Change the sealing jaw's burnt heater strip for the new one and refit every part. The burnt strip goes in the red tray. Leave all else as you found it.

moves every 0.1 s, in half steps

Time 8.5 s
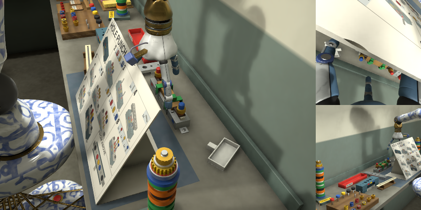C541 R500607392500600499465500594142t500418647i571541647m429541647e421528387

hold
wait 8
R502498504
R513492514t500506500i495497500m505497500
R525488528502504499500t500512500i490494500m510494500
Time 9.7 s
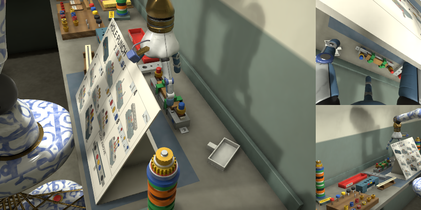C541 R501606393500600499465501594142t500420647i569540647m431540647e422528387

R530494540502528499500t500511500i490494500m510494500
R531500543500556500500t500509499i491495499m509495499
R529508542500572500500t500506500i491495500m509495500
R523516538500580500500t500505500i490495500m510495500
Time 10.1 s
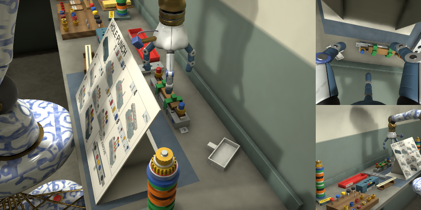C541 R508606402500600500501500600115t500434647i556532647m444532647e428530391

R518518533502584499500t500506500i490494500m510494500
R518518533502586499500t500507500i490494500m510494500
R520522531500586500500t500508500i490494500m510494500
R519528529500584500500t500508500i490494498m510494498
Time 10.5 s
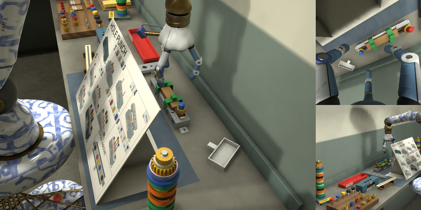C541 R513611410500600499567501574087t500443647i542525647m458524647e433533396

R516538528502584499500t500508500i490494494m510494494
R514544527502580499500t500508500i490494490m510494490
R510546518500552500500t500508500i489494488m511494488
R506544508500520500500t500511495i490494492m510494492
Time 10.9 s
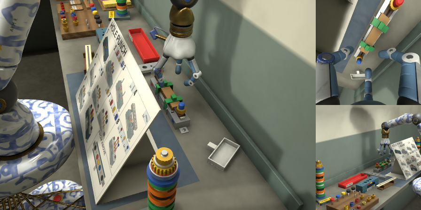C541 R515621415500600500593500535058t500454647i528516635m472516635e438536401

R501528502t500512491i491495496m509495496
R500508500t500511488i498499499m502499499
Rt500512490i496498499m504498499
Rt500509495
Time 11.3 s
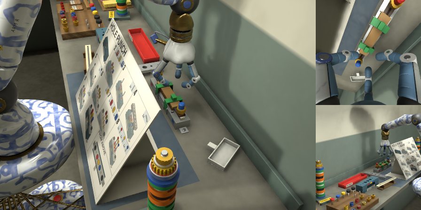C541 R515623415500600500594500535039t500470633i522513633m478513633e439537401

Rt500507498
Rt500505500
Rt500501500i491494495m509494495
Rt500502500i500499500m501500500
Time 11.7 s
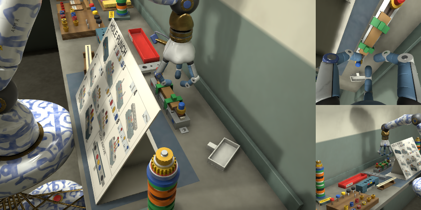C541 R515623415500600500594500535026t500475633i517510630m483510630e438537401

R499510498i502501501m498501501
R498528496
R498548496m498501501
R499560498
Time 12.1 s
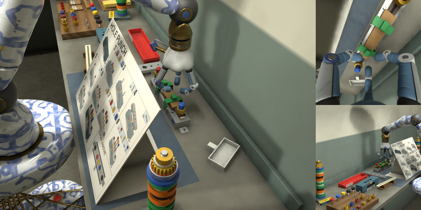C541 R515631414500600500594500535031t500476633i520512632m480512632e440538402

R500554500
R500536500
R499518498
hold
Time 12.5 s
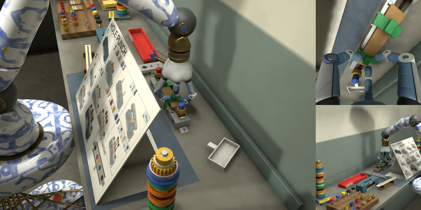C541 R515638414500600500594500535031t500476633i521512632m480512632e442540403

hold
Rt500501500
R500500500500502500500t500507500i495497500m505497500
Rt500512500i490494500m510494500
Ri490494500m510494500
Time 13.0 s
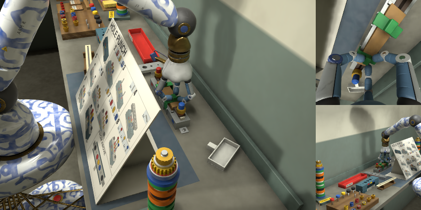C541 R515638414500600500594500534017t500484634i515508633m486508633e442540403

Rt500504496i493496495m507496495
Rt500512487i483490482m517490482
Rt500521479i474485468m525485468
Rt500522480i473484468m526485469
Rt500522481i473484469m526485470
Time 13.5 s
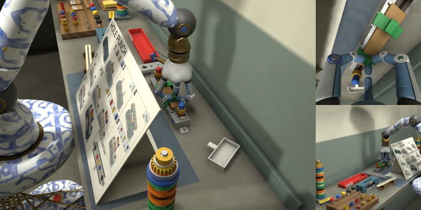C541 R515638414500600500594500535015t500484631i514508631m487507631e442540403

R500490500
R500486500
R498484501
R498486501
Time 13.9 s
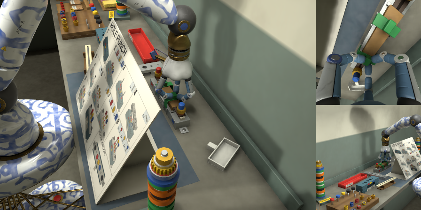C541 R515636414500600500594500534015t500484631i514508631m487508631e442539403

hold
hold
hold
hold
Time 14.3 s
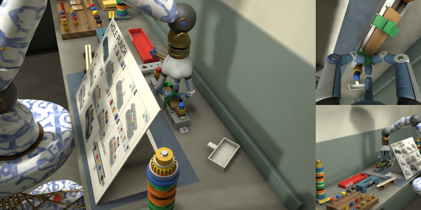C541 R515635414500600500594500535015t500484631i514508631m487508631e441539402

R503480501502498499500t500520483i474484471m525485472
R507460501504494498500t500517487i478486477m522487478
R518454507502488499500t500515488i480487480m519488481
R535464516500484500500t500513490i482488482m517489483e518514512
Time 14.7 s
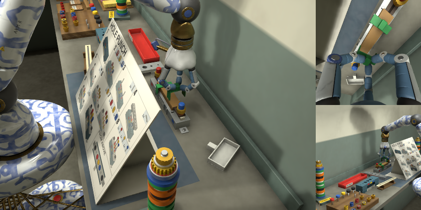C541 R518627416501600501591499540015t500484631i514508631m487508631e441538401

R551484524500480500500t500512491i483488484m516490485
R558508525499478498500i484489485m515490486
R552534521499478498500t500512492m514491487
R540554518502480499500i485490486
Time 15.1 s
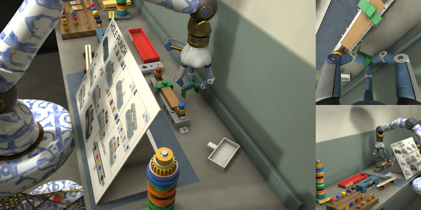C541 R528629420500600501585499553015t500483631i514508631m487507631e450546405

R524564510502484499500t500511492
R510562504499490498500
R503544501499496498500t500511493i486490487m513492488
R500526500
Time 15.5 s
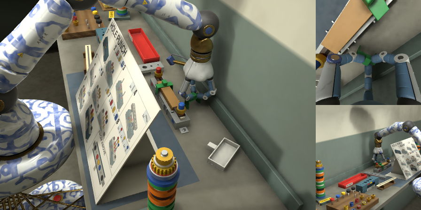C541 R532643422500600501580499560015t500483631i514507631m487507631e456552406

R500512500
Rm513492489
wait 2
Rt500506497i493495494m507496495
Rt500500499i499500500m501500500
Rt500499500i501500500m499500500
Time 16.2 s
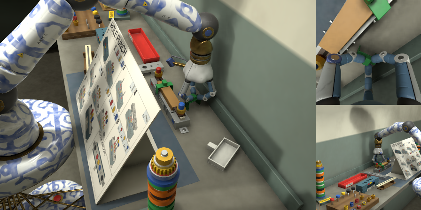C541 R532643422501600501580499560016t500483631i514508631m487507631e456552407

Rt500498500i501501500m498501500
R500498500t500498500i502501500m498501500
R500494500t500497500i503501500m498501500
R498480501498502501500t500495501i504503501m495503501
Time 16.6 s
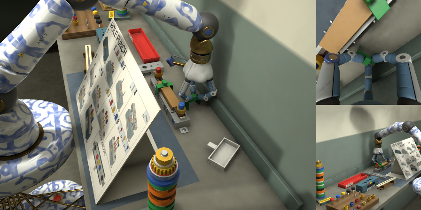C541 R532643422501600501580499560022t500479631i517509631m484509631e456552407

R494464502t500497501i504503501
R480458509498508501500
R464460517498514501500m498501501
R441468529500522500500
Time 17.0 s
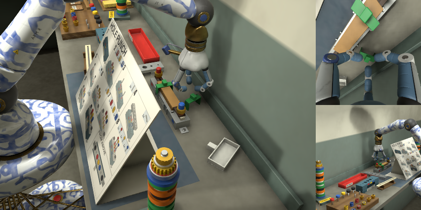C541 R526634425501600500585500553030t500477632i520512632m480511632e451548407

R422478537501528502500
R420490538501528502500
R432502533499522503500
R453514522498514501500
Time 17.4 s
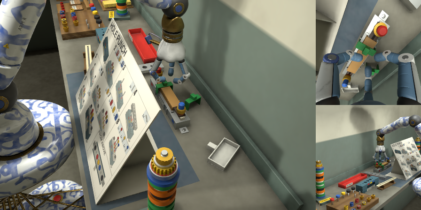C541 R510633432500600500593500537030t500477632i520512632m480511633e439539409

R477524512500506500500
R491526504501502502500
R498520501
R500512500
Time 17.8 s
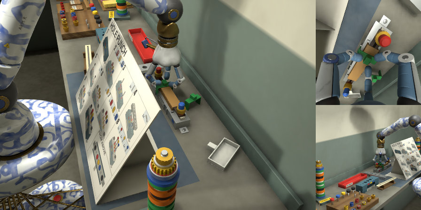C541 R508638433500600500594500535030t500477632i520512632m480511633e438539410

hold
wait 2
Rt500506501i496497501m505497500
Rt500511501i491495501m510495500
Rt500508500i492496500m507496500
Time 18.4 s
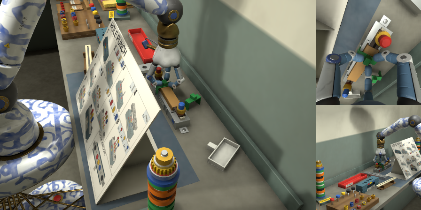C541 R508638433500600500594500535021t500482633i517509633m484509633e438540410

Rt500505496i491495494m509495494
Rt500514487i481489481m519489481
Rt500522480i473484468m527484468
Rt500523480i472484468m528484468
hold
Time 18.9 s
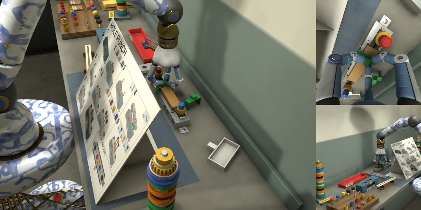C541 R508638433500600500594500535015t500485632i514508632m487508632e438540410

R500492500m528483468
R502486499i472483468
R500480500m528483467
R500480500
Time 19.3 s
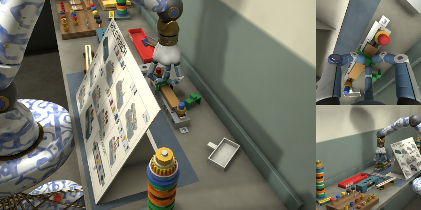C541 R508636433500600500594500535015t500485632i514509632m487508632e438539409

hold
R500498500
hold
hold
R500480500502504499500t500519484i475484473m525484473
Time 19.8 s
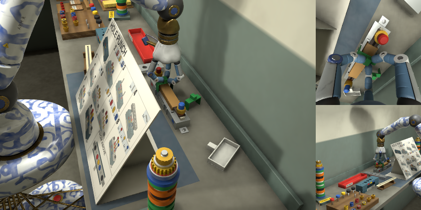C541 R508635433500600500594500535015t500485632i514509632m487508632e437539409

R503458501501508497500t500516487i478486478m522486478
R512448502501510497500t500513490i482488483m518488483
R525454507500514500500t500510492i485490487m515489486
R540480512500518500500t500509493i487491488m513490488
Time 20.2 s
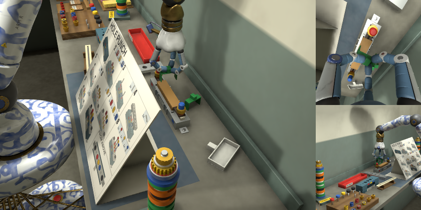C541 R512625434501600500597499525015t500484631i514508632m487508632e436538408

R550510516500520500500i488491489m513491489
R557540517500524500500t500511493i486491488m514491488
R556562515500526500500m515490487
R540570512502520499500
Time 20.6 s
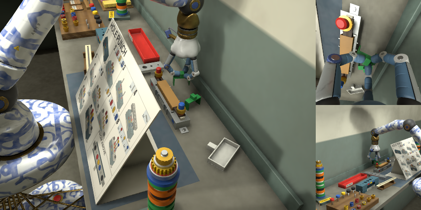C541 R524635438501600500600499508015t500484631i514507632m487507632e447548414

R520564507502512499500e524532520
R507546501
R503528501
R500512500
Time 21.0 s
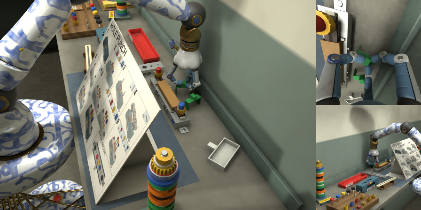C541 R525643438501600500600499505015t500484631i514508632m487507631e451553417

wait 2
Rt500506496i492495494m508494494
Rt500500501i499500500m501500500
Rt500499500i501500500m499500500
Rt500498500i502501500m498501500
R500500500t500498500i502501500m498501500
R499496498t500497500i502501500m498501500
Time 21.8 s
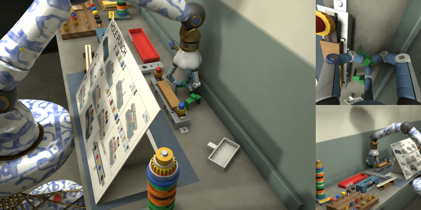C541 R525643438501600500600499505020t500481632i516509632m485509632e451553417

R499480498t500491500i507504500m492505500
R495466493498496501500t500487501i512507501m488507501
R479462476499486503500t500488504i512507504m488507504
R462468457498476501500i508505503
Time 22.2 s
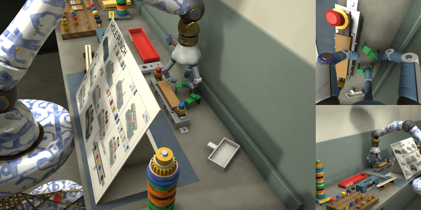C541 R522637435500600500599500512047t500467634i527515635m473515634e449549415

R451480447500468500500m496503502
R449496446498466501500
R463518459498474501500
R482536477499484503500m499500500
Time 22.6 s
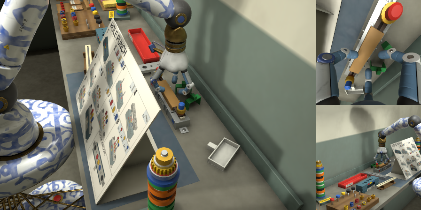C541 R513638425501600500594500533052t500466636i529517635m471517635e441541408

R494536492501492502500
R498526496500498500500
R497514499
hold
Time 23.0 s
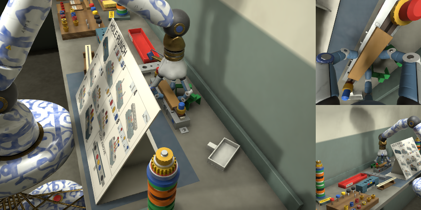C541 R512643424500600500594500535052t500466636i529517635m470517635e442542408

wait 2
Rt500506497i495497497m505497497
Rt500511497i491495497m510494497
Rt500501499i498499499m502499499
Rt500501499i498498499m502498499
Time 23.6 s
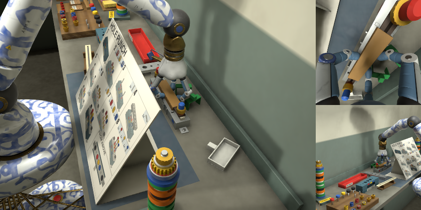C541 R512643424500600500594500535042t500470635i525515633m475515634e442542408

Rt500503497i496496498m503497498
Ri496497498
Rt500507496i495496496m506496496
R500496500
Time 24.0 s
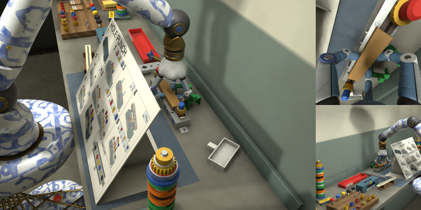C541 R512643424500600500594500535040t500470633i523514632m477514632e442542408

R500480500t500508497i493495496m507495496
R499462498i495495498m505495498
R498444496
R501434491500498500500
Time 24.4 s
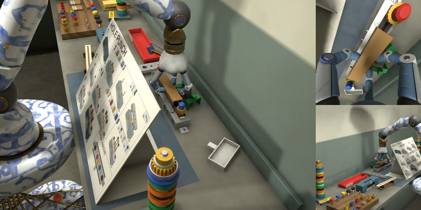C541 R512637424500600500594500535036t500471633i520514631m480514631e440539406

R503434481
R504440468500498500500
R505454455t500508497i498494498m502494498
R506468443501496502500
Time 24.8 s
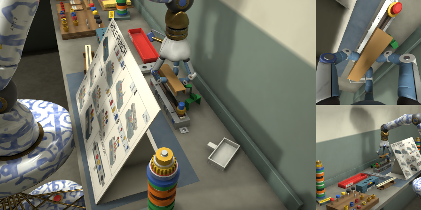C541 R513623417501600500593499536036t500471633i520514631m480514631e436536402

R512484430
R513498418498496501500
R513510408497496499500
R513518403500496500500
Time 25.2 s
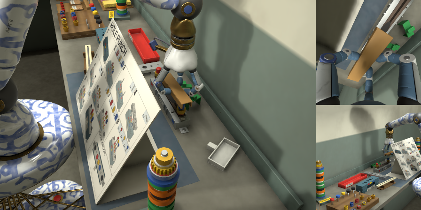C541 R516622400500600500592500539036t500471633i520514631m480514631e438536396

R512526406500496500500
R513532412499496498500
R509542424497496499500
R508552438498496501500
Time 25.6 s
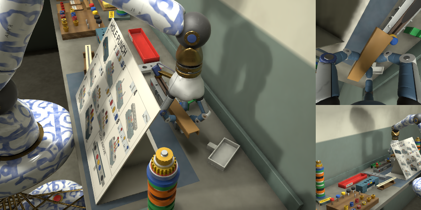C541 R518629381500600500591500542036t500471633i520514631m480514631e443538391

R508562453i499494498m501493498
R507568465500498500500e532522498
R503568477
R502564488499500498500
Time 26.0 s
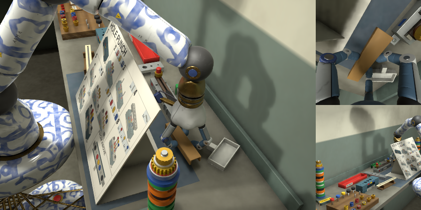C541 R520644373499600500590501544036t500471633i520514631m480514631e450543389

R500546496
R500528500
R498512501
Rt500509496i500493499m500494499
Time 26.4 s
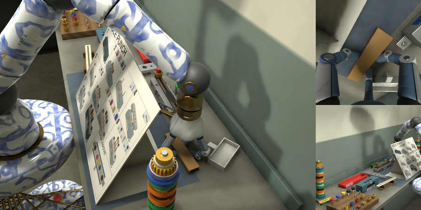C541 R520651372500600500590500544036t500471633i520514631m479514631e453545389

hold
hold
Rt500507497i499496499m501496499
Rt500502499i500498500m500498500
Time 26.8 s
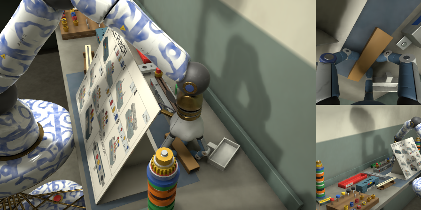C541 R520651372500600500590500544037t500471633i521514632m479514632e453545389

Rt500499500i501500500m499500500
R500496500t500499500i501501500m499501500
R500488500t500498500i502501500m498501500
R500478500t500498500i503501500m497501500
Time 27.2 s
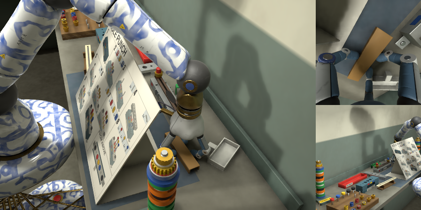C541 R520649372500600500590500544041t500468633i522515632m478515632e452544389

R500476500t500496502i506503502m494502502
R500478500t500497502i506502502m494502502
R500486500t500500501
hold
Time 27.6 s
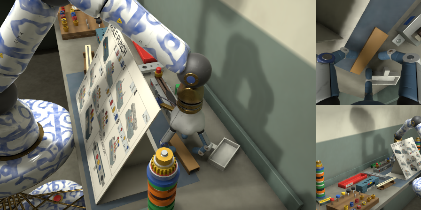C541 R520645372500600500590500544051t500466635i528517634m472517634e450543389

hold
Rm499500500
R500496500t500504498i498498499m502498499
R499478503t500509498i493495499m507495499
R499456507t500500499i499499500m501499500
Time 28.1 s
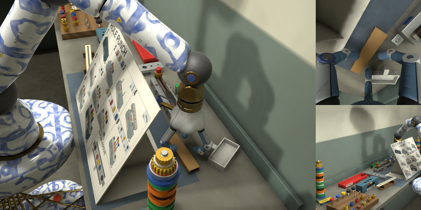C541 R520643372500600500590500544044t500471633i526515633m474515634e450542389

R495440515t500501498i497498497m503498497
R491432525t500500499i496497499m504497499
R488438540t500507500
R488448555m504498501
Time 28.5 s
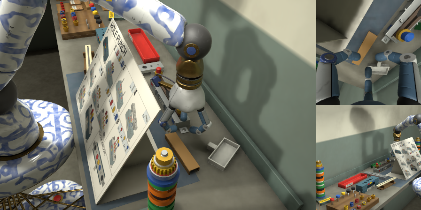C541 R518630378500600499590500544035t500473632i522512632m478512632e443538390

R484462570i497499500m503499500
R480474582t500499500i499500500
R478486592t500501499i496498498m504498498
R478492598501500502500t500499500i500499500m500499500
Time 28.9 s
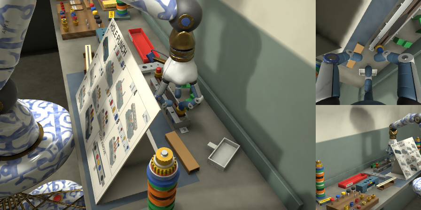C541 R514624395500600499590500544029t500476632i519511632m481511632e437535395

R476496602t500502499i497498499m503498499
R476496603t500501500i501501501m499501501
R476496603i501501501m499501501
R476496603
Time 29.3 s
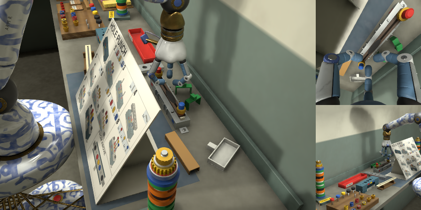C541 R509623418500600499590500544027t500478632i518511632m482511632e434534401

R476500602
R475506600
R479516589
R484526574e504516540
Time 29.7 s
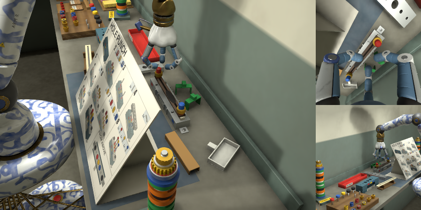C541 R504624439500600499590500544028t500478632i519511632m481511633e433536408

R489540550
R495546528
R498540510
R499528503
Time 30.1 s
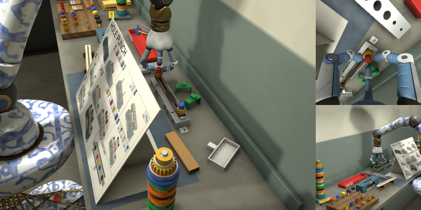C541 R502633447500600499590501544028t500478632i519511632m481511633e435539413

R500514500
hold
hold
hold
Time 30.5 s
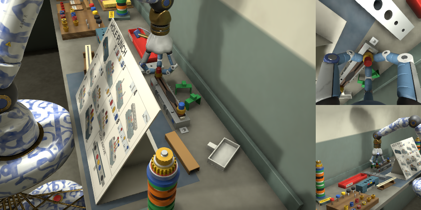C541 R502635447500600499590500544028t500478632i519511632m481511633e435540414

R502498499t500505500i496498500m504497500
hold
Rt500504500i496498500m504497500
Rt500503500i496497500m505498500
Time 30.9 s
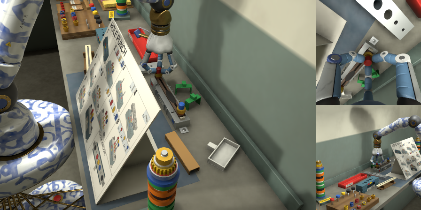C541 R502635447500600499590500544019t500482632i515509633m485508633e435540414

Rt500503500i496497500m505498500
Rt500499500i496497500m505498500
Rt500499500i499500500m501499499
R500498500t500510494i487493490m513492489
R500494500t500520486i476487476m524486475
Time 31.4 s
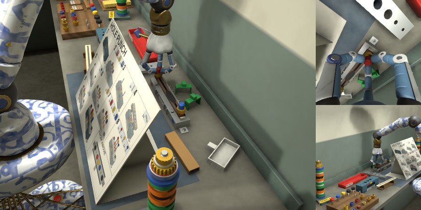C541 R502635447500600499590500544013t500484632i512507633m488507633e435540414

R500490500t500525479i471483464m530483463
R500482500i471483466m530483464
R500478500
R500488500t500522481i473483469m529483467
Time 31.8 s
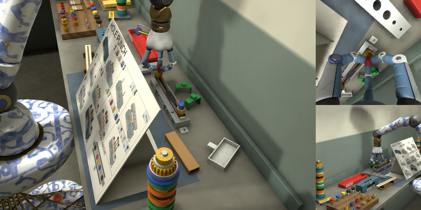C541 R502632447500600500590500544012t500485632i511507632m488507632e435539413

R500498500t500519484i476485474m526485472
Rt500517487i478486479m524486477
hold
R500498500t500515488i480487481m522488479
R502490504498502501500t500512491i484490486m518490484
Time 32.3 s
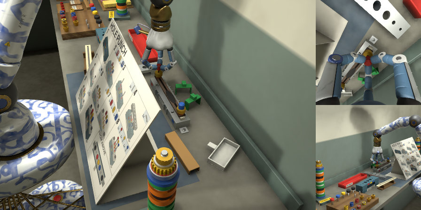C541 R502632447500600499590500544012t500485632i511507632m488507632e434539413

R506484508498504501500t500510493i486491489m516492488
R515492526500510500500t500508494i488492490m514493489
R524506542500516500500t500508495i489493492m513493491
R528524551500524500500t500507495
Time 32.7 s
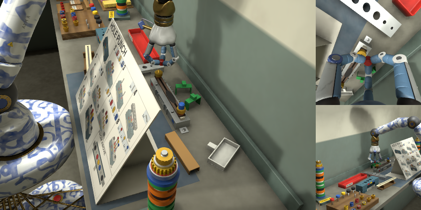C541 R505630452499600499593501537012t500485632i512507632m489507632e437542417

R528538551502530499500t500508495i488493491m513493490
R524556542502532499500t500510493i486492489m515492488
R518568532502530499500t500512492i484491487m517491486
R510566518499520498500i483490486m518491485
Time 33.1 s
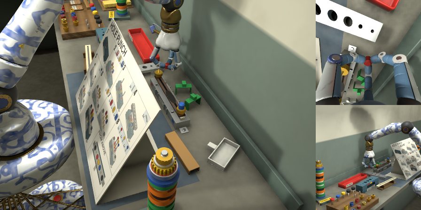C541 R511642461499600499599501515012t500485631i512507632m489507632e444552425

R502556506499512498500
R500538500502506499500
R500524500t500509494i487492490m514493490
Rt500508495i488493491m513494491
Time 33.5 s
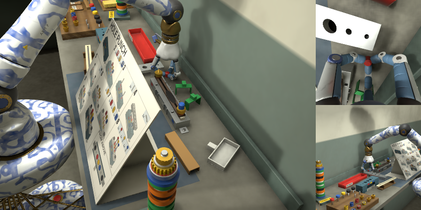C541 R511651462499600499600501509012t500485632i512507632m489506632e446555427

R500502500
hold
hold
Rt500504498i494496496m507497496
Rt500500499i499500500m501500500
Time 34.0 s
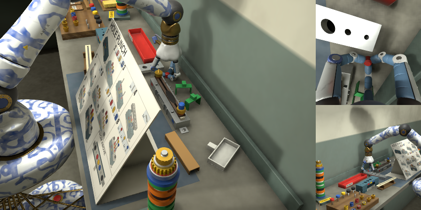C541 R511651462500600499600500509012t500484632i512507632m489507632e446555427

Rt500499500i501500500m499500500
Rt500498500i501501500m499501500
Rt500498500i501501500m498501500
R500494500500502500500t500497500i502501500m498501500
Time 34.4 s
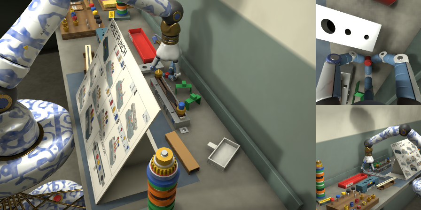C541 R511651462500600499600500509017t500482632i514508633m487508633e446555427

R500476500500508500500t500492500i508505499m491505499
R499456498500518500500i508505500m492505500
R499446498500546500500t500496501
R497444497500570500500i503501500
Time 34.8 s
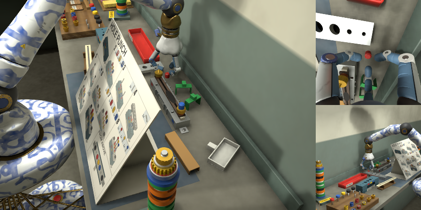C541 R511643462500600499600500491033t500475632i521513633m479512633e443553427

R496450495498580501500
R497456493498584501500
R493460490500584500500
R490464487500584500500
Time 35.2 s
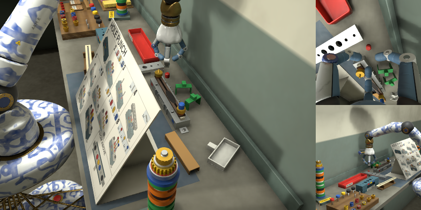C541 R510633461500600499575500434034t500475633i522513632m479513633e439550427

R489470479500584500500
R487476475500582500500e472486505
R482488468498582501500e470486506
R480498467498584501500
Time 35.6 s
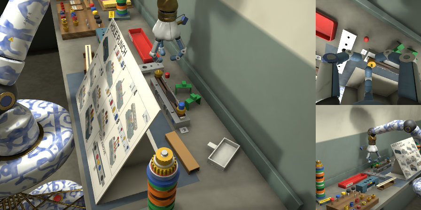C541 R508628456500600500529500404034t500475633i522512632m478513633e433546428

R480510463500584500500
R479520461500580500500
R483532470498562501500
R488544481498540501500
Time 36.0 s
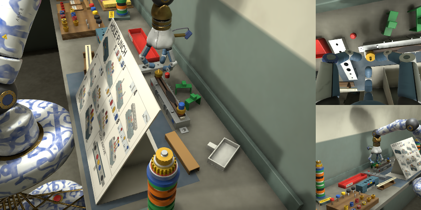C541 R503631448500600500469500405034t500475633i522512632m478513633e428544428

R494540492498520501500
R498526496
R500512500
R500504500
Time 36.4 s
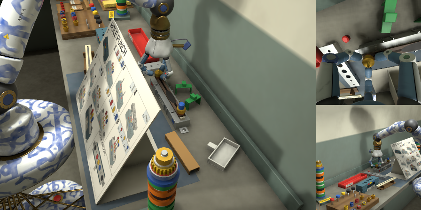C541 R502639446499600499456499410034t500475633i522512632m478513633e429546429

hold
hold
Rt500504500i498499500m502498500
R501498497501500497500t500506500i496498500m504497500
Rt500506500m504497500
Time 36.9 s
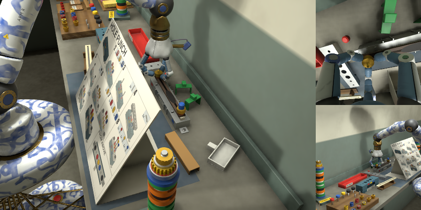C541 R502639446500600499457499410028t500479633i520511632m481511633e429545429

Ri496498500m505498500
Rt500498499i496498500m504498500
R499500498500496500500t500501498i498499499m502499498
R499500498500470500500t500505496i495497496m506496495
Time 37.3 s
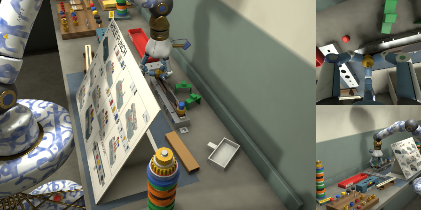C541 R502639446500600499461499408023t500479632i517510632m483509632e428545429

R500500500500442500500t500507496i493496495m508496494
R501498497500420500500i494496496
R501498497500406500500t500507497i493495496m509497495
R501498497500400500500i492494495m510496495
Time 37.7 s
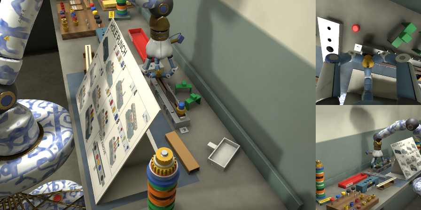C541 R502639446500600499513499401021t500480632i516509631m484508631e431543425

R502498499500398500500t500508496i491494494m511495494
R502498499500398500500t500509496i490493494m511495493
R502498499500398500500
R502498499500400500500
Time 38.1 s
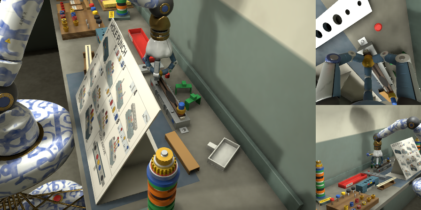C541 R502639446500600499584499446021t500481632i515509632m484508632e433542420

R502498499500400500500
R502498499500400500500
R502498499500398500500
R502498499500398500500
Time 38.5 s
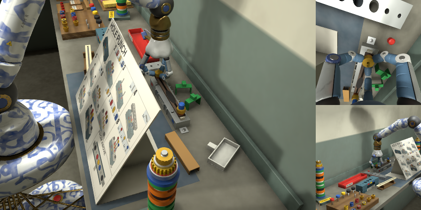C541 R502639446500600499599500510021t500481632i516509632m484508632e436541415

R502498499500400500500e508498488
R500498500500400500500i490492492m512495492
R499498498500400500500
R499498498500400500500
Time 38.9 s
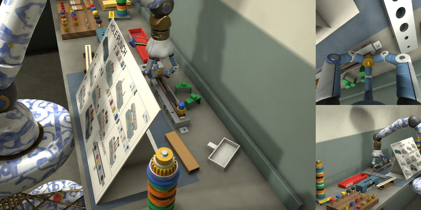C541 R502639446500600500557500582021t500481632i516510632m485509632e438540412

R499498498500398500500
R499498498500398500500
R499498498500400500500
R499498498500400500500
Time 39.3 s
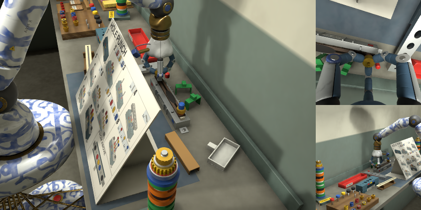C541 R502639447500600500484500599021t500482632i516510632m485509632e440540408

R498498496500398500500
R498498496500398500500
R498498496498400501500
R498498494498400501500
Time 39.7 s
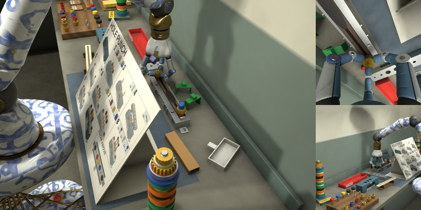C541 R502639447500600499420501560021t500482632i516510632m484509632e443540404

R498498494500402500500
R498498494500412500500
R498498494500428500500
R500498494501458502500
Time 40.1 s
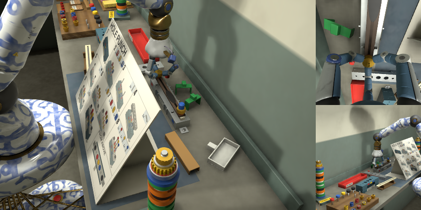C541 R502639447500600500400500504020t500481632i515510632m484509632e444540401

hold
Rt500507495i491491492
hold
Rt500506497i493493495m510496494
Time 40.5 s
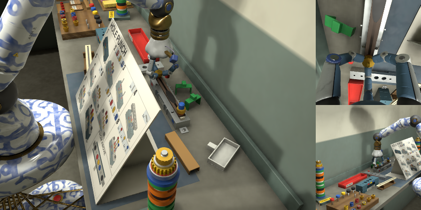C541 R502639447500600500400500501021t500481632i515509632m484508632e445540400

R498498496498500501500t500502499i498498498m504499498
R498498501498506501500t500499500i500501500m500501500
R498500501498532501500t500499500i501501500m499501500
R498500501500560500500t500498500i501501500m498501500
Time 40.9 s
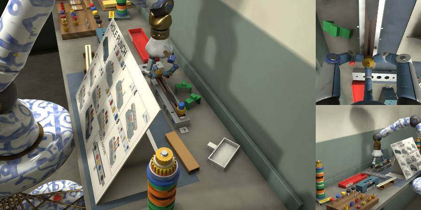C541 R502639447500600499401500517024t500479633i517510632m483510633e445541401

R498500501500582500500t500498500i502501500m498501500e484498520
R500500500500594500500t500495500i504503500m495502500
R501498502499600498500i504502500m496502500
R500498500499602498500m497502500
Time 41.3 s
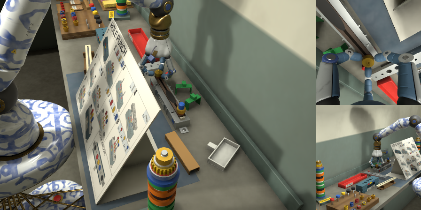C541 R502638447500600499429501571032t500475633i520513632m479511633e442540405

R500500500500602500500i502500500
R500500500500600500500
R500500500500600500500
R500500500500600500500
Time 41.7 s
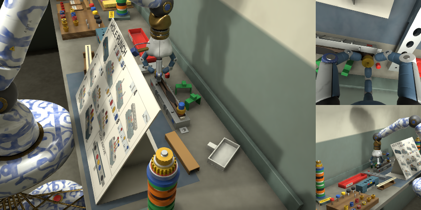C541 R502639447500600499508501600035t500474633i522513632m478512633e440540409

R502500499500600500500
R502498499499602498500
R502498499499602498500
R500500500500600500500
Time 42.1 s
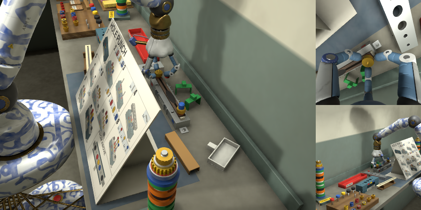C541 R502638447500600499575501566035t500474633i522513632m478512633e438540412

R499500498500600500500
R499500498500600500500e486502523
R499500498500602500500
R500500500500602500500
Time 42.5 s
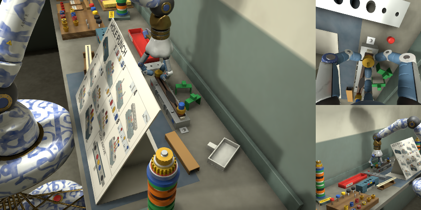C541 R502639446499600499600501494035t500474633i522513632m478512633e435541417

R501500497499600498500
R501500497499600498500
R500500500500600500500
R500500500500600500500
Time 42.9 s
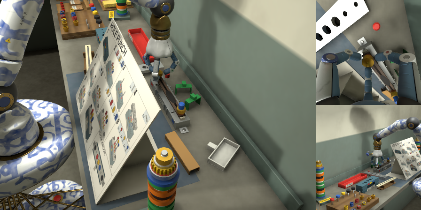C541 R502639446499600499568500427035t500474633i522513632m478512633e433542421

R499500498499600498500
R497498499499602498500
R498498501500602500500
R500500500500598500500e488512527
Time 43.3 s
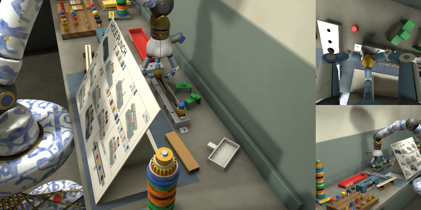C541 R502638446500600499498499400035t500474633i522513632m478512633e431543425

R500500500500588500500
R498500501500572500500
R500500500500540500500
R500500500500514500500
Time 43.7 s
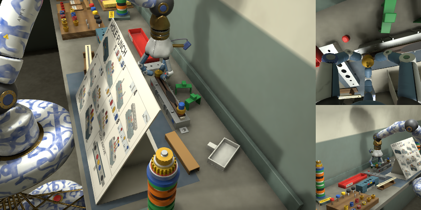C541 R502638446499600499456499410035t500474633i522513632m478512633e429545429

hold
hold
Rt500504500i498499501m503499500
Rt500506500i496498501m505498500
R500500500499500498500i496498500
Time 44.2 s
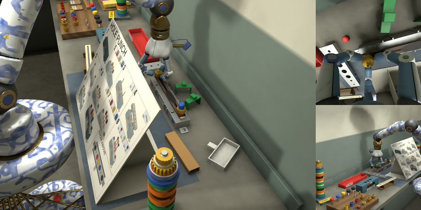C541 R502639446499600499456499410032t500476633i521512633m479512633e429545429

Rt500504500i495497500m505497500
Rt500503500i496497500
R500498500500494500500t500500498i497498498m502498498
R500498500500470500500t500503496i493496495m506496495
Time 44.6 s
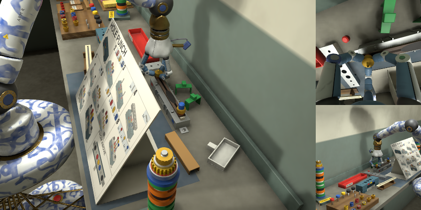C541 R502638446500600499457499410023t500480633i517510633m483509633e428545429

R502500499500442500500t500507494i489494491m511494491
R502498499500418500500i489493492
R500496500500406500500i491493493m510495494
R500496500500400500500t500507497
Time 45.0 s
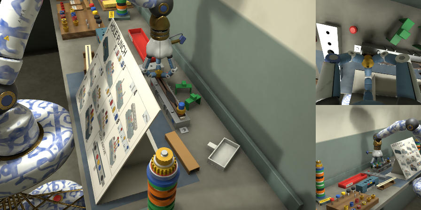C541 R502639446500600499512499401021t500480631i515510632m484509631e430543425

R500496500501398502500
R500496500501398502500
R500496500500400500500
R500496500500400500500
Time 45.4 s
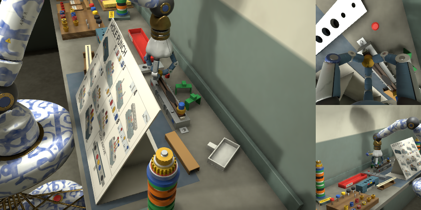C541 R502639446500600499578499438021t500481632i516509632m485509632e433542420

R500498500500398500500
R500498500500398500500
R500496500500400500500
R498496501500400500500
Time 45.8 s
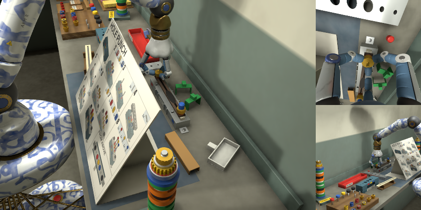C541 R502639446500600499600500510021t500481632i516509632m485509632e436541416

R498498501500398500500e506498489
R498498501501398502500
R498496501501400502500
R498496501500400500500i491492492m510494493
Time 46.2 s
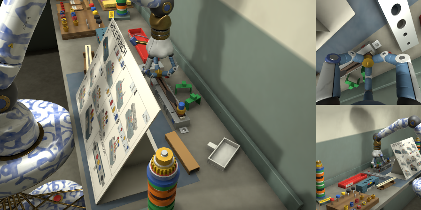C541 R502639447500600499565501576021t500481632i515510632m485509632e438540412

R498498501500398500500
R498498501500398500500
R497496499500400500500
R497496499500400500500
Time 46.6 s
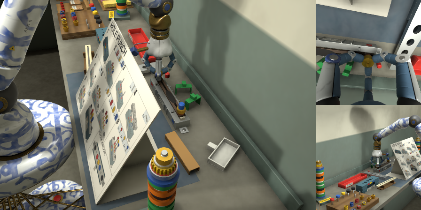C541 R502639447500600499494501600021t500481632i515509632m484509632e440540408

R499498498500398500500
R499498498500398500500
R499496498499398503500
R499496498499400503500
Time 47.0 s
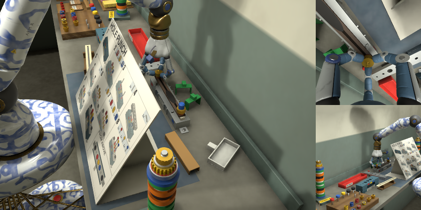C541 R502638447500600499425501567021t500481632i516509632m485509632e442540404

R499498498500402500500
R499498498500412500500
R500498500500428500500
R500498500500458500500
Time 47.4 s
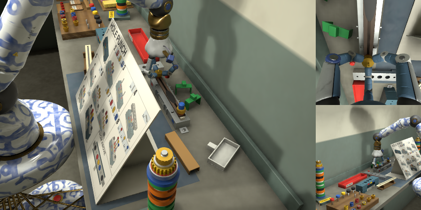C541 R502638447500600499400501507021t500481632i516509632m485509632e444540401

hold
R500498500501498502500
hold
hold
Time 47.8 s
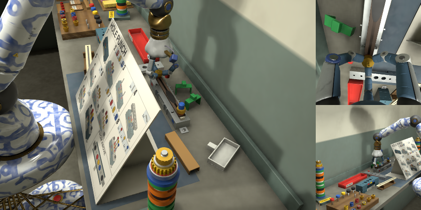C541 R502638447500600499400500501021t500481632i516509632m485509632e445541400

hold
hold
R500496500i491491492
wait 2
Rt500503498i495496496m505497496
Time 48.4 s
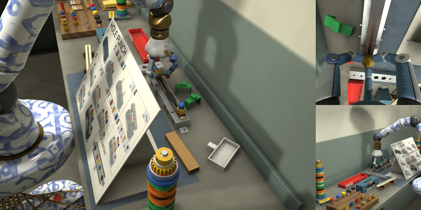C541 R502638447500600499400500501021t500480632i516509632m485509632e445541401

R500496500500504500500t500501500i499500500m500499500
R500496500500528500500t500499500i500501500m499500500
R500498500500558500500t500498500i501501500m498501500
R500498500500582500500t500498499i502501499m498501499
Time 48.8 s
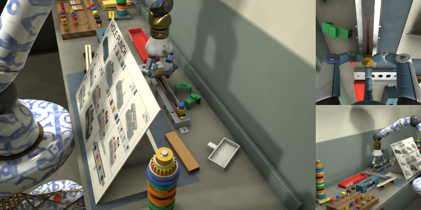C541 R502638447500600499403500523024t500479632i517510632m483510632e444540402

R500500500499594498500t500497500m498501500
R500500500499600498500t500495500i504502500m495502500e484498524
R500500500500602500500t500497501i504502501
R500498500500600500500
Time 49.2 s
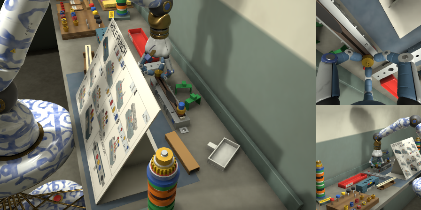C541 R502638447500600499444501583033t500474632i521511632m479512632e441540406

R502498499500600500500
R501500502500602500500
R500500500500602500500i500501500
R502500499500600500500
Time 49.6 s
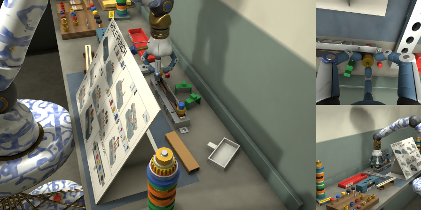C541 R502638447500600499518501598035t500474633i522512633m478512632e439540409

R501500497500600500500
R499500498500600500500
R500500500500600500500
R500500500499602498500
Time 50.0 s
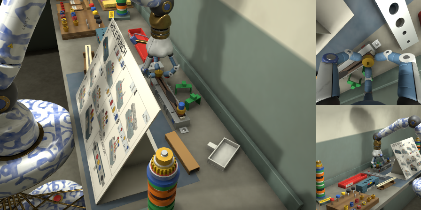C541 R502638447500600499581501559035t500474633i522513633m478512632e437540413

R502500499499602498500
R499498498502600499500e486502523
R499500498502600499500
R500500500500600500500
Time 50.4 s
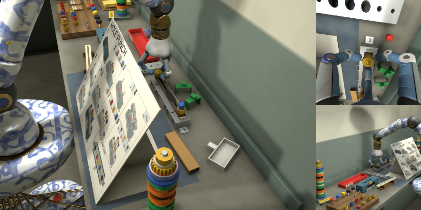C541 R502638446500600499599500486035t500474633i522513633m478512632e434541417

R502498499500600500500
R500498500500602500500
R497500499500602500500
R499500498500600500500
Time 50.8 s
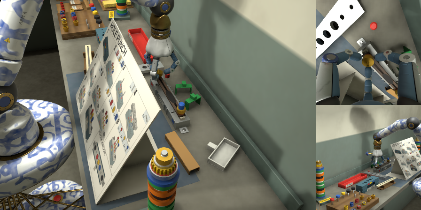C541 R502638446500600499561500421035t500474633i522513633m478512632e432542422

R499500498500600500500
R500500500499600498500
R500500500499598498500
R498500501500588500500
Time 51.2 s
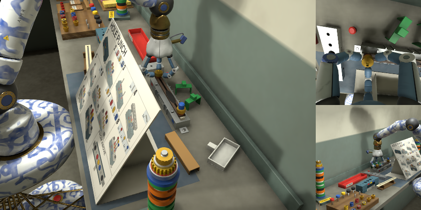C541 R502638446500600499490499401035t500474633i522513633m478512632e430544426

R500500500500572500500
R500500500500542500500
hold
hold
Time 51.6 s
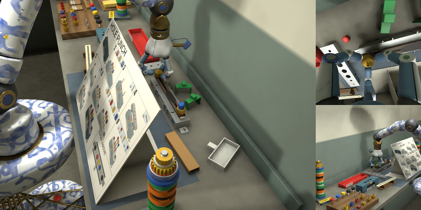C541 R502638446500600499456499410035t500474633i522513633m478512632e429545428

hold
Rt500506500i496497500m504498501
hold
Ri496497500m504498500
Rt500499500i496497500m505498500
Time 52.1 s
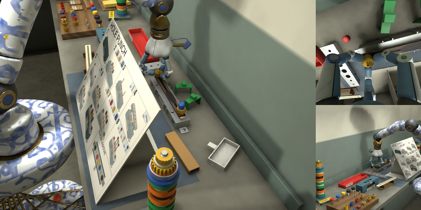C541 R502638446500600499457499410027t500479633i519511633m481511633e429545428

R499500498t500501498i497499498m503499498
R499500498500496500500t500504496i494497495m506496495
R500500500500470500500t500508495i491495493m509495493
R500498500500442500500i492496495e503496492
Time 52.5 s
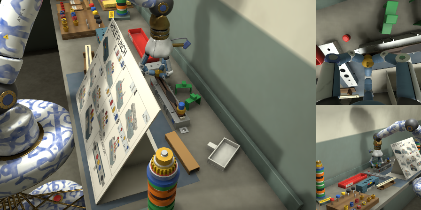C541 R502638446500600499466499406021t500480631i515509631m484508631e429544428

R500496500500420500500t500507497i492495495m509496495
R501496497500406500500t500508497i491494495m511495494
R501496497500400500500t500508496i490493494
R500498500500398500500m511495493
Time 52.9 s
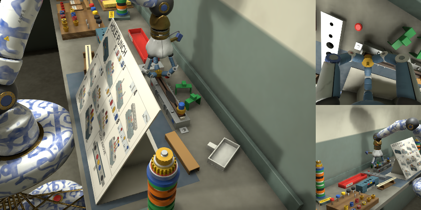C541 R502638446500600499532499405021t500480632i515509631m484508632e431543424

R500498500500398500500
R500498500500400500500
R500498500500400500500
R500498500500400500500
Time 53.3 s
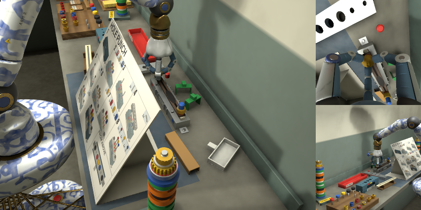C541 R502638446500600499589499454021t500480632i515509632m484508632e433541419

R500498500501398502500
R500498500501398502500
R500498500500400500500
R500498500500400500500
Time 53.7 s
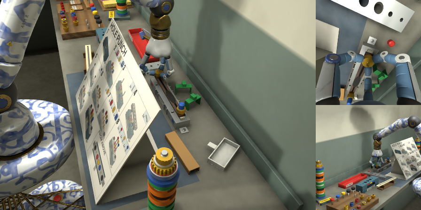C541 R502638446500600499596500529021t500480632i515509632m484508632e436540414

R498498501500400500500
R498498501500398500500
R498498501498398501500
R498498501498400501500
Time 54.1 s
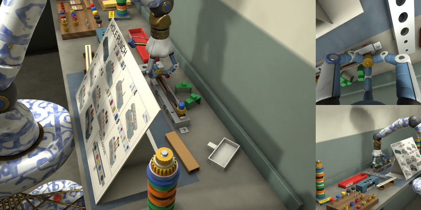C541 R502638447500600499548501587021t500481632i515509632m484508632e438540410

R498498501500400500500
R497498499500400500500i491492493m512495492e505498487
R497498499500398500500
R497498499501398502500
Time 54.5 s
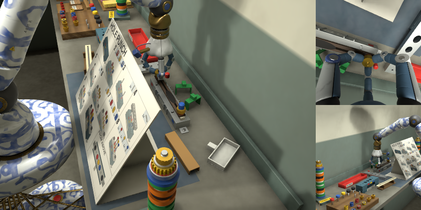C541 R502638447500600499474501597021t500480632i515509631m484508632e440540407

R497498499500400500500
R497498499500400500500
R497498499498398501500
R499498498498400501500
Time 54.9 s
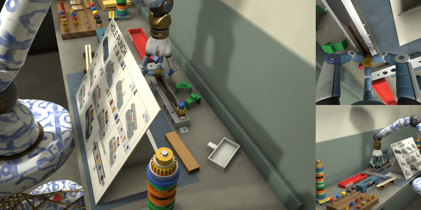C541 R502638447500600499420500560021t500480632i515509632m484508632e443540403

R499498498500412500500
R499498498500430500500
R500498500500458500500
hold
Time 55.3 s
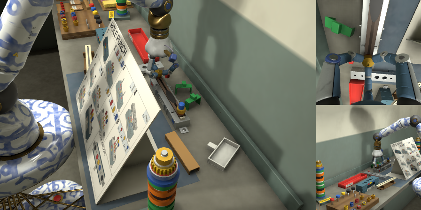C541 R502638447500600499400500502021t500480632i515509632m484508632e444540401

Rt500505497i495494496m508498495
hold
Rt500504498i496496497m506498497
Rt500501499i498499499m502499499
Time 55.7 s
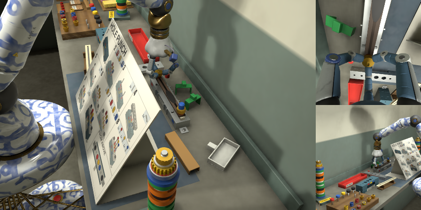C541 R502638447500600499400500501021t500480632i516508632m485509632e444540401

R499498498501504502500t500499500i499500500m499499500
R499500498501530502500t500499500i500501500m498500500
R500500500500558500500t500498500i501501500
R501500502499580498500t500498500i502502500m498501500
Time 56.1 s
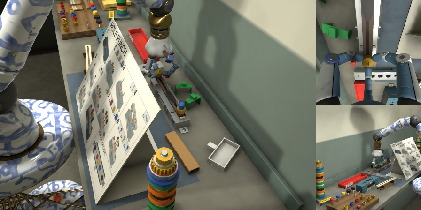C541 R502638447500600499403500523025t500478632i517509632m483510632e444540402

R499500503500596500500t500496500i504503500m496502500
R500498500500600500500i505503500m496503500
R502498499500600500500i503502500e485498521
R500500500500602500500
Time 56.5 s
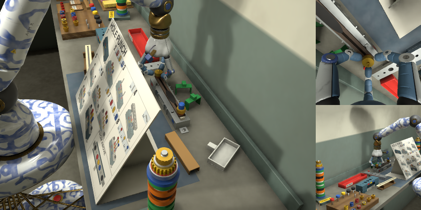C541 R502638447500600499444500583034t500475632i522512632m479512632e441540406

R500500500500602500500
R502498499500600500500
R502498499500600500500
R500500500500600500500
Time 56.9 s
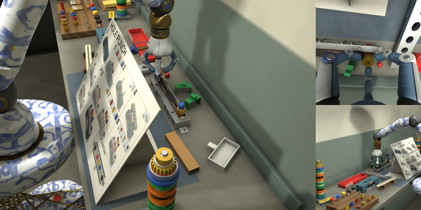C541 R502638447500600500518501598034t500474632i522512632m478513632e439540409

R500500500500602500500
R502500499500602500500
R501500497500600500500
R499500498500600500500
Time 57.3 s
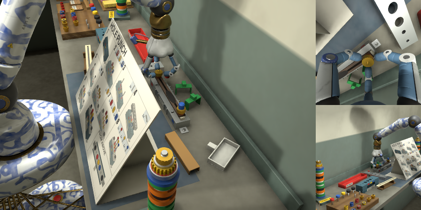C541 R502638446500600500581500558034t500474632i522512632m478513632e437540413

R499500498500600500500
R500500500500600500500
R500500500500602500500e487506525
R499500498500602500500
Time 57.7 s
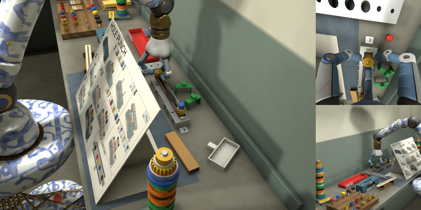C541 R502638446500600499599500485034t500474632i522512632m478513632e435541417

R500498500500600500500
R500498500500600500500
R500500500500600500500
R499500498500600500500
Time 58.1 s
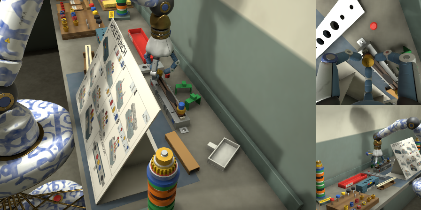C541 R502638446500600500561500421034t500474632i522512632m478513632e432542421

R499500498500600500500
R498500501500602500500
R498500501500600500500
R499500498500588500500e488512527
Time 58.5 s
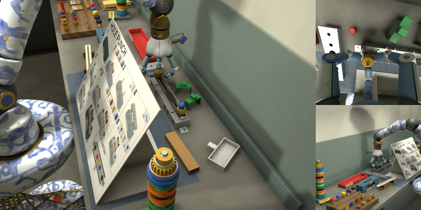C541 R502638446500600500489500401034t500474632i522512632m478513632e430544426

R499500498500570500500
R500500500500540500500
R500498500500514500500
hold
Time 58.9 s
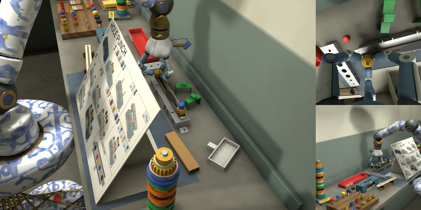C541 R502638446500600500456500410034t500474632i522512632m478513632e428545429

R500500500
hold
hold
R500500500
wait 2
R500500500t500506500i496498500m504498500
R500502500
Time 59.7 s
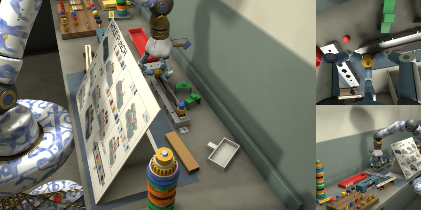C541 R502638446500600500456500410033t500476632i521512632m479512632e428545429

Ri496498500m504498500
Rt500503500i496498500m504497500
Rt500499500i499500500m500499500
R500500500500496500500t500501498i496498497m504498497
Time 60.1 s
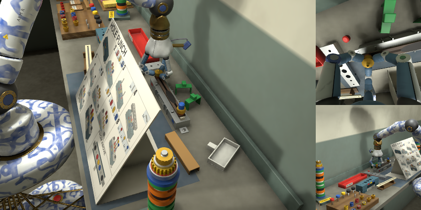C541 R502638446500600500456500410023t500480633i517510633m483510632e428545429

R500500500500470500500t500505496i492495494m508495494
R500498500500442500500t500508495i490493492m511494492
R500498500500420500500i491494494m509495494
R502496499500406500500t500508497i490493494m511494494
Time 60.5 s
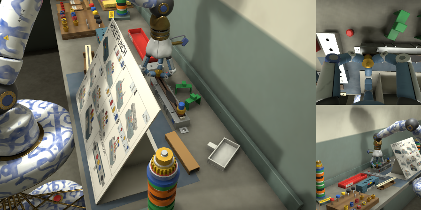C541 R502639446500600500494500400021t500481631i515509631m484509631e430544426

R502496499500400500500
R500498500499398498500t500508496
R500498500500398500500i490493493
R500498500500400500500
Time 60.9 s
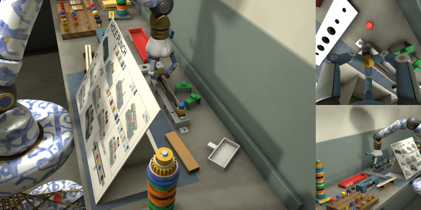C541 R502638446500600499565499424021t500481632i516509632m485509632e432542421

R500498500500400500500
R500498500500398500500
R500498500500398500500
R500498500500400500500
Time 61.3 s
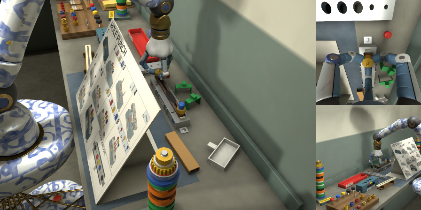C541 R502638446500600499600499491021t500481632i516509632m485509632e435541416

R500498500501400502500
R498498501501400502500
R498498501500398500500
R498498501500398500500
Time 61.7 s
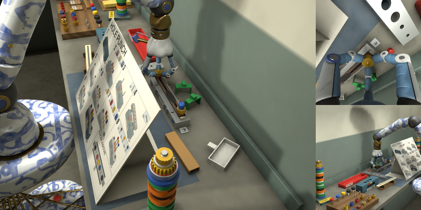C541 R502638447500600499578500563021t500481632i515509632m485509632e437540412

R497498499500400500500
R497498499500400500500
R499498498500400500500
R499498498500398500500e507500491
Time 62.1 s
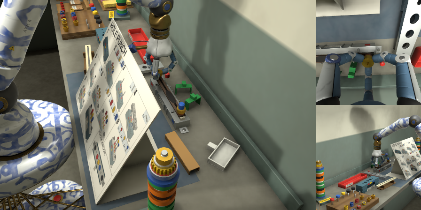C541 R502638447500600500513500599021t500481632i515509632m485509632e439540408

R499498498500398500500
R497498499500400500500
R499500498498400501500
R499500498498400501500
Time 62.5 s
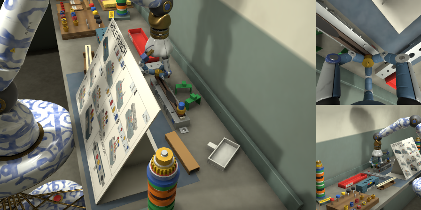C541 R502638447500600500448500586020t500481632i516509632m485509632e441540406

R499498498500400500500
R499498498500400500500
R500498500500412500500
R500500500500428500500
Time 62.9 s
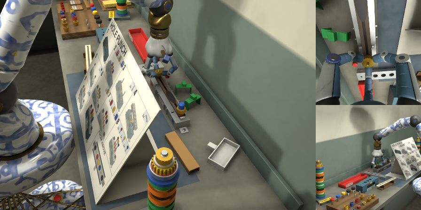C541 R502638447500600499402500520020t500481632i516509632m485509632e443540402

R499498498500458500500
R500496500i490492492m510493492
R500496500
hold
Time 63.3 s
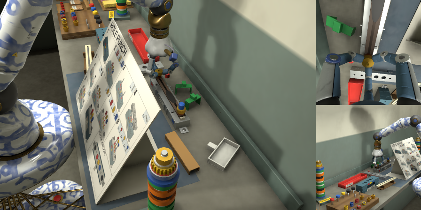C541 R502637447500600499400500501020t500481632i516508632m485509632e444540401

hold
R500480500
R498462501
R494460507
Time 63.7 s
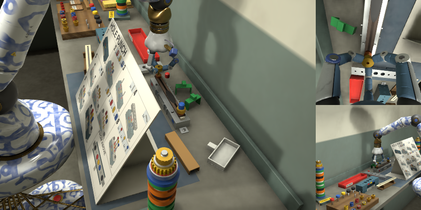C541 R501632447501600499400501502020t500481632i516508632m485509632e442539400

R485468517501504502500
R470486537501510502500
R454506556500514500500
R445524571500520500500
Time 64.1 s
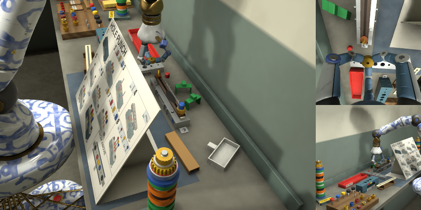C541 R494631456500600499401500510020t500481632i516508632m485509632e440538403

R441534575500524500500
R439540576500526500500
R439542576500524500500m509492493
R442544574500522500500
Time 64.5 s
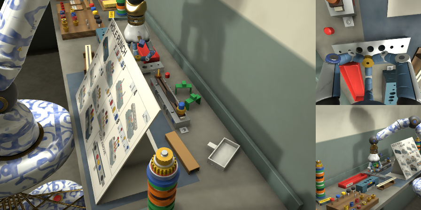C541 R480640473500600499404501528020t500481632i516508632m485509632e438541412

R444546569500518500500
R456544555503512501500
R470540537
R485532517
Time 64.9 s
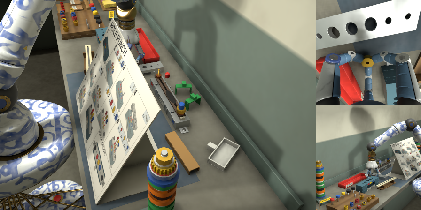C541 R472650483500600499407500536020t500480632i516508632m485509632e438545421

R495524504500500500500
R500512500
R500504500
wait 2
Rt500506497i492495495m507494495
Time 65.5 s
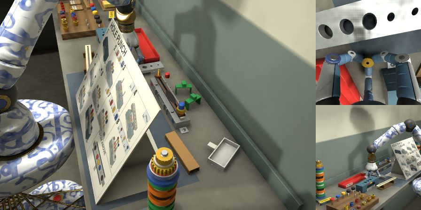C541 R472652484500600499407500536020t500480632i516508632m485509632e439547423

Rt500502499i497498498m503498498
R500498500t500499500i501500500m499500500
R500496500t500499500i501501500m499501500
R500482500t500498500i502501500m498501500
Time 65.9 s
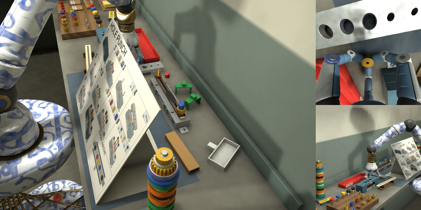C541 R472652484500600499407500536023t500479632i517509632m484509632e439547423

R503468497500502500500t500498500i502501500m498501500
R512460482500510500500t500494500i505503500m495503500
R525460468500518500500t500495500i505503500m494503500
R540456451500530500500t500497500i504503500
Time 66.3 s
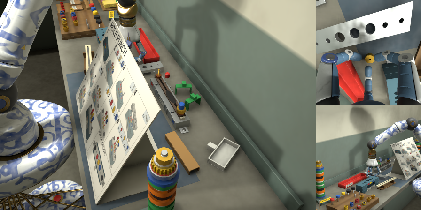C541 R474645481500600499409500540031t500475632i520511632m480511632e437543418

R550454438500542500500
R554454432500548500500
R556456433500552500500
R556460431500552500500
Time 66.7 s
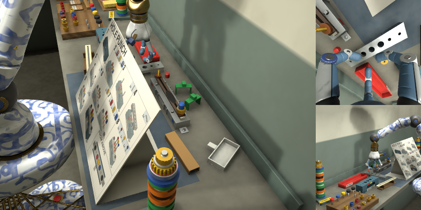C541 R486634466500600500430500571037t500473632i523513632m477513632e436539410

R556466431498550501500e496490480
R552476437498544501500
R546490444499534498500
R539510453499524498500
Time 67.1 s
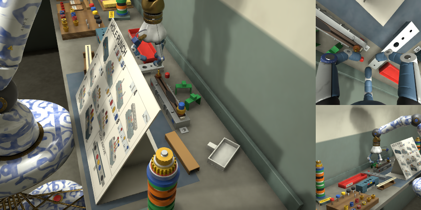C541 R497629452500600500457500590037t500473632i523513632m477513632e436537406

R529528466500518500500
R516544482500510500500
R507550491500504500500
R502540495
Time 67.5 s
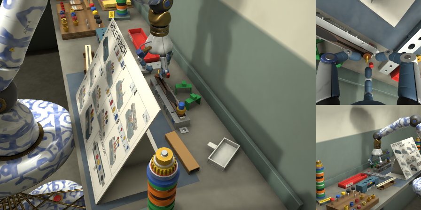C541 R502637447500600500465500594037t500473632i523513632m477513632e440540406

R502526499
R500510500499500498500
R498504501
hold
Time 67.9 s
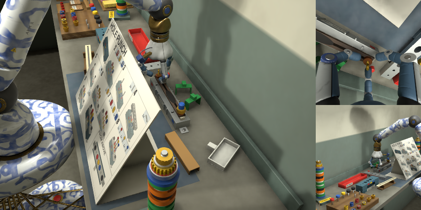C541 R502641447500600500465501594037t500473632i523513632m477513632e441540407

R500500500
Rt500504501i498499501m502499501
R500498500t500509500i493496500m507496500
R499496498t500512500i490494500m510494500
Rt500510500i489494500m511494500
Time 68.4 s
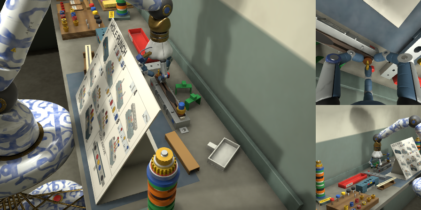C541 R502641447500600499465501594023t500481632i518510633m482510633e441540407

Rt500503500i499499500m502499500
Rt500497498i500500497m501500497
Rt500500496i496498494m504497494
Rt500503496i493496494m507496494
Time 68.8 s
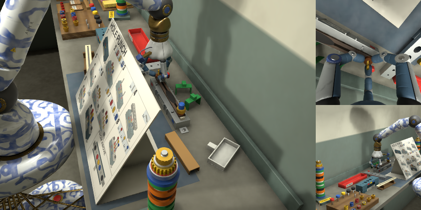C541 R502640447500600500465501594017t500482631i514508630m486508631e441540407

Rm505497497
Rt500504499i495497499m505497499
Rt500503500i496498500m504498500
R500494500i496498499
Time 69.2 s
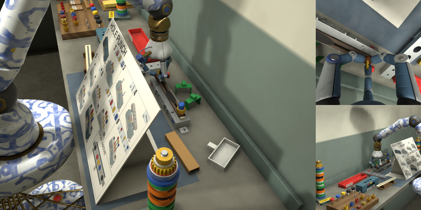C541 R502640447500600500465501594015t500483631i513507631m487507631e441540407

R500486500t500504498i495497497m505498497
R500468500t500503498i496497497m504498497
R500452500
R494448502m503498498
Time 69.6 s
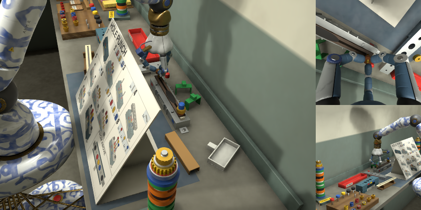C541 R502634447501600500465501594015t500483632i513507631m487507631e439539406

R484454504
R470470511500498500500
R457494516
R455520517501498502500
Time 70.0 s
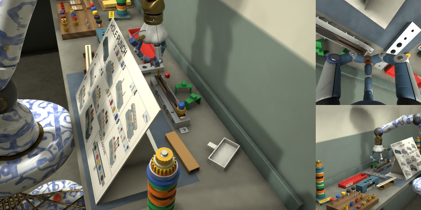C541 R496628449501600500465501593015t500483632i513507631m487507631e434535404

R461542514501496502500
R472566510
R482582508498498501500i495497496m503497497
R491578504t500504498i494496495m504496497
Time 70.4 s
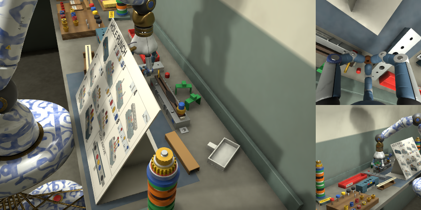C541 R489641451500600499463501593015t500483632i513507631m487507631e435537407

R496564502500498500500t500505497m505496496
R498542501i493495495m506496496
R500526500
Rt500503498i496497497m503498498
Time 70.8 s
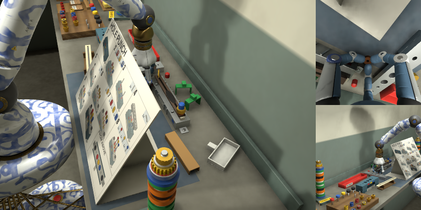C541 R488651452500600499462501592015t500483631i513506631m487507631e439540410

R499506498i494497496m504497498
Rt500504498i493497495m505496497
Rt500505498i492497495m506495497
R500500500
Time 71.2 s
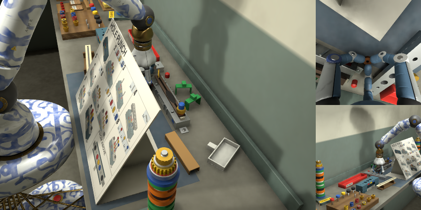C541 R488651452500600499462501592015t500483631i513506630m486507631e438540410

hold
Ri493496495
hold
R500500500
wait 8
R502502499t500503498i496497497m503497498
R502506499t500501500i499500500m501500500
Rt500499500i501500500m499500500
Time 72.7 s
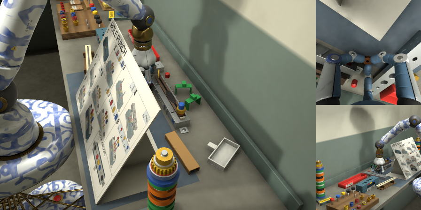C541 R488651452500600499462501592015t500483631i513506630m486507631e439540410

R502500499t500498500i502501500m498501500
R501482497500502500500t500497500
R501460497500506500500t500497500i503502500m497502500
R503438492500512500500t500498501i504503501m497502501
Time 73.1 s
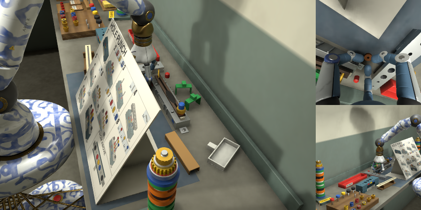C541 R488646451500600499465501594021t500479631i515508630m484508631e437538408

R509428485500520500500i504503502m497503502
R514432472500524500500t500499501
R523442462500526500500i501502501
R529454451500530500500
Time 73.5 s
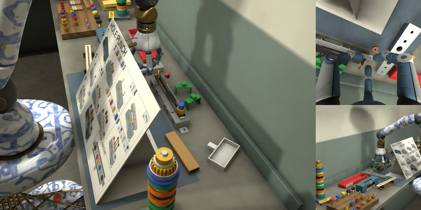C541 R493632445501600500483500599027t500478633i518510632m481510632e432534403

R535464440500534500500
R542476430500536500500
R547484421500540500500
R549490416500542500500
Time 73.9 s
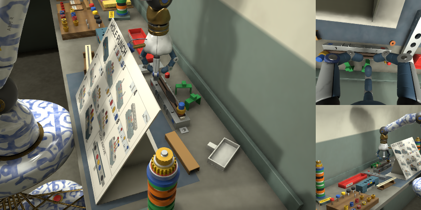C541 R502627429500600500512500599027t500478633i518511632m481510633e432533399

R551494415498542501500
R553496415498538501500
R551500415500534500500
R548506419499526498500
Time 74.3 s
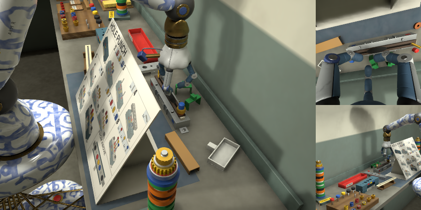C541 R514626410500600500539500592027t500478633i518511632m481510633e438535395

R543516427499518498500
R529528451
R515534474
R505530491
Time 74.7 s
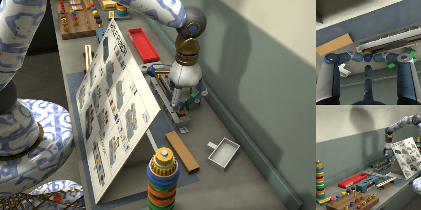C541 R519632401500600500544500590027t500478633i518511632m481511633e444538393

R502522499
R500512500
hold
R498500501500502500500
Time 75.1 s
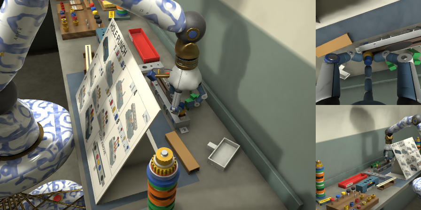C541 R519635401500600500544500590027t500478633i518511632m481511633e445539393

hold
R500500500
Rt500503500i498499500m502499500
Rt500506500i496498500m504498500
Rm504498500
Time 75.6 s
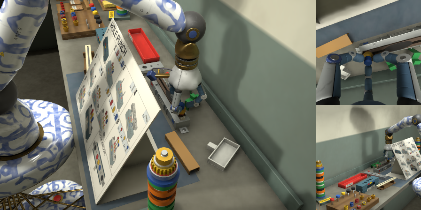C541 R519635401500600500545500589021t500482633i516510632m484509633e445539393

Rt500504500i496497500m504498500
Rt500499500i496497500m504498500
Rm504498500
Ri501500500m504497500
Rt500506497i494496496m507496495
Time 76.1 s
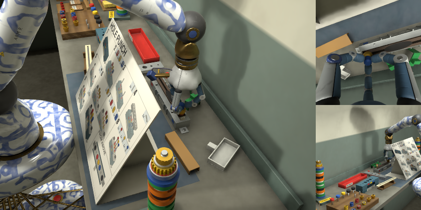C541 R519635401500600500545500589015t500482633i514507633m488507633e445539393

Rt500516490i481490484m518490483
R498496501t500519486i476487477m523487476
R500488500t500519486i476486477m524486476
R500482500t500521483i474485472m526485472
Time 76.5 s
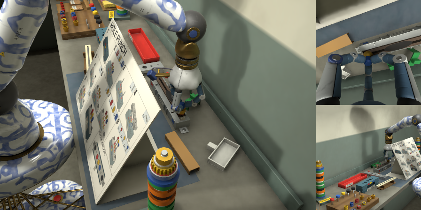C541 R519634401500600500545500589012t500485632i512507632m489507632e445539393

R498480501t500523481i472484468m528484468
R500490500t500520484i474485473m525485473
Rt500517487i477487478m522487478
hold
hold
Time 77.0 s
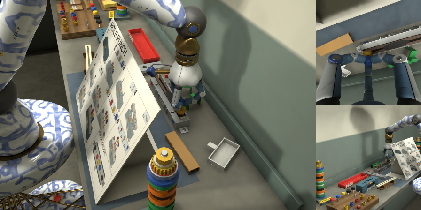C541 R519632401500600500545500589012t500485632i512507632m489507632e444538393

R500488496500504500500t500514489i480489482m519489483
R502478484500510500500t500512491i482490485m516490486
R507484460500520500500t500511492i484491487m515491488
R512498436500532500500t500510493i485492488m514492489
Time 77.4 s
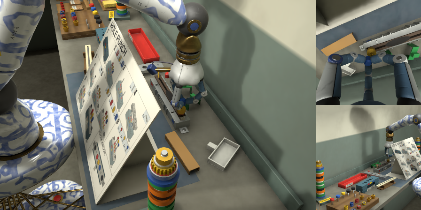C541 R520629397500600500552500585012t500485632i512507632m489507632e443538392

R515514418500546500500i486492489m513492489
R518526408500558500500t500509494m513492490
R519532405500568500500i487493490
R519536405500570500500i486492489
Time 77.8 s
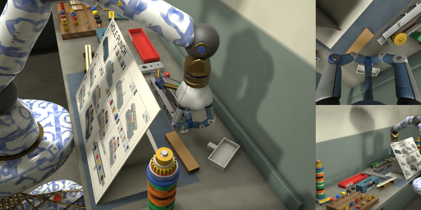C541 R523633380500600500578500562012t500485632i512507632m489507632e448541387

R517536406500568500500t500511492i484492487m515492488e536528487
R518536408500564500500t500512491i483491485m516491486
R516540411499556498500t500513491i482490485m517490486
R515542413499544498500
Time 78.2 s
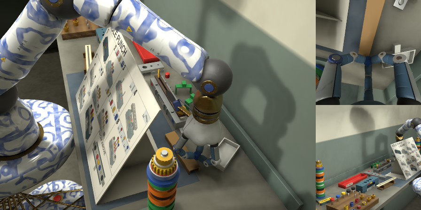C541 R527641360500600500599500516012t500485632i512507632m489507632e457548383

R512540432497526499500
R509536455
R504530479t500511492i484491487m515491488
R500522496500500500500t500508494i487493490m512493491
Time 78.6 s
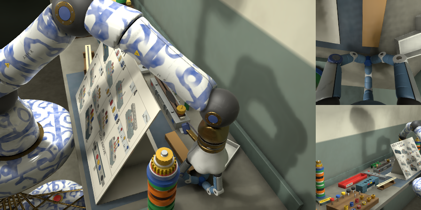C541 R529650346500600499600500500012t500485632i512507632m489507632e462554378

R500512500
hold
Rt500509494
Rt500511493i485492488m515493489
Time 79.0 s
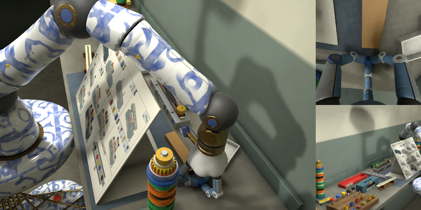C541 R529652346500600499600500499012t500484631i512507632m488506632e463554378

Rt500509495i487493491m512494492
Rt500503498i495497497m505498497
Rt500499500i501500500m499500500
Rt500498500
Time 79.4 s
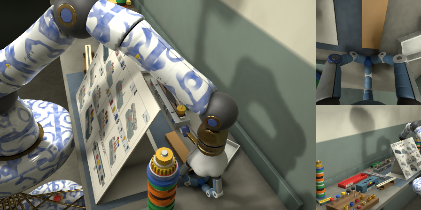C541 R529652346500600499600500499013t500484631i512508632m488506632e463554378

R500500500t500498500i502501500m499501500
Rt500498500i502501500m498501500
R500494500t500494500i506503500m494504500
R499476503500504500500t500492500i508504500m491506500
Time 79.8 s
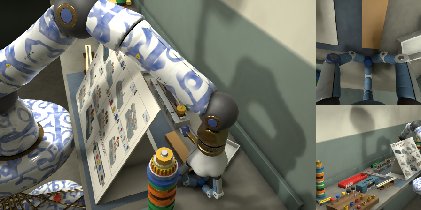C541 R529651346500600499600500499020t500480632i515509632m485508632e463554378

R498458505500512500500t500495500m493505500
R497450519501534497500t500498501i504502501
R493450535502554499500
R490456548500570500500
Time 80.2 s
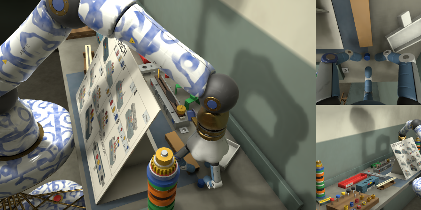C541 R529643349501600500598499481034t500475632i521512632m478513632e459550382

R488468555500578500500
R488478559501582502500
R489482557503584501500
R488486555502582499500
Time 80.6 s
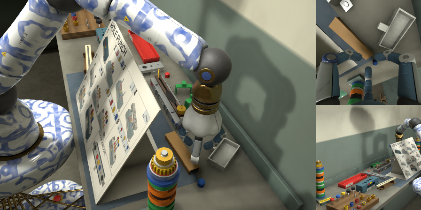C541 R526636363500600499565499424034t500475633i522512633m478513632e454546391

R490488554500582500500
R490490554501584502500e488500549
R490492554501584502500
R489492557500582500500
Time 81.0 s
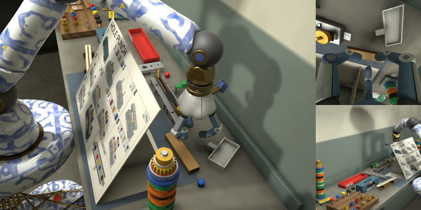C541 R524633375500600499507499400034t500475633i522512633m478513632e451545401

R487490557502582499500
R487492562502582499500
R488494568501582502500
R485500573501574502500
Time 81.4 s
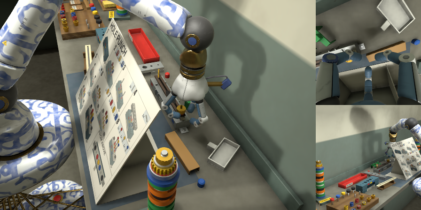C541 R521631388500600499448499415034t500475633i522512633m478513632e446545411

R485508573500562500500
R488520555500538500500
R494530533
R498530512
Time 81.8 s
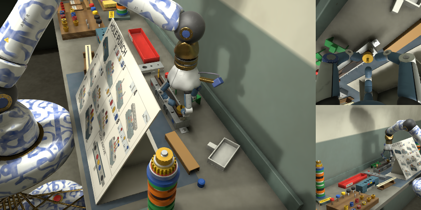C541 R519636400500600499425499434034t500475633i522512633m478513632e443547418

R499524503
R500514500
hold
hold
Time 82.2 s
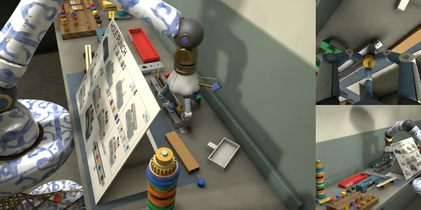C541 R519639401500600499425499434034t500475633i522512633m478513632e444548419

hold
R500498496t500506500i495498500m504498500
R500498494
Ri495497500m504498500
Rt500501500i496497500m504498500
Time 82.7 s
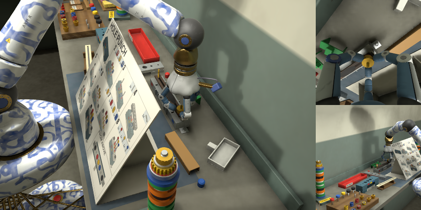C541 R519639400500600499425500434025t500480633i517510633m481511632e444548419

Rt500498500i500499500m502499500
R500498500500496500500t500502498i496497497m503498498
R500498500500470500500t500506496i492496494m507496495
R500500500500442500500t500508495i489494492m509495493
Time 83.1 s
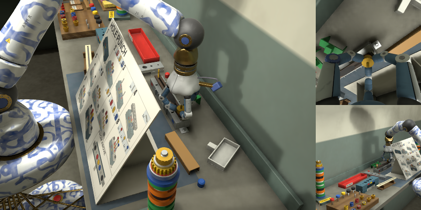C541 R519639400500600499428499431022t500480632i516509632m484510632e444547418

R500498500500418500500t500505497i493495495m506496496e501490482
R500498500500404500500i493494495m506497496
R500498500500400500500t500506497i492494494m508496496
R499498498500400500500t500507496i490493493m509495494
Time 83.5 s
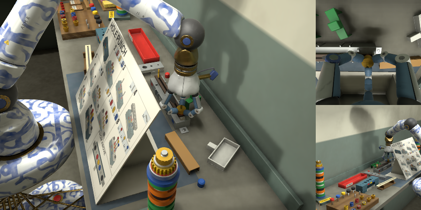C541 R519639400500600499483499401021t500480632i515509632m484509631e445545413

R500498500500400500500
R500498500500400500500
R500498500500400500500
R499498498500398500500
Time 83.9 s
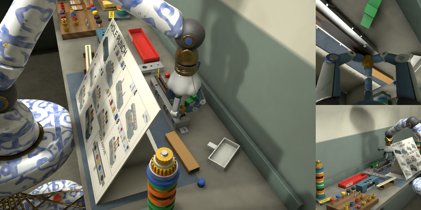C541 R519639400500600499556499417021t500480632i515509632m485509631e445543407

R499498498500398500500
R499496498500400500500
R499498498500400500500
R497498499500400500500
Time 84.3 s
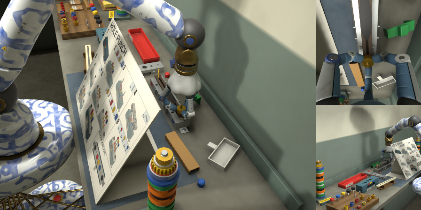C541 R519639400500600499599500489021t500481632i515509632m485509631e445541401

R497496499500400500500
R499496498500398500500
R498498496500398500500i490492492
R498498496498400501500e501498487
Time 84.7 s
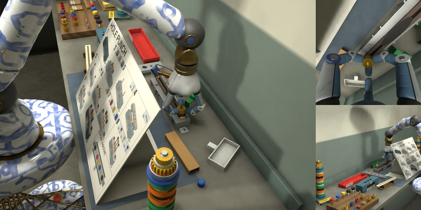C541 R519639401500600500584500554021t500481632i515510632m485509631e446540396

R498498496498400501500
R498498496500400500500
R498498496500400500500
R498498496500400500500
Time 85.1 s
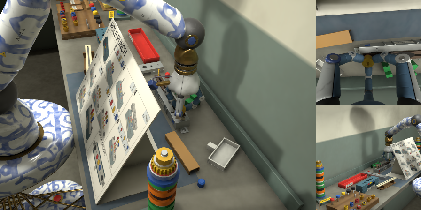C541 R519639401500600499514501599021t500481631i515510632m485510631e446540393

R498498494500400500500
R498498494500398500500
R498498494498398501500
R498498494498402501500
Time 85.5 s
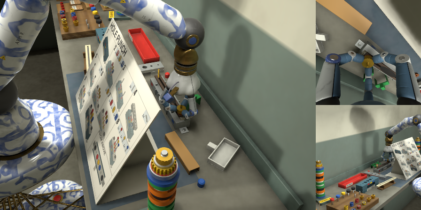C541 R519639401500600499441500581021t500481632i514510632m484509631e447540388

R500498496500414500500
R500498496500430500500
R500498496500458500500
hold
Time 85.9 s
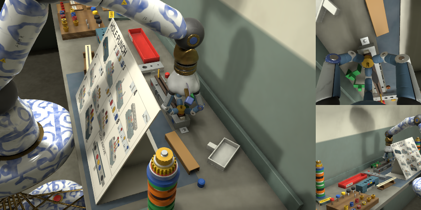C541 R518639401500600499409500541021t500481632i514510632m484509631e447540385

hold
Ri491491492m511495493
Rt500505497i493493494m508496495
R499498498t500502499i497497498m503499498
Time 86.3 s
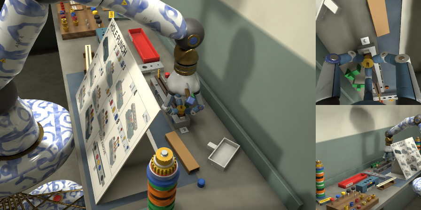C541 R518639401500600499408500540021t500481632i514510632m484509631e447540385

R500498500500506500500t500499500i500501500m499500500
R500498500500530500500t500499500i501501500m499501500
R500498500500558500500t500498500i502501500m498501500
R501498502500582500500t500497500i502501500m498500500
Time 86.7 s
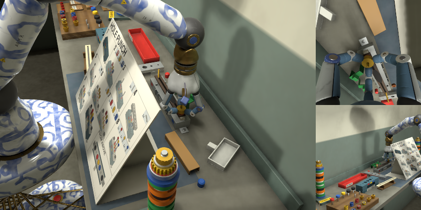C541 R518638401500600499420500559025t500479632i516511632m482511632e447540386

R501500502500596500500t500495500i505503500m496501500
R501500502500600500500i505502500m496502500
R500500500500600500500t500498500i504501500e496500526
R500500500502602499500
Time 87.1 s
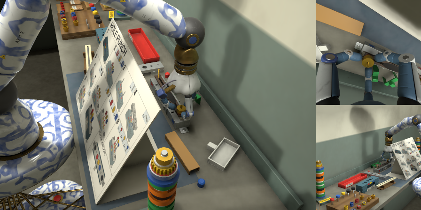C541 R519638401500600499481501598034t500474632i521513632m478512632e446540391

R501498502500602500500m500500501
R502498499500600500500
R502500499500600500500i501500500
R499500498500602500500
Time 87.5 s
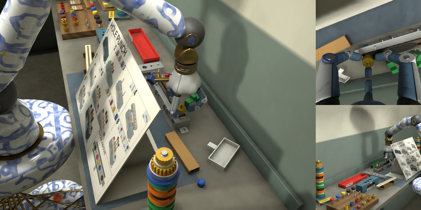C541 R519638401500600499555500584035t500474632i521513632m478513633e446540395

R500500500500600500500
R500500500500600500500
R502500499500600500500
R499500498502600499500
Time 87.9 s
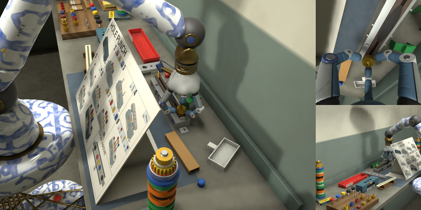C541 R519638401500600499598500522035t500474632i522513632m478513633e445541399

R499500498502602499500e496506528
R499498498500602500500
R500500500500600500500
R499500498500600500500
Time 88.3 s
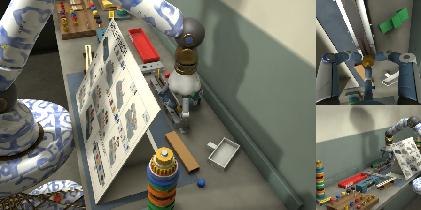C541 R519638400500600499590500456035t500474632i522513632m478513633e445542405

R500500500500600500500
R500500500500600500500
R498500501500602500500
R498500501500602500500
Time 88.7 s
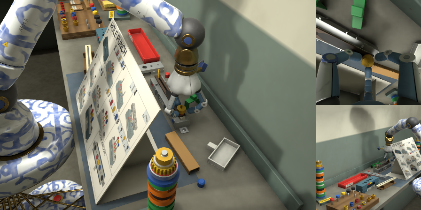C541 R519638400500600499525499403035t500474632i522513632m478513633e444544410

R500500500500600500500
R499500498500600500500
R498500501502598499500e498514531
R498500501502588499500
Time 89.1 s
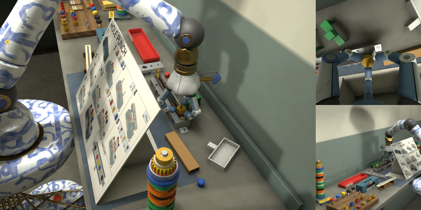C541 R519638400500600499459499409035t500474632i522513632m478513633e444546416

R500500500500572500500
R499500498498542501500
hold
hold
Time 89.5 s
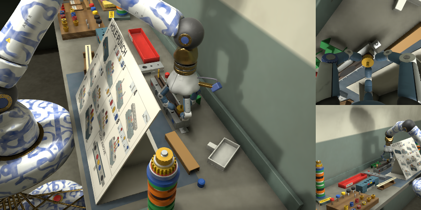C541 R518638400500600499424499435035t500474632i522513632m478513633e444548419

hold
R500498500502500499500t500505501i496498500m504498500
hold
R500500500t500504500i496498500m504497500
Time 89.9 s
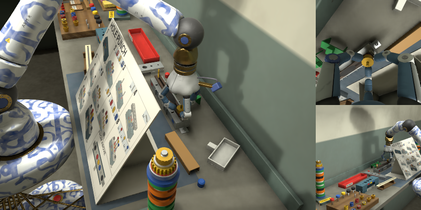C541 R518638400501600500424500435028t500478633i519511632m481511633e444548419

Rt500499500i496498500m504497500
Ri500499500m501500500
R500500500500494500500t500502498i497498498m503499497
R500500500500470500500t500506497i494497496m506497495
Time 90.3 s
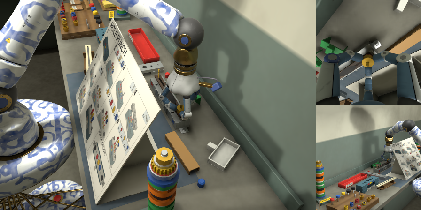C541 R518638400500600500425500433025t500478632i517510632m483510632e444548419

R499498498500442500500t500504498i496498497m504497497
R501498497500420500500i496497498m505498498
R502498499500406500500t500503498i495496497m506498497
R502496499500400500500t500504498i494496496m508498496
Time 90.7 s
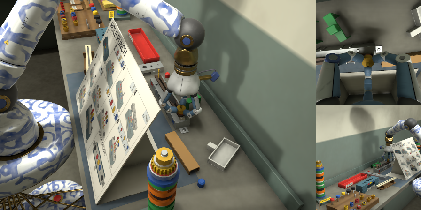C541 R519639400500600500482500402022t500480631i515510631m484508631e444545414

R502498499499398498500t500505497i493495495m509497495
R502498499499398498500t500506497i492494494m510496494
R500496500500400500500t500507496i491494493m511496493
R500496500500400500500
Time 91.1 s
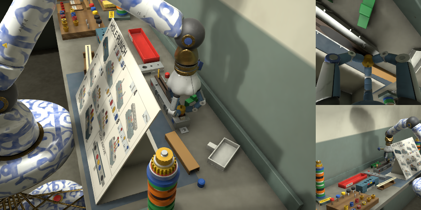C541 R519639400500600500547500412021t500480631i515509631m484508631e445543408

R501496502500398500500
R501496502500398500500
R501496502499400498500
R500496500499400498500
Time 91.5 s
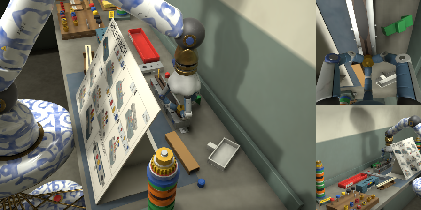C541 R519639400500600499598499479021t500480631i515510631m484508631e445541402

R500496500500398500500e502496484
R501496502500398500500
R499496503500400500500
R498496501500400500500
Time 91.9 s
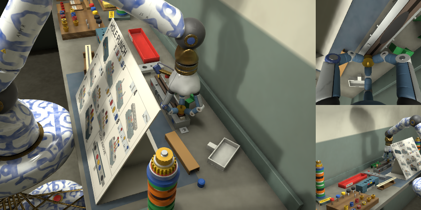C541 R519638401500600500585500553021t500480631i515510631m484508631e445540398

R498496501500400500500
R498496501500398500500
R498496501500398500500
R498496501500400500500
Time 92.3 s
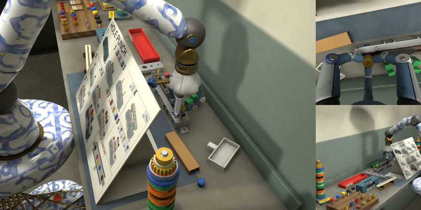C541 R519638401500600500524500597021t500480631i515510631m484508631e446540394

R498496501500400500500i492493494m512497493
R498496501499398498500
R497496499499398498500
R497496499500400500500
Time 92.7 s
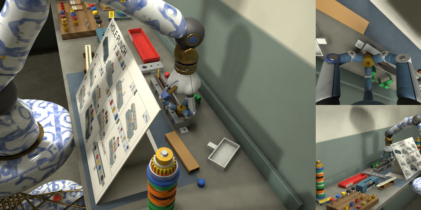C541 R519638401500600499449501586021t500480631i516509631m485509631e446540389

R497496499500402500500
R497496499500412500500
R497496499500428500500
R499498498500458500500
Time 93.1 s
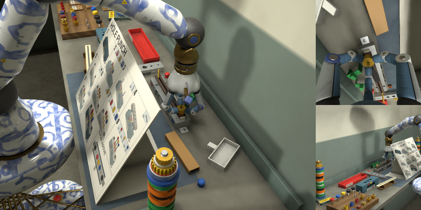C541 R519638401500600500409500542021t500480631i516509631m485509631e447540385

hold
hold
R499498498500500500500t500505497i493495495m509497494
R499498498500504500500t500502499i497498498m503499498
R499498498500530500500t500499500i501500500m499500500
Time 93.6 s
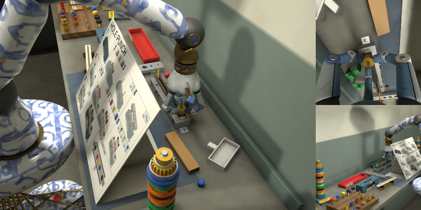C541 R519638401500600500409500541021t500480631i516509631m485509631e447540385

R500498500500560500500t500498500i501501500m499501500
R500498500500582500500t500498500i502501500m499501500
R500498500500594500500t500498500m498501500e496500526
R501500502502600499500t500497500i503502500m496501500
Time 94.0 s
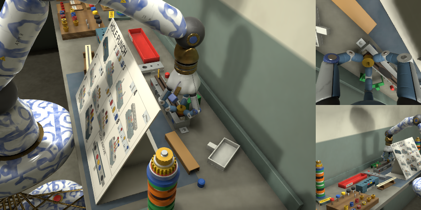C541 R519638401500600499446501584026t500478632i518510632m483511632e446540389

R501500502502600499500m496501499
R500500500501600502500t500498500m497502500
R500500500501602502500i502501500
R502500499500602500500t500499501i501501501m499501501
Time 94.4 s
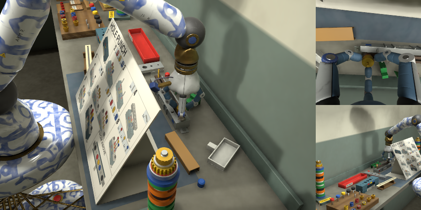C541 R519638401500600500519500598033t500475632i521512632m479512632e446540393

R501500497500600500500
R500500500500600500500
R500498500500600500500
R500498500500600500500
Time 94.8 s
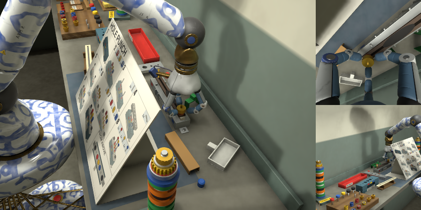C541 R519638401500600500582500557034t500474633i522513633m478513632e445540397

R500500500501602502500
R499500498501602502500e498506527
R499500498500600500500
R500500500500600500500
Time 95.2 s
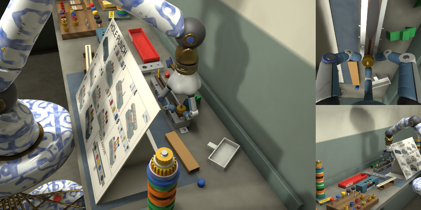C541 R519638400500600500599500484034t500474633i522513633m478513632e445541402

R501500497500600500500
R499500498500600500500
R498500501500602500500
R500500500500602500500
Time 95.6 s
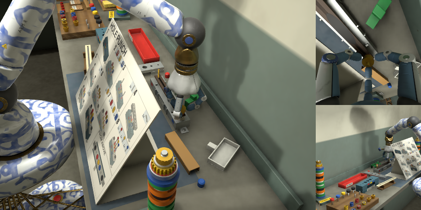C541 R519638400500600500567500426034t500474633i522513633m478513632e445543407

R499500498500600500500
R497500499500600500500e498510531
R498498501500600500500
R500500500500600500500
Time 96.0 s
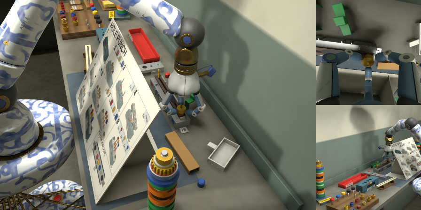C541 R519638400500600500487500401034t500474633i522513633m478513632e444545413

R500500500500598500500
R498500501500588500500
R498500501500572500500
R500500500500542500500
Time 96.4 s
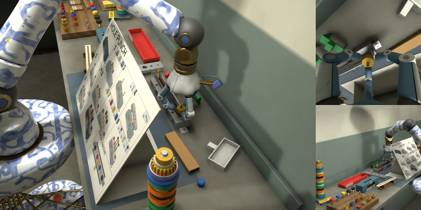C541 R518638400500600499429500430034t500474633i522513633m478513632e444547418

hold
hold
R499500498
Rt500504500i497498500m502499500
Rt500506500i496497500m504497500
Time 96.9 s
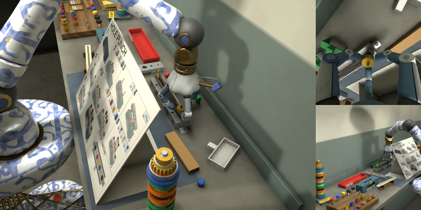C541 R519638400500600499425500434033t500475633i521512633m479513632e444548419

Ri495497500
Rt500504500i495497500m504497500
Rt500499500i499500500m501500500
Rt500502498i496498497m504498498
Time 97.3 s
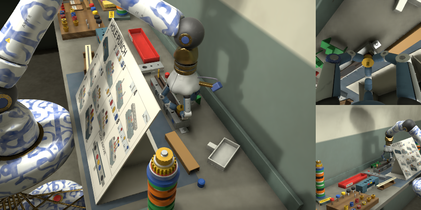C541 R519638400500600499425500434024t500479633i517510633m483510633e444548419

R499500498501496502500t500504496i493496494m507496495
R500500500500472500500t500506496i492495494m508496494
R500498500500442500500t500506497i492495495m507496496
R500498500502418499500i493495496
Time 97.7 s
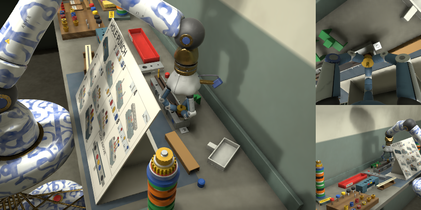C541 R519638400500600499441499419021t500480631i515509631m485509631e444547417

R500498500500406500500t500507497i492495496m508496496
R500498500499400498500i491494495m509495495
R500498500499398498500t500508496i489493493m510494494
R500498500500400500500t500509495m510493493e500492478
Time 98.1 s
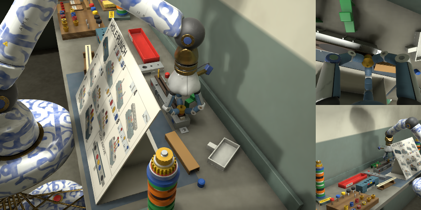C541 R519638400500600499521499402021t500480632i515509632m485509632e444544410

R500498500500400500500
R500498500500398500500i489492492
R500498500500398500500
R500498500500400500500
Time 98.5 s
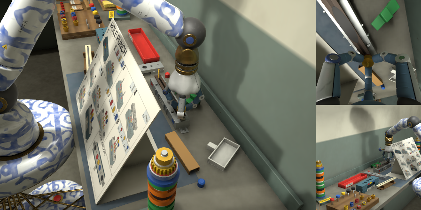C541 R519638400500600499583500444021t500481632i515509632m485509632e445542405

R500498500502400499500
R500498500502400499500
R500498500500400500500
R498498501499398498500
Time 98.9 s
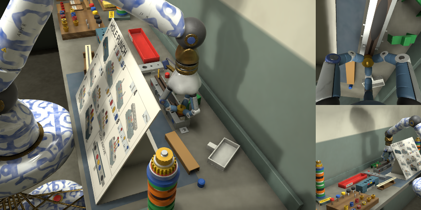C541 R519638401500600500598500518021t500480632i515509632m485509632e445541400

R498498501499398498500
R499498498500400500500
R499498498500400500500
R499498498500400500500
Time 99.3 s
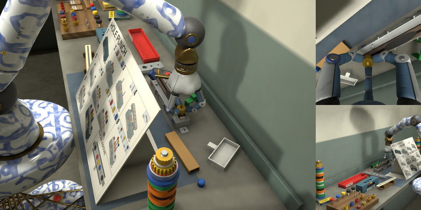C541 R519638401500600500559500581021t500481632i515509632m485509632e446540395

R499498498500400500500
R499498498500398500500e501498487
R499498498500398500500
R499498498500400500500
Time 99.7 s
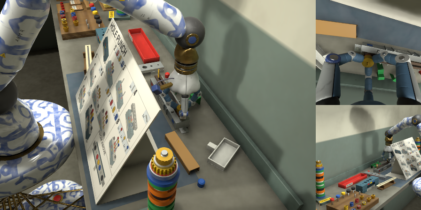C541 R519638401500600500486500599021t500481632i515509632m485509632e446540392

R499498498500400500500
R499498498500398500500
R499498498500400500500
R499498498500412500500
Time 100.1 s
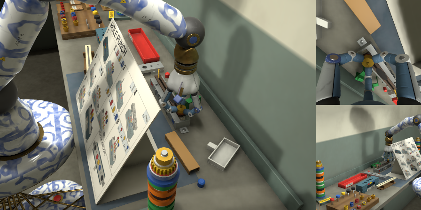C541 R519638401500600500422500562021t500481632i515509632m484509632e447540387

R500498500500430500500
R500498500500458500500i490491492m510492492
hold
Rt500507495i491491493m509493493
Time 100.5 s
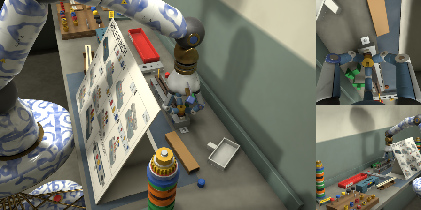C541 R518638401500600500408500540021t500480632i515509632m484509632e447540385

Rt500506497i494493495m507494495
Rt500504498i495495497m505496497
Rt500502499i498498499m502499499
R502498499500504500500t500499500i500501500m500501500
R500500500500530500500i501501500m499501500
R500500500500558500500t500498500m498501500
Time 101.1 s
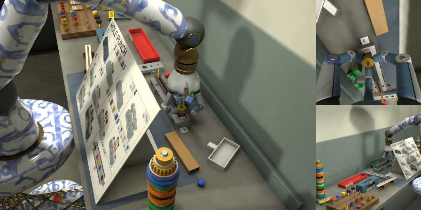C541 R519638401500600500413500549024t500479632i517510633m484510632e447540386

R500500500500580500500t500497499i502501499
R500500500500594500500t500495500i505503500m495502500
R500500500500600500500t500497500m495502500
R502500499501602502500
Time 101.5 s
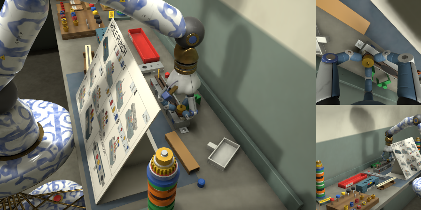C541 R519638401500600500454500589031t500475632i520512632m480512632e446540389

R502500499501602502500m499501500
R500500500500600500500
R500498500500600500500e496500526
R500498500500600500500
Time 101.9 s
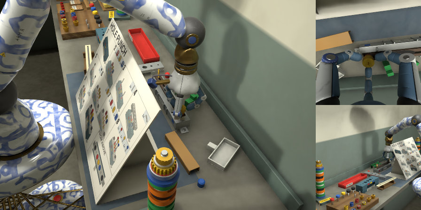C541 R519638401500600500538500593035t500475632i522513633m478513633e446540394

R501500502500600500500
R500500500500602500500
R501500497500602500500
R501500497500600500500
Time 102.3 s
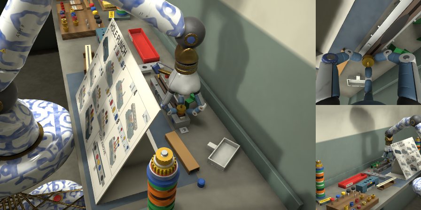C541 R519638400500600500592500540035t500475632i522513633m478513633e445540398

R500500500501600502500
R500500500501600502500
R499500498500600500500
R499500498500602500500
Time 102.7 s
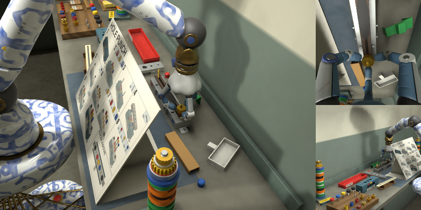C541 R519638400500600500594500465035t500475632i522513633m478513633e445541403

R500500500500602500500e497508529
R500500500500600500500
R498498501500600500500
R499500498500600500500
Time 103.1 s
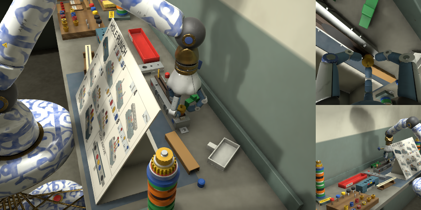C541 R519638400500600500543500410035t500475632i522513633m478513633e445543408

R499500498500600500500
R500500500500600500500
R498500501501602502500
R498500501501600502500e499516533
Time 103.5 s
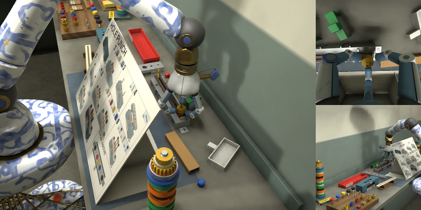C541 R519638400500600500468500405035t500475632i522513633m478513633e445545414

R500500500500588500500
R498500501500570500500
R499500498500540500500
R500500500500514500500
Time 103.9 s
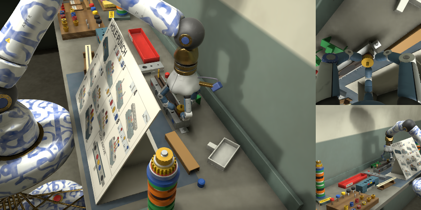C541 R518638400500600500426500432035t500475632i522513633m478513633e444548418

hold
hold
Rt500503501i497498500m502498500
R500500500498500501500t500505501i496497500m504497500
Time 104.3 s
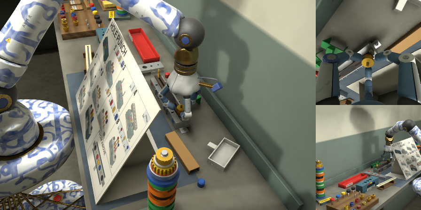C541 R519638400500600500424500435032t500476633i520512633m479512633e444548419

Rt500505500i496497500m504497500
Rt500504500i495497500m504498500
Rt500499499i499500499m501500499
R500500500500494500500t500501498i497498498m503499498
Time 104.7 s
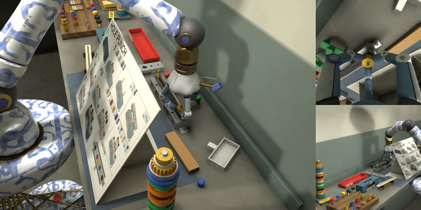C541 R519638400500600499425499434025t500478633i517510633m482510632e444548419

R500500500500470500500t500505496i493496495m507496495
R500498500500442500500t500509495i489494492m511493492
R502498499500418500500i490494493m511494493
R501496497500406500500m510495494
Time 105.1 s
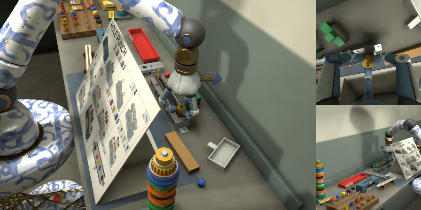C541 R519638400499600499456499410021t500481631i515510631m484508631e445546416

R501496497502400499500t500506497
R502496499501398497500i491493493
R500496500499400498500
R500496500500400500500
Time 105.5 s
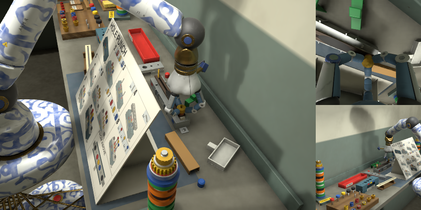C541 R519638400500600499539499408021t500480632i515509631m484508631e444543409

R500496500500398500500
R500496500500398500500
R500496500500400500500
R500496500500400500500
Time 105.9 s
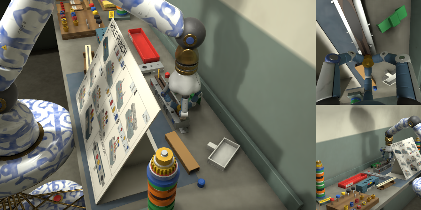C541 R519638400500600500592500461021t500480632i515509632m484508631e445542404

R500496500500400500500
R500496500500400500500
R500496500500398500500e500496485
R498496501500398500500
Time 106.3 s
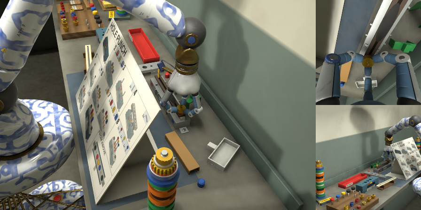C541 R519638401499600499593501536021t500480632i515509632m484508631e446541399

R498496501500400500500
R498496501502400499500i491493493m511496493
R498496501500398500500
R498496501500398500500
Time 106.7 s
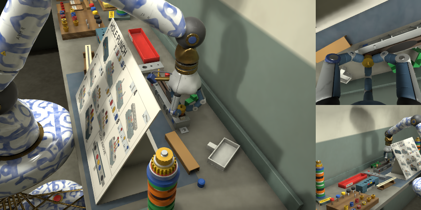C541 R519638401500600499542501591021t500480632i515509632m484509631e446540395

R498496501500400500500
R497496499500400500500
R497498499500400500500
R499500498500398500500
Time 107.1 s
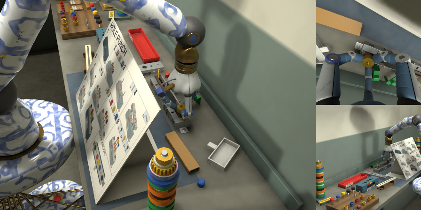C541 R519638401500600499467501594021t500480632i516508632m485509631e446540390

R497500499500398500500
R497500499500402500500
R499500498500412500500
R499498498500428500500
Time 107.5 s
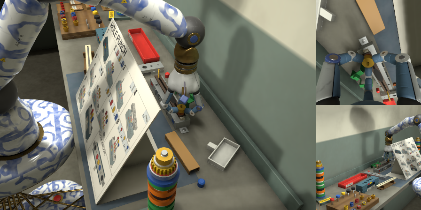C541 R519638401500600499414500551021t500480632i516508632m485509631e447540386

R499496498500460500500
R499494498502486499500
R500496500
hold
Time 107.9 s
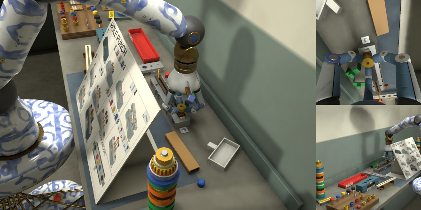C541 R519637401500600500408500540021t500480632i516508632m485509631e447539385

hold
R500480500
R501464497500504500500
R508462494500518500500
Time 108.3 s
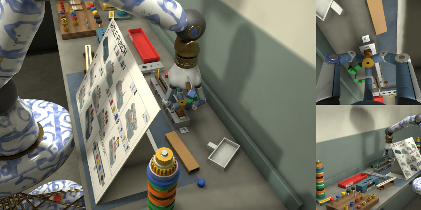C541 R519633401500600500409500541021t500480632i516508632m485509631e445539384

R519468488499536503500m509494493
R530478483501558502500
R538490477500574500500
R540500477500580500500e526522515
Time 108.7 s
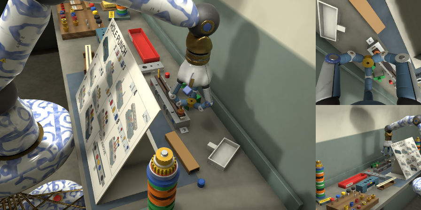C541 R525628397500600500433500574021t500480632i516508631m485509631e448541385

R535510481500582500500
R528518484499582498500
R524526485499582498500
R519532490500582500500
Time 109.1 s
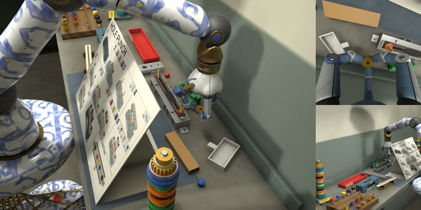C541 R532632393500600500489500599021t500480632i516508631m485509631e454546389

R514538492500582500500
R508542494500582500500
R507548495500578500500
R506554498499564498500
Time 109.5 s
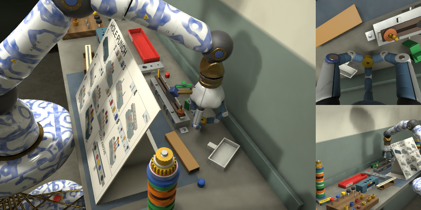C541 R534643392499600500553501585021t500480632i516508631m485509631e458550392

R504556498499546498500
R500542500500524500500
R500526500
R499512498
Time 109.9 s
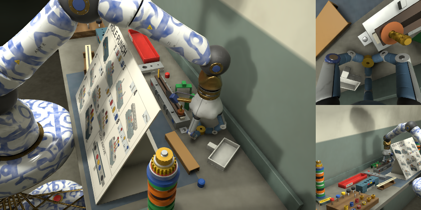C541 R534652392500600500566501575021t500480632i516508631m485509631e461553393

hold
hold
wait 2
Rt500505497i492496495m507496496
Rt500502499i497499499m502498499
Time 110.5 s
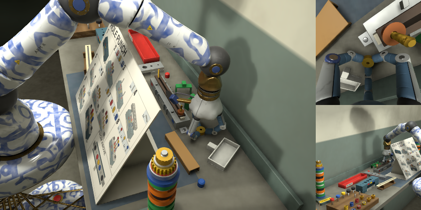C541 R534652391500600500566501575021t500480632i516508631m485509631e461553393

Rt500499500i501500500m499500500
R501494502t500499500i501500500m499501500
R500476500t500498500i502500500m499501500
R496454502t500498500i502501500m498501500
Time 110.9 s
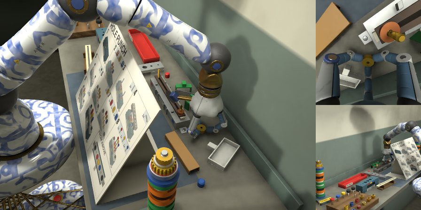C541 R534648392500600500566501575025t500478632i518509632m483509631e461553393

R489430505t500494500i505503500m495503500
R479416513500498500500t500495500i505504500
R464426522t500497500m496503501
R450448532500498500500
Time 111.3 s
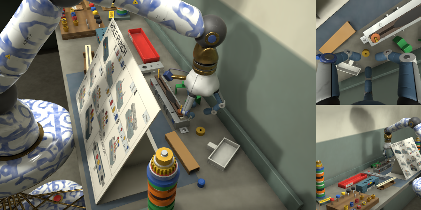C541 R530634394500600500565500576036t500473632i523512632m478512632e452545393

R447478533501498502500
R452504531501498502500
R467530520i500501500
R483546511
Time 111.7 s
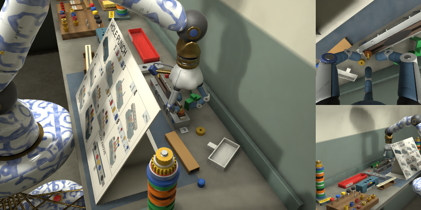C541 R519635401500600500564500577037t500473632i523513632m477513632e445539395

R493544505
R498530501
R500514500
hold
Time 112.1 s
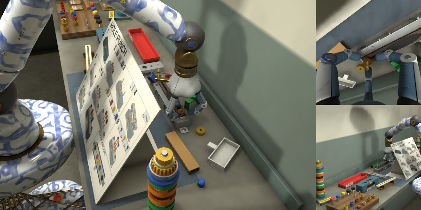C541 R519641401500600500564500577037t500473632i523514632m477513632e447541396

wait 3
R501500497
R501502497
R501506497
R500500500
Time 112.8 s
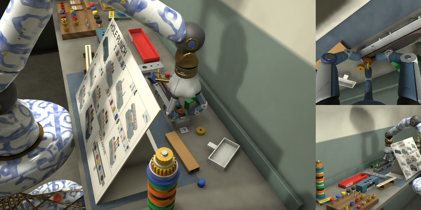C541 R519641401500600500564500577037t500473632i523513631m477513632e447541395

hold
Ri501500501
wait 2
Ri501500501
Rt500502500i500499501m501499500
R500498500t500507501i495497501m506497501
Rt500512500i490494500m510494500
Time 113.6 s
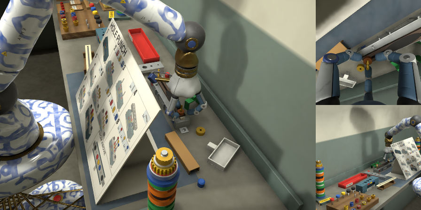C541 R519641401500600500564500577030t500477633i521512633m480511633e447541395

R499498498t500511500i490494500m510494500
Rt500509500i491495500m505497500
Rt500497500i499500500m501500500
Rt500499498i497498497m504498497
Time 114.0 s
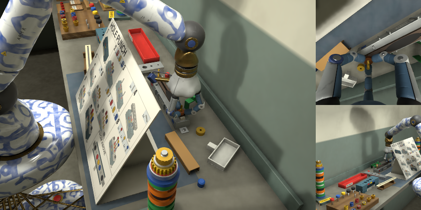C541 R519640401500600500564500577018t500482633i514509634m486508634e447541395

Rt500502496i493495494m508495494
Rt500506495i491494493m510494493
Ri492495494m508495494
R500498500
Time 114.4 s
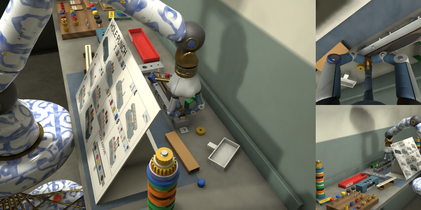C541 R519641401500600500564500577015t500483631i513507632m488507632e447541395

R500494500t500505497
R500486500m507495495
R500470500
R500454500
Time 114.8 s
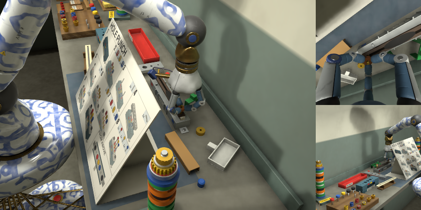C541 R519637401500600500564500577015t500483631i513507632m488507632e446540395

R502454495500506500500
R507466486500516500500
R518484471500538500500
R527498456500562500500
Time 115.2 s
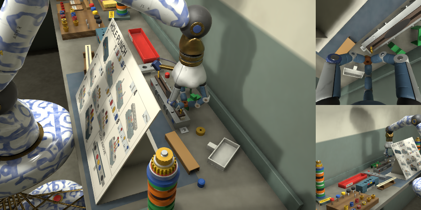C541 R522630396500600500579500561015t500483631i513507632m488507632e445539394

R529510451500574500500
R528516453500580500500
R525522457500582500500
R523530462500580500500i493494495m507494495
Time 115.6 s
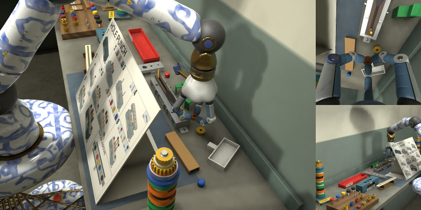C541 R528634386500600500600501505015t500483631i513507632m488507632e451544394

R521540467500580500500
R516552471499580498500
R511558480499564498500
R507560491499542498500
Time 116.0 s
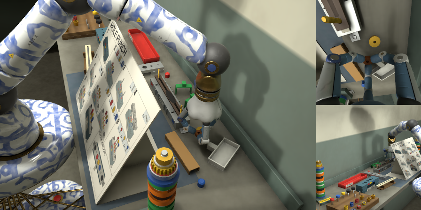C541 R531646381500600500589500454015t500482631i514507632m488506632e457550396

R504550494500520500500
R501532497500506500500
R500514500
Ri493495495m506494495
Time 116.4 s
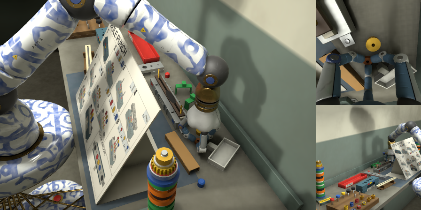C541 R531652381500600500586500449015t500482631i514507632m488506632e460553396

R500500500
hold
Rt500505498i494495496m505495496
Rt500502499i498498498m502498498
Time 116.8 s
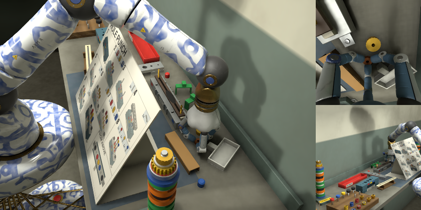C541 R531652380500600499586500449015t500482632i513506632m488506632e460553396

Rt500499500i500501500m500501500
Ri501501500m499501500
R500496500t500498500i502501500m498501500
R498480501500498500500i502501500m498501500
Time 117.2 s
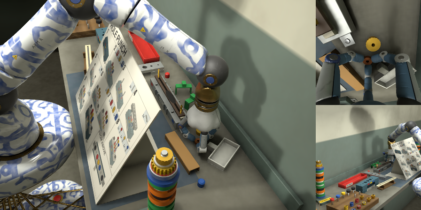C541 R531651381500600499586500449019t500480632i515508632m486507632e460553396

R499462503500494500500t500496500i504502500m496502500
R495444509500486500500t500492500i508505500m491506500
R492430517500476500500t500494500
R486432528500470500500
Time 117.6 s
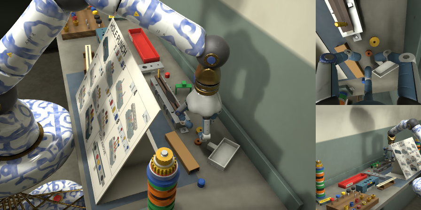C541 R530638383500600500592499462036t500473632i522512632m478512632e455548396

R481444538501468502500i502502501m497502501
R478458551501466502500
R472470562500462500500e467478520
R466482573500456500500
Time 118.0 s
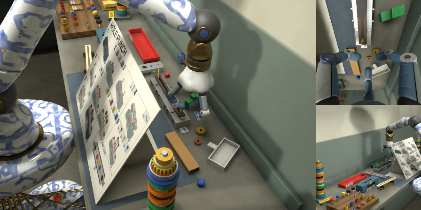C541 R525630395501600500599499489038t500472632i523513633m476514633e448542398

R462494585500450500500
R460504591498450501500
R458510591499454503500
R463520583501462502500
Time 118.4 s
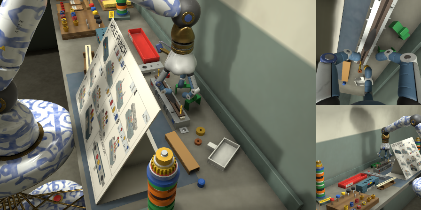C541 R516631415500600499597500525038t500472632i523513633m476514633e441539402

R470532569503472501500
R479542548500484500500
R488548527500494500500
R497542512
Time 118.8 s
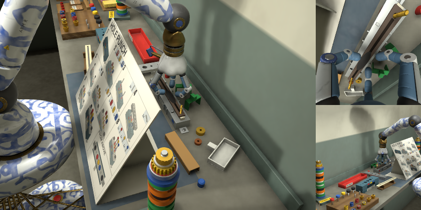C541 R512641424500600499594500535038t500472632i523513633m476514633e441540406

R499528503
R500514500
hold
hold
Rt500503501i498499500m502499500
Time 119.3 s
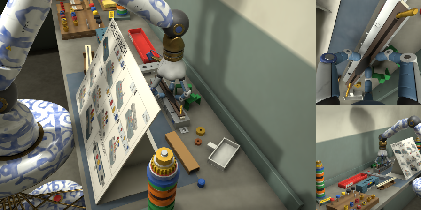C541 R512643424500600500594500535038t500472632i523513633m476514633e442541407

Rt500506501i495497500m505497500
R501500497
Rt500501500i495497500m505497500
R500500500t500499499i499499499m501499499
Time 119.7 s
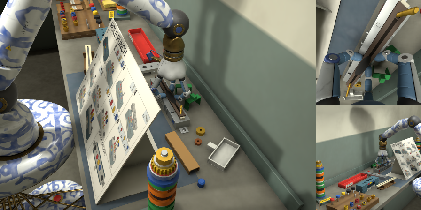C541 R512643424500600500594500535030t500476633i519512633m480512633e443541407

Rt500501498i497498498m503498498
Rt500504497i495497496m505497496
R500496500i496497497m504497497
R500480500t500505499i496497498m504497498
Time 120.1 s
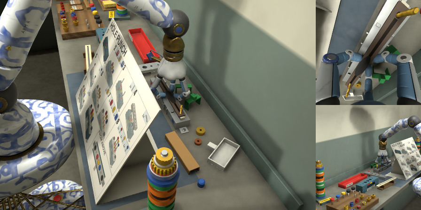C541 R512643424500600500594500535026t500476632i517511631m483511631e442541407

R499462498t500505499
R499450498
R499448503
R494454518
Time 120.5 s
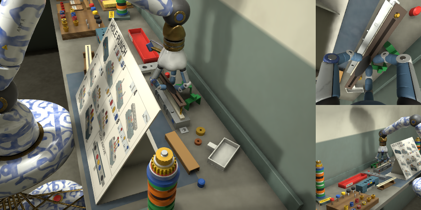C541 R512634424500600500594500535024t500477633i515511631m484511631e439539405

R490462537
R483476562
R479488578
R476500586
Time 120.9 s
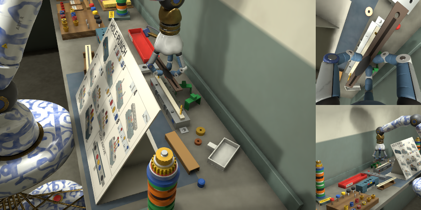C541 R508628436500600499594500535024t500477633i515511631m484511631e437538409

R476504588
R477506585
R477508585501502502500
R476508586
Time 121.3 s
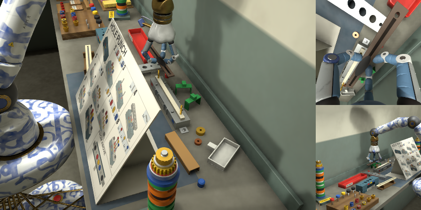C541 R503629455500600499594501534024t500477633i515511631m484511631e437542416

R476508588
R476506586502500499500
R476508586
R476508586
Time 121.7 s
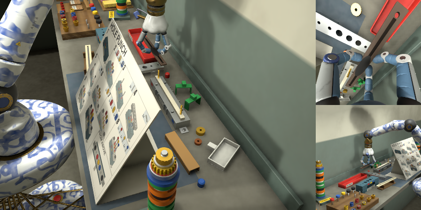C541 R498631475500600499594501534024t500477633i515511631m484511631e437547425

R477508585
R477506585
R476508586
R475510584
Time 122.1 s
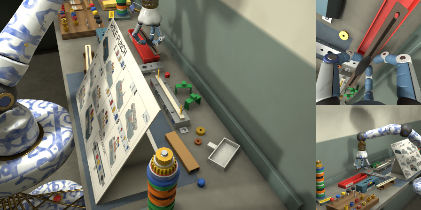C541 R493633494500600499594501534024t500477633i515511631m484511631e438556436

R477510584
R479514578
R483518568
R488518544
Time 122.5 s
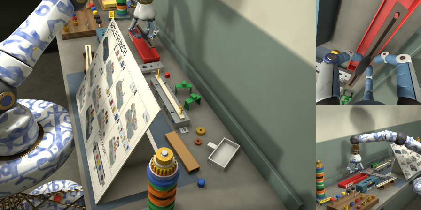C541 R488636511500600499594500534024t500477633i515511631m484511631e439571446

R494516522
R498508510
hold
hold
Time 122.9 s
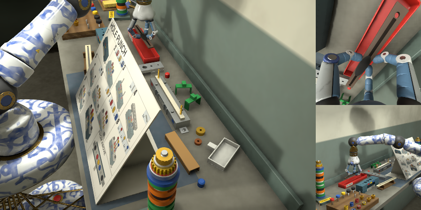C541 R487638514500600500594500534024t500477633i515511631m484511631e440575448

hold
hold
R502518499500502500500
R502536499500504500500
R502536499
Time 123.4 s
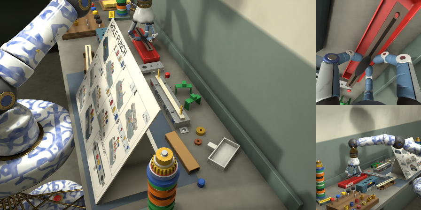C541 R487641514500600500595500533024t500477633i515511631m484511631e440575448

R502524499
R500512500
hold
hold
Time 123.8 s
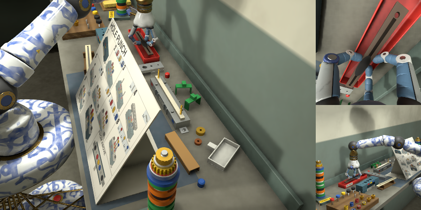C541 R487646514500600500595500532024t500477633i515511631m484511631e440576448

hold
Rt500503498i499498499
Rt500501500i499499500m501499500
Rt500499500i501500500m499500500
R500494500t500499500i501501500m499501500
R499480498t500498500i502501500m498501500
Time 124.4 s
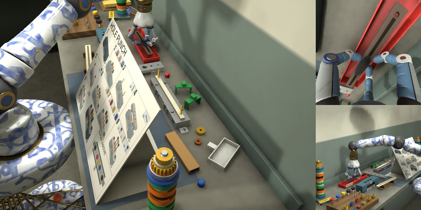C541 R487646514500600500595500532026t500475633i516511631m484511632e440576448

R496468495i502501500m498501500
R479462485498502501500t500498500i502501500
R460462471t500500499i503501500m497501500e457430481
R439466458500504500500i504501501m497500501e441406468
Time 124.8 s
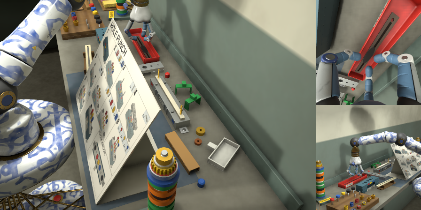C541 R483638511500600499595500531031t500473633i518512631m481512632e435567446

R426474449t500501500i503500501
R419482443500504500500t500501500i502500501
R419488443498506501500m499500500
R419490443498506501500
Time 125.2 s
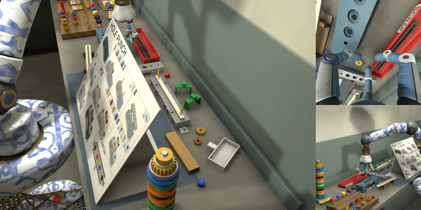C541 R466634499500600500596500528033t500475633i521513632m479512632e422547435

R419490443498506501500
R417492442498506501500
R418496444
R424506448497504503500
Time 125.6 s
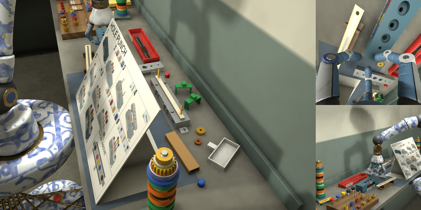C541 R448632486501600501597499525034t500475633i521513632m479512632e411535421

R432516453
R448526465
R467534477
R485532489
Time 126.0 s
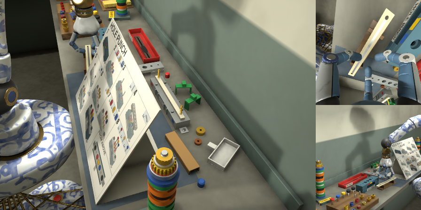C541 R437638478500600500597500523034t500475633i521513632m479512632e407532416

R494524496
R497512499500500500500
hold
hold
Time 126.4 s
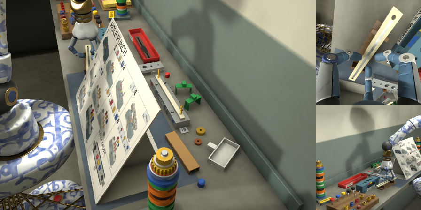C541 R436641478500600499597500523034t500475633i521513632m479512632e407532417

R503510501t500498500i503501500m497501500
R504522500
R504524498
R502516499
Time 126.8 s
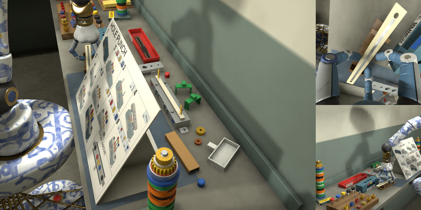C541 R436644478500600499597501523038t500473633i524513633m476513632e408533419

R500508500
hold
hold
hold
Rt500506500i496498500m504498500
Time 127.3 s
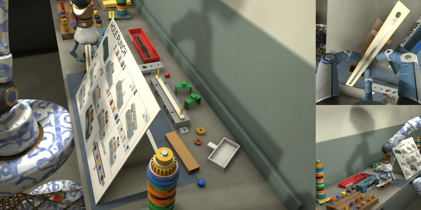C541 R436646478500600499597500523039t500473633i524514633m476513632e408534419

R500498500500498500500
Rt500505500i496498500m504498500
R502500499t500499500i496497500m500501500
Rt500498499i495497500m499500500
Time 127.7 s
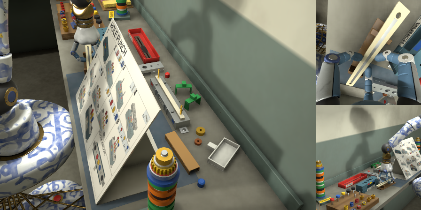C541 R436645478500600499597501524032t500476633i520512633m479513633e408534419

hold
Rt500503498i499499498m503498498
Rt500506498i497498497m507496497
Ri498497497
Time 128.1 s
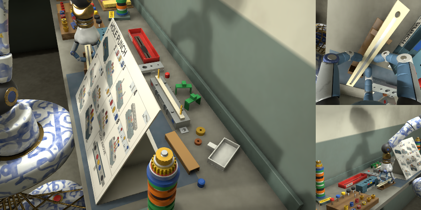C541 R436646477500600499597501524027t500477632i517511632m482511631e408534419

R500496500i497497498
R501478497i497496498m502497499
R508460494t500505498
R529454486500498500500
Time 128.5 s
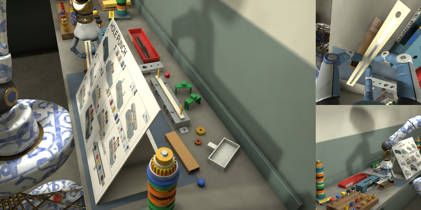C541 R438640477500600500597500524026t500477633i516511631m483511631e408532417

R547456478
R564466471500498500500
R575476466i499496499m501496499
R580486464500496500500
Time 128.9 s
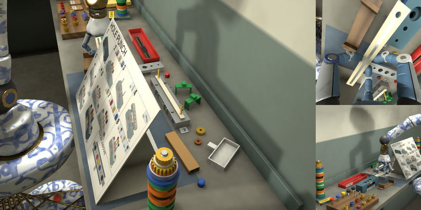C541 R450634471500600500597501526026t500477633i516511632m483511631e411531412

R580490462
R579494460499496498500
R578494458499496498500
R577494457499496498500
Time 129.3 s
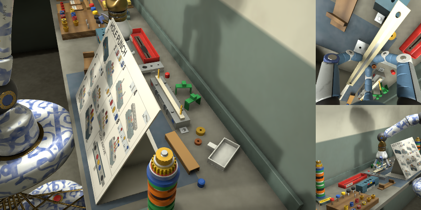C541 R470632461500600500596501529026t500477633i517510632m482511631e417532412

R576494453500496500500
R572494450500496500500
R571494446499496498500
R567494443499496498500i500496499m500496499
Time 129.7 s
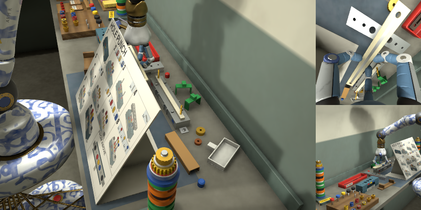C541 R484631452499600500595501532026t500477633i517510632m482511631e423533411

R566494442499496498500
R563494439e525508498
R562494437500498500500
R560496438500496500500
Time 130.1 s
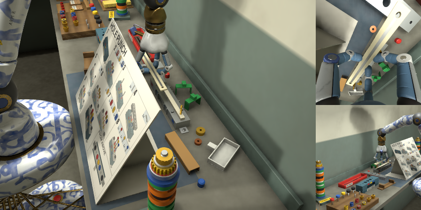C541 R498630439499600500594501534026t500477633i517510632m482510631e429535410

R560498438
R556502442
R548508449
R530514468
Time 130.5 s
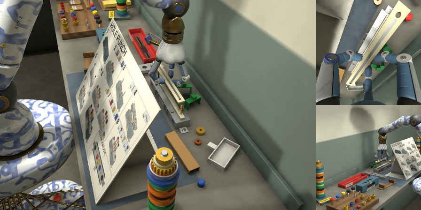C541 R510630426499600500594501535026t500477633i517510632m482510631e437538408

R513516486
R503512497
R500504500499500498500
hold
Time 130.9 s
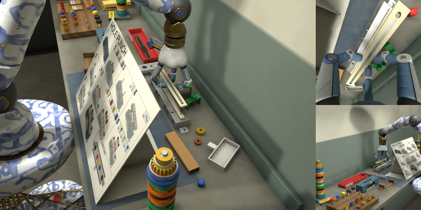C541 R512633424500600499594500535026t500477633i517510632m482510631e439539408

hold
hold
R500500500498500505500
R500502500493502514500
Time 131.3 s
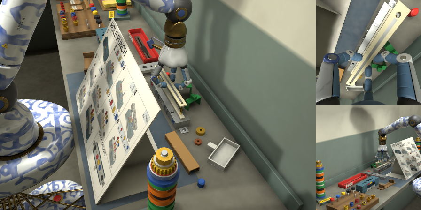C541 R512633424497600498594503535026t500477633i517510632m482510631e439540408

R501504502492502517500
R501508502
R500510500
R499510498
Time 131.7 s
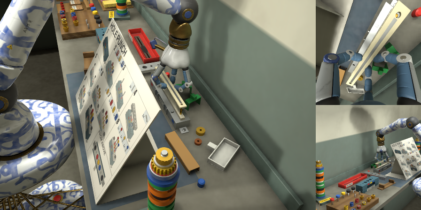C541 R512634424491599495594510534026t500477633i517510632m482510631e443543410

R500510500
R500510500
R500510500
R500512500
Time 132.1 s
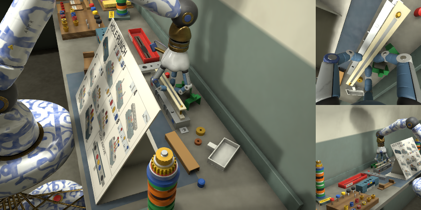C541 R512637424491599495594510534026t500477633i517510632m482510631e444543411

R500512500
R500510500
R500510500
R500510500
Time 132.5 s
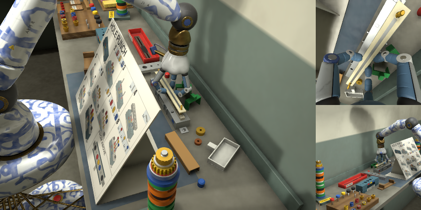C541 R512640424491599495594510534026t500477633i517510632m482510631e445544411

R500510500
R500510500
R500510500
R500510500
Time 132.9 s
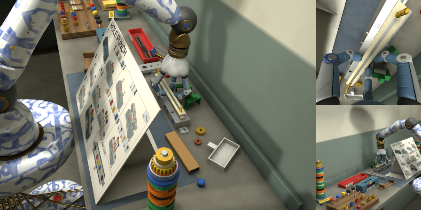C541 R512642424491600495594510534026t500477633i517510632m482510631e445545411

R500508500
hold
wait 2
R499500498
R499502498
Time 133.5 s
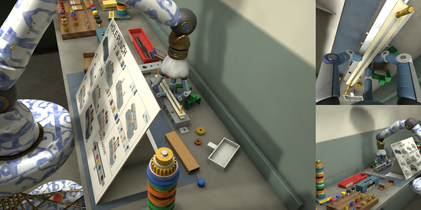C541 R512643424491600495594510534026t500477633i517510632m482510631e446545411

hold
R500502500
hold
hold
Rt500504497i499497499m500497499
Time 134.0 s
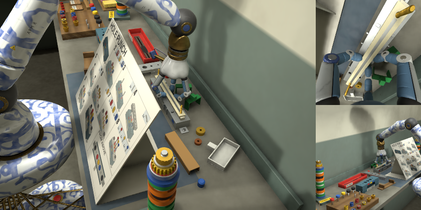C541 R512643424491600495594510534026t500477633i517510632m482510631e446545411

Rt500501499i500499500m500499500
Rt500499500i501500500m499500500
R502496499t500499500i501501500m499501500
R501482497502502495500t500499500i502501500m498501500
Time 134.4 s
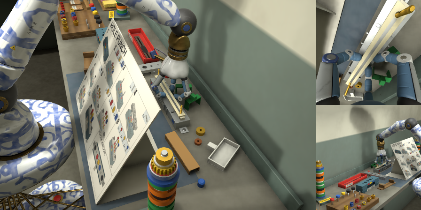C541 R512643424491600495594510534028t500475633i517510632m482511631e446545411

R501468493504504490500t500498500i503501500m497501500
R508458477506512489500t500496500i504502500m496502500
R516458456504522490500t500498500i504502501
R528462434501534493500i503502501m498502501
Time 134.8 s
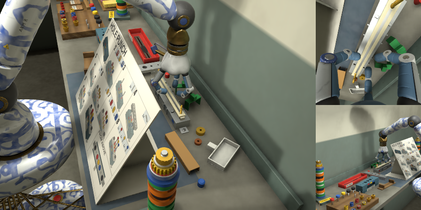C541 R514635419499600499597501525036t500472633i521513632m478513631e441540407

R535468422501544497500i502501500m498501501
R540476414500552500500
R539482412500554500500
R535490418500550500500i501500500
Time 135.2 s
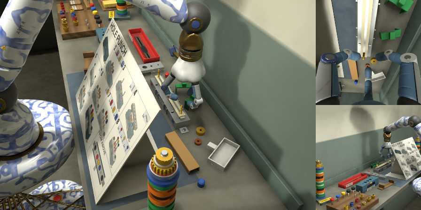C541 R522630401500600500599500488039t500472633i523514632m476514632e445541402

R533500425500544500500e531522491
R529512436500538500500
R525524446500532500500
R521540457499526498500
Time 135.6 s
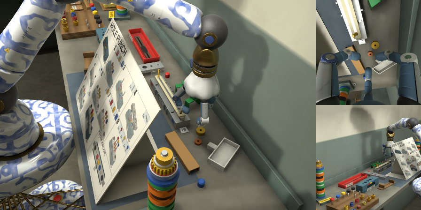C541 R529632386499600500591501459039t500472633i524513632m476514632e452546400

R516552467497522499500
R510556478499514498500
R505554487
R502542495500502500500
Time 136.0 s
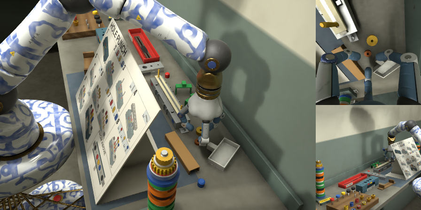C541 R531644381500600500586500449039t500472633i524513632m476514632e458551399

R500526500
R498512501
hold
hold
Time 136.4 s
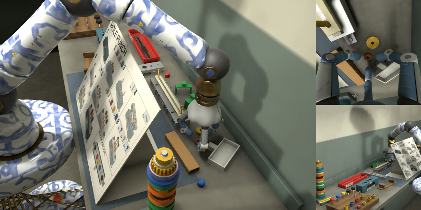C541 R531647381500600499586500449039t500472633i524513632m476514632e459553399

hold
R500510500t500505499i496498500m504498500
R500520500t500503498i497499499m503499499
R500520500t500502499i499500500m501499500
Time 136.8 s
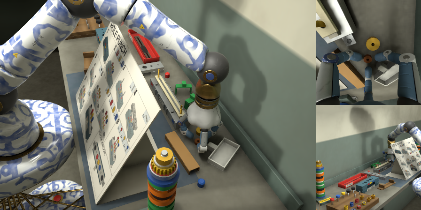C541 R531650381500600499586500449033t500475632i521512632m479512632e460553399

R500512500i499500500m501500500
R500506500t500502500i497498499m503498499
Rt500499501i501500501m500500501
Rt500501499i498498499m502499499
Rt500501501i500500501m500500501
Rt500502499i498499499m502499499
R500500500t500504501i497498501m503498501
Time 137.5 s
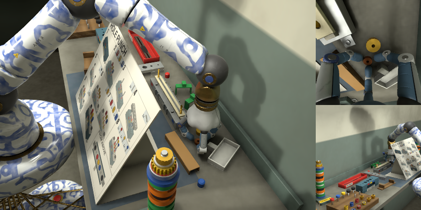C541 R531652381500600499586500449030t500477632i520511632m480511632e460554399

Rt500509501i492496501m508495501
R499502498t500511501i491495501m509495501
Rt500501499i497499499m503499499
Rt500502496i495497495m505497495
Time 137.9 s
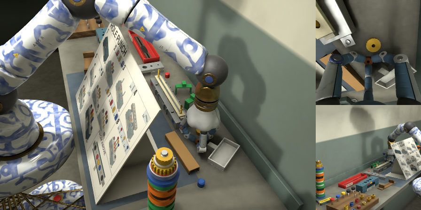C541 R531652381500600499586500449016t500484634i514508634m486509634e460554399

Rt500505495i492495492m508494492
R500502500t500506496i492495494
Rm507495495
Ri493496496
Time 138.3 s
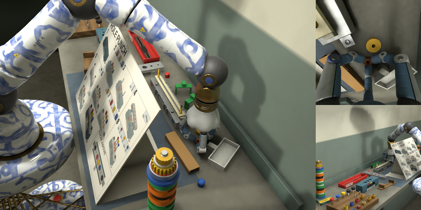C541 R531652381500600499586500449015t500484631i513508631m487508631e460554399

R500498500
R500492500499498498500
R500482500499492498500
R497462503500470500500
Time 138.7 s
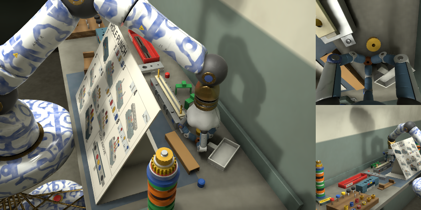C541 R531650381501600499587499451015t500484631i513508631m487508631e459553399

R496444506498446501500
R492440512498428501500
R487444521501418502500
R481452527501416502500
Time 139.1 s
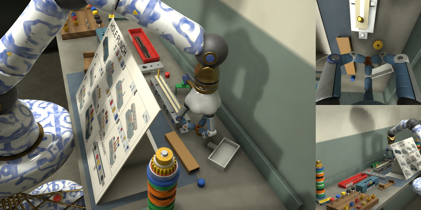C541 R530638384500600499600500500015t500484631i513508631m487508631e454547396

R478460535498414501500
R475470543498414501500
R471476549501418502500
R466482553501432502500i494495495
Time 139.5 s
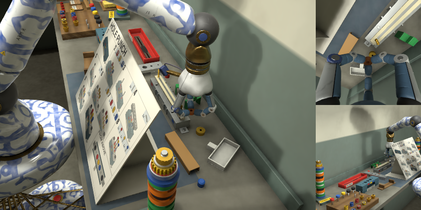C541 R524631393501600499580500560015t500484631i513508631m487508631e447541395

R467490551500450500500
R480504535500474500500
R492514517
R498512505501500502500
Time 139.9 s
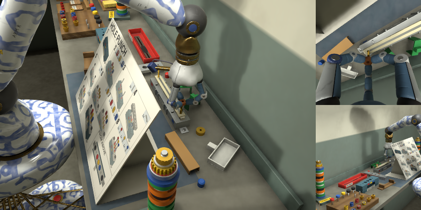C541 R519631400501600499563500577015t500484631i513508631m487508631e443539396

Rt500504498i495496497m505495496
Rt500503498i497497497m504496497
hold
hold
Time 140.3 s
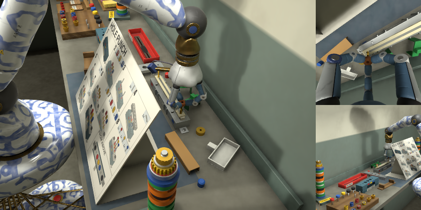C541 R519632401500600499563500577015t500483632i513507631m487507631e444539396

Ri497497498
R500502500
R500504500
R500508500
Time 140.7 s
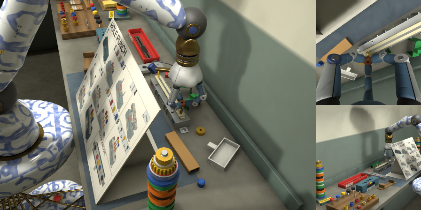C541 R519632401500600499563500577016t500483632i514507631m487507631e444539396

R500510500
R500510500
R500508500
R499508498
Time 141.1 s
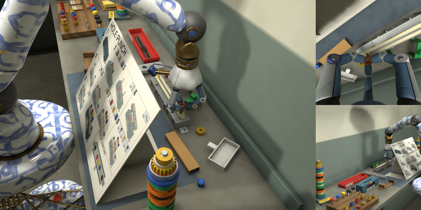C541 R519635401500600499564500577016t500483632i514507631m487507631e444540396

R499510498t500504498i496497498m504496497
R500510500e502502510
R500508500
R500508500
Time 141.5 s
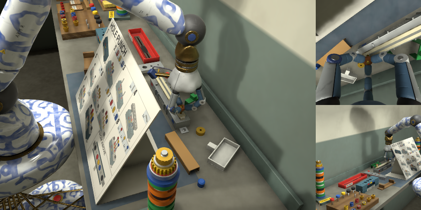C541 R519637401500600499563500577015t500483632i513507631m487507631e445540397

R499510498
R500510500
R500510500
R500510500
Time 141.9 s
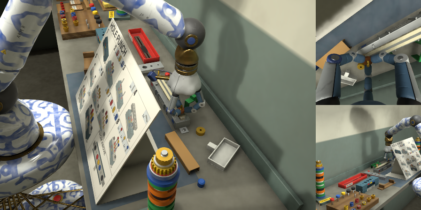C541 R519639401500600499564500577015t500483632i513507631m487507631e446541397

R500510500
R500508500t500505497i495496497m505495497
R500506500
hold
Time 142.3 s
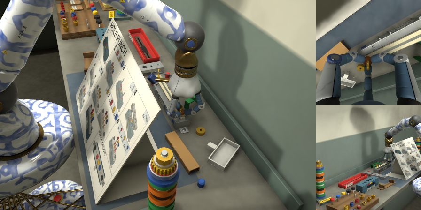C541 R519641401500600499564500577015t500483631i513507631m487507632e446541398

Rm505496496
Rt500506497i495495496m506495495
hold
Rt500503498i497498498m503497498
Rt500500499i499500500m500500501
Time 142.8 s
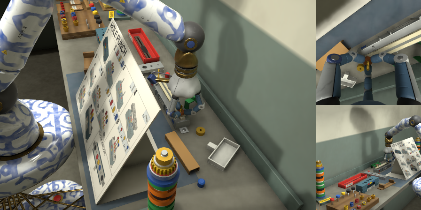C541 R519641401500600499564500577015t500483631i513507631m487507631e446541398

Rt500499500i501501500m499500500
Rt500498500i502501500m498501500
R502488499t500498500i502501500
R502470499t500497500i503501500m497501500
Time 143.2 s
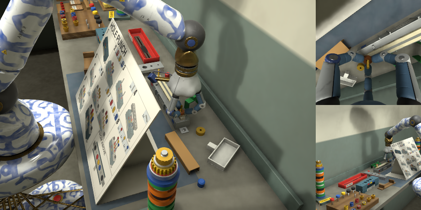C541 R519639401500600499563500577020t500480631i515508632m485508632e446541398

R507456495t500494500i506504500m493504500
R519452488498502501500t500495501i506504501
R535464479m496504501
R548486469500502500500m498502501
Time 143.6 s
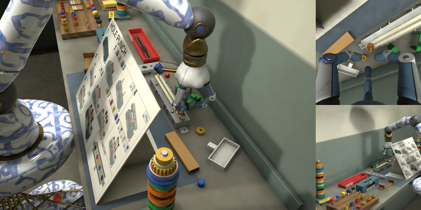C541 R525631397500600499564501577033t500475632i521512632m479512632e447541396

R553512467
R547538472500502500500
R533554480
R519560488499502498500
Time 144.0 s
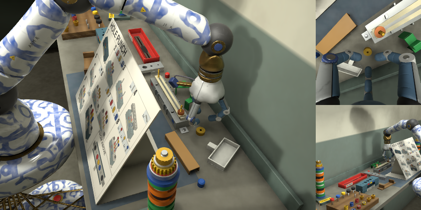C541 R534639392499600499565502576034t500475632i522512632m478512633e456549395

R507552495
R502536499
R500518500
R500506500
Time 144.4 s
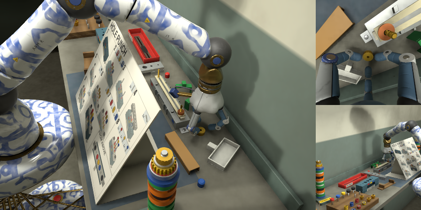C541 R534646391500600498566501575034t500475632i522512632m478512633e459552395

hold
hold
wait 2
R500512500
R500524500
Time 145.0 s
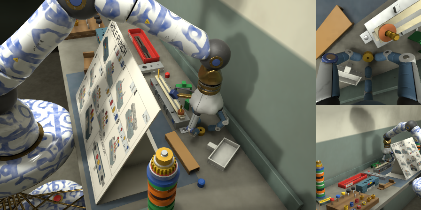C541 R534648391500600498566501575034t500475632i522512632m478512633e460552395

R500526500502500499500
R500520500
hold
hold
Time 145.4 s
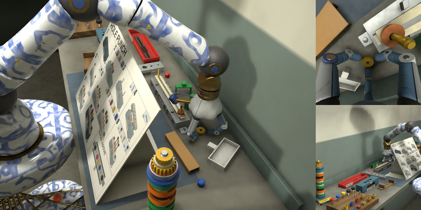C541 R534652392500600499566500575034t500475632i522512632m478512633e461553395

hold
R499500498t500504500i498499500m503499500
R500502500t500506500i496498500m504498500
Ri496498500m504498500
R500500500t500504500i496498500m504497500
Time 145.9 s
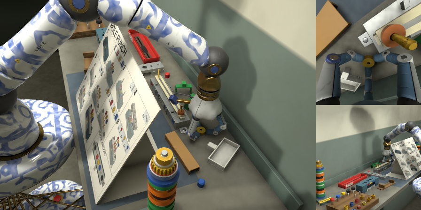C541 R534652391500600499566500575025t500480633i518510632m482511633e461553395

Rt500499500i499500500m501499500
Rt500501498i496498497m504498497
Rt500504497i492495495m508496495
R500496500500498500500t500507496i490494493m511494493
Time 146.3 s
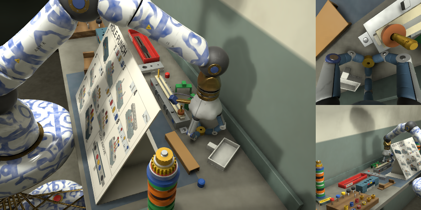C541 R534652391500600499566500575021t500481631i516509631m484509631e461553395

R500476500500486500500
R500454500500468500500m509495495
R498440501499444503500
R498434501499424503500i490495494m509495494
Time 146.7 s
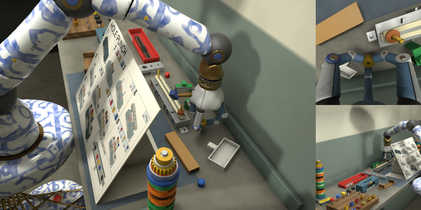C541 R534642392500600499538501592021t500481631i516509631m484509631e459550393

R497436499500414500500t500507496i489495494
R494440500500412500500
R493444505500414500500
R490448507501414502500i489495493
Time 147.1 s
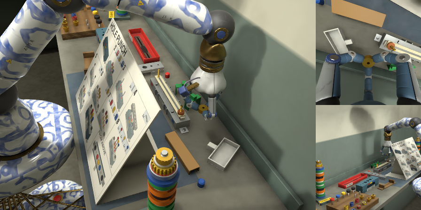C541 R533629392500600499474501596021t500481631i516509631m484509631e455546388

R481454510501414502500
R470462517500414500500
R459482526500414500500
R450504532498418501500e465474504
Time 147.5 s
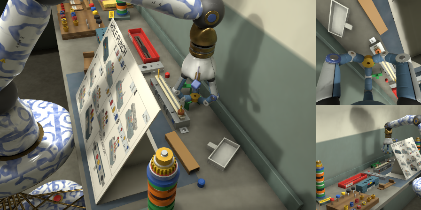C541 R526623397500600499420501560021t500481631i516509631m484509631e448541385

R454528530498436501500
R461540525501458502500
R478538514501480502500
R493528503500494500500
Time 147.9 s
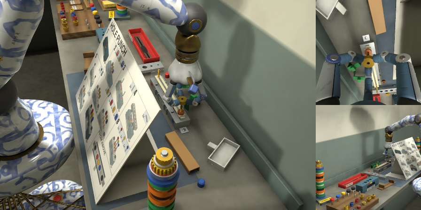C541 R519631401500600499407500536021t500481631i516509631m484509631e444538386

R498514501
hold
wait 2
R502500499
hold
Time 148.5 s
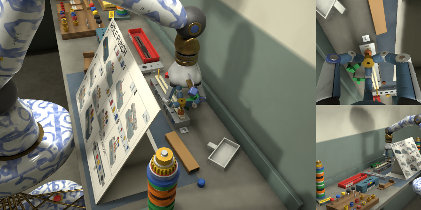C541 R519632401500600499407500536021t500481631i516509631m484509631e445538386

R502502499
R502506499
R502508499
R500508500
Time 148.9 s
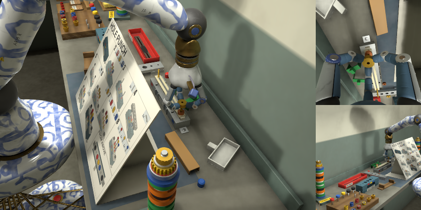C541 R519633401500600499407500537021t500481631i516509631m484509631e445539386

R500508500
R500510500
R500510500
R500508500
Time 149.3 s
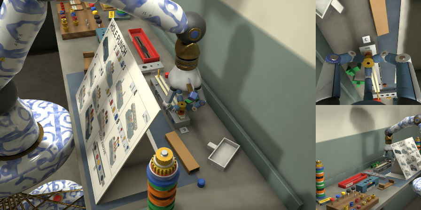C541 R519635401500600499407500537021t500481631i516509631m484509631e446539386

R500508500
R500510500
R500510500t500504498i493497496m506497497
R500508500
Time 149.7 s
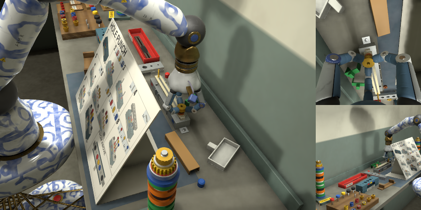C541 R519637401500600499407500537021t500481631i516509631m484509632e447540386

R500508500
Rt500504497
Ri492496495m507496496
Rt500505497i491495495m508495495
Ri491495494
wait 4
Rt500504498i493496496m506497496
R499500498500506500500
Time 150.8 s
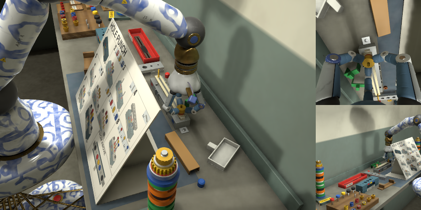C541 R519638401500600499407500536021t500481631i516509631m484509632e447540386

R497500499502530499500
R500500500502558499500
R500500500500582500500t500505497i492496495m508496496
R500500500500598500500t500506497i491495494m509495495
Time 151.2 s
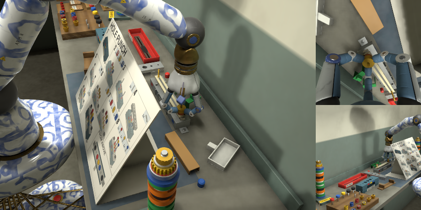C541 R519638401500600499428501570021t500481631i516509631m484509631e447540388

R500500500500602500500t500507496i490494493m510495494
R500500500500602500500
R500500500500602500500
R500500500500604500500
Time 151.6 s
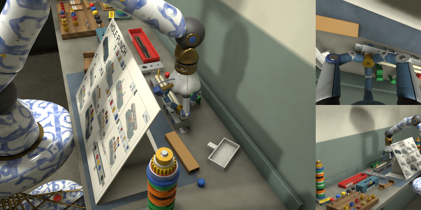C541 R519638401500600499498501600021t500481631i516509631m484509631e446540392

R500500500500604500500
R500500500502602499500
R500500500502602499500
R500500500500602500500e499504529
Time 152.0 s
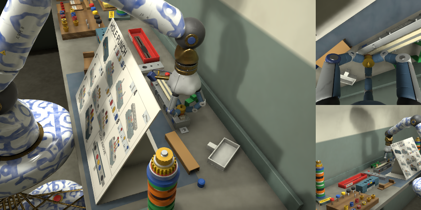C541 R519638401500600500569500572021t500481631i516509631m484509631e446540396

R500500500500602500500
R500500500500602500500
R502500499500602500500
R502500499500602500500
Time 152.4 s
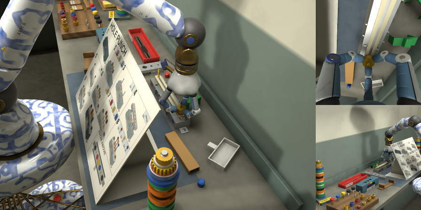C541 R519638400499600499600501503021t500481631i516508631m484509631e445541402

R502500499500604500500
R502502499499604498500
R502502499499602498500
R502502499500602500500
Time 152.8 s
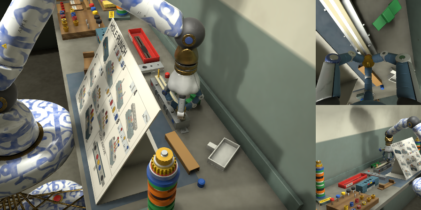C541 R519638400500600499573500431021t500481631i516508631m484509631e445543407

R502502499500602500500e498512531
R502502499500602500500
R499502498500602500500
R499502498500604500500
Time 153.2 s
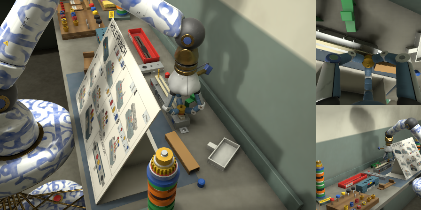C541 R519638400500600500504500400021t500481631i516508631m484509631e445545413

R499502498500604500500i489496493m509494494
R499502498500600500500
R499502498498588501500e501520532
R499502498498574501500
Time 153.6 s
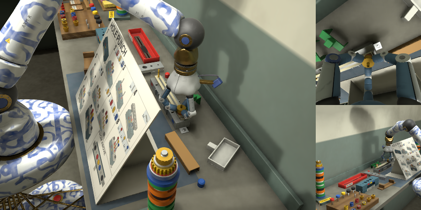C541 R519638400500600500435500424021t500481631i516509631m484508631e444548419

R499502498500544500500
hold
hold
R499500498t500506497i492496495m507496496
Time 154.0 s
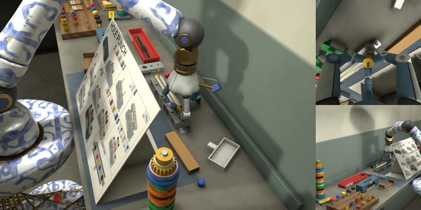C541 R519638400500600500422500438021t500481631i516509631m484508631e444549421

R499498498498494501500t500502499i497499499m503498499
R501498497498470501500t500499500i501500500m499500500
R501498497500440500500t500499500i501501500m499501500
R501498497500416500500t500498500i502501500m499502500
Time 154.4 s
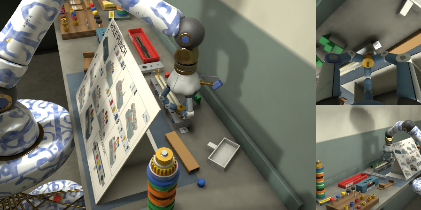C541 R519638400500600499438499422024t500479632i517510632m482508632e444548419

R499500498500402500500t500498500i502501500m499502500
R500500500500398500500t500496500i503502500m497502500
R500500500500398500500i503501500
R502500499500398500500i502501500
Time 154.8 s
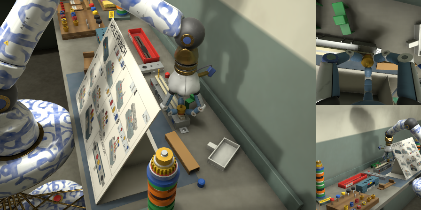C541 R519638400500600499509499400030t500475632i519511632m480511632e444545412

R502498499500398500500i502501500m498501500
R501500502500398500500m499501500
R501500502500398500500t500500501i501501501
R500500500500398500500i501501501
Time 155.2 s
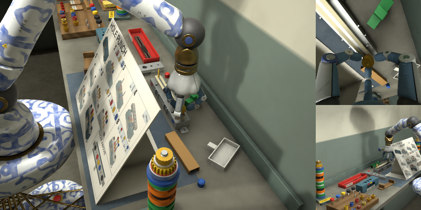C541 R519638400500600499576499435033t500475632i521512632m478512632e445542406

R500498500500398500500
R500500500498398501500m499501500e504496483
R500500500498398501500
R501500502501396502500
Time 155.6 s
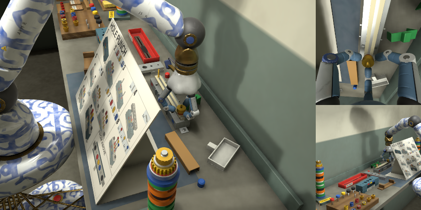C541 R519638400500600499600500498034t500475633i522513632m478512632e445541402

R500500500501396502500
R500500500500398500500
R498500501500398500500
R498500501500398500500
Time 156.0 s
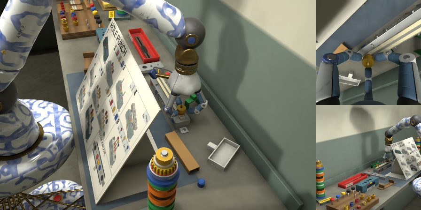C541 R519638401500600499572501569035t500475633i522513632m478513632e446540396

R500500500500398500500
R498500501500398500500
R498500501500398500500
R500500500498398501500
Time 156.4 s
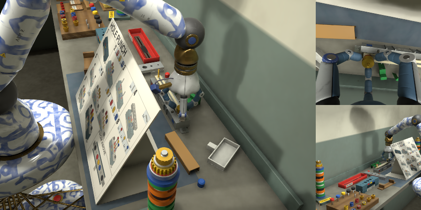C541 R519639401500600499493501600035t500475633i522513632m478513632e446540392

R500500500498398501500e503502488
R500500500501398502500
R500500500501398502500
R499500498500410500500
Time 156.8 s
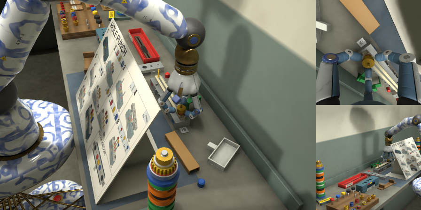C541 R519639401499600499425500566035t500475633i522513632m478513632e447540388

R497500499500428500500
R500500500500458500500
hold
R500500500
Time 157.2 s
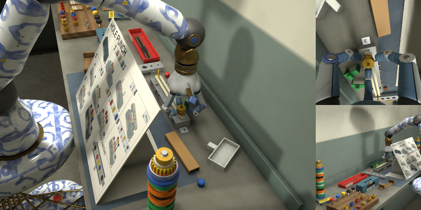C541 R519639401500600499407500536035t500475633i522513632m478513632e447540386

R498498501500500500500
R500498500t500503500i498499500m502499500
R500498500t500505500i496498500m504498500
R499496498502500499500t500505500
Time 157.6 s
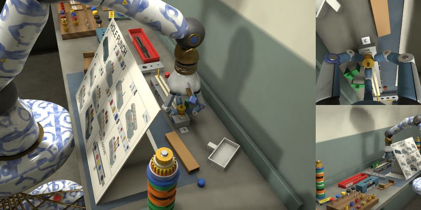C541 R519639401500600499407500536029t500478633i519511632m480512632e447540386

Rt500504500i496497500m504498500
Rt500498500i496497500m504498500
Ri497498500m504498500
R498500501500506500500t500502498i498499498m502499498
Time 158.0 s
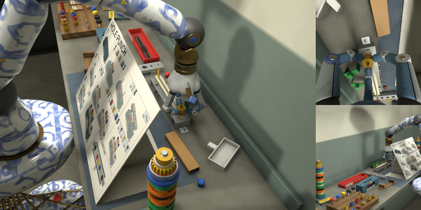C541 R519638401500600500407500536024t500478633i517509633m483510633e447540385

R500500500500530500500t500506497i494497496m505497496
R501500502500560500500t500508496i491495493m508495494
R501498502500582500500i490495493m509495494
R501498502500596500500t500507496m509494494
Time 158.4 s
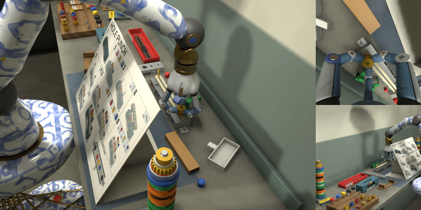C541 R519638401500600500428500570021t500481632i516508631m485510631e447540388

R500498500500602500500i489495493m509494493
R500498500500602500500
R502498499500602500500i489496493
R502498499500604500500e498502527
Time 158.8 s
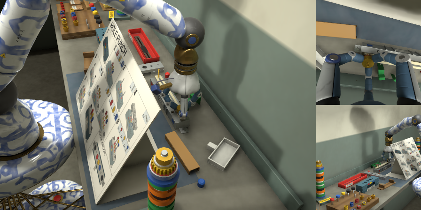C541 R519639401500600499507501600021t500481631i516508631m484510631e446540392

R502498499500604500500
R502498499500602500500
R502498499500602500500
R501498497500602500500
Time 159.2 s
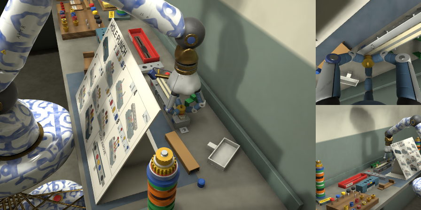C541 R519639401500600499576501565021t500481631i516508631m484510631e446540397

R501498497502602499500
R501498497502604499500
R501498497500604500500
R501498497500602500500
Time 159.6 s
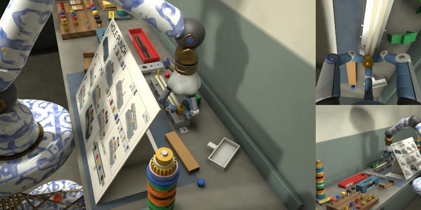C541 R519639401500600499600500493021t500481631i516508631m484510631e445541401

R498498496500602500500e497506529
R498498496500602500500
R498498496500604500500t500507496i488497493
R498498496500604500500
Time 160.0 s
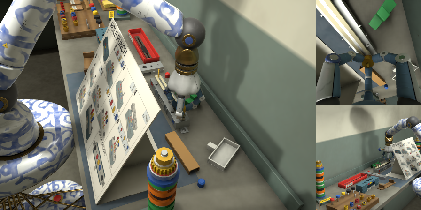C541 R519639400500600499566500425021t500481632i516508631m485510631e445543407

R498500496500602500500
R498500496500602500500
R497500497500602500500
R497500499500602500500
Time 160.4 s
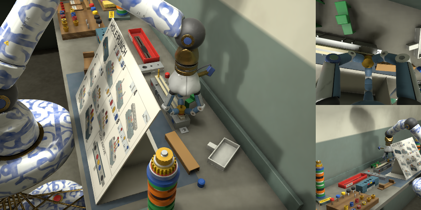C541 R519639400500600499494499400021t500481632i515509631m484510631e445545412

R497500499500604500500e499516533
R497500499500602500500
R497500499500590500500
R497500499500572500500
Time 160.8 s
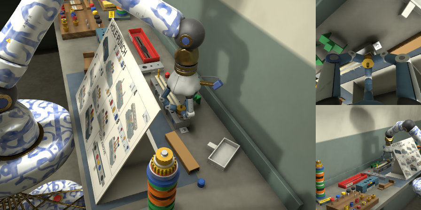C541 R519639400500600500430500429021t500481632i515509631m484509631e445548419

R497500499500542500500
hold
hold
R498498501t500506496i492497495m508496495
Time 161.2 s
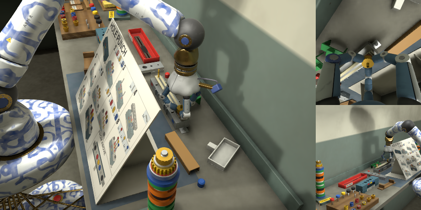C541 R519639400500600500422500438021t500481632i515509631m484509631e444549420

R498498501498494501500t500502499i497499499m503498499
R498498501498470501500t500499500i501500500m499500500
R498498501500440500500t500498500i501501500m499501500
R500500500500416500500t500498500i501501500m498501500
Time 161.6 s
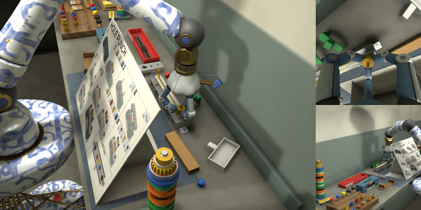C541 R519638400500600499444499417024t500478632i517510632m483510632e444548418

R499500498500402500500t500498500i502501500m498502500
R499498498500398500500t500497500i503502500m496502500
R502498499500398500500i504502500m497502500
R503500501500398500500t500498500
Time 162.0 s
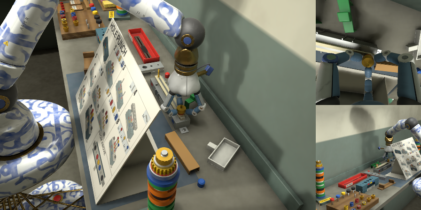C541 R519639400500600499518499402032t500476632i520512632m479512632e445544412

R501500502500396500500e500492480
R500498500500398500500m499501501
R500498500500398500500t500499501
R502498499500398500500i501500501
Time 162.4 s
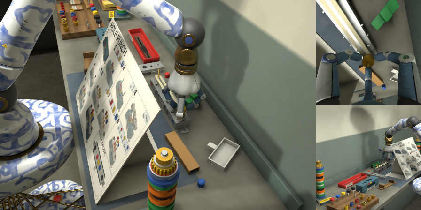C541 R519638400500600499582500443034t500474632i521512632m478513632e445543407

R500500500500398500500
R501500502500398500500
R501500502500398500500
R500500500500398500500
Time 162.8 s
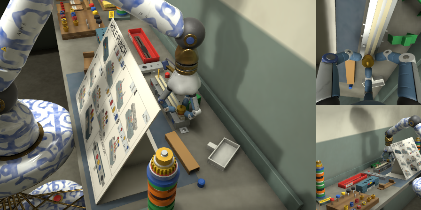C541 R519639401500600499598500518035t500474633i522512633m478513633e445541401

R498498501500396500500
R498498501498396501500
R500500500498398501500
R501500502500398500500
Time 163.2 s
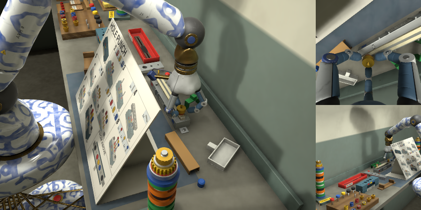C541 R519638401500600499557501582035t500474633i522512633m478513633e446540396

R500500500501398502500
R498500501500398500500
R498500501500398500500
R498498501498398501500
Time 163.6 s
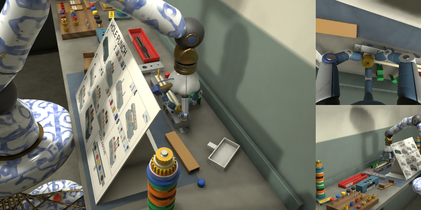C541 R519638401500600499483501599035t500474633i522512633m478513633e446540391

R499500498498398501500e502500488
R499500498500398500500
R500500500500400500500
R499500498500410500500
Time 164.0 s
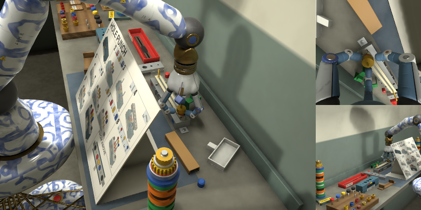C541 R519639401500600499420501559035t500474633i522512633m478513633e447540388

R499500498501426502500
R500498500500458500500
R500498500500486500500
hold
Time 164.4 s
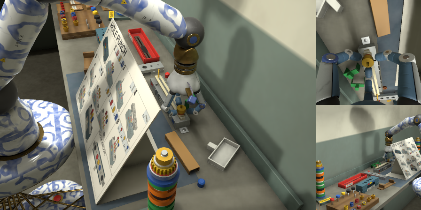C541 R518638401500600499407500536035t500474633i522512633m478513633e447540386

R500500500
Rt500504500i497499500m502498500
Rt500506500i495497500m504497500
hold
Rt500504500i495497500m504498500
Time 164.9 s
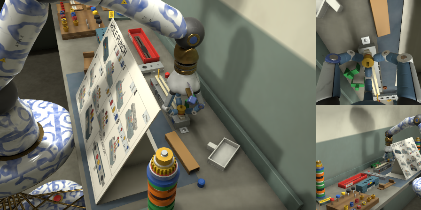C541 R519638401500600499407500536026t500479633i518510633m481511633e447540386

Rt500499499i499499499m501500499
Rt500502497i496498496m504498497
R500500500500504500500t500505496i492496494m508495495
R500500500500530500500t500507496i491495494m509494494
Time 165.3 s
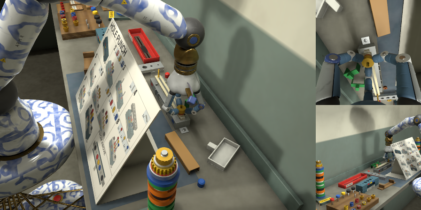C541 R519639401500600499407500536023t500479632i516509632m483510631e447540386

R500498500500560500500m508495495
R500498500500582500500t500507497i491495495m509494495
R500498500500596500500t500508496i489494494m510494494
R500498500499602498500
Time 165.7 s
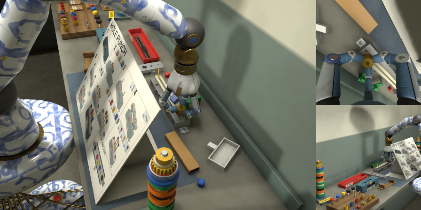C541 R519639401500600499443500582021t500480632i515509632m484509631e447540389

R500498500499604498500m510493493
R500498500502604499500
R502500499502602499500
R501500497500602500500
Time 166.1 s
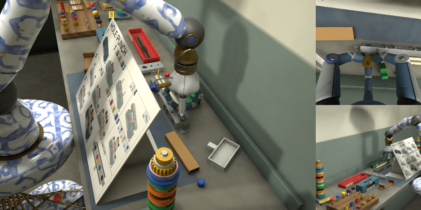C541 R519639401500600499517501598021t500480632i515509632m484509632e446540393

R501500497500602500500e498504527
R499500498500602500500
R499500498500604500500
R499500498500604500500
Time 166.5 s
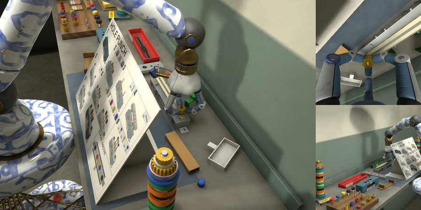C541 R519639401500600499582501558021t500481632i515509632m484509631e446541398

R499500498500602500500
R499500498500602500500i490493493
R499500498500604500500
R499500498500604500500
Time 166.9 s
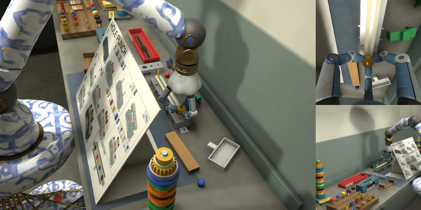C541 R519639400499600500599500483021t500480632i515508632m484509631e445542403

R499500498499602498500
R499500498499602498500e495506530
R499500498500602500500
R497500499500602500500
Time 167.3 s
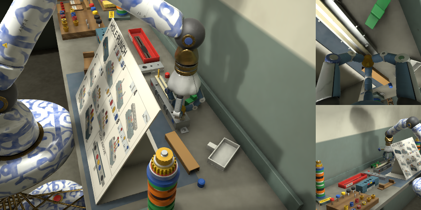C541 R519639400500600500558500419021t500480632i515508632m484509631e445543408

R497500499500602500500
R498500501500602500500
R500500500500604500500
R500500500500604500500e500518535
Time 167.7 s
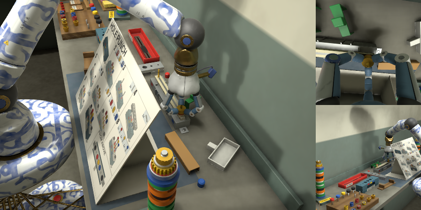C541 R519639400500600500483500401021t500480632i515508632m484509631e444545414

R500500500500600500500
R500500500500588500500
R500500500500572500500
R500500500500542500500i490493493m509492493
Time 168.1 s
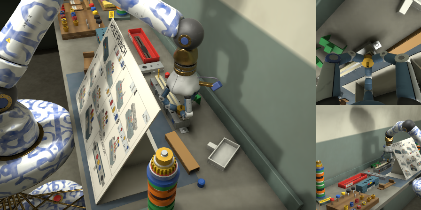C541 R518639400500600499426500433021t500480632i515508632m484509631e444549420

R500500500500516500500
hold
hold
Rt500506497i492495495m507494495
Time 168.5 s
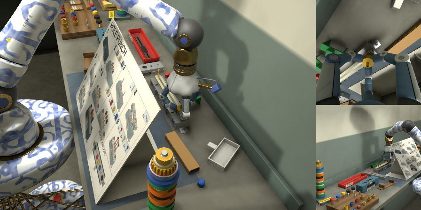C541 R518639400501600499421500438021t500480632i515508632m484509631e444549420

R500500500499494503500t500502499i497498499m503498499
R502500499499470503500t500499500i501500500m499500500
R502500499500442500500t500499500i501501500m499501500
R500500500500418500500t500498500i502501500m499501500
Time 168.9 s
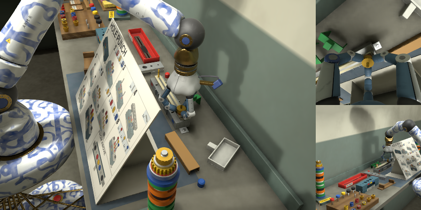C541 R519639400500600499444499417024t500479632i516510632m483509632e445548418

R500500500500404500500t500497500i502501500m499501500
R502498499500400500500t500495500i505502500m496502500
R502498499500398500500i505502500m496503500
R500500500500398500500t500499500i504502500
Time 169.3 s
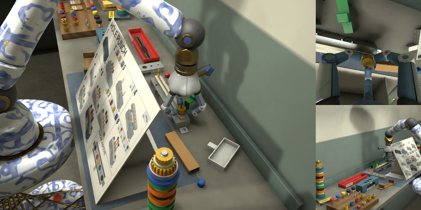C541 R519639400500600499517499401033t500474632i521512632m479512632e445545412

R500498500500398500500
R500498500500398500500
R501500502501398502500
R500500500501398502500e503496481
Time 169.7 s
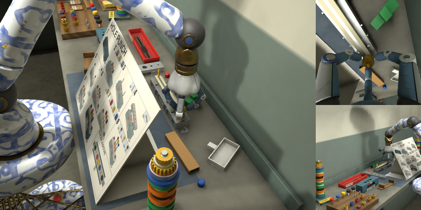C541 R519639400499600499581500442035t500475632i522512632m478513632e445543406

R500498500500398500500
R500498500500398500500
R501500502500400500500
R501500502500400500500
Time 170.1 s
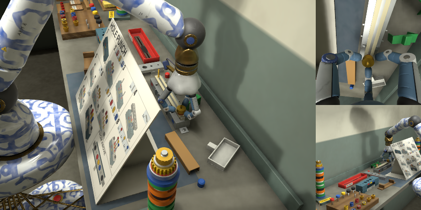C541 R519639400500600499600500506035t500475632i522512632m478513632e445541402

R498500501500398500500
R498500501501398502500
R500500500501398502500
R500500500500398500500
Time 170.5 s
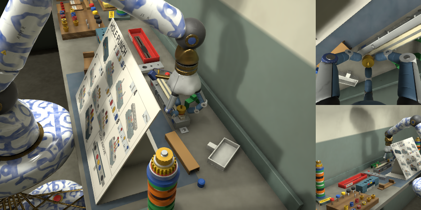C541 R519639401499600499560501580035t500475632i522512632m478513632e446541396

R498500501500398500500
R498500501500398500500
R500498500500398500500
R500498500500398500500
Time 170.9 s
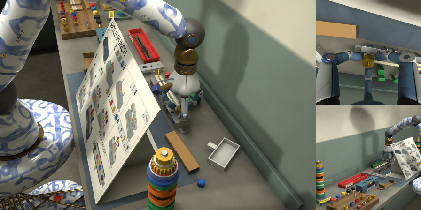C541 R519639401500600499486501599035t500475632i522512632m478513632e446540392

R500500500500402500500
R500500500500412500500
R498500501500428500500
R498500501500458500500
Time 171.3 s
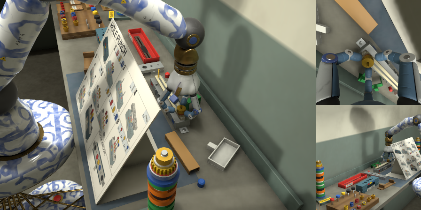C541 R519639401500600499432500574035t500475632i522512632m478513632e447540388

R500498500500486500500
hold
hold
R500500500500500500500t500504500i498499500m502499500
Rt500506500i496498500m504498500
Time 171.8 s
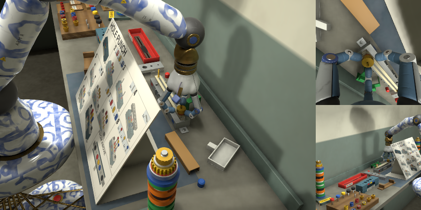C541 R519639401500600499430500572033t500476632i522512632m479512632e447540387

Ri496498500
Rt500504500i496498500m504498500
R500500500t500498500i496498500m504498500
R500500500500506500500t500499499i499499499m501499499
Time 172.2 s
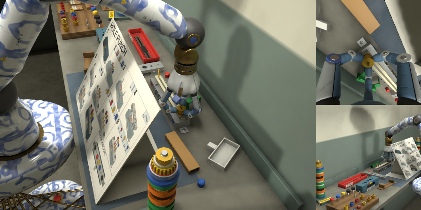C541 R519639401500600499430500572024t500480633i517510633m483510632e447540387

R500500500500530500500t500503498i495497497m504497497e499500513
R500500500500560500500t500507496i491495494m509495494
R500498500500584500500t500508496i489494493m511493493
R500498500500598500500t500509495i489494493m511493493
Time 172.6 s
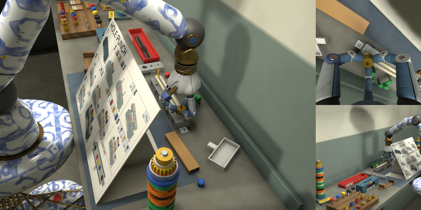C541 R519639401500600499465501594021t500480632i515508631m485510631e447540391

R500498500500604500500
R500498500500606500500
R500498500500604500500
R500498500499604498500
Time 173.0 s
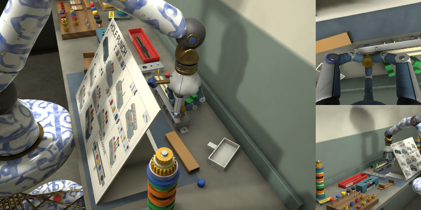C541 R519639401499600499542501591021t500480632i515508631m485510631e446540395

R499498498499604498500
R499498498500604500500
R499498498500606500500e498504527
R499498498500606500500
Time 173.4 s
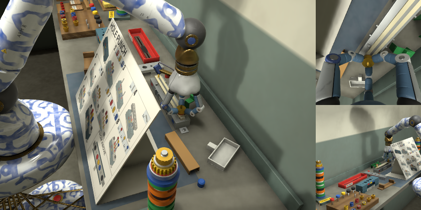C541 R519639401499600499590501543021t500481632i516508631m485510631e446541400

R500498500502604499500
R499498498500604500500
R499498498500604500500
R500498500499604498500
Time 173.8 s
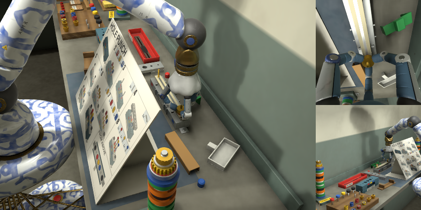C541 R519639400499600500590501456021t500481632i516508632m485510631e445542404

R500498500499604498500
R500498500500606500500e496510532
R499498498500606500500
R500498500500604500500t500508496i490496494m509493494
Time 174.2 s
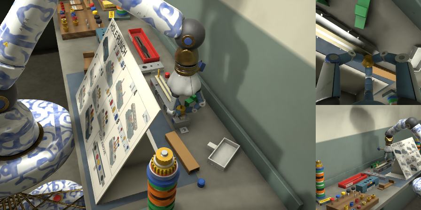C541 R519639400500600500531500405021t500480632i516508632m485510631e445544411

R500498500500604500500t500509495i489495493m510492493
R500498500500602500500
R500498500500592500500
R500498500500574500500
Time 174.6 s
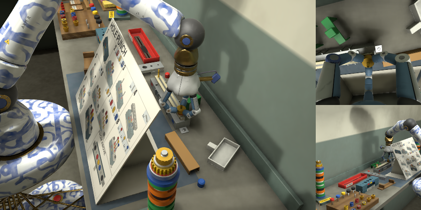C541 R519639400500600500458500409021t500481632i516509632m485510632e445546416

R499498498500544500500
hold
hold
hold
Rt500505498i494497497m505495497
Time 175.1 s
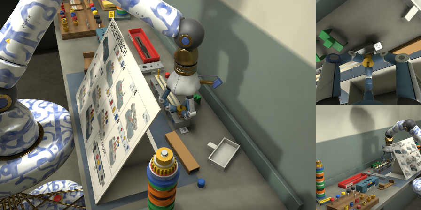C541 R519639400500600500441500419021t500480632i516508632m485510632e444547417

Rt500501500i499500500m501500500
Rt500499500i501500500m499500500
R500496500t500498499i501501499m499501499
R499480498500498500500t500498499i502501499m498501499
R500464496498492501500t500498499i502502499m498501499
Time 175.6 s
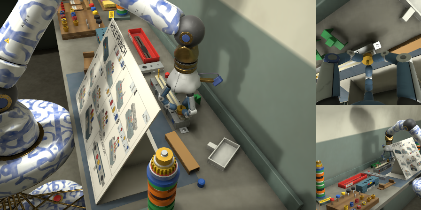C541 R519636400500600499442500418026t500478632i518509632m483511632e444546417

R502458484498476501500i502502500m498501500
R506464469500460500500i502502501m498500501
R511478448500444500500t500500501m498500501
R512492436500430500500e519498464
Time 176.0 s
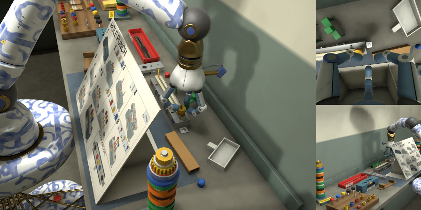C541 R520629391500600499474499404030t500477632i520511632m481512632e444544411

R513504434500424500500
R513510438500422500500
R512512441498420501500
R511514443498420501500
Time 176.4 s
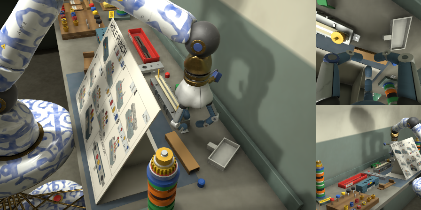C541 R523632378499600499533499406030t500477633i520511632m480512632e449544403

R511516443500422500500
R512516441500422500500
R511518439500420500500
R512518436500420500500
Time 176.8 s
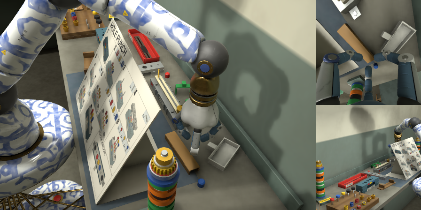C541 R526636365499600499581500441030t500477633i520511632m480512632e453546393

R515522428499422498500
R516526424499428498500
R514530429500452500500
R511528443500478500500
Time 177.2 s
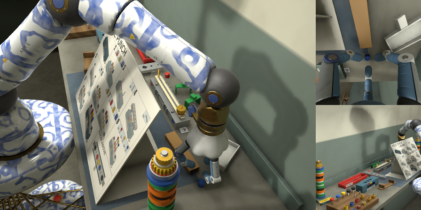C541 R529642349499600499598501481030t500477633i520511632m480512632e459550382

R508524466
R503520486
R500510496
hold
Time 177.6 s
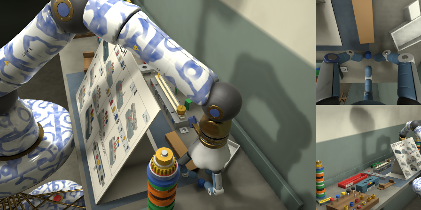C541 R529645346500600499598500482030t500477633i520511632m480512632e461553380

hold
hold
R501514502t500501500
R501528502t500503499i497498499m503498499
R500530500t500501500i499500500m501499500
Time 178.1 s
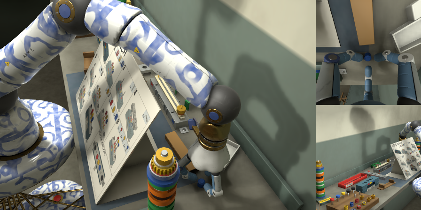C541 R530647346500600499598500482030t500477633i520511632m480512632e462554380

R497522499
R498510501
R500502500
hold
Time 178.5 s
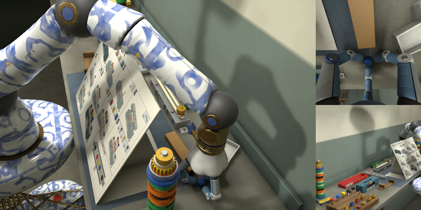C541 R529651346500600499598500482027t500478633i519511632m481511632e463554379

hold
R500498500t500504500i496498500m504498500
hold
Rt500504500i496498500m504498500
Rt500504500i496497500m504498500
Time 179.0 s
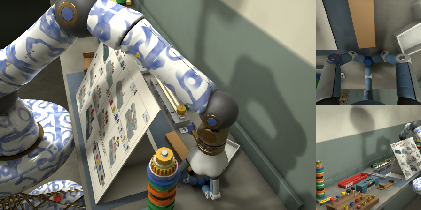C541 R529651346500600499598500482019t500482633i515509632m485509632e463554379

R500498500t500504500i496497500m504498500
Rt500501500i499499500m501499500
Rt500504496i494496495m506496495
R501496502t500509493i487493489m513492489
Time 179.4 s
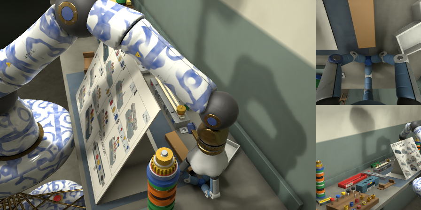C541 R529651346500600499598500482014t500485632i513508632m487508632e463554379

R500480506t500513490i483490485m518490485
R496462517t500512492i484491487m516491487
R490452543
R486450571
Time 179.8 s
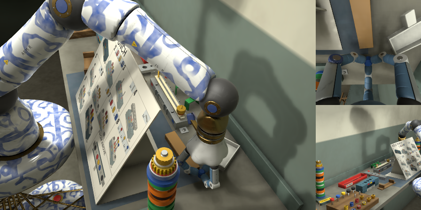C541 R529644351500600499598500482012t500486631i512507631m488507631e459550382

R482454590
R480460597e462468549
R479464600e464474548
R480468602
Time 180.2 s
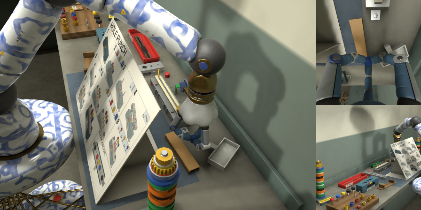C541 R524635372500600499598500482012t500486631i512507631m488507631e451543392

R480470602
R480472602
R482480592
R484490576
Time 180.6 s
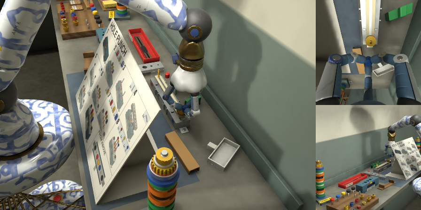C541 R521629391500600499598499482012t500486631i512507631m488507631e443539399

R491502550
R497512523
hold
R500504500
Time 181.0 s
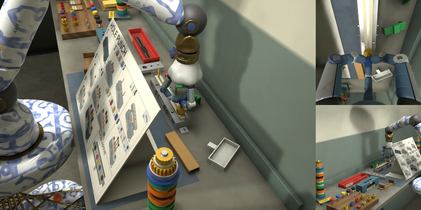C541 R519630400500600499598500482012t500486631i512507631m488507631e442539402

hold
hold
hold
R500500500503500501500
R501502502507500501500
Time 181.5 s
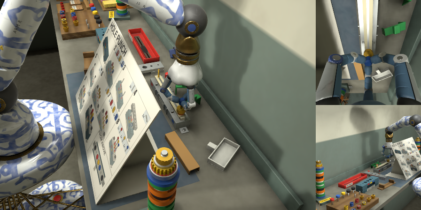C541 R519631400499600501598501482012t500486631i512507631m488507631e443539401

R500504500507500501500
R499506498
R500508500
R501510502
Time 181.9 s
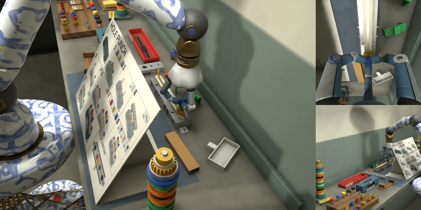C541 R519632400499600503598502482012t500486631i512507631m488507631e443540401

R500510500
R500508500
R500508500
R500508500
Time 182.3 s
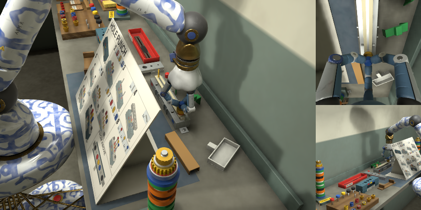C541 R519634400499600503598502482012t500486631i512507631m488507631e444540401

R500506500
hold
hold
R500506500t500517487i478487479m522487480
R500512500t500518486i476486477m524487478
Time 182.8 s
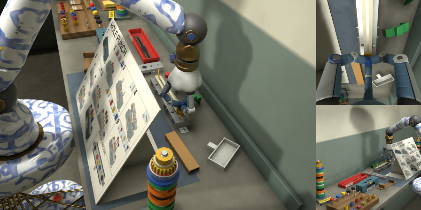C541 R519635400499600503598501482012t500486631i512507631m488507631e444540401

R500518500t500518485i476486476m524486477
R500522500
R502526499m525486476
R500528500t500520484i474485474m526485474
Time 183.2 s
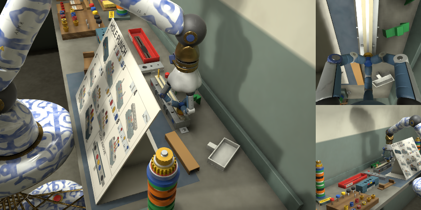C541 R519635401500600503598501482013t500485630i513507630m488507629e445541401

R500528500t500522483i473484472m527484472
R500526500i472484471m528484471
R500516500
R500504500
R500498500
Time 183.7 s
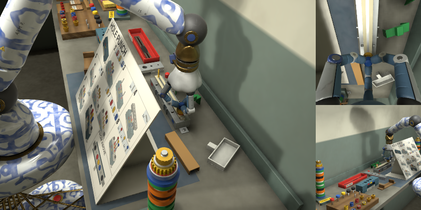C541 R519635401499600503598501482012t500486630i512507630m488507630e444541401

R500496500
Ri473484471m527485471
Rt500520484i475485474m525485474
Rt500518485i476486476m524486476
Rt500517487i477487479m523487479
Rt500513490i482490485m518490485
Rt500505497i493496496m507496496
Rt500499500i500500501m501500500
Rt500499500i501501500m499501500
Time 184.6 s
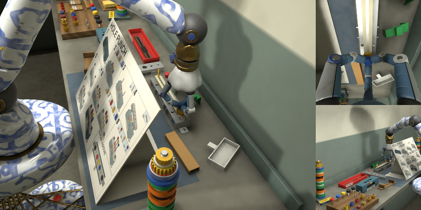C541 R519635401499600503598501482014t500484632i513507632m487507632e444540401

R500498500t500498499i502501499m499501499
R500498500t500498499i502501499m498501499
R500494500t500494500i505503500m495503500
R498480501497500499500t500494501i505503501m494503501
R495466504493500499500t500496501
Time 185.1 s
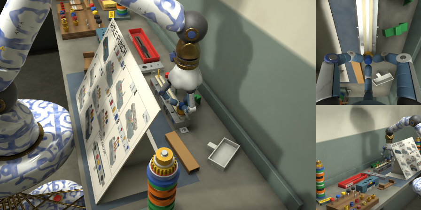C541 R519633401499600502598501482025t500478632i518510632m482510631e443540401

R487464521
R478472540m499501501
R464486563500498500500
R454496580500496500500
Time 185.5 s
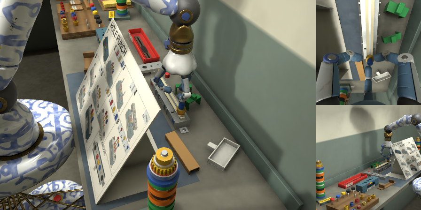C541 R514627409500600500598500482029t500477632i519511632m480511632e437537403

R447504590
R447510590501498502500
R449514589501496502500
R449516589
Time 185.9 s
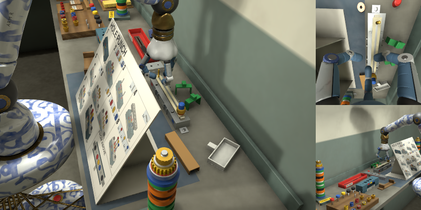C541 R503629428500600500599500485029t500477632i519511632m480512633e430535407

R450522586500498500500
R454528580500498500500
R460538569e491510534
R469546554501498502500
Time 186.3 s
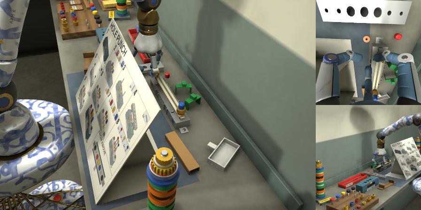C541 R493634444500600499599500486029t500477632i519511632m480512633e427536413

R479552537
R488554523
R493544509502500499500
R497528503
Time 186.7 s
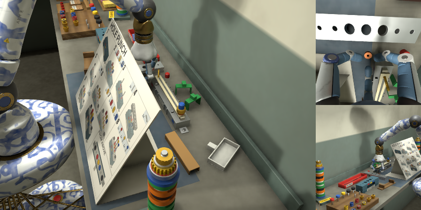C541 R489646452500600499599500487029t500477632i519511632m480512633e429539419

R500512500
hold
hold
R501510497
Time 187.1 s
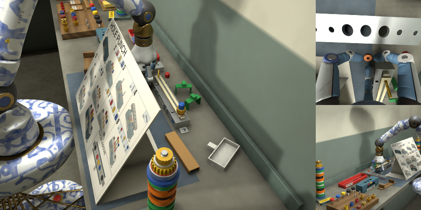C541 R489648452500600500599500487029t500477632i519511632m480512633e430540419

R501520497
R501520497
R502514499
hold
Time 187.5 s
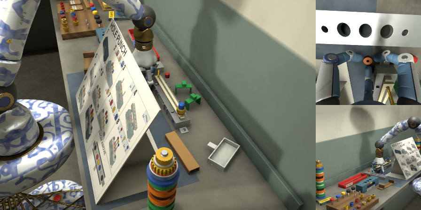C541 R489651451500600500599500487029t500477632i519511632m480512633e431541420

hold
hold
R499500498t500503501i498499501m502499500
Rt500509501i493496501m507496500
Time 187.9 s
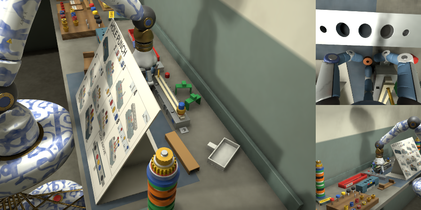C541 R489652451500600500599500487027t500479633i518510633m481511633e431541420

Rt500507500i495497500m506497500
R500502500t500502499i496498498m504498498
Rt500504497i493496495m507496495
Rt500506495i490495493m509494493
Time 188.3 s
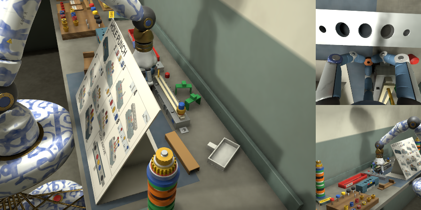C541 R489652451500600500599500487016t500484632i514508632m486508631e431541420

Rt500506496i491495494m508495495
hold
R500494500
R500484500t500505497i492495495
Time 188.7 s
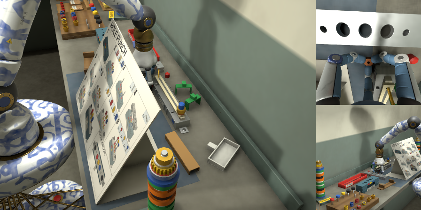C541 R489651451500600500599500487015t500485631i514508631m486508631e431541420

R500464500
R504444498500502500500
R508426494500504500500
R514416492
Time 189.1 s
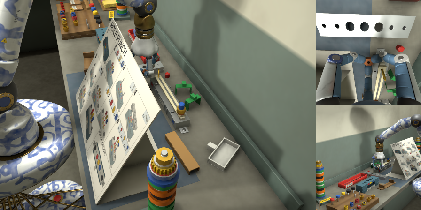C541 R490638451500600500599500485015t500485631i514508631m486507631e428537416

R528430488498504501500
R539454486
R548480484500502500500
R547496482
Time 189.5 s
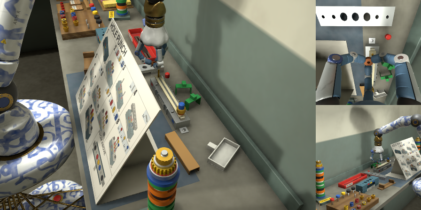C541 R499629447500600500599500483015t500485631i514508631m486507631e430537415

R532510489
R514516496
R502512499
hold
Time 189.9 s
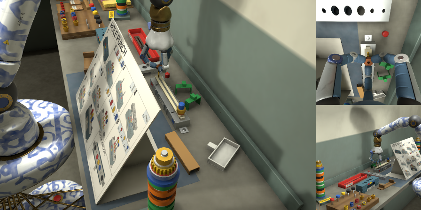C541 R502632446500600500599500483015t500485631i514508631m486507631e433539416

hold
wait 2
R499502498
R499504498
R499508498
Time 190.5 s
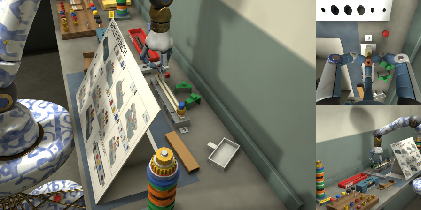C541 R502632446500600500599500483015t500485631i514508631m486507631e433539416

R500510500
R500510500
R500510500
R500510500
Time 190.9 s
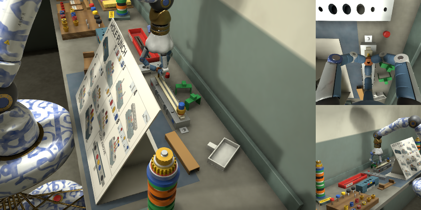C541 R502635446500600500599500483015t500485631i514508631m486507631e434540416

R500510500
R500510500
R500508500
R500508500
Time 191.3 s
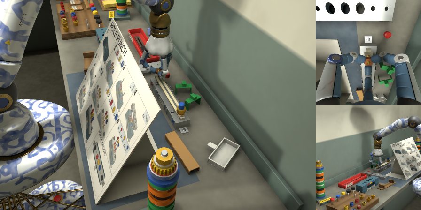C541 R502637446500600500599500483015t500485631i514508631m486507631e434540417

R499510498
R499510498
R500510500i493494495m508497495
R500510500
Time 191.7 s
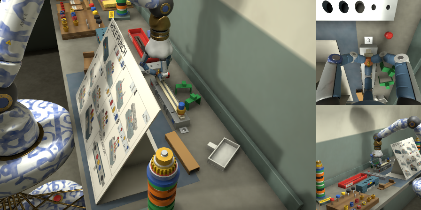C541 R502639446500600500599500483015t500485631i514507631m486508631e435541417

R500508500
R500508500
R500508500
hold
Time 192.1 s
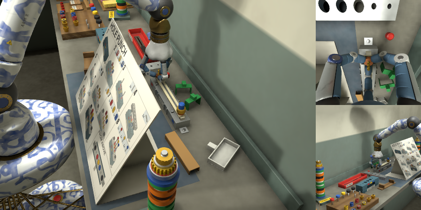C541 R502641446500600500599500483015t500485631i514507631m487508631e435541418

hold
Rt500504498i494496496m506497497
Rt500501499i498499499m502499499
Rt500499500i501500500m499500500
R500496500t500499500i501501500m499501500
R500480500500498500500t500498500i502501500m498501500
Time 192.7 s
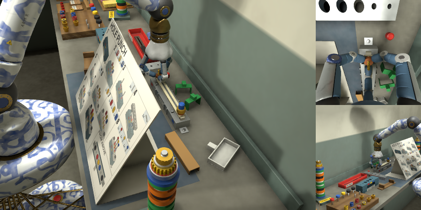C541 R502640446500600500599500483018t500483632i516508632m485508631e435541417

R497460503500492500500t500498500i502501500m498501500
R491450510500486500500t500494500i505503500m495503500
R483454520500480500500t500493500i505504500m494503500
R472468536498472501500t500495501i504503501m495503501
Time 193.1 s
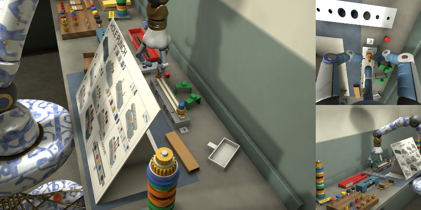C541 R500632448500600500600500493028t500477632i520510632m481511631e432539415

R462484549498466501500t500497501i502502501
R452504561500458500500
R444518569501448502500
R444528573501444502500
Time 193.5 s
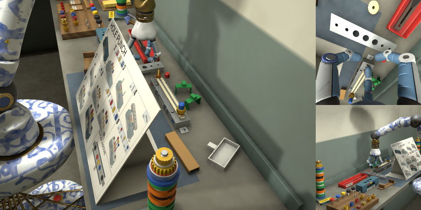C541 R490632461500600499597500525034t500475633i521512633m478512632e429538418

R444534573500446500500e487512531
R442538572500452500500
R443540570500458500500
R455538558503474501500
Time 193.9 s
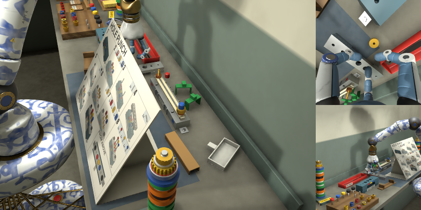C541 R477640477500600498581501559034t500474633i522512633m478512632e427542425

R465534545503488501500
R479528526
R491520510
R499512503
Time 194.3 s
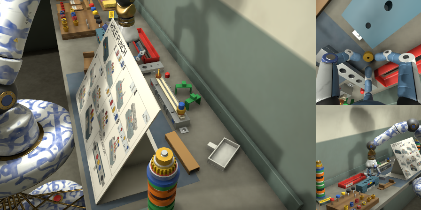C541 R472646484500600499577501563034t500474633i522512633m478512632e426544429

hold
hold
hold
hold
R502512499
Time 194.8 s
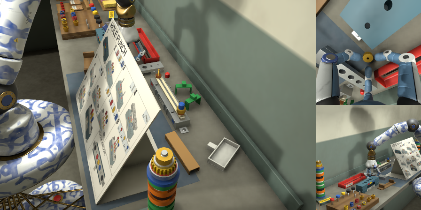C541 R472647484500600500578500563034t500474633i522512633m478512632e427544429

R504522498
R504524498
R501518497
R499510498
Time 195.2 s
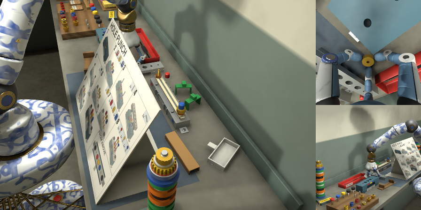C541 R473652483500600500578501563034t500474633i522512633m478512632e428546431

hold
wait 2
R500500500t500507500i495498500m504498500
hold
Ri495497500m504498500
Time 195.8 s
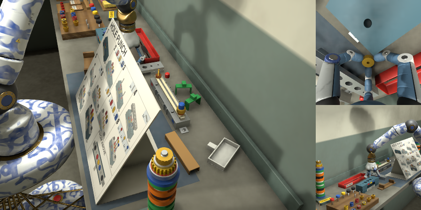C541 R473652483500600500578500563027t500479633i518511633m481511632e428546431

R500500500t500503500i496498500m504498500
Rt500500499i498498498m502499499
R500496500500498500500t500502497i495497496m505497497
R501480497500486500500t500505496i492495494m508495494
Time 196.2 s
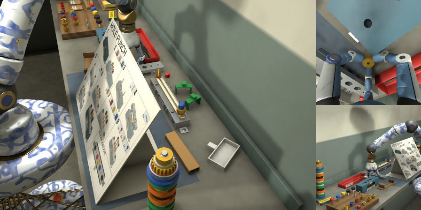C541 R473652484500600500577500564022t500481632i516509632m483510632e428546431

R506460493500470500500
R514452481500446500500m507496496
R522452471500428500500
R526460465500418500500t500506497i491495495m508496495
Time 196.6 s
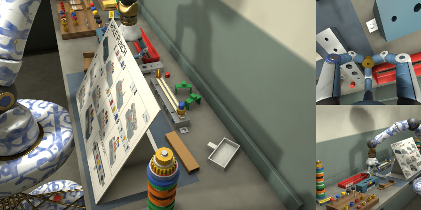C541 R476642480500600500548500588021t500481631i516509632m483509631e429542424

R528470464500416500500t500507496i490495494m510495494
R528476464498416501500i490494493
R528480464498416501500
R526484465500414500500
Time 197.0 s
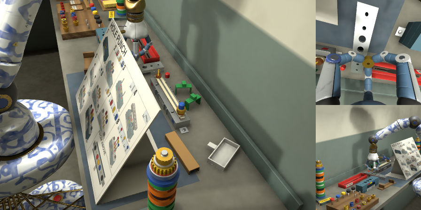C541 R482637472500600499486501599021t500482631i516509632m484509631e433540417

R526484465500414500500
R528484462500416500500
R528486462500416500500
R529488462500416500500
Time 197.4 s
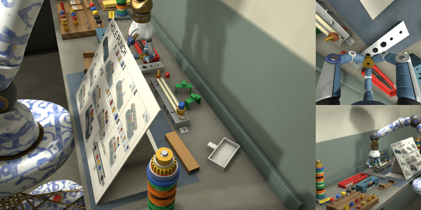C541 R488633464500600499429500571021t500482631i516509632m484509631e436539410

R531486461500416500500
R535484455500416500500
R539486449500420500500
R542490445500438500500
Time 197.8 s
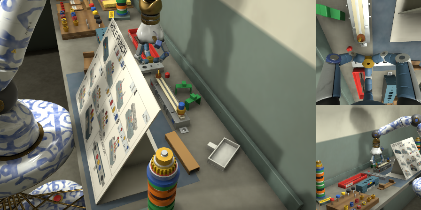C541 R495631455500600499401500515021t500482631i516509632m484509631e440538403

R541494448500462500500e509500481
R527504467499482498500
R511512485
R502510495t500504498i493496496m506496497
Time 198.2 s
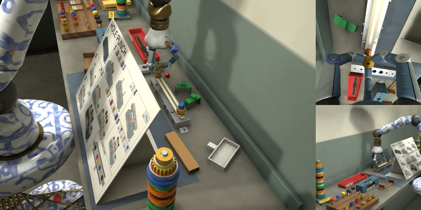C541 R501631447500600499400500497021t500482631i516509632m484509631e442539401

hold
Rm506496496
hold
hold
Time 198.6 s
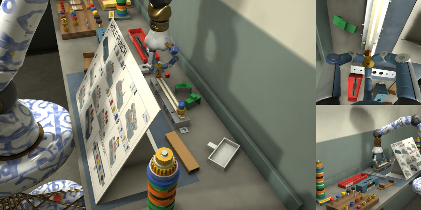C541 R502632447500600499400500498021t500481632i516509632m483509631e442539401

R502500499
R504502498
R504504498
R502506499
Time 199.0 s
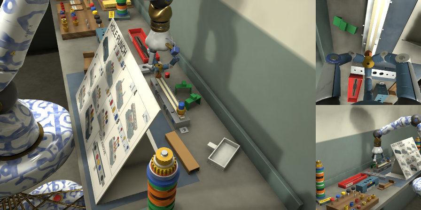C541 R502632447500600499400500498021t500481632i516509632m483509631e442539401

R500508500
R500510500
R500510500
R500508500
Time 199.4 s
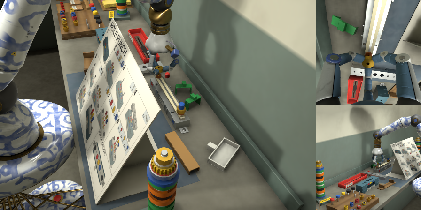C541 R502634447500600499400500498021t500481632i516509632m483509631e443540401

R500508500
R500510500
R500510500
R500508500
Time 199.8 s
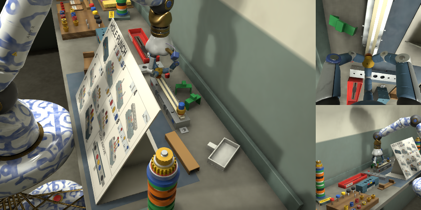C541 R502637447500600499400500498021t500481632i516509632m483509631e444540401

R500508500
R500510500
R500508500
hold
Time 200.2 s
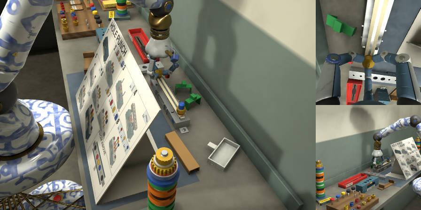C541 R502638446500600499400500498021t500481631i516509632m483509631e444540401

R500500500t500505497i492495495m508495495
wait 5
Rt500504497i494496496m506497496
R498500501501504502500
R496502502501530502500t500504498
R498500501500560500500
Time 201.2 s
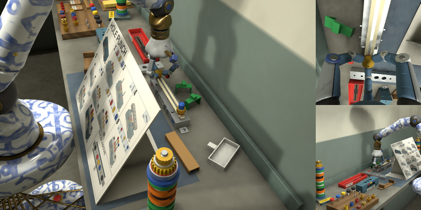C541 R502638447500600499400500507021t500481631i516508631m484509631e444540402

R498500501500582500500t500505498i492497496m506496497
R500500500500596500500t500506497i491497495m507495496
R501500502500602500500t500507496i490496494m509495495
R501500502500604500500m509494494
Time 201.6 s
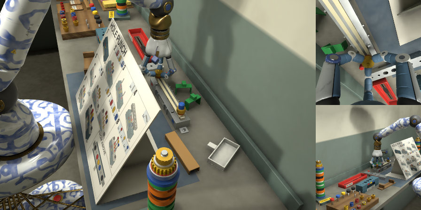C541 R502638447500600499428500569021t500481631i516508631m484509631e442540405

R501500502500602500500t500507496
R501500502500602500500i489496494
R501500502500602500500
R503500501500602500500
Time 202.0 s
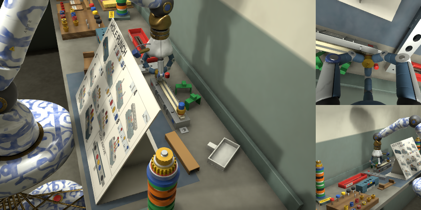C541 R502638447500600499497500600021t500481631i516508631m484508631e440540408

R503500501500604500500
R502500499500604500500
R502502499500602500500e489504524
R502502499500602500500
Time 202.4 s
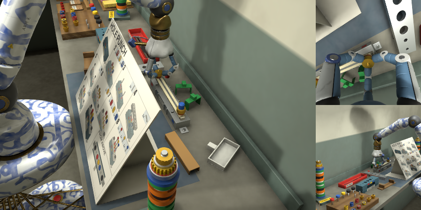C541 R502638447499600500568501573021t500481631i516508631m484508631e437540413

R502500499498602501500
R501502497498602501500
R501502497500602500500
R501502497500604500500
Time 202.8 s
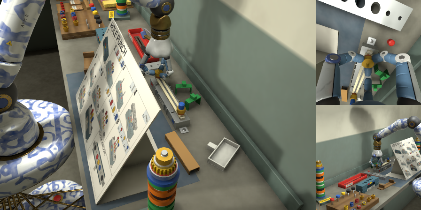C541 R502638447499600500600501504021t500481631i516508631m484508631e435541417

R501502497500604500500
R501502497498602501500
R500502496498602501500
R498502496498602501500e485508526
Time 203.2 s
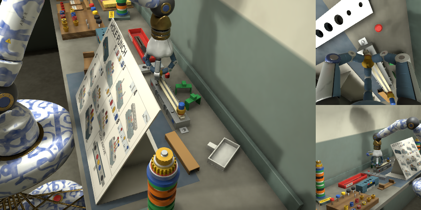C541 R502639446499600500574500432021t500481631i516508631m483508631e433542421

R498502496500602500500
R498502496500602500500
R499502498498604501500
R499502498498602501500
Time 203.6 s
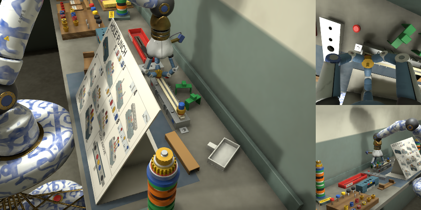C541 R502639446500600500514500401021t500481631i516508631m483508631e430544426

R497502499498590501500
R497502499498572501500
R497502499500542500500
hold
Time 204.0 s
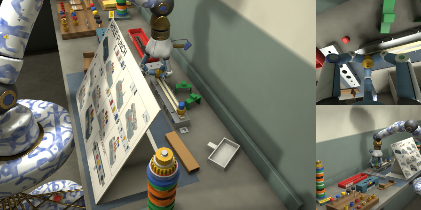C541 R502639446500600499455499411021t500481631i516508631m483508631e428546430

hold
R497500499t500506497i492497496m507496496
R497498499498494501500t500502499i497499499m503498499
R499498498498468501500t500499500i501500500m499500500
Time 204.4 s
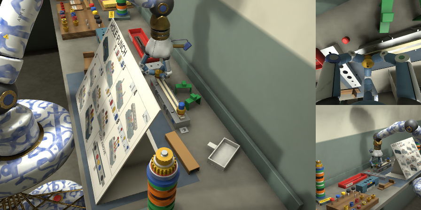C541 R502638446500600499453499412021t500481632i516508632m483508631e428546430

R500498500500438500500t500499500i501501500m499501500
R500500500501416502500t500498500i502501500m499501500
R499500498500404500500t500498500m498502500
R500500500500398500500t500496499i503502499m497502499
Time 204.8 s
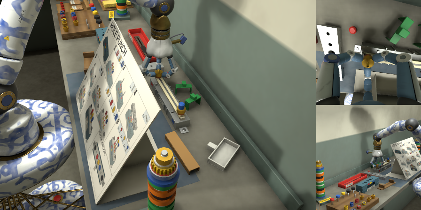C541 R502638446500600499510499400026t500478632i518509632m481509632e430544425

R500498500500396500500e510492483
R502500499500398500500t500498500i502501500m499501500
R500500500501398502500i502502501m499501501
R500500500501398502500t500500501m499502501
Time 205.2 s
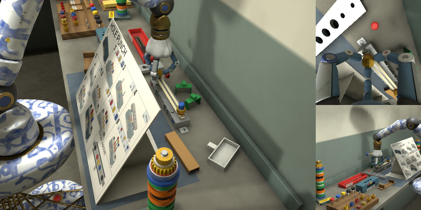C541 R502638446499600499577500436032t500475632i520511632m479511631e433542421

R501500502503398501500t500500501m499502501
R501500502502398499500i501501501
R500500500500396500500
R498500501500396500500
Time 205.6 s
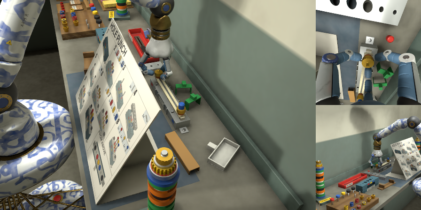C541 R502639446500600499600500510034t500475633i521512633m478513632e435541416

R500500500500398500500
R500500500501398502500
R499500503501398502500
R498500501500398500500
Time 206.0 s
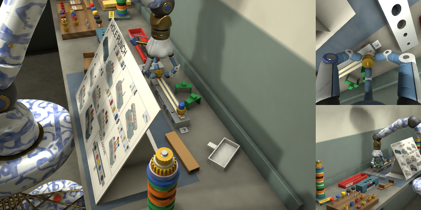C541 R502639447499600499564501577034t500475633i522512633m478513632e438540412

R498500501500398500500
R500500500500398500500
R500500500500398500500e508500488
R499500498501398502500
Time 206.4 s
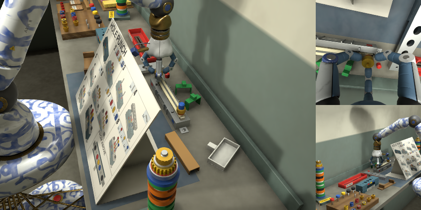C541 R502639447500600499492501600034t500475633i522513633m478513632e440540409

R498500501501396502500
R499500498500396500500
R499500498500398500500
R500500500500398500500
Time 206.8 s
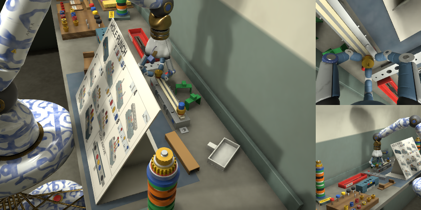C541 R502639447500600499423500564034t500475633i522513633m478513632e442540405

R500500500501400502500
R499500498501412502500
R499500498502428499500
R500500500502458499500
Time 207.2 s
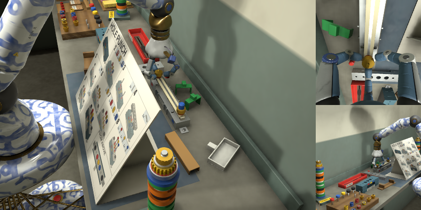C541 R502639447499600499400499503034t500475633i522513633m478513632e445541401

R500500500500486500500
hold
hold
R500496500t500503500i497498500m502499501
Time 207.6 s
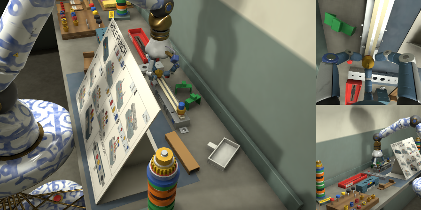C541 R502639447499600499400499497034t500475633i522513633m478513632e445541401

Rt500505500i495497500m504498501
Rt500505500
Rt500504500i495497500m505497500
R498498501t500503500m504497500
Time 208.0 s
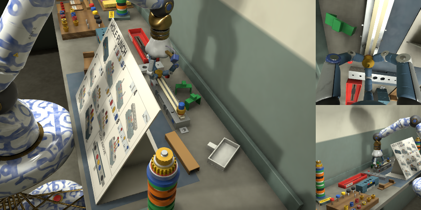C541 R502639447500600499400499497024t500480633i517510633m482510633e445541401

R498498501500504500500t500501498i496498497m504497497
R500500500500530500500t500505496i492495494m508495494
R500500500500560500500t500508494i488493490m511494491
R500498500500582500500
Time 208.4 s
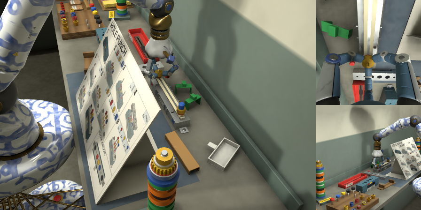C541 R502639447499600499402500520021t500480632i516508632m484509632e444541402

R500498500500596500500i489494493m510494493
R500496500499602498500t500507496e483496522
R500496500499602498500
R500496500500602500500
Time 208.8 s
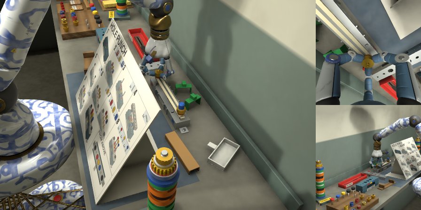C541 R502639447500600499442501581020t500481631i515508632m484509631e441540406

R500496500500604500500
R500498500500604500500
R500496500500602500500
R499496498500602500500
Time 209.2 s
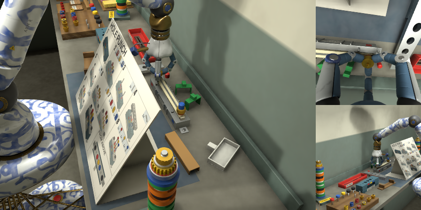C541 R502639447499600499516501599020t500481632i515508632m484509632e439540410

R499498498500602500500
R499498498500602500500
R499496498500604500500e486502523
R499498498500604500500
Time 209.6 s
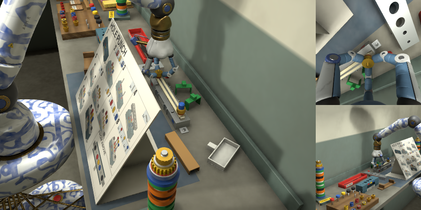C541 R502639447499600500581501558020t500481632i515508632m484509632e437540414

R499498498500602500500
R499498498498602501500
R499498498498602501500
R499498498499602498500
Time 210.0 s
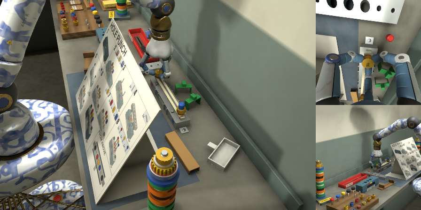C541 R502639446499600499600501494020t500481632i515508632m484509632e435541418

R499498498499602498500
R499498498500604500500
R500498500500604500500i490494492m509494494
R500498500500602500500
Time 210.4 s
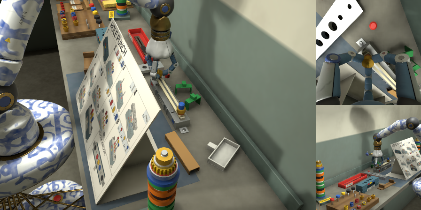C541 R502639446500600499559500419020t500481632i515508632m484509632e432542422

R500498500500602500500e486510528
R500498500500602500500
R500498500500600500500
R500498500500590500500
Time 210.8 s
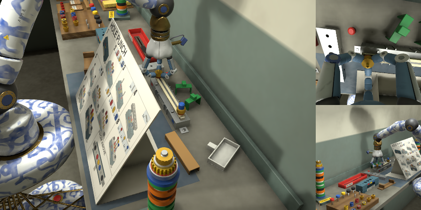C541 R502639446500600500486500401020t500481632i515508631m484509632e430545427

R500498500498574501500
R500498500498542501500
R500498500500514500500
hold
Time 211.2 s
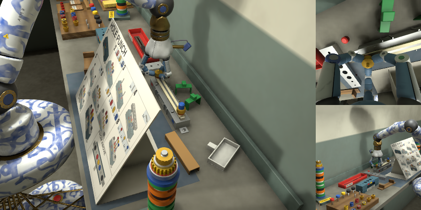C541 R502639446500600499452499412020t500481631i515508631m484509632e428546430

hold
R500496500t500504498i495496497m505497497
R500496500500494500500t500499500i499500500m501500500
R502496499499470498500i501500500m499500500
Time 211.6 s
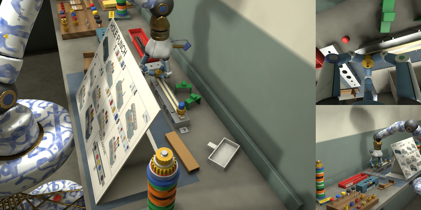C541 R502639446500600500457500410023t500479632i516509632m483509633e428546430

R502498499499442498500t500498499i501500499m499501499
R500498500500418500500i502500499m499501499
R500498500500404500500t500497500i502501500m498501500
R500500500500398500500t500496501i505503500m496503500
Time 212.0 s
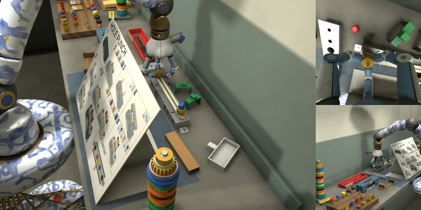C541 R502639446500600499519499402027t500477631i518510632m481510632e430543425

R500500500500396500500
R502500499500398500500m497502501
R502500499500398500500
R500498500500398500500
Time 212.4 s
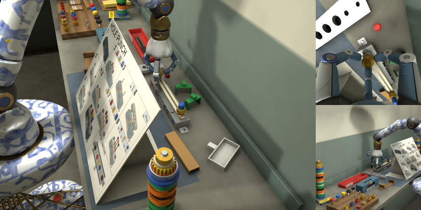C541 R502639446500600499583500444035t500474632i522513632m478513633e433542420

R500498500500398500500i500500501
R500500500500398500500e509498485
R500500500500398500500
R498500501500398500500
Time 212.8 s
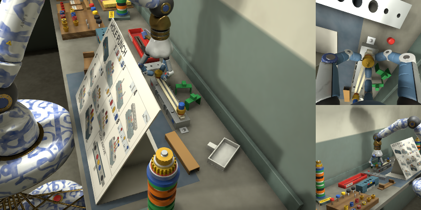C541 R502639446500600500598500519035t500474632i522513633m478513633e435541416

R500500500500398500500
R501500502500398500500
R501500502500398500500
R498500501500396500500
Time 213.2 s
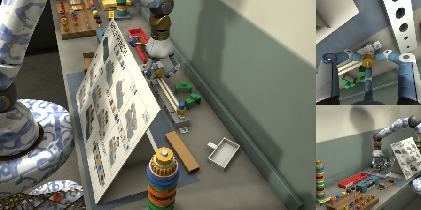C541 R502639447500600500557500583035t500474632i522513633m478513633e438540412

R498500501500396500500
R498500501500398500500
R500498500500398500500
R500498500500398500500
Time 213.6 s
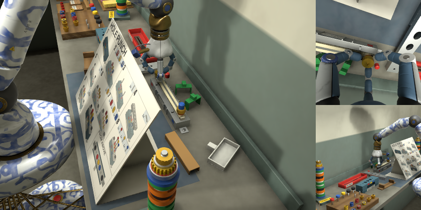C541 R502639447500600500482500598035t500474632i522513633m478513633e440540408

R500500500500398500500
R497500499500398500500
R497500499500398500500
R500500500500398500500e507502491
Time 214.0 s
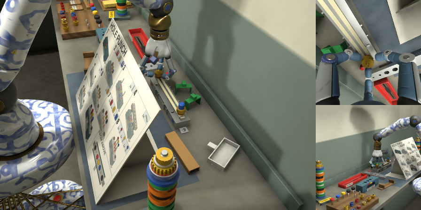C541 R502639447500600500418500557035t500474632i522513633m478513633e442540404

R500500500500400500500
R500500500500410500500
R499500498500426500500
R499500498500458500500
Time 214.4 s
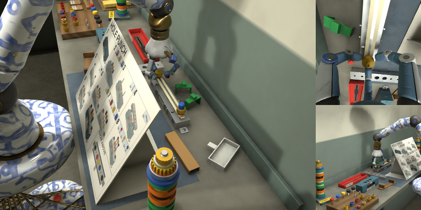C541 R502639447500600500400500499035t500474632i522513633m478513633e444541402

R500500500500486500500
R500500500
hold
Rt500503501i497498500m503498500
R500498500t500505501i495497500m505497500
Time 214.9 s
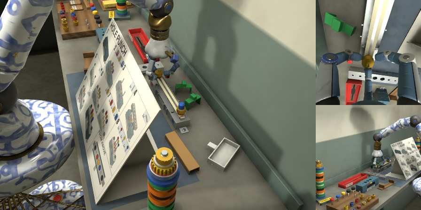C541 R502639447500600500400500497035t500474632i522513633m478513633e444541401

Rt500505500
R500498500t500504500i495497500m505497500
Rt500499499i499500499m501500499
Rt500501498i496498497m503498497
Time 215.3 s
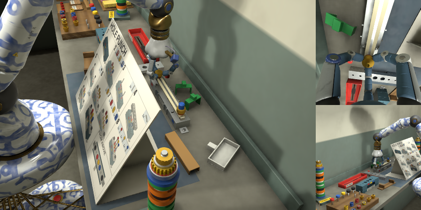C541 R502639447500600500400500497024t500479633i517510633m483510633e444541401

R500498500500504500500t500505496i493496494m507496494
R500498500500530500500t500508496i489494493m510494493
R500498500499560498500
R500498500499584498500t500506497
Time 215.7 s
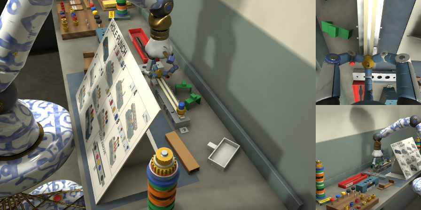C541 R502639447500600499401500513021t500480631i516509631m485509631e443540402

R500498500500596500500t500507496i489495493m510494494
R501498502502602499500
R501498502502602499500
R500498500500602500500
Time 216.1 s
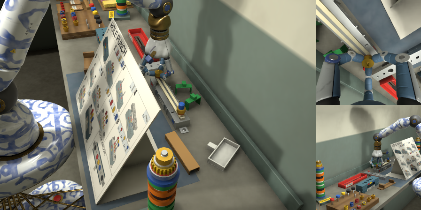C541 R502639447500600500435501576021t500480632i516508632m485509631e441540406

R502498499500604500500
R502498499500604500500
R502498499500602500500
R502498499500602500500
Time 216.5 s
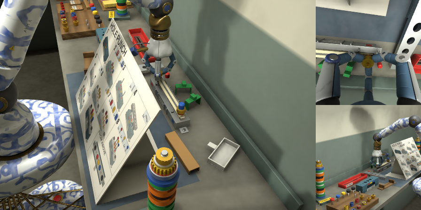C541 R502639447500600499516501599021t500480632i516508632m485509631e439540409

R502498499500602500500
R502498499500602500500e486500523
R499498498500604500500
R499498498500604500500
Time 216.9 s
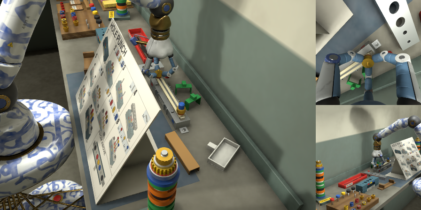C541 R502639447500600499581500558021t500480632i516508632m485509631e437540414

R499498498500602500500
R499498498500602500500
R499498498502602499500
R499498498500602500500i488496493
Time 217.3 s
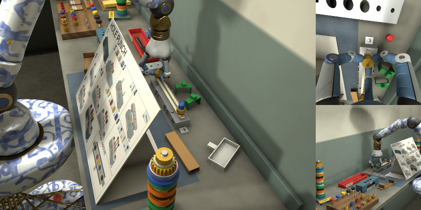C541 R502639446500600500599500484021t500480632i516508632m485509631e434541418

R499498498500604500500
R499498498500604500500
R499498498500602500500
R499498498500602500500e485510526
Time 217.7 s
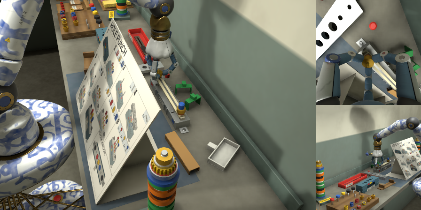C541 R502639446500600499559500419021t500480632i516508632m485509631e432542422

R497498499500602500500
R497498499500602500500
R499498498500602500500
R497498499500590500500
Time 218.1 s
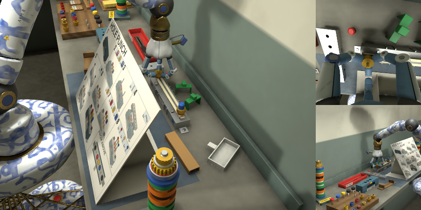C541 R502639446500600499485499401021t500480632i516508632m485509631e429545427

R497498499500572500500
R499498498500542500500
hold
R499498498500502500500i488497492m509493493
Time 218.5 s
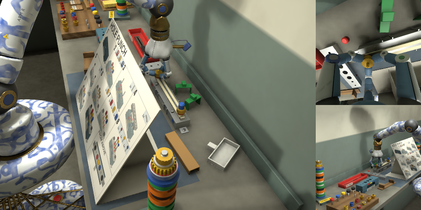C541 R502639446500600500452500412021t500480632i516508632m485509631e428546430

hold
Rt500505497i491498495m507495495
Rt500502499i497499499m503498499
R500498500500496500500t500499500i501500500m500501500
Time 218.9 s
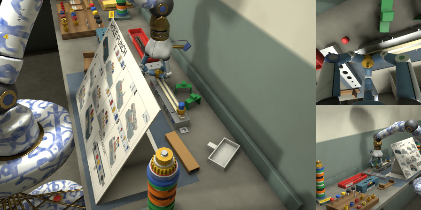C541 R502639446500600500452500412021t500480632i516509632m484509632e428546430

R500498500500470500500t500499500m499501500
R500498500500440500500t500498500i502501500m499501500
R500498500500418500500t500498500i502501500m498501500
R500498500499404498500t500496500i505503500m496503500
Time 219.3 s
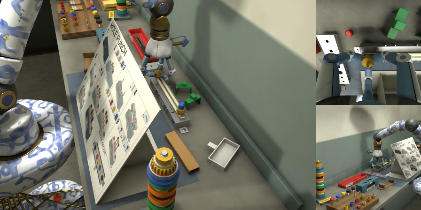C541 R502639446500600499490499400026t500477632i518510632m482510632e430544427

R502500499500400500500t500497500m496503500
R502500499500398500500
R502500499500398500500
R500498500500398500500m499500500
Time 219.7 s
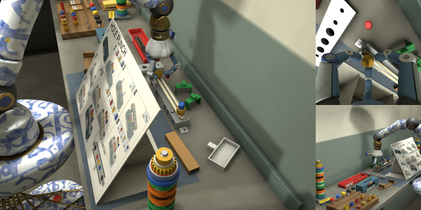C541 R502639446500600499555499416034t500474632i522512632m479513632e432542421

R501498502500398500500i500501500e508494483
R501500502500398500500
R500500500500398500500
R500500500500398500500
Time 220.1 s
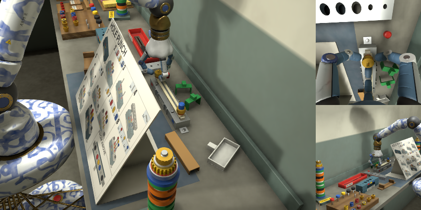C541 R502639446500600499599499488035t500474632i522513632m478512632e434541417

R500498500500398500500
R501498502500398500500
R500500500500398500500
R498500501500398500500
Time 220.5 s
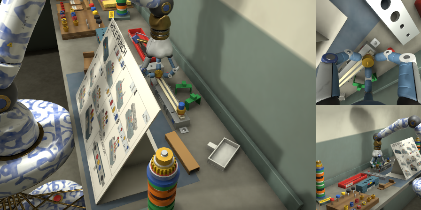C541 R502639447501600500584500554035t500474632i522513632m478512632e437540413

R498500501500400500500
R498500501498400501500
R500500500498398501500
R500498500500398500500
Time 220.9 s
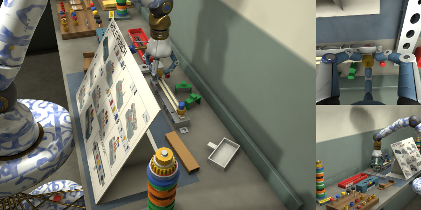C541 R502639447500600499514501599035t500474632i522513632m478512632e439540409

R500498500500398500500
R498500501500398500500e506500489
R498500501500398500500
R498500501500400500500
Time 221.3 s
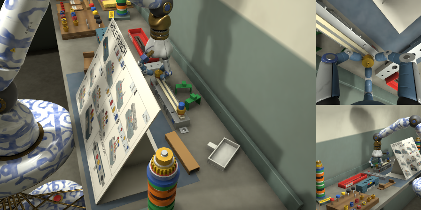C541 R502639447500600500448501586035t500474632i522513632m478512632e441540406

R499500498500412500500
R499500498500428500500
R500500500500458500500
R500500500500486500500
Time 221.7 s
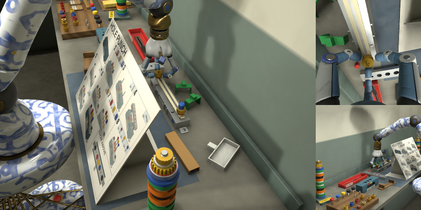C541 R502639447500600500408500539035t500474632i522513632m478512632e443540403

R500500500500498500500
hold
Rt500503500i498499500m502499500
Rt500505500i496498500m504498500
Ri496498500
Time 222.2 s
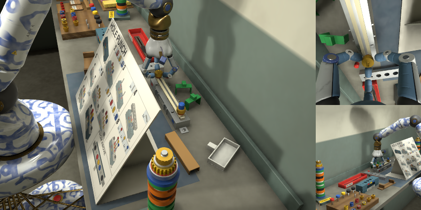C541 R502639447500600500407500538032t500476632i521512632m479512632e443540403

Rt500504500i496497500m504498500
R500498500t500498500i496497500m504498500
Rt500499499i499499499m501499499
Rt500503498i496498497m504498497
Rt500506497i493496495m507496495
Rt500503499i496498498m504498498
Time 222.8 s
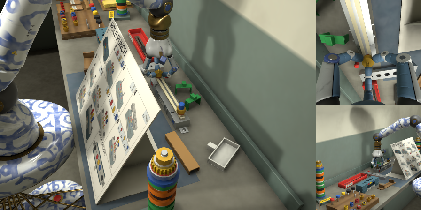C541 R502639447500600500408500538022t500479632i516509631m484509631e443540403

Rt500503499i496498497m504498498
Rt500504498i494497496m505497497
Rm506497496
R499498498500506500500
R499498498500530500500t500505498i493496496
R500498500500558500500m506496496
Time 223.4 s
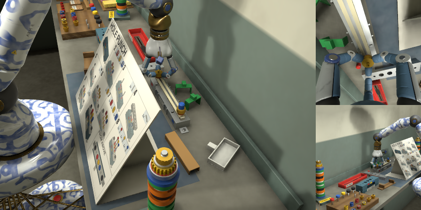C541 R502639447500600500415500552021t500480631i516509631m485509631e443540403

R500498500500582500500t500505497
R500498500500596500500i492496495m507495495
R500498500500602500500t500506496i491495494m509495494
R500498500500602500500i490495493
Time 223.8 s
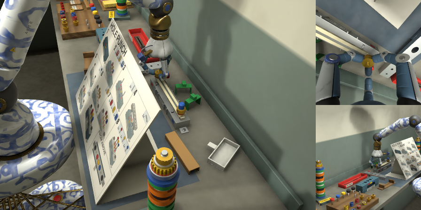C541 R502639447500600499462501592021t500480631i516509631m485509631e441540407

R500498500500602500500
R500498500500602500500m509494494
R500498500500602500500
R499498498500602500500e485500521
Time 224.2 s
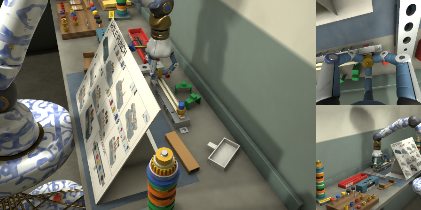C541 R502639447500600499537501593021t500480631i516509631m485509631e439540410

R499498498502602499500
R499498498500602500500
R499498498500602500500
R499498498500602500500
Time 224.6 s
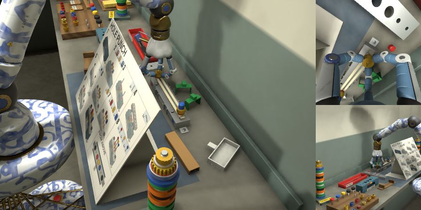C541 R502639446500600500595500531021t500480631i516509631m485509631e436540415

R499498498500602500500
R499498498500602500500
R499498498500602500500
R499498498500602500500
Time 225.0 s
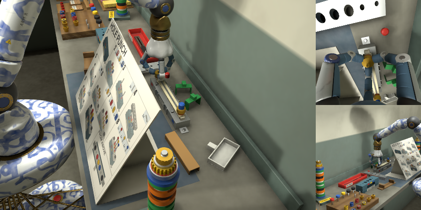C541 R502639446500600499589500455021t500480631i516509631m485509631e434541419

R499498498500602500500e485506526
R499500498502602499500
R497500499502602499500
R497498499500602500500
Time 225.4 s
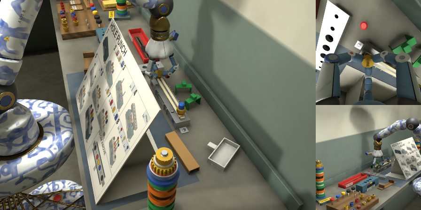C541 R502639446500600500532500405021t500480631i516508631m485509631e431543424

R498500501500602500500
R500500500500600500500t500507496i489497493
R498500501501588502500
R498498501500572500500
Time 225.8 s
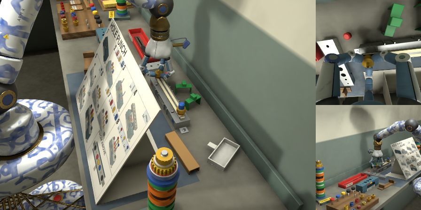C541 R502639446500600500464500407021t500480631i517507631m486510631e429545428

R500498500500542500500
R500500500500516500500
Rt500506497i487500494m507491494
hold
Rt500504497i490500495m506493495
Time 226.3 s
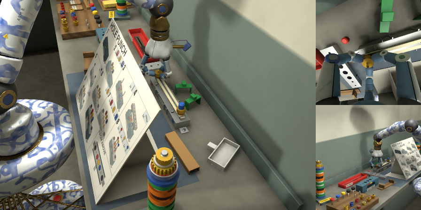C541 R502639446500600500452500412021t500480631i517507631m486511631e428545429

Rt500501499i497500498m502497498
R500498500t500499500i501500500m500501500
Rt500499500m499501500
R500494500500500500500t500498500i501501500m498501500
R500480500500492500500t500498500i502501500m498500500
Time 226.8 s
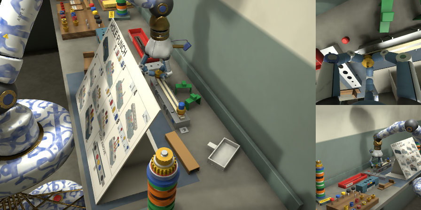C541 R502638446500600500452500412025t500479631i519507632m485513631e428545429

R501464502500482500500t500498500
R505460511500456500500t500499500i501502500m498500500
R510466519500432500500t500499501i501503501m497500501
R515478526500422500500m497500501
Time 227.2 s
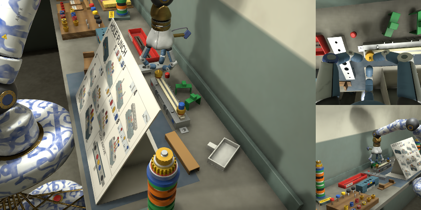C541 R503632448500600500475500403028t500477631i520509632m483513631e429543426

R514488529500420500500i501502501m497499501
R514496529500420500500t500500501e519514503
R516500528500420500500i500501500
R515504526500420500500
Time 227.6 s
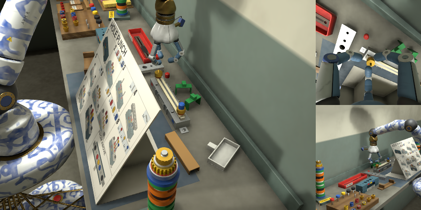C541 R507630455500600499542499409031t500476632i521511632m480512632e433546426

R513508525500420500500
R512516523502420499500
R513522521502422499500
R511528515500422500500
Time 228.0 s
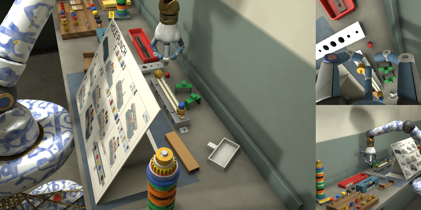C541 R510633460500600499586500449031t500476633i520511632m480512632e438549426

R508534514500422500500
R507540510502434499500
R505546507502450499500
R502538504500472500500
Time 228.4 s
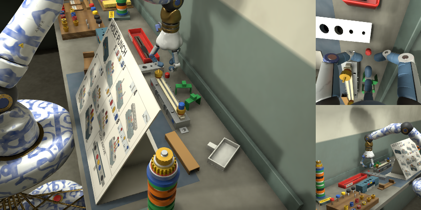C541 R511642462500600500600500497031t500476633i520511632m480512632e443552426

R500524500
R499512498
R500504500
hold
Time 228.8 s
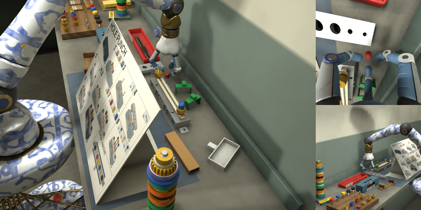C541 R511645462500600499600500501031t500476633i520511632m480512632e444553427

hold
R500514500
R500526500t500503498i496498498m503498498
R500528500t500502500i499500500m501499500
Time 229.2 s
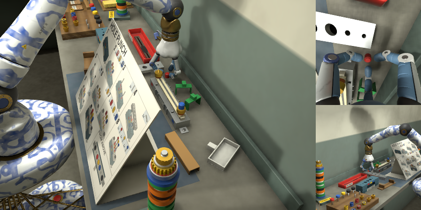C541 R511649462500600499600500501028t500478632i519511632m481511632e445554427

R500522500t500503499i496498498m504498498
R500512500t500506498i492496496m508496496
Rt500499501i501500501m499501501
hold
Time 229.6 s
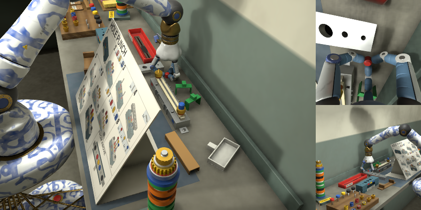C541 R511651462500600499600500501018t500482631i514508630m486509630e445555428

hold
R500498500499500498500t500502500i498499501m501499501
R499496498t500505500m504498501
Rt500505500i496498500
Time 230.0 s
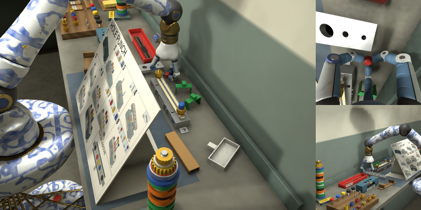C541 R511651462501600499600499501021t500482633i516509633m484509633e445555428

Rt500504500i496498500m504497500
Rt500504500i496498500m504497500
Rt500501499i497498498m503498498
Rt500505496i491495494m509495493
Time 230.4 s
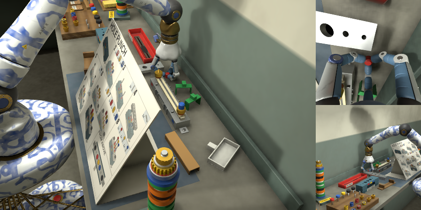C541 R511651462501600499600499501015t500484633i513507632m487507633e445555428

R500496500t500510492i486492488m515492487
R500478500t500511492i485491488m516491488
R498454496t500511493
R492432486i485491488m515491488
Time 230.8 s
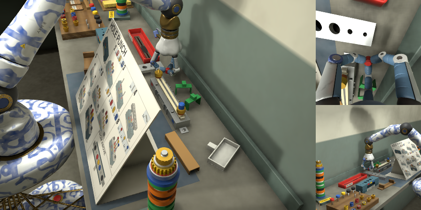C541 R511644462501600499600499501012t500485631i512507631m488507631e443553427

R485420476
R478426459t500512492i484491487m516491487
R472444444
R469464442
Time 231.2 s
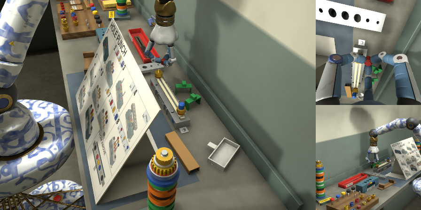C541 R506631454501600500600499501012t500485631i512507631m488507631e436543419

R472482449
R482502468
R494514485
hold
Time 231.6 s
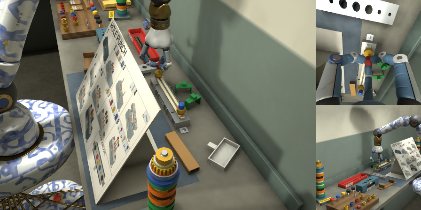C541 R502630446501600499600499501012t500485631i512507631m488507631e432539414

R500504500
hold
hold
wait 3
R499504503
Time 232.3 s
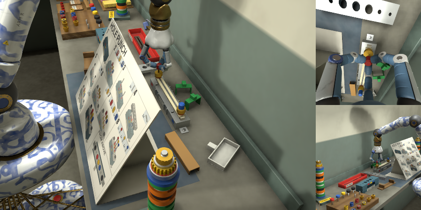C541 R502631446501600499600499501012t500485631i512507631m488507631e433539415

R499508503
R500510500
R500510500
R500510500
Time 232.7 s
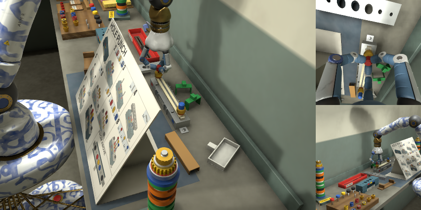C541 R502633446500600499600500501012t500485631i512507631m488507631e433539415

R500510500
R500510500
hold
hold
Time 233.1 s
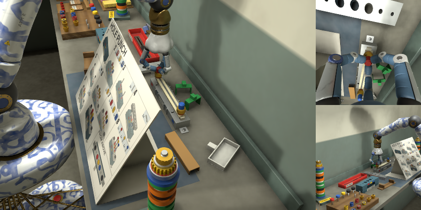C541 R502634446501600499600499501012t500486631i512507631m488507631e434540415

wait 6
R500506500t500514489i481489483m518488484
R502512499t500516488i479487480m521487481
R502516499t500517487i478487479m521486480
R500522500i477486478m522486479
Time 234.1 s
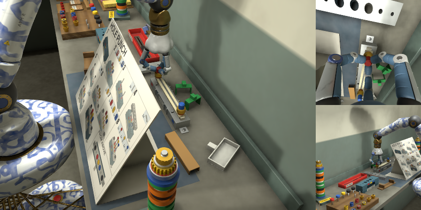C541 R502635446501600499600499501012t500486631i512507631m488507631e434540416

R500526500t500518486i476486477m524486476
R500528500t500519486i475486476m525485475
Rt500521485i473485473m527485473
Rt500522483i472484470m528484470
R502516499
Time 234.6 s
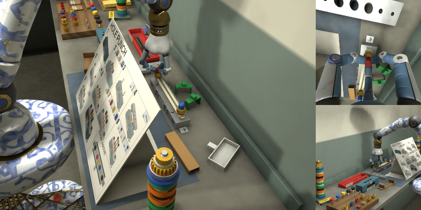C541 R502635446501600500600499501013t500486630i513507630m488507630e434540416

R502504499m529483469
R500498500
R500496500i472484470m528484469
Rt500521483i473485472m527485471
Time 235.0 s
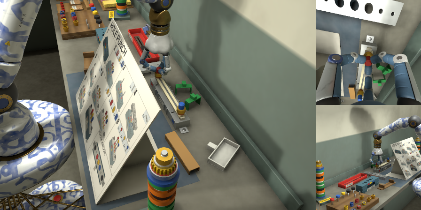C541 R502635446500600499600500501012t500486631i512507631m488507631e434540415

Rt500519485i475486475m525486474
Rt500517486i477487477m523486477
Rt500516488i478488480m522487480
Rt500512492i483490486m517490486
Rt500504497i494496496m507496496
Rt500499500i500501500m500501500
Rt500499500i501501500m499501500
R500498500t500498500i501501500m499501500
R500498500t500498499i502501499m498501499
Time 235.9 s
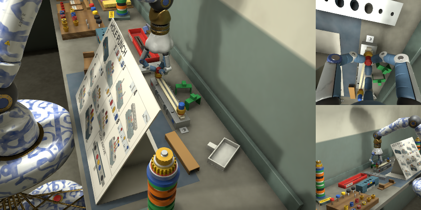C541 R502634446501600499600499501016t500483632i514508632m486508632e434540415

R500494500t500495500i505503500m495503500
R499478498t500490500i510506500m490506500
R500462496500498500500t500486503i513508503m486508503
R504456483500496500500t500488504i511506504m488506504
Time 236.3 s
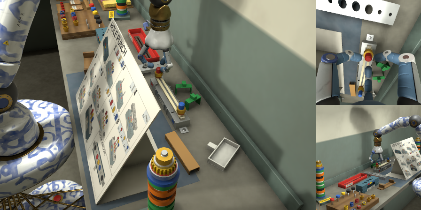C541 R502631446501600499600499501032t500476632i521512632m480512632e433539414

R507460465500494500500i507504503m493504503
R514470440500490500500
R519482422500488500500
R521494411501486502500
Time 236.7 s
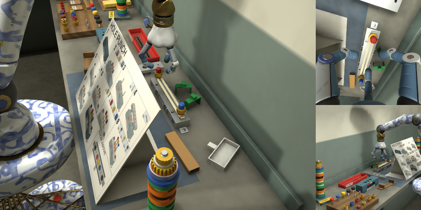C541 R505623434501600500600499508052t500466635i529517635m471517636e432536408

R522504404500482500500
R523510401498482501500
R523510401498480501500
R523512401500480500500
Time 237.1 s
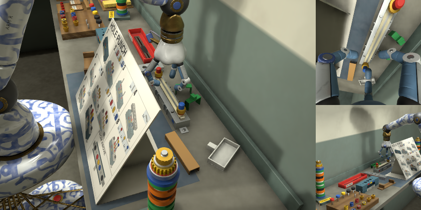C541 R510625413500600500597500522052t500466635i530517635m471517636e434535401

R523512401499480498500
R524512403497482499500
R522512404497482499500
R521518406500484500500
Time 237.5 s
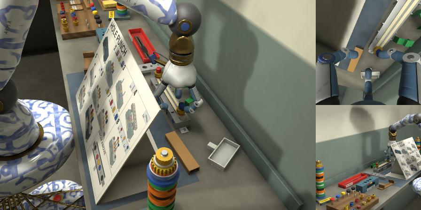C541 R515627391500600500593500536052t500466635i530517635m471517636e439536394

R520528413500488500500
R519538427497490499500
R514546442497494499500
R510552461
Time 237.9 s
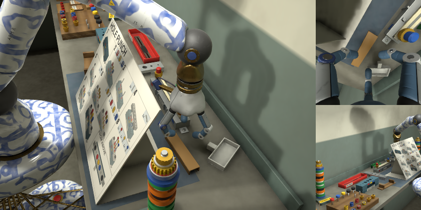C541 R519635375500600500590500543052t500466635i530517635m471517636e446540389

R506552478
R502540490
R500526496
R499514498
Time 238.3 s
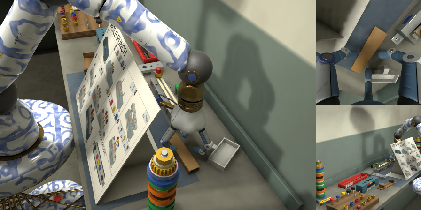C541 R520645372500600499590500543052t500466635i530517635m471517636e450543388

hold
hold
hold
hold
R500512500500498500500
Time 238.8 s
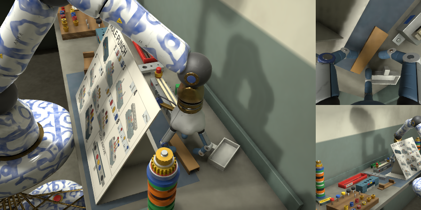C541 R520645372500600499590500543052t500466635i530517635m471517636e450543388

R503524501e511510506
R503526501e512510508
R500520500
hold
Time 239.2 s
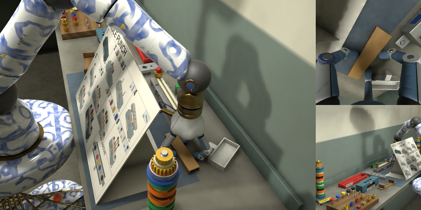C541 R520650372500600499590500544052t500466635i530517635m471517636e453545389

R500502500
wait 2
R498500501t500506497i495497497m504497497
Ri490495497m509495497
Rt500506498m509495498
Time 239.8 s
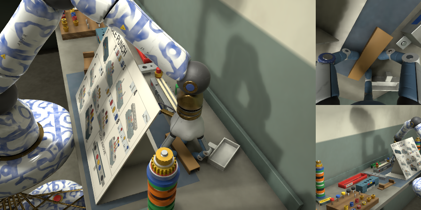C541 R520650372500600499590500544044t500470634i525515633m474515634e453545389

Rt500498500i502500500m499500500
Rt500501499i502499499m498500499
Rt500505498i499497498m501498498
Rt500505498i496497497m504497497
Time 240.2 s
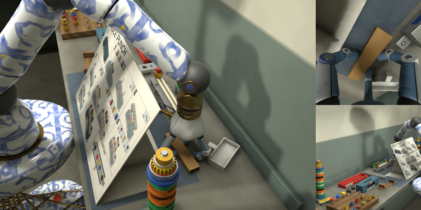C541 R520650372500600499590500544042t500469633i524514633m476515633e453545389

Rt500506497i494496496m506496496
Rt500508497i493495497m507495497
hold
Rm504495498
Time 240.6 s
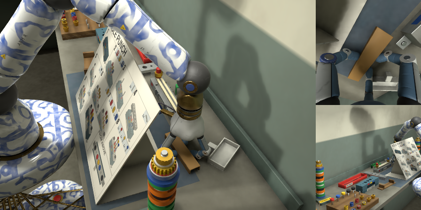C541 R520650372500600499590500544037t500471633i520514631m480514631e453545389

Ri497495498
R500488500
R498466501
R497444508
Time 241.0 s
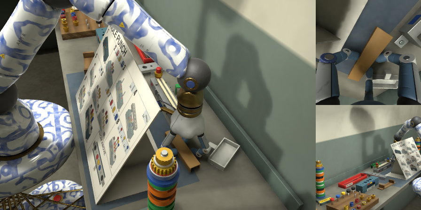C541 R520647372500600499590500544036t500470633i520514631m480514631e451543389

R496428517500502500500t500508496i498495498m502494498
R496424528500504500500
R494430542
R491442556501504502500
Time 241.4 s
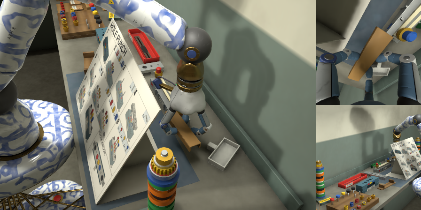C541 R519632378501600499591500542036t500471633i520514631m480514631e444538391

R490452569501504502500
R489462581500504500500
R487468592500504500500
R486476599501506502500i499494498m501494498
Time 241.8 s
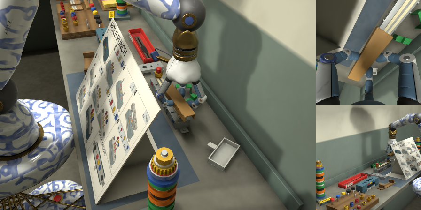C541 R516623395501600499592500539036t500471633i520514631m480514631e438536395

R486484599
R488496590502504499500
R489508576502504499500
R492524562
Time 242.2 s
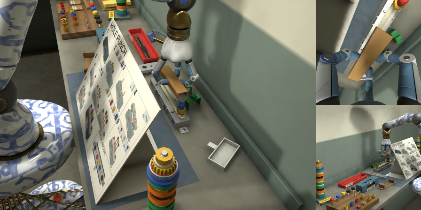C541 R514622415501600499593500536036t500471633i520514631m480514631e436536401

R493542551501502502500
R496554536
R499562522t500508496i500494499m500493499
R498554510
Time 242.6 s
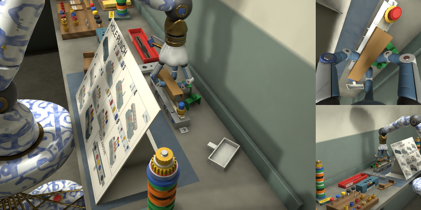C541 R512631423500600499594501535036t500471633i520514631m480514631e440539406

R499538503
R500520500
hold
hold
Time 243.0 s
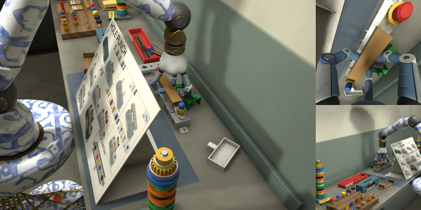C541 R512638424500600500594500535037t500470633i520514632m479514632e441540407

hold
R500500500
R500500500499500498500
R498500501501500497500
R498502501500500496500
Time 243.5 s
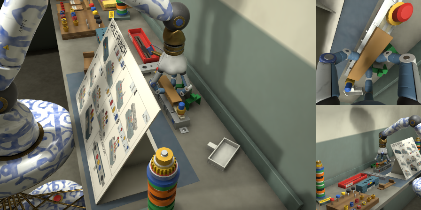C541 R512639424501600500594499535037t500470633i520514632m479514632e441540407

R500506500
R500508500
R500510500
R500510500
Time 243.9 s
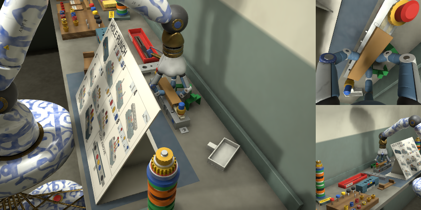C541 R512641424502600500594498535037t500470633i520514632m479514632e441540407

R499510498e501504508
R499510498
R500510500
R500510500
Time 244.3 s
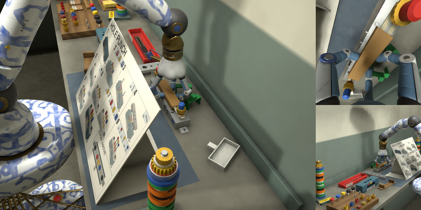C541 R512643424502600499594498535037t500470633i520514632m479514632e441541408

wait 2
Rt500507497i499496499m501496499
Rt500502499i500498500m500498500
Rt500499500i501500500m499500500
R500496500t500499500i501501500m499501500
R500480500501502502500t500498500i502501500m498501500
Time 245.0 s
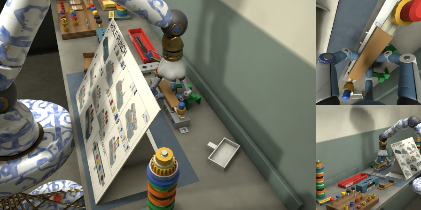C541 R512643424502600499594498535039t500469633i521515632m479515632e441541408

R502464504500504504500t500498500i503501500m497501500
R509460511499510503500t500496502i506503502m494503502
R520464522499518503500t500498502i506502502m494502502
R536474539501530502500t500500501i505501502
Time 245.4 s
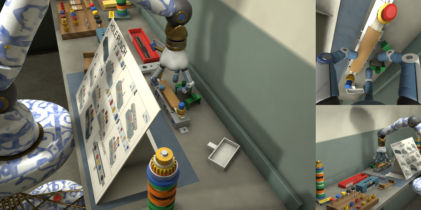C541 R514635427500600499596500527049t500465635i526517633m473517634e441541409

R549488553500536500500
R547504554499530498500
R536516544502518499500
R521518524502508499500
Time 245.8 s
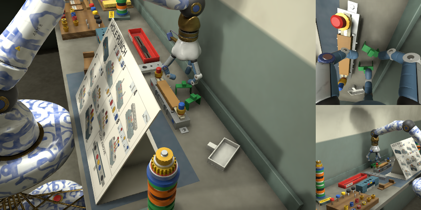C541 R524635437500600499600500506051t500466635i528517634m472517634e449550416

R510518509
hold
hold
hold
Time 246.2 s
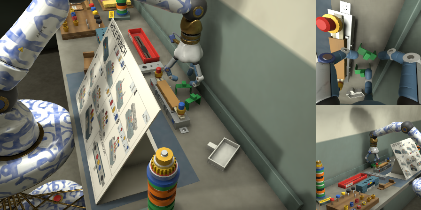C541 R525638439500600499600500505051t500466635i528517634m472517634e450552417

hold
R500512500t500504498i498498499m502498499
R499524498t500506498i496497499m504497499
R499524498
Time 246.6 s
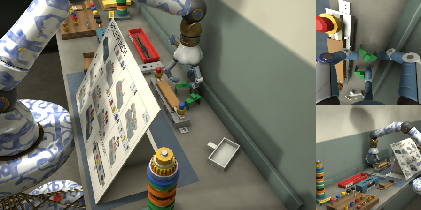C541 R525640439500600499600500505045t500470633i527515633m473516633e451552417

R500518500i497498499m503498499
R500510500i495497499m505497499
hold
Rt500504500
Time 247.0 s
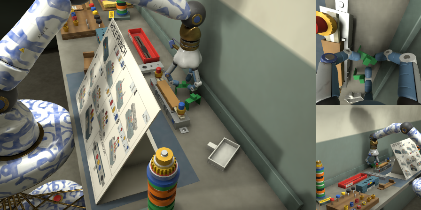C541 R525643438500600499600500505036t500472633i522512632m478513632e451553417

Rt500503499i499499499m502499499
Rt500502500i498499500m502499500
R500500500498498501500t500506500i496498500m504498500
Rt500510501
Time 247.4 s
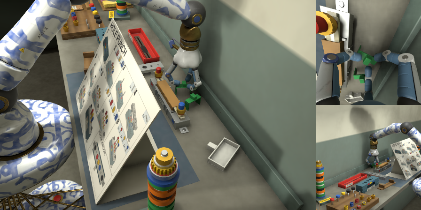C541 R525643438500600499600500506029t500476632i519511632m481511632e451553417

Rt500509500i496498500m504498500
Rt500503500i496498501m504498501
Rt500502500i496498501m504498501
Rt500501498i497498498m503498498
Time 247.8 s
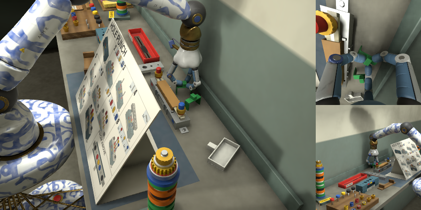C541 R525643438500600499600500506018t500484633i515509633m485509633e451553417

Rt500507495i491495492m509494492
Rt500512491i484491486m516491486
Rt500513491i483491486m517491486
R500496500t500512492i484491488
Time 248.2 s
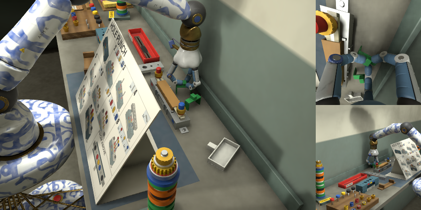C541 R525643438500600499600500506016t500485631i514508631m486508631e451553417

R499480498500498500500m516491488
R497460499500494500500
R488440497500486500500
R477430492500478500500
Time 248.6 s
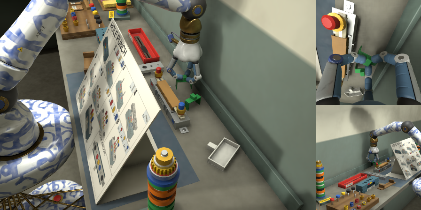C541 R524635438500600499599500512015t500486631i514508631m486508631e449550416

R462440488500476500500
R450460484501478502500
R443484483499480503500
R445508484498482501500
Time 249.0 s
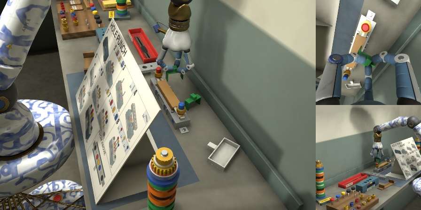C541 R514626435500600499596500528015t500486631i514508631m486508631e440541410

R460528488500486500500
R478538494
R492534497499498503500
R497524499
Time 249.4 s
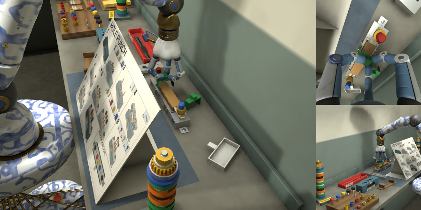C541 R508633433500600499594501535015t500486631i514508631m486508631e437539409

R499514498500500500500
R500504500
hold
hold
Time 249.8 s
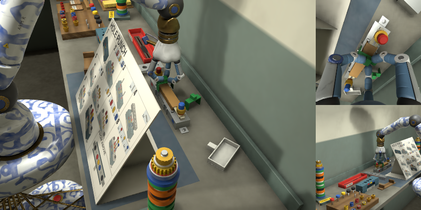C541 R508634433500600499594501535015t500486631i514508631m486508631e437539409

hold
R497500499504500500500
R494502496513498499500
R494504492519498499500
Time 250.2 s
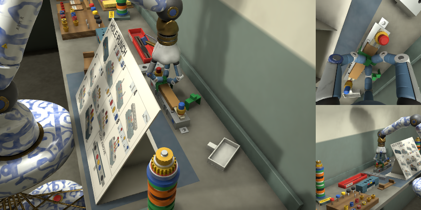C541 R507635433500600505593498536015t500486631i514508631m486508631e437538408

R497504493517498499500
R500504496511500500500
R504502500
R506502500502500504500
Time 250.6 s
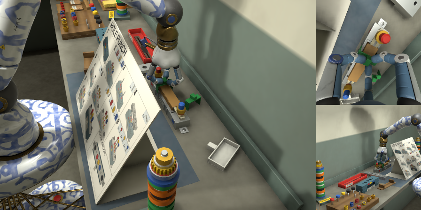C541 R507636432500599512593496535015t500486631i514508631m486508631e437537404

R506502500498498510500
R504502498495498509500
R502502499494500502500
R500500500490500498500
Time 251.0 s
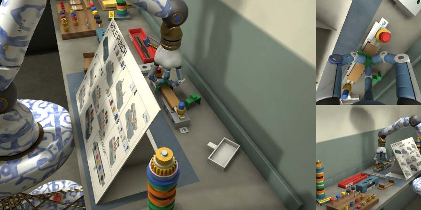C541 R508636432496600508593501536015t500486631i514508631m486508631e440539406

R497500503485500495500
R498502505484500494500
R498504505490500496500
R499506503495500498500
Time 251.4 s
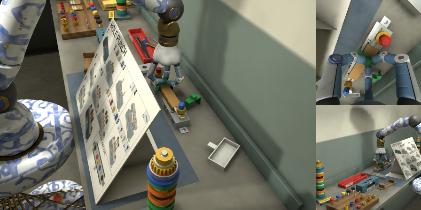C541 R508637433499600499593501536015t500486631i514508631m486508631e438540409

R498508501
hold
hold
R500500500
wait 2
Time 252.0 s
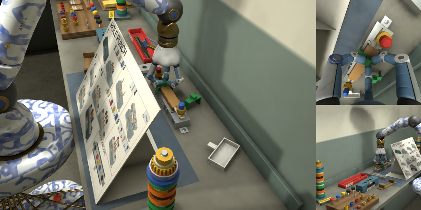C541 R507638433499600499593501536015t500486631i514508631m486508631e438540410

R500506500t500515489i480489483m520488483
R500512500t500516488i479488482m521488482
R500514500
R500520500i478488481m522487481
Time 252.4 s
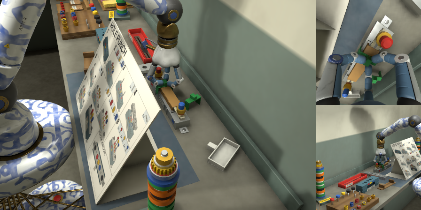C541 R507638433500600499593501536016t500486631i515508631m486509631e439540410

R500526500t500517487i477487480m522486480
R500528500t500518487i476486478m524486478
Rt500520485i474485475m526485475
Rt500522483i472484472m528484472
R500514500i471484471m528483471
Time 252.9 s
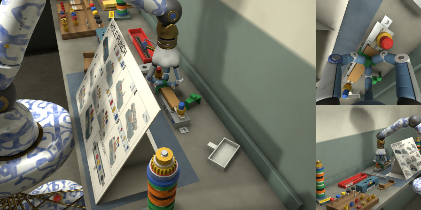C541 R507639433500600499593500536016t500486630i515508630m486509630e439540410

R500502500
R500498500t500522482
R500496500
R500494500t500520483i474485473m526484473
Rt500519485i475486476m525485476
Rt500517487i477487479m523487479
R500496500t500516488i479488481m521487481
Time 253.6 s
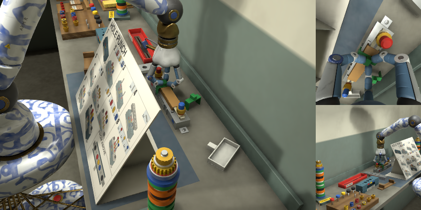C541 R507638433499600499593501536015t500486631i514508631m486508631e438540410

R500500500t500514489i480489483m520488483
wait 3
R500498500t500513491i482490486m517490486
R500496500t500506497i492495495m508495495
Rt500499500i499500500m501500500
R500496500i501501500m499501500
R500496500t500498500i502501500m498501500
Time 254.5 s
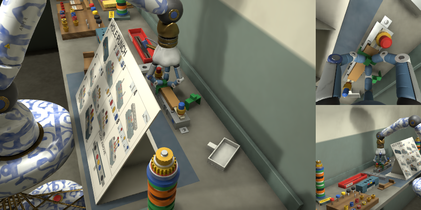C541 R508638433499600499593501536019t500484632i516509632m485509632e438540410

R500494500t500498499i502501499m498501499
R500482500t500495499i504502499m496502499
R505472496502498499500t500494500i504502500m496502500
R523474488502492499500i503502501
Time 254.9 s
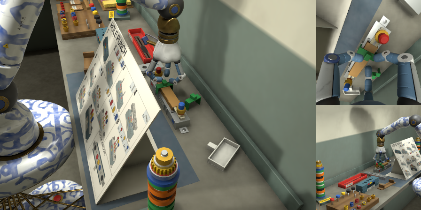C541 R509633433500600499593500538028t500478632i519511631m481511632e438539409

R546482476500484500500t500498501
R570496466500474500500m499500501
R584506458500466500500
R580516462500472500500
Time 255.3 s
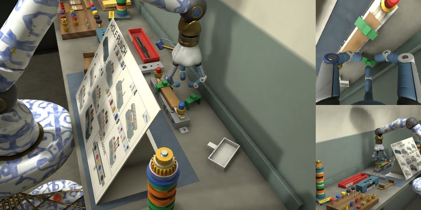C541 R524633425499600499583501555030t500477632i520511632m480512633e447545407

R563520469499482498500
R536522483499490498500
R517520493
R506510498
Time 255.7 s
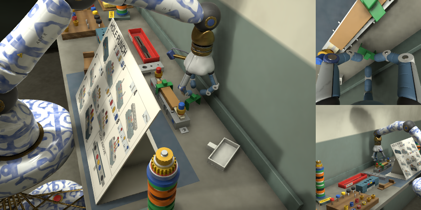C541 R531638422499600499580501561030t500477632i520511632m479512633e455551406

R499504498
hold
hold
R501510502
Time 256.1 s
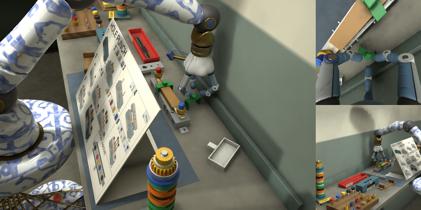C541 R531638422500600499580501560030t500477632i520511632m479512633e455551406

R499522503500498500500
R499524503
R500518500
R500510500
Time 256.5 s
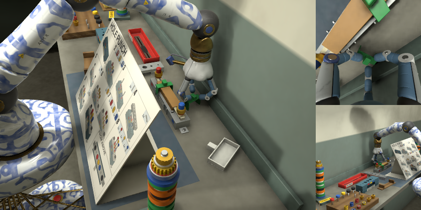C541 R531643422499600499579501561030t500477632i520511632m479512633e456552407

hold
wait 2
Rt500505500i496498500m504498500
R502498499
Rt500505500i496498500m505498500
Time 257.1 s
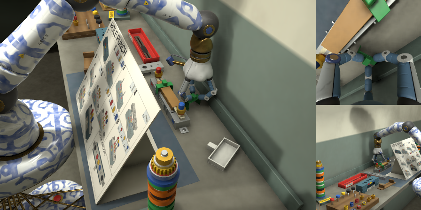C541 R531643422500600499579501561024t500481633i518510632m482510633e456553407

Rt500503500i496498500m505498500
Rt500503500i496498500m504498500
Rt500501499i497498499m503498498
Rt500505496i491495494m509494493
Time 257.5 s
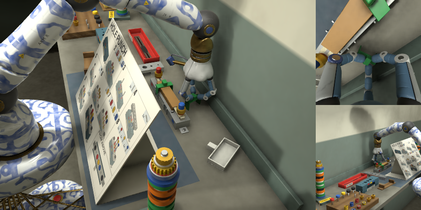C541 R531643422500600499579501561018t500483633i515509633m485509633e457553407

R499498498t500510493i486492489m514491488
R499480498500502500500t500511492i485491488m515491488
R497460499500506500500
R488440497500514500500i485491488m516491488
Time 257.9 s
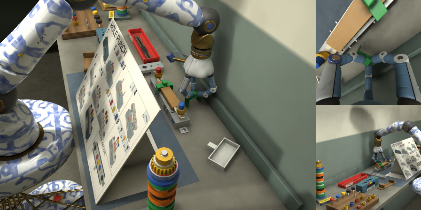C541 R531640422500600499580501560015t500484631i513508631m486508632e455551406

R479430491500522500500t500511493
R463440485500524500500
R451460477500524500500t500512492i484491487m516490487
R446484475500522500500
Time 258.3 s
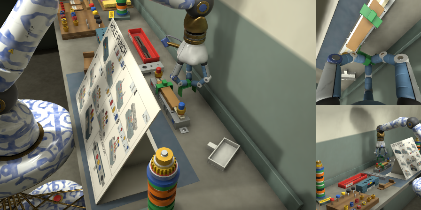C541 R524626419500600499589500545015t500484631i513508631m486508632e446543404

R449506476500520500500
R463526483501514502500
R476538490499508503500
R490536496
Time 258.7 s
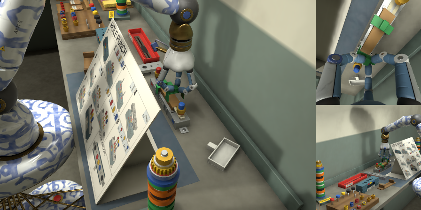C541 R515631415500600499594500535015t500484631i513508631m486508632e440538402

R497524499
R500512500
hold
R500500500
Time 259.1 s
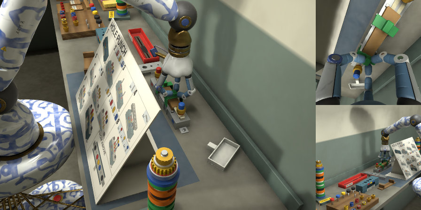C541 R515634415500600499594501535015t500484631i513508631m486508632e441539402

hold
hold
R497500499498500494500
R494502500493500488500
R492504501489500485500
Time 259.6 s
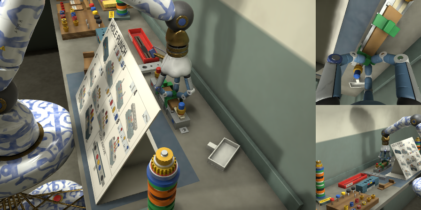C541 R514635414504600496594498535015t500484631i513508631m486508632e439538403

R494504502488500488500
R499504503491500493500
R502502504
R503502503499500503500
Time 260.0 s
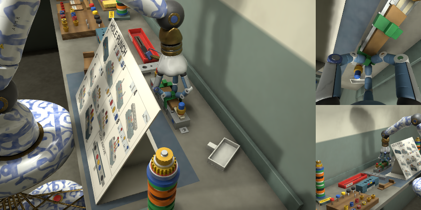C541 R514635415510599490593494535015t500484631i513508631m486508632e437537405

R504502505497500508500t500511492i485490486
R504502505498500510500
R502502504502500506500
R499500498508500503500
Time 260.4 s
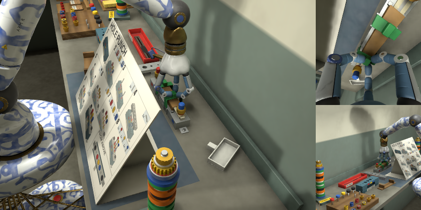C541 R515636416505599490594499535015t500484631i513508631m486508632e439539406

R500500496515500505500
R502502495516500506500
R502504495510500504500
R500506496505500502500
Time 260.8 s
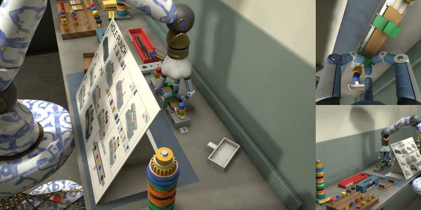C541 R515636415501600499594499535015t500484631i513508631m486508632e441539403

R499508498
hold
R502502499
hold
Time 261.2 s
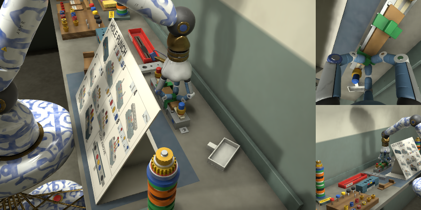C541 R515638415501600500594500535015t500484631i513508631m486508632e442539402

hold
hold
R499504498t500515489i480487481m520488481
R499510498t500516488i479487480m521487480
R500514500m522487480
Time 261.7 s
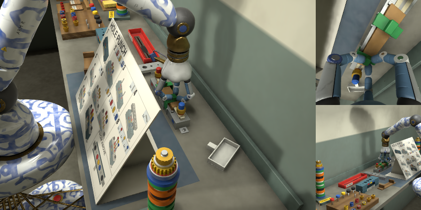C541 R515638414501600500594499535015t500484631i514508631m486508631e442540402

R500520500i478486479
R500524500t500517488i478486478m523486479
R500526500t500519487i476486477m525486476
R500526500t500521485i474485474m527485473
R500524500t500522483i472484471m528484470
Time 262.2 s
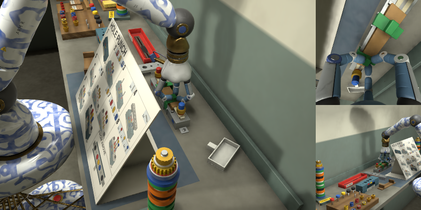C541 R515639415501600500594499535016t500484630i514508630m486508631e442540403

R500514500t500523483m529483470
R500502500i472484470
R500498500
R500494500t500522483i473484471m528484470
Rt500520484i475485474m526485473
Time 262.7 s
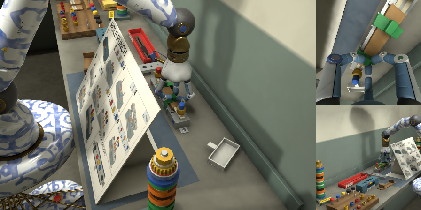C541 R515638414500600499594500535015t500484631i513508631m486508632e442540402

Rt500517486i477486477m524486476
Rt500516488i479488480m522487479
Rt500514490i481489483m520488482
R500500500t500513490i482489484m519489483
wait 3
R500498500t500512492i484491487m516490486
R500496500t500505497i493496495m508496495
Rt500499500i500500501m500500501
R500496500i501501500m499501500
R500496500t500498500i502501500m498501500
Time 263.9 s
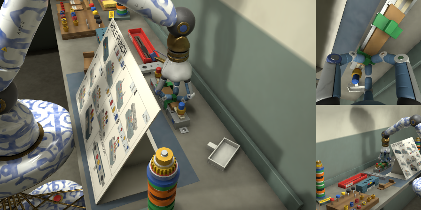C541 R515638415501600500594499535018t500482632i514508632m486509633e442539402

R499494498t500498499i502501499m498501499
R499484498t500496499i504502499m496502499
R500472500499500503500t500491500i509505500m491505500
R498454501t500487503i513507503m487507503
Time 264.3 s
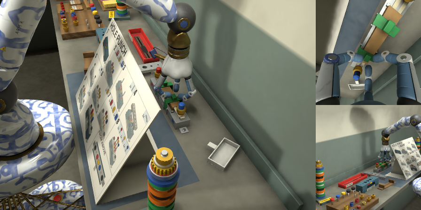C541 R515634414500600499594500535028t500477631i519511631m481511632e441539402

R498438501t500486508i515509510m485509510
R497422499t500483514i516509514m485509513
R499414498t500484512i514508511m486508511
R500412500t500490506
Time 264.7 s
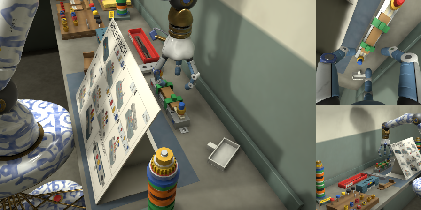C541 R515618414500600499594500535072t500456645i538522645m462522645e437536400

R498420501m496502502
R499438498
R499458498
R500478500
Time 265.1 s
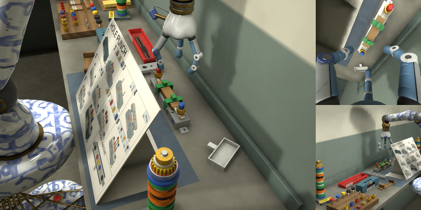C541 R515605414500600499594500535080t500452647i542524647m458524647e435535398

hold
hold
hold
hold
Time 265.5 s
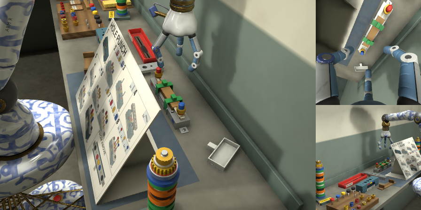C541 R514603414500600499594501535080t500452646i542524647m458524647e435535398

hold
hold
hold
hold
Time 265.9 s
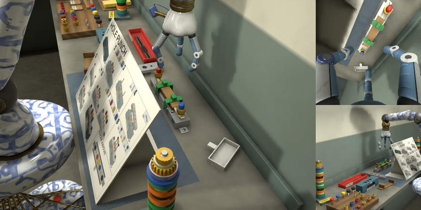C541 R514603414500600499594501535080t500452646i542524647m458524647e435535398

done
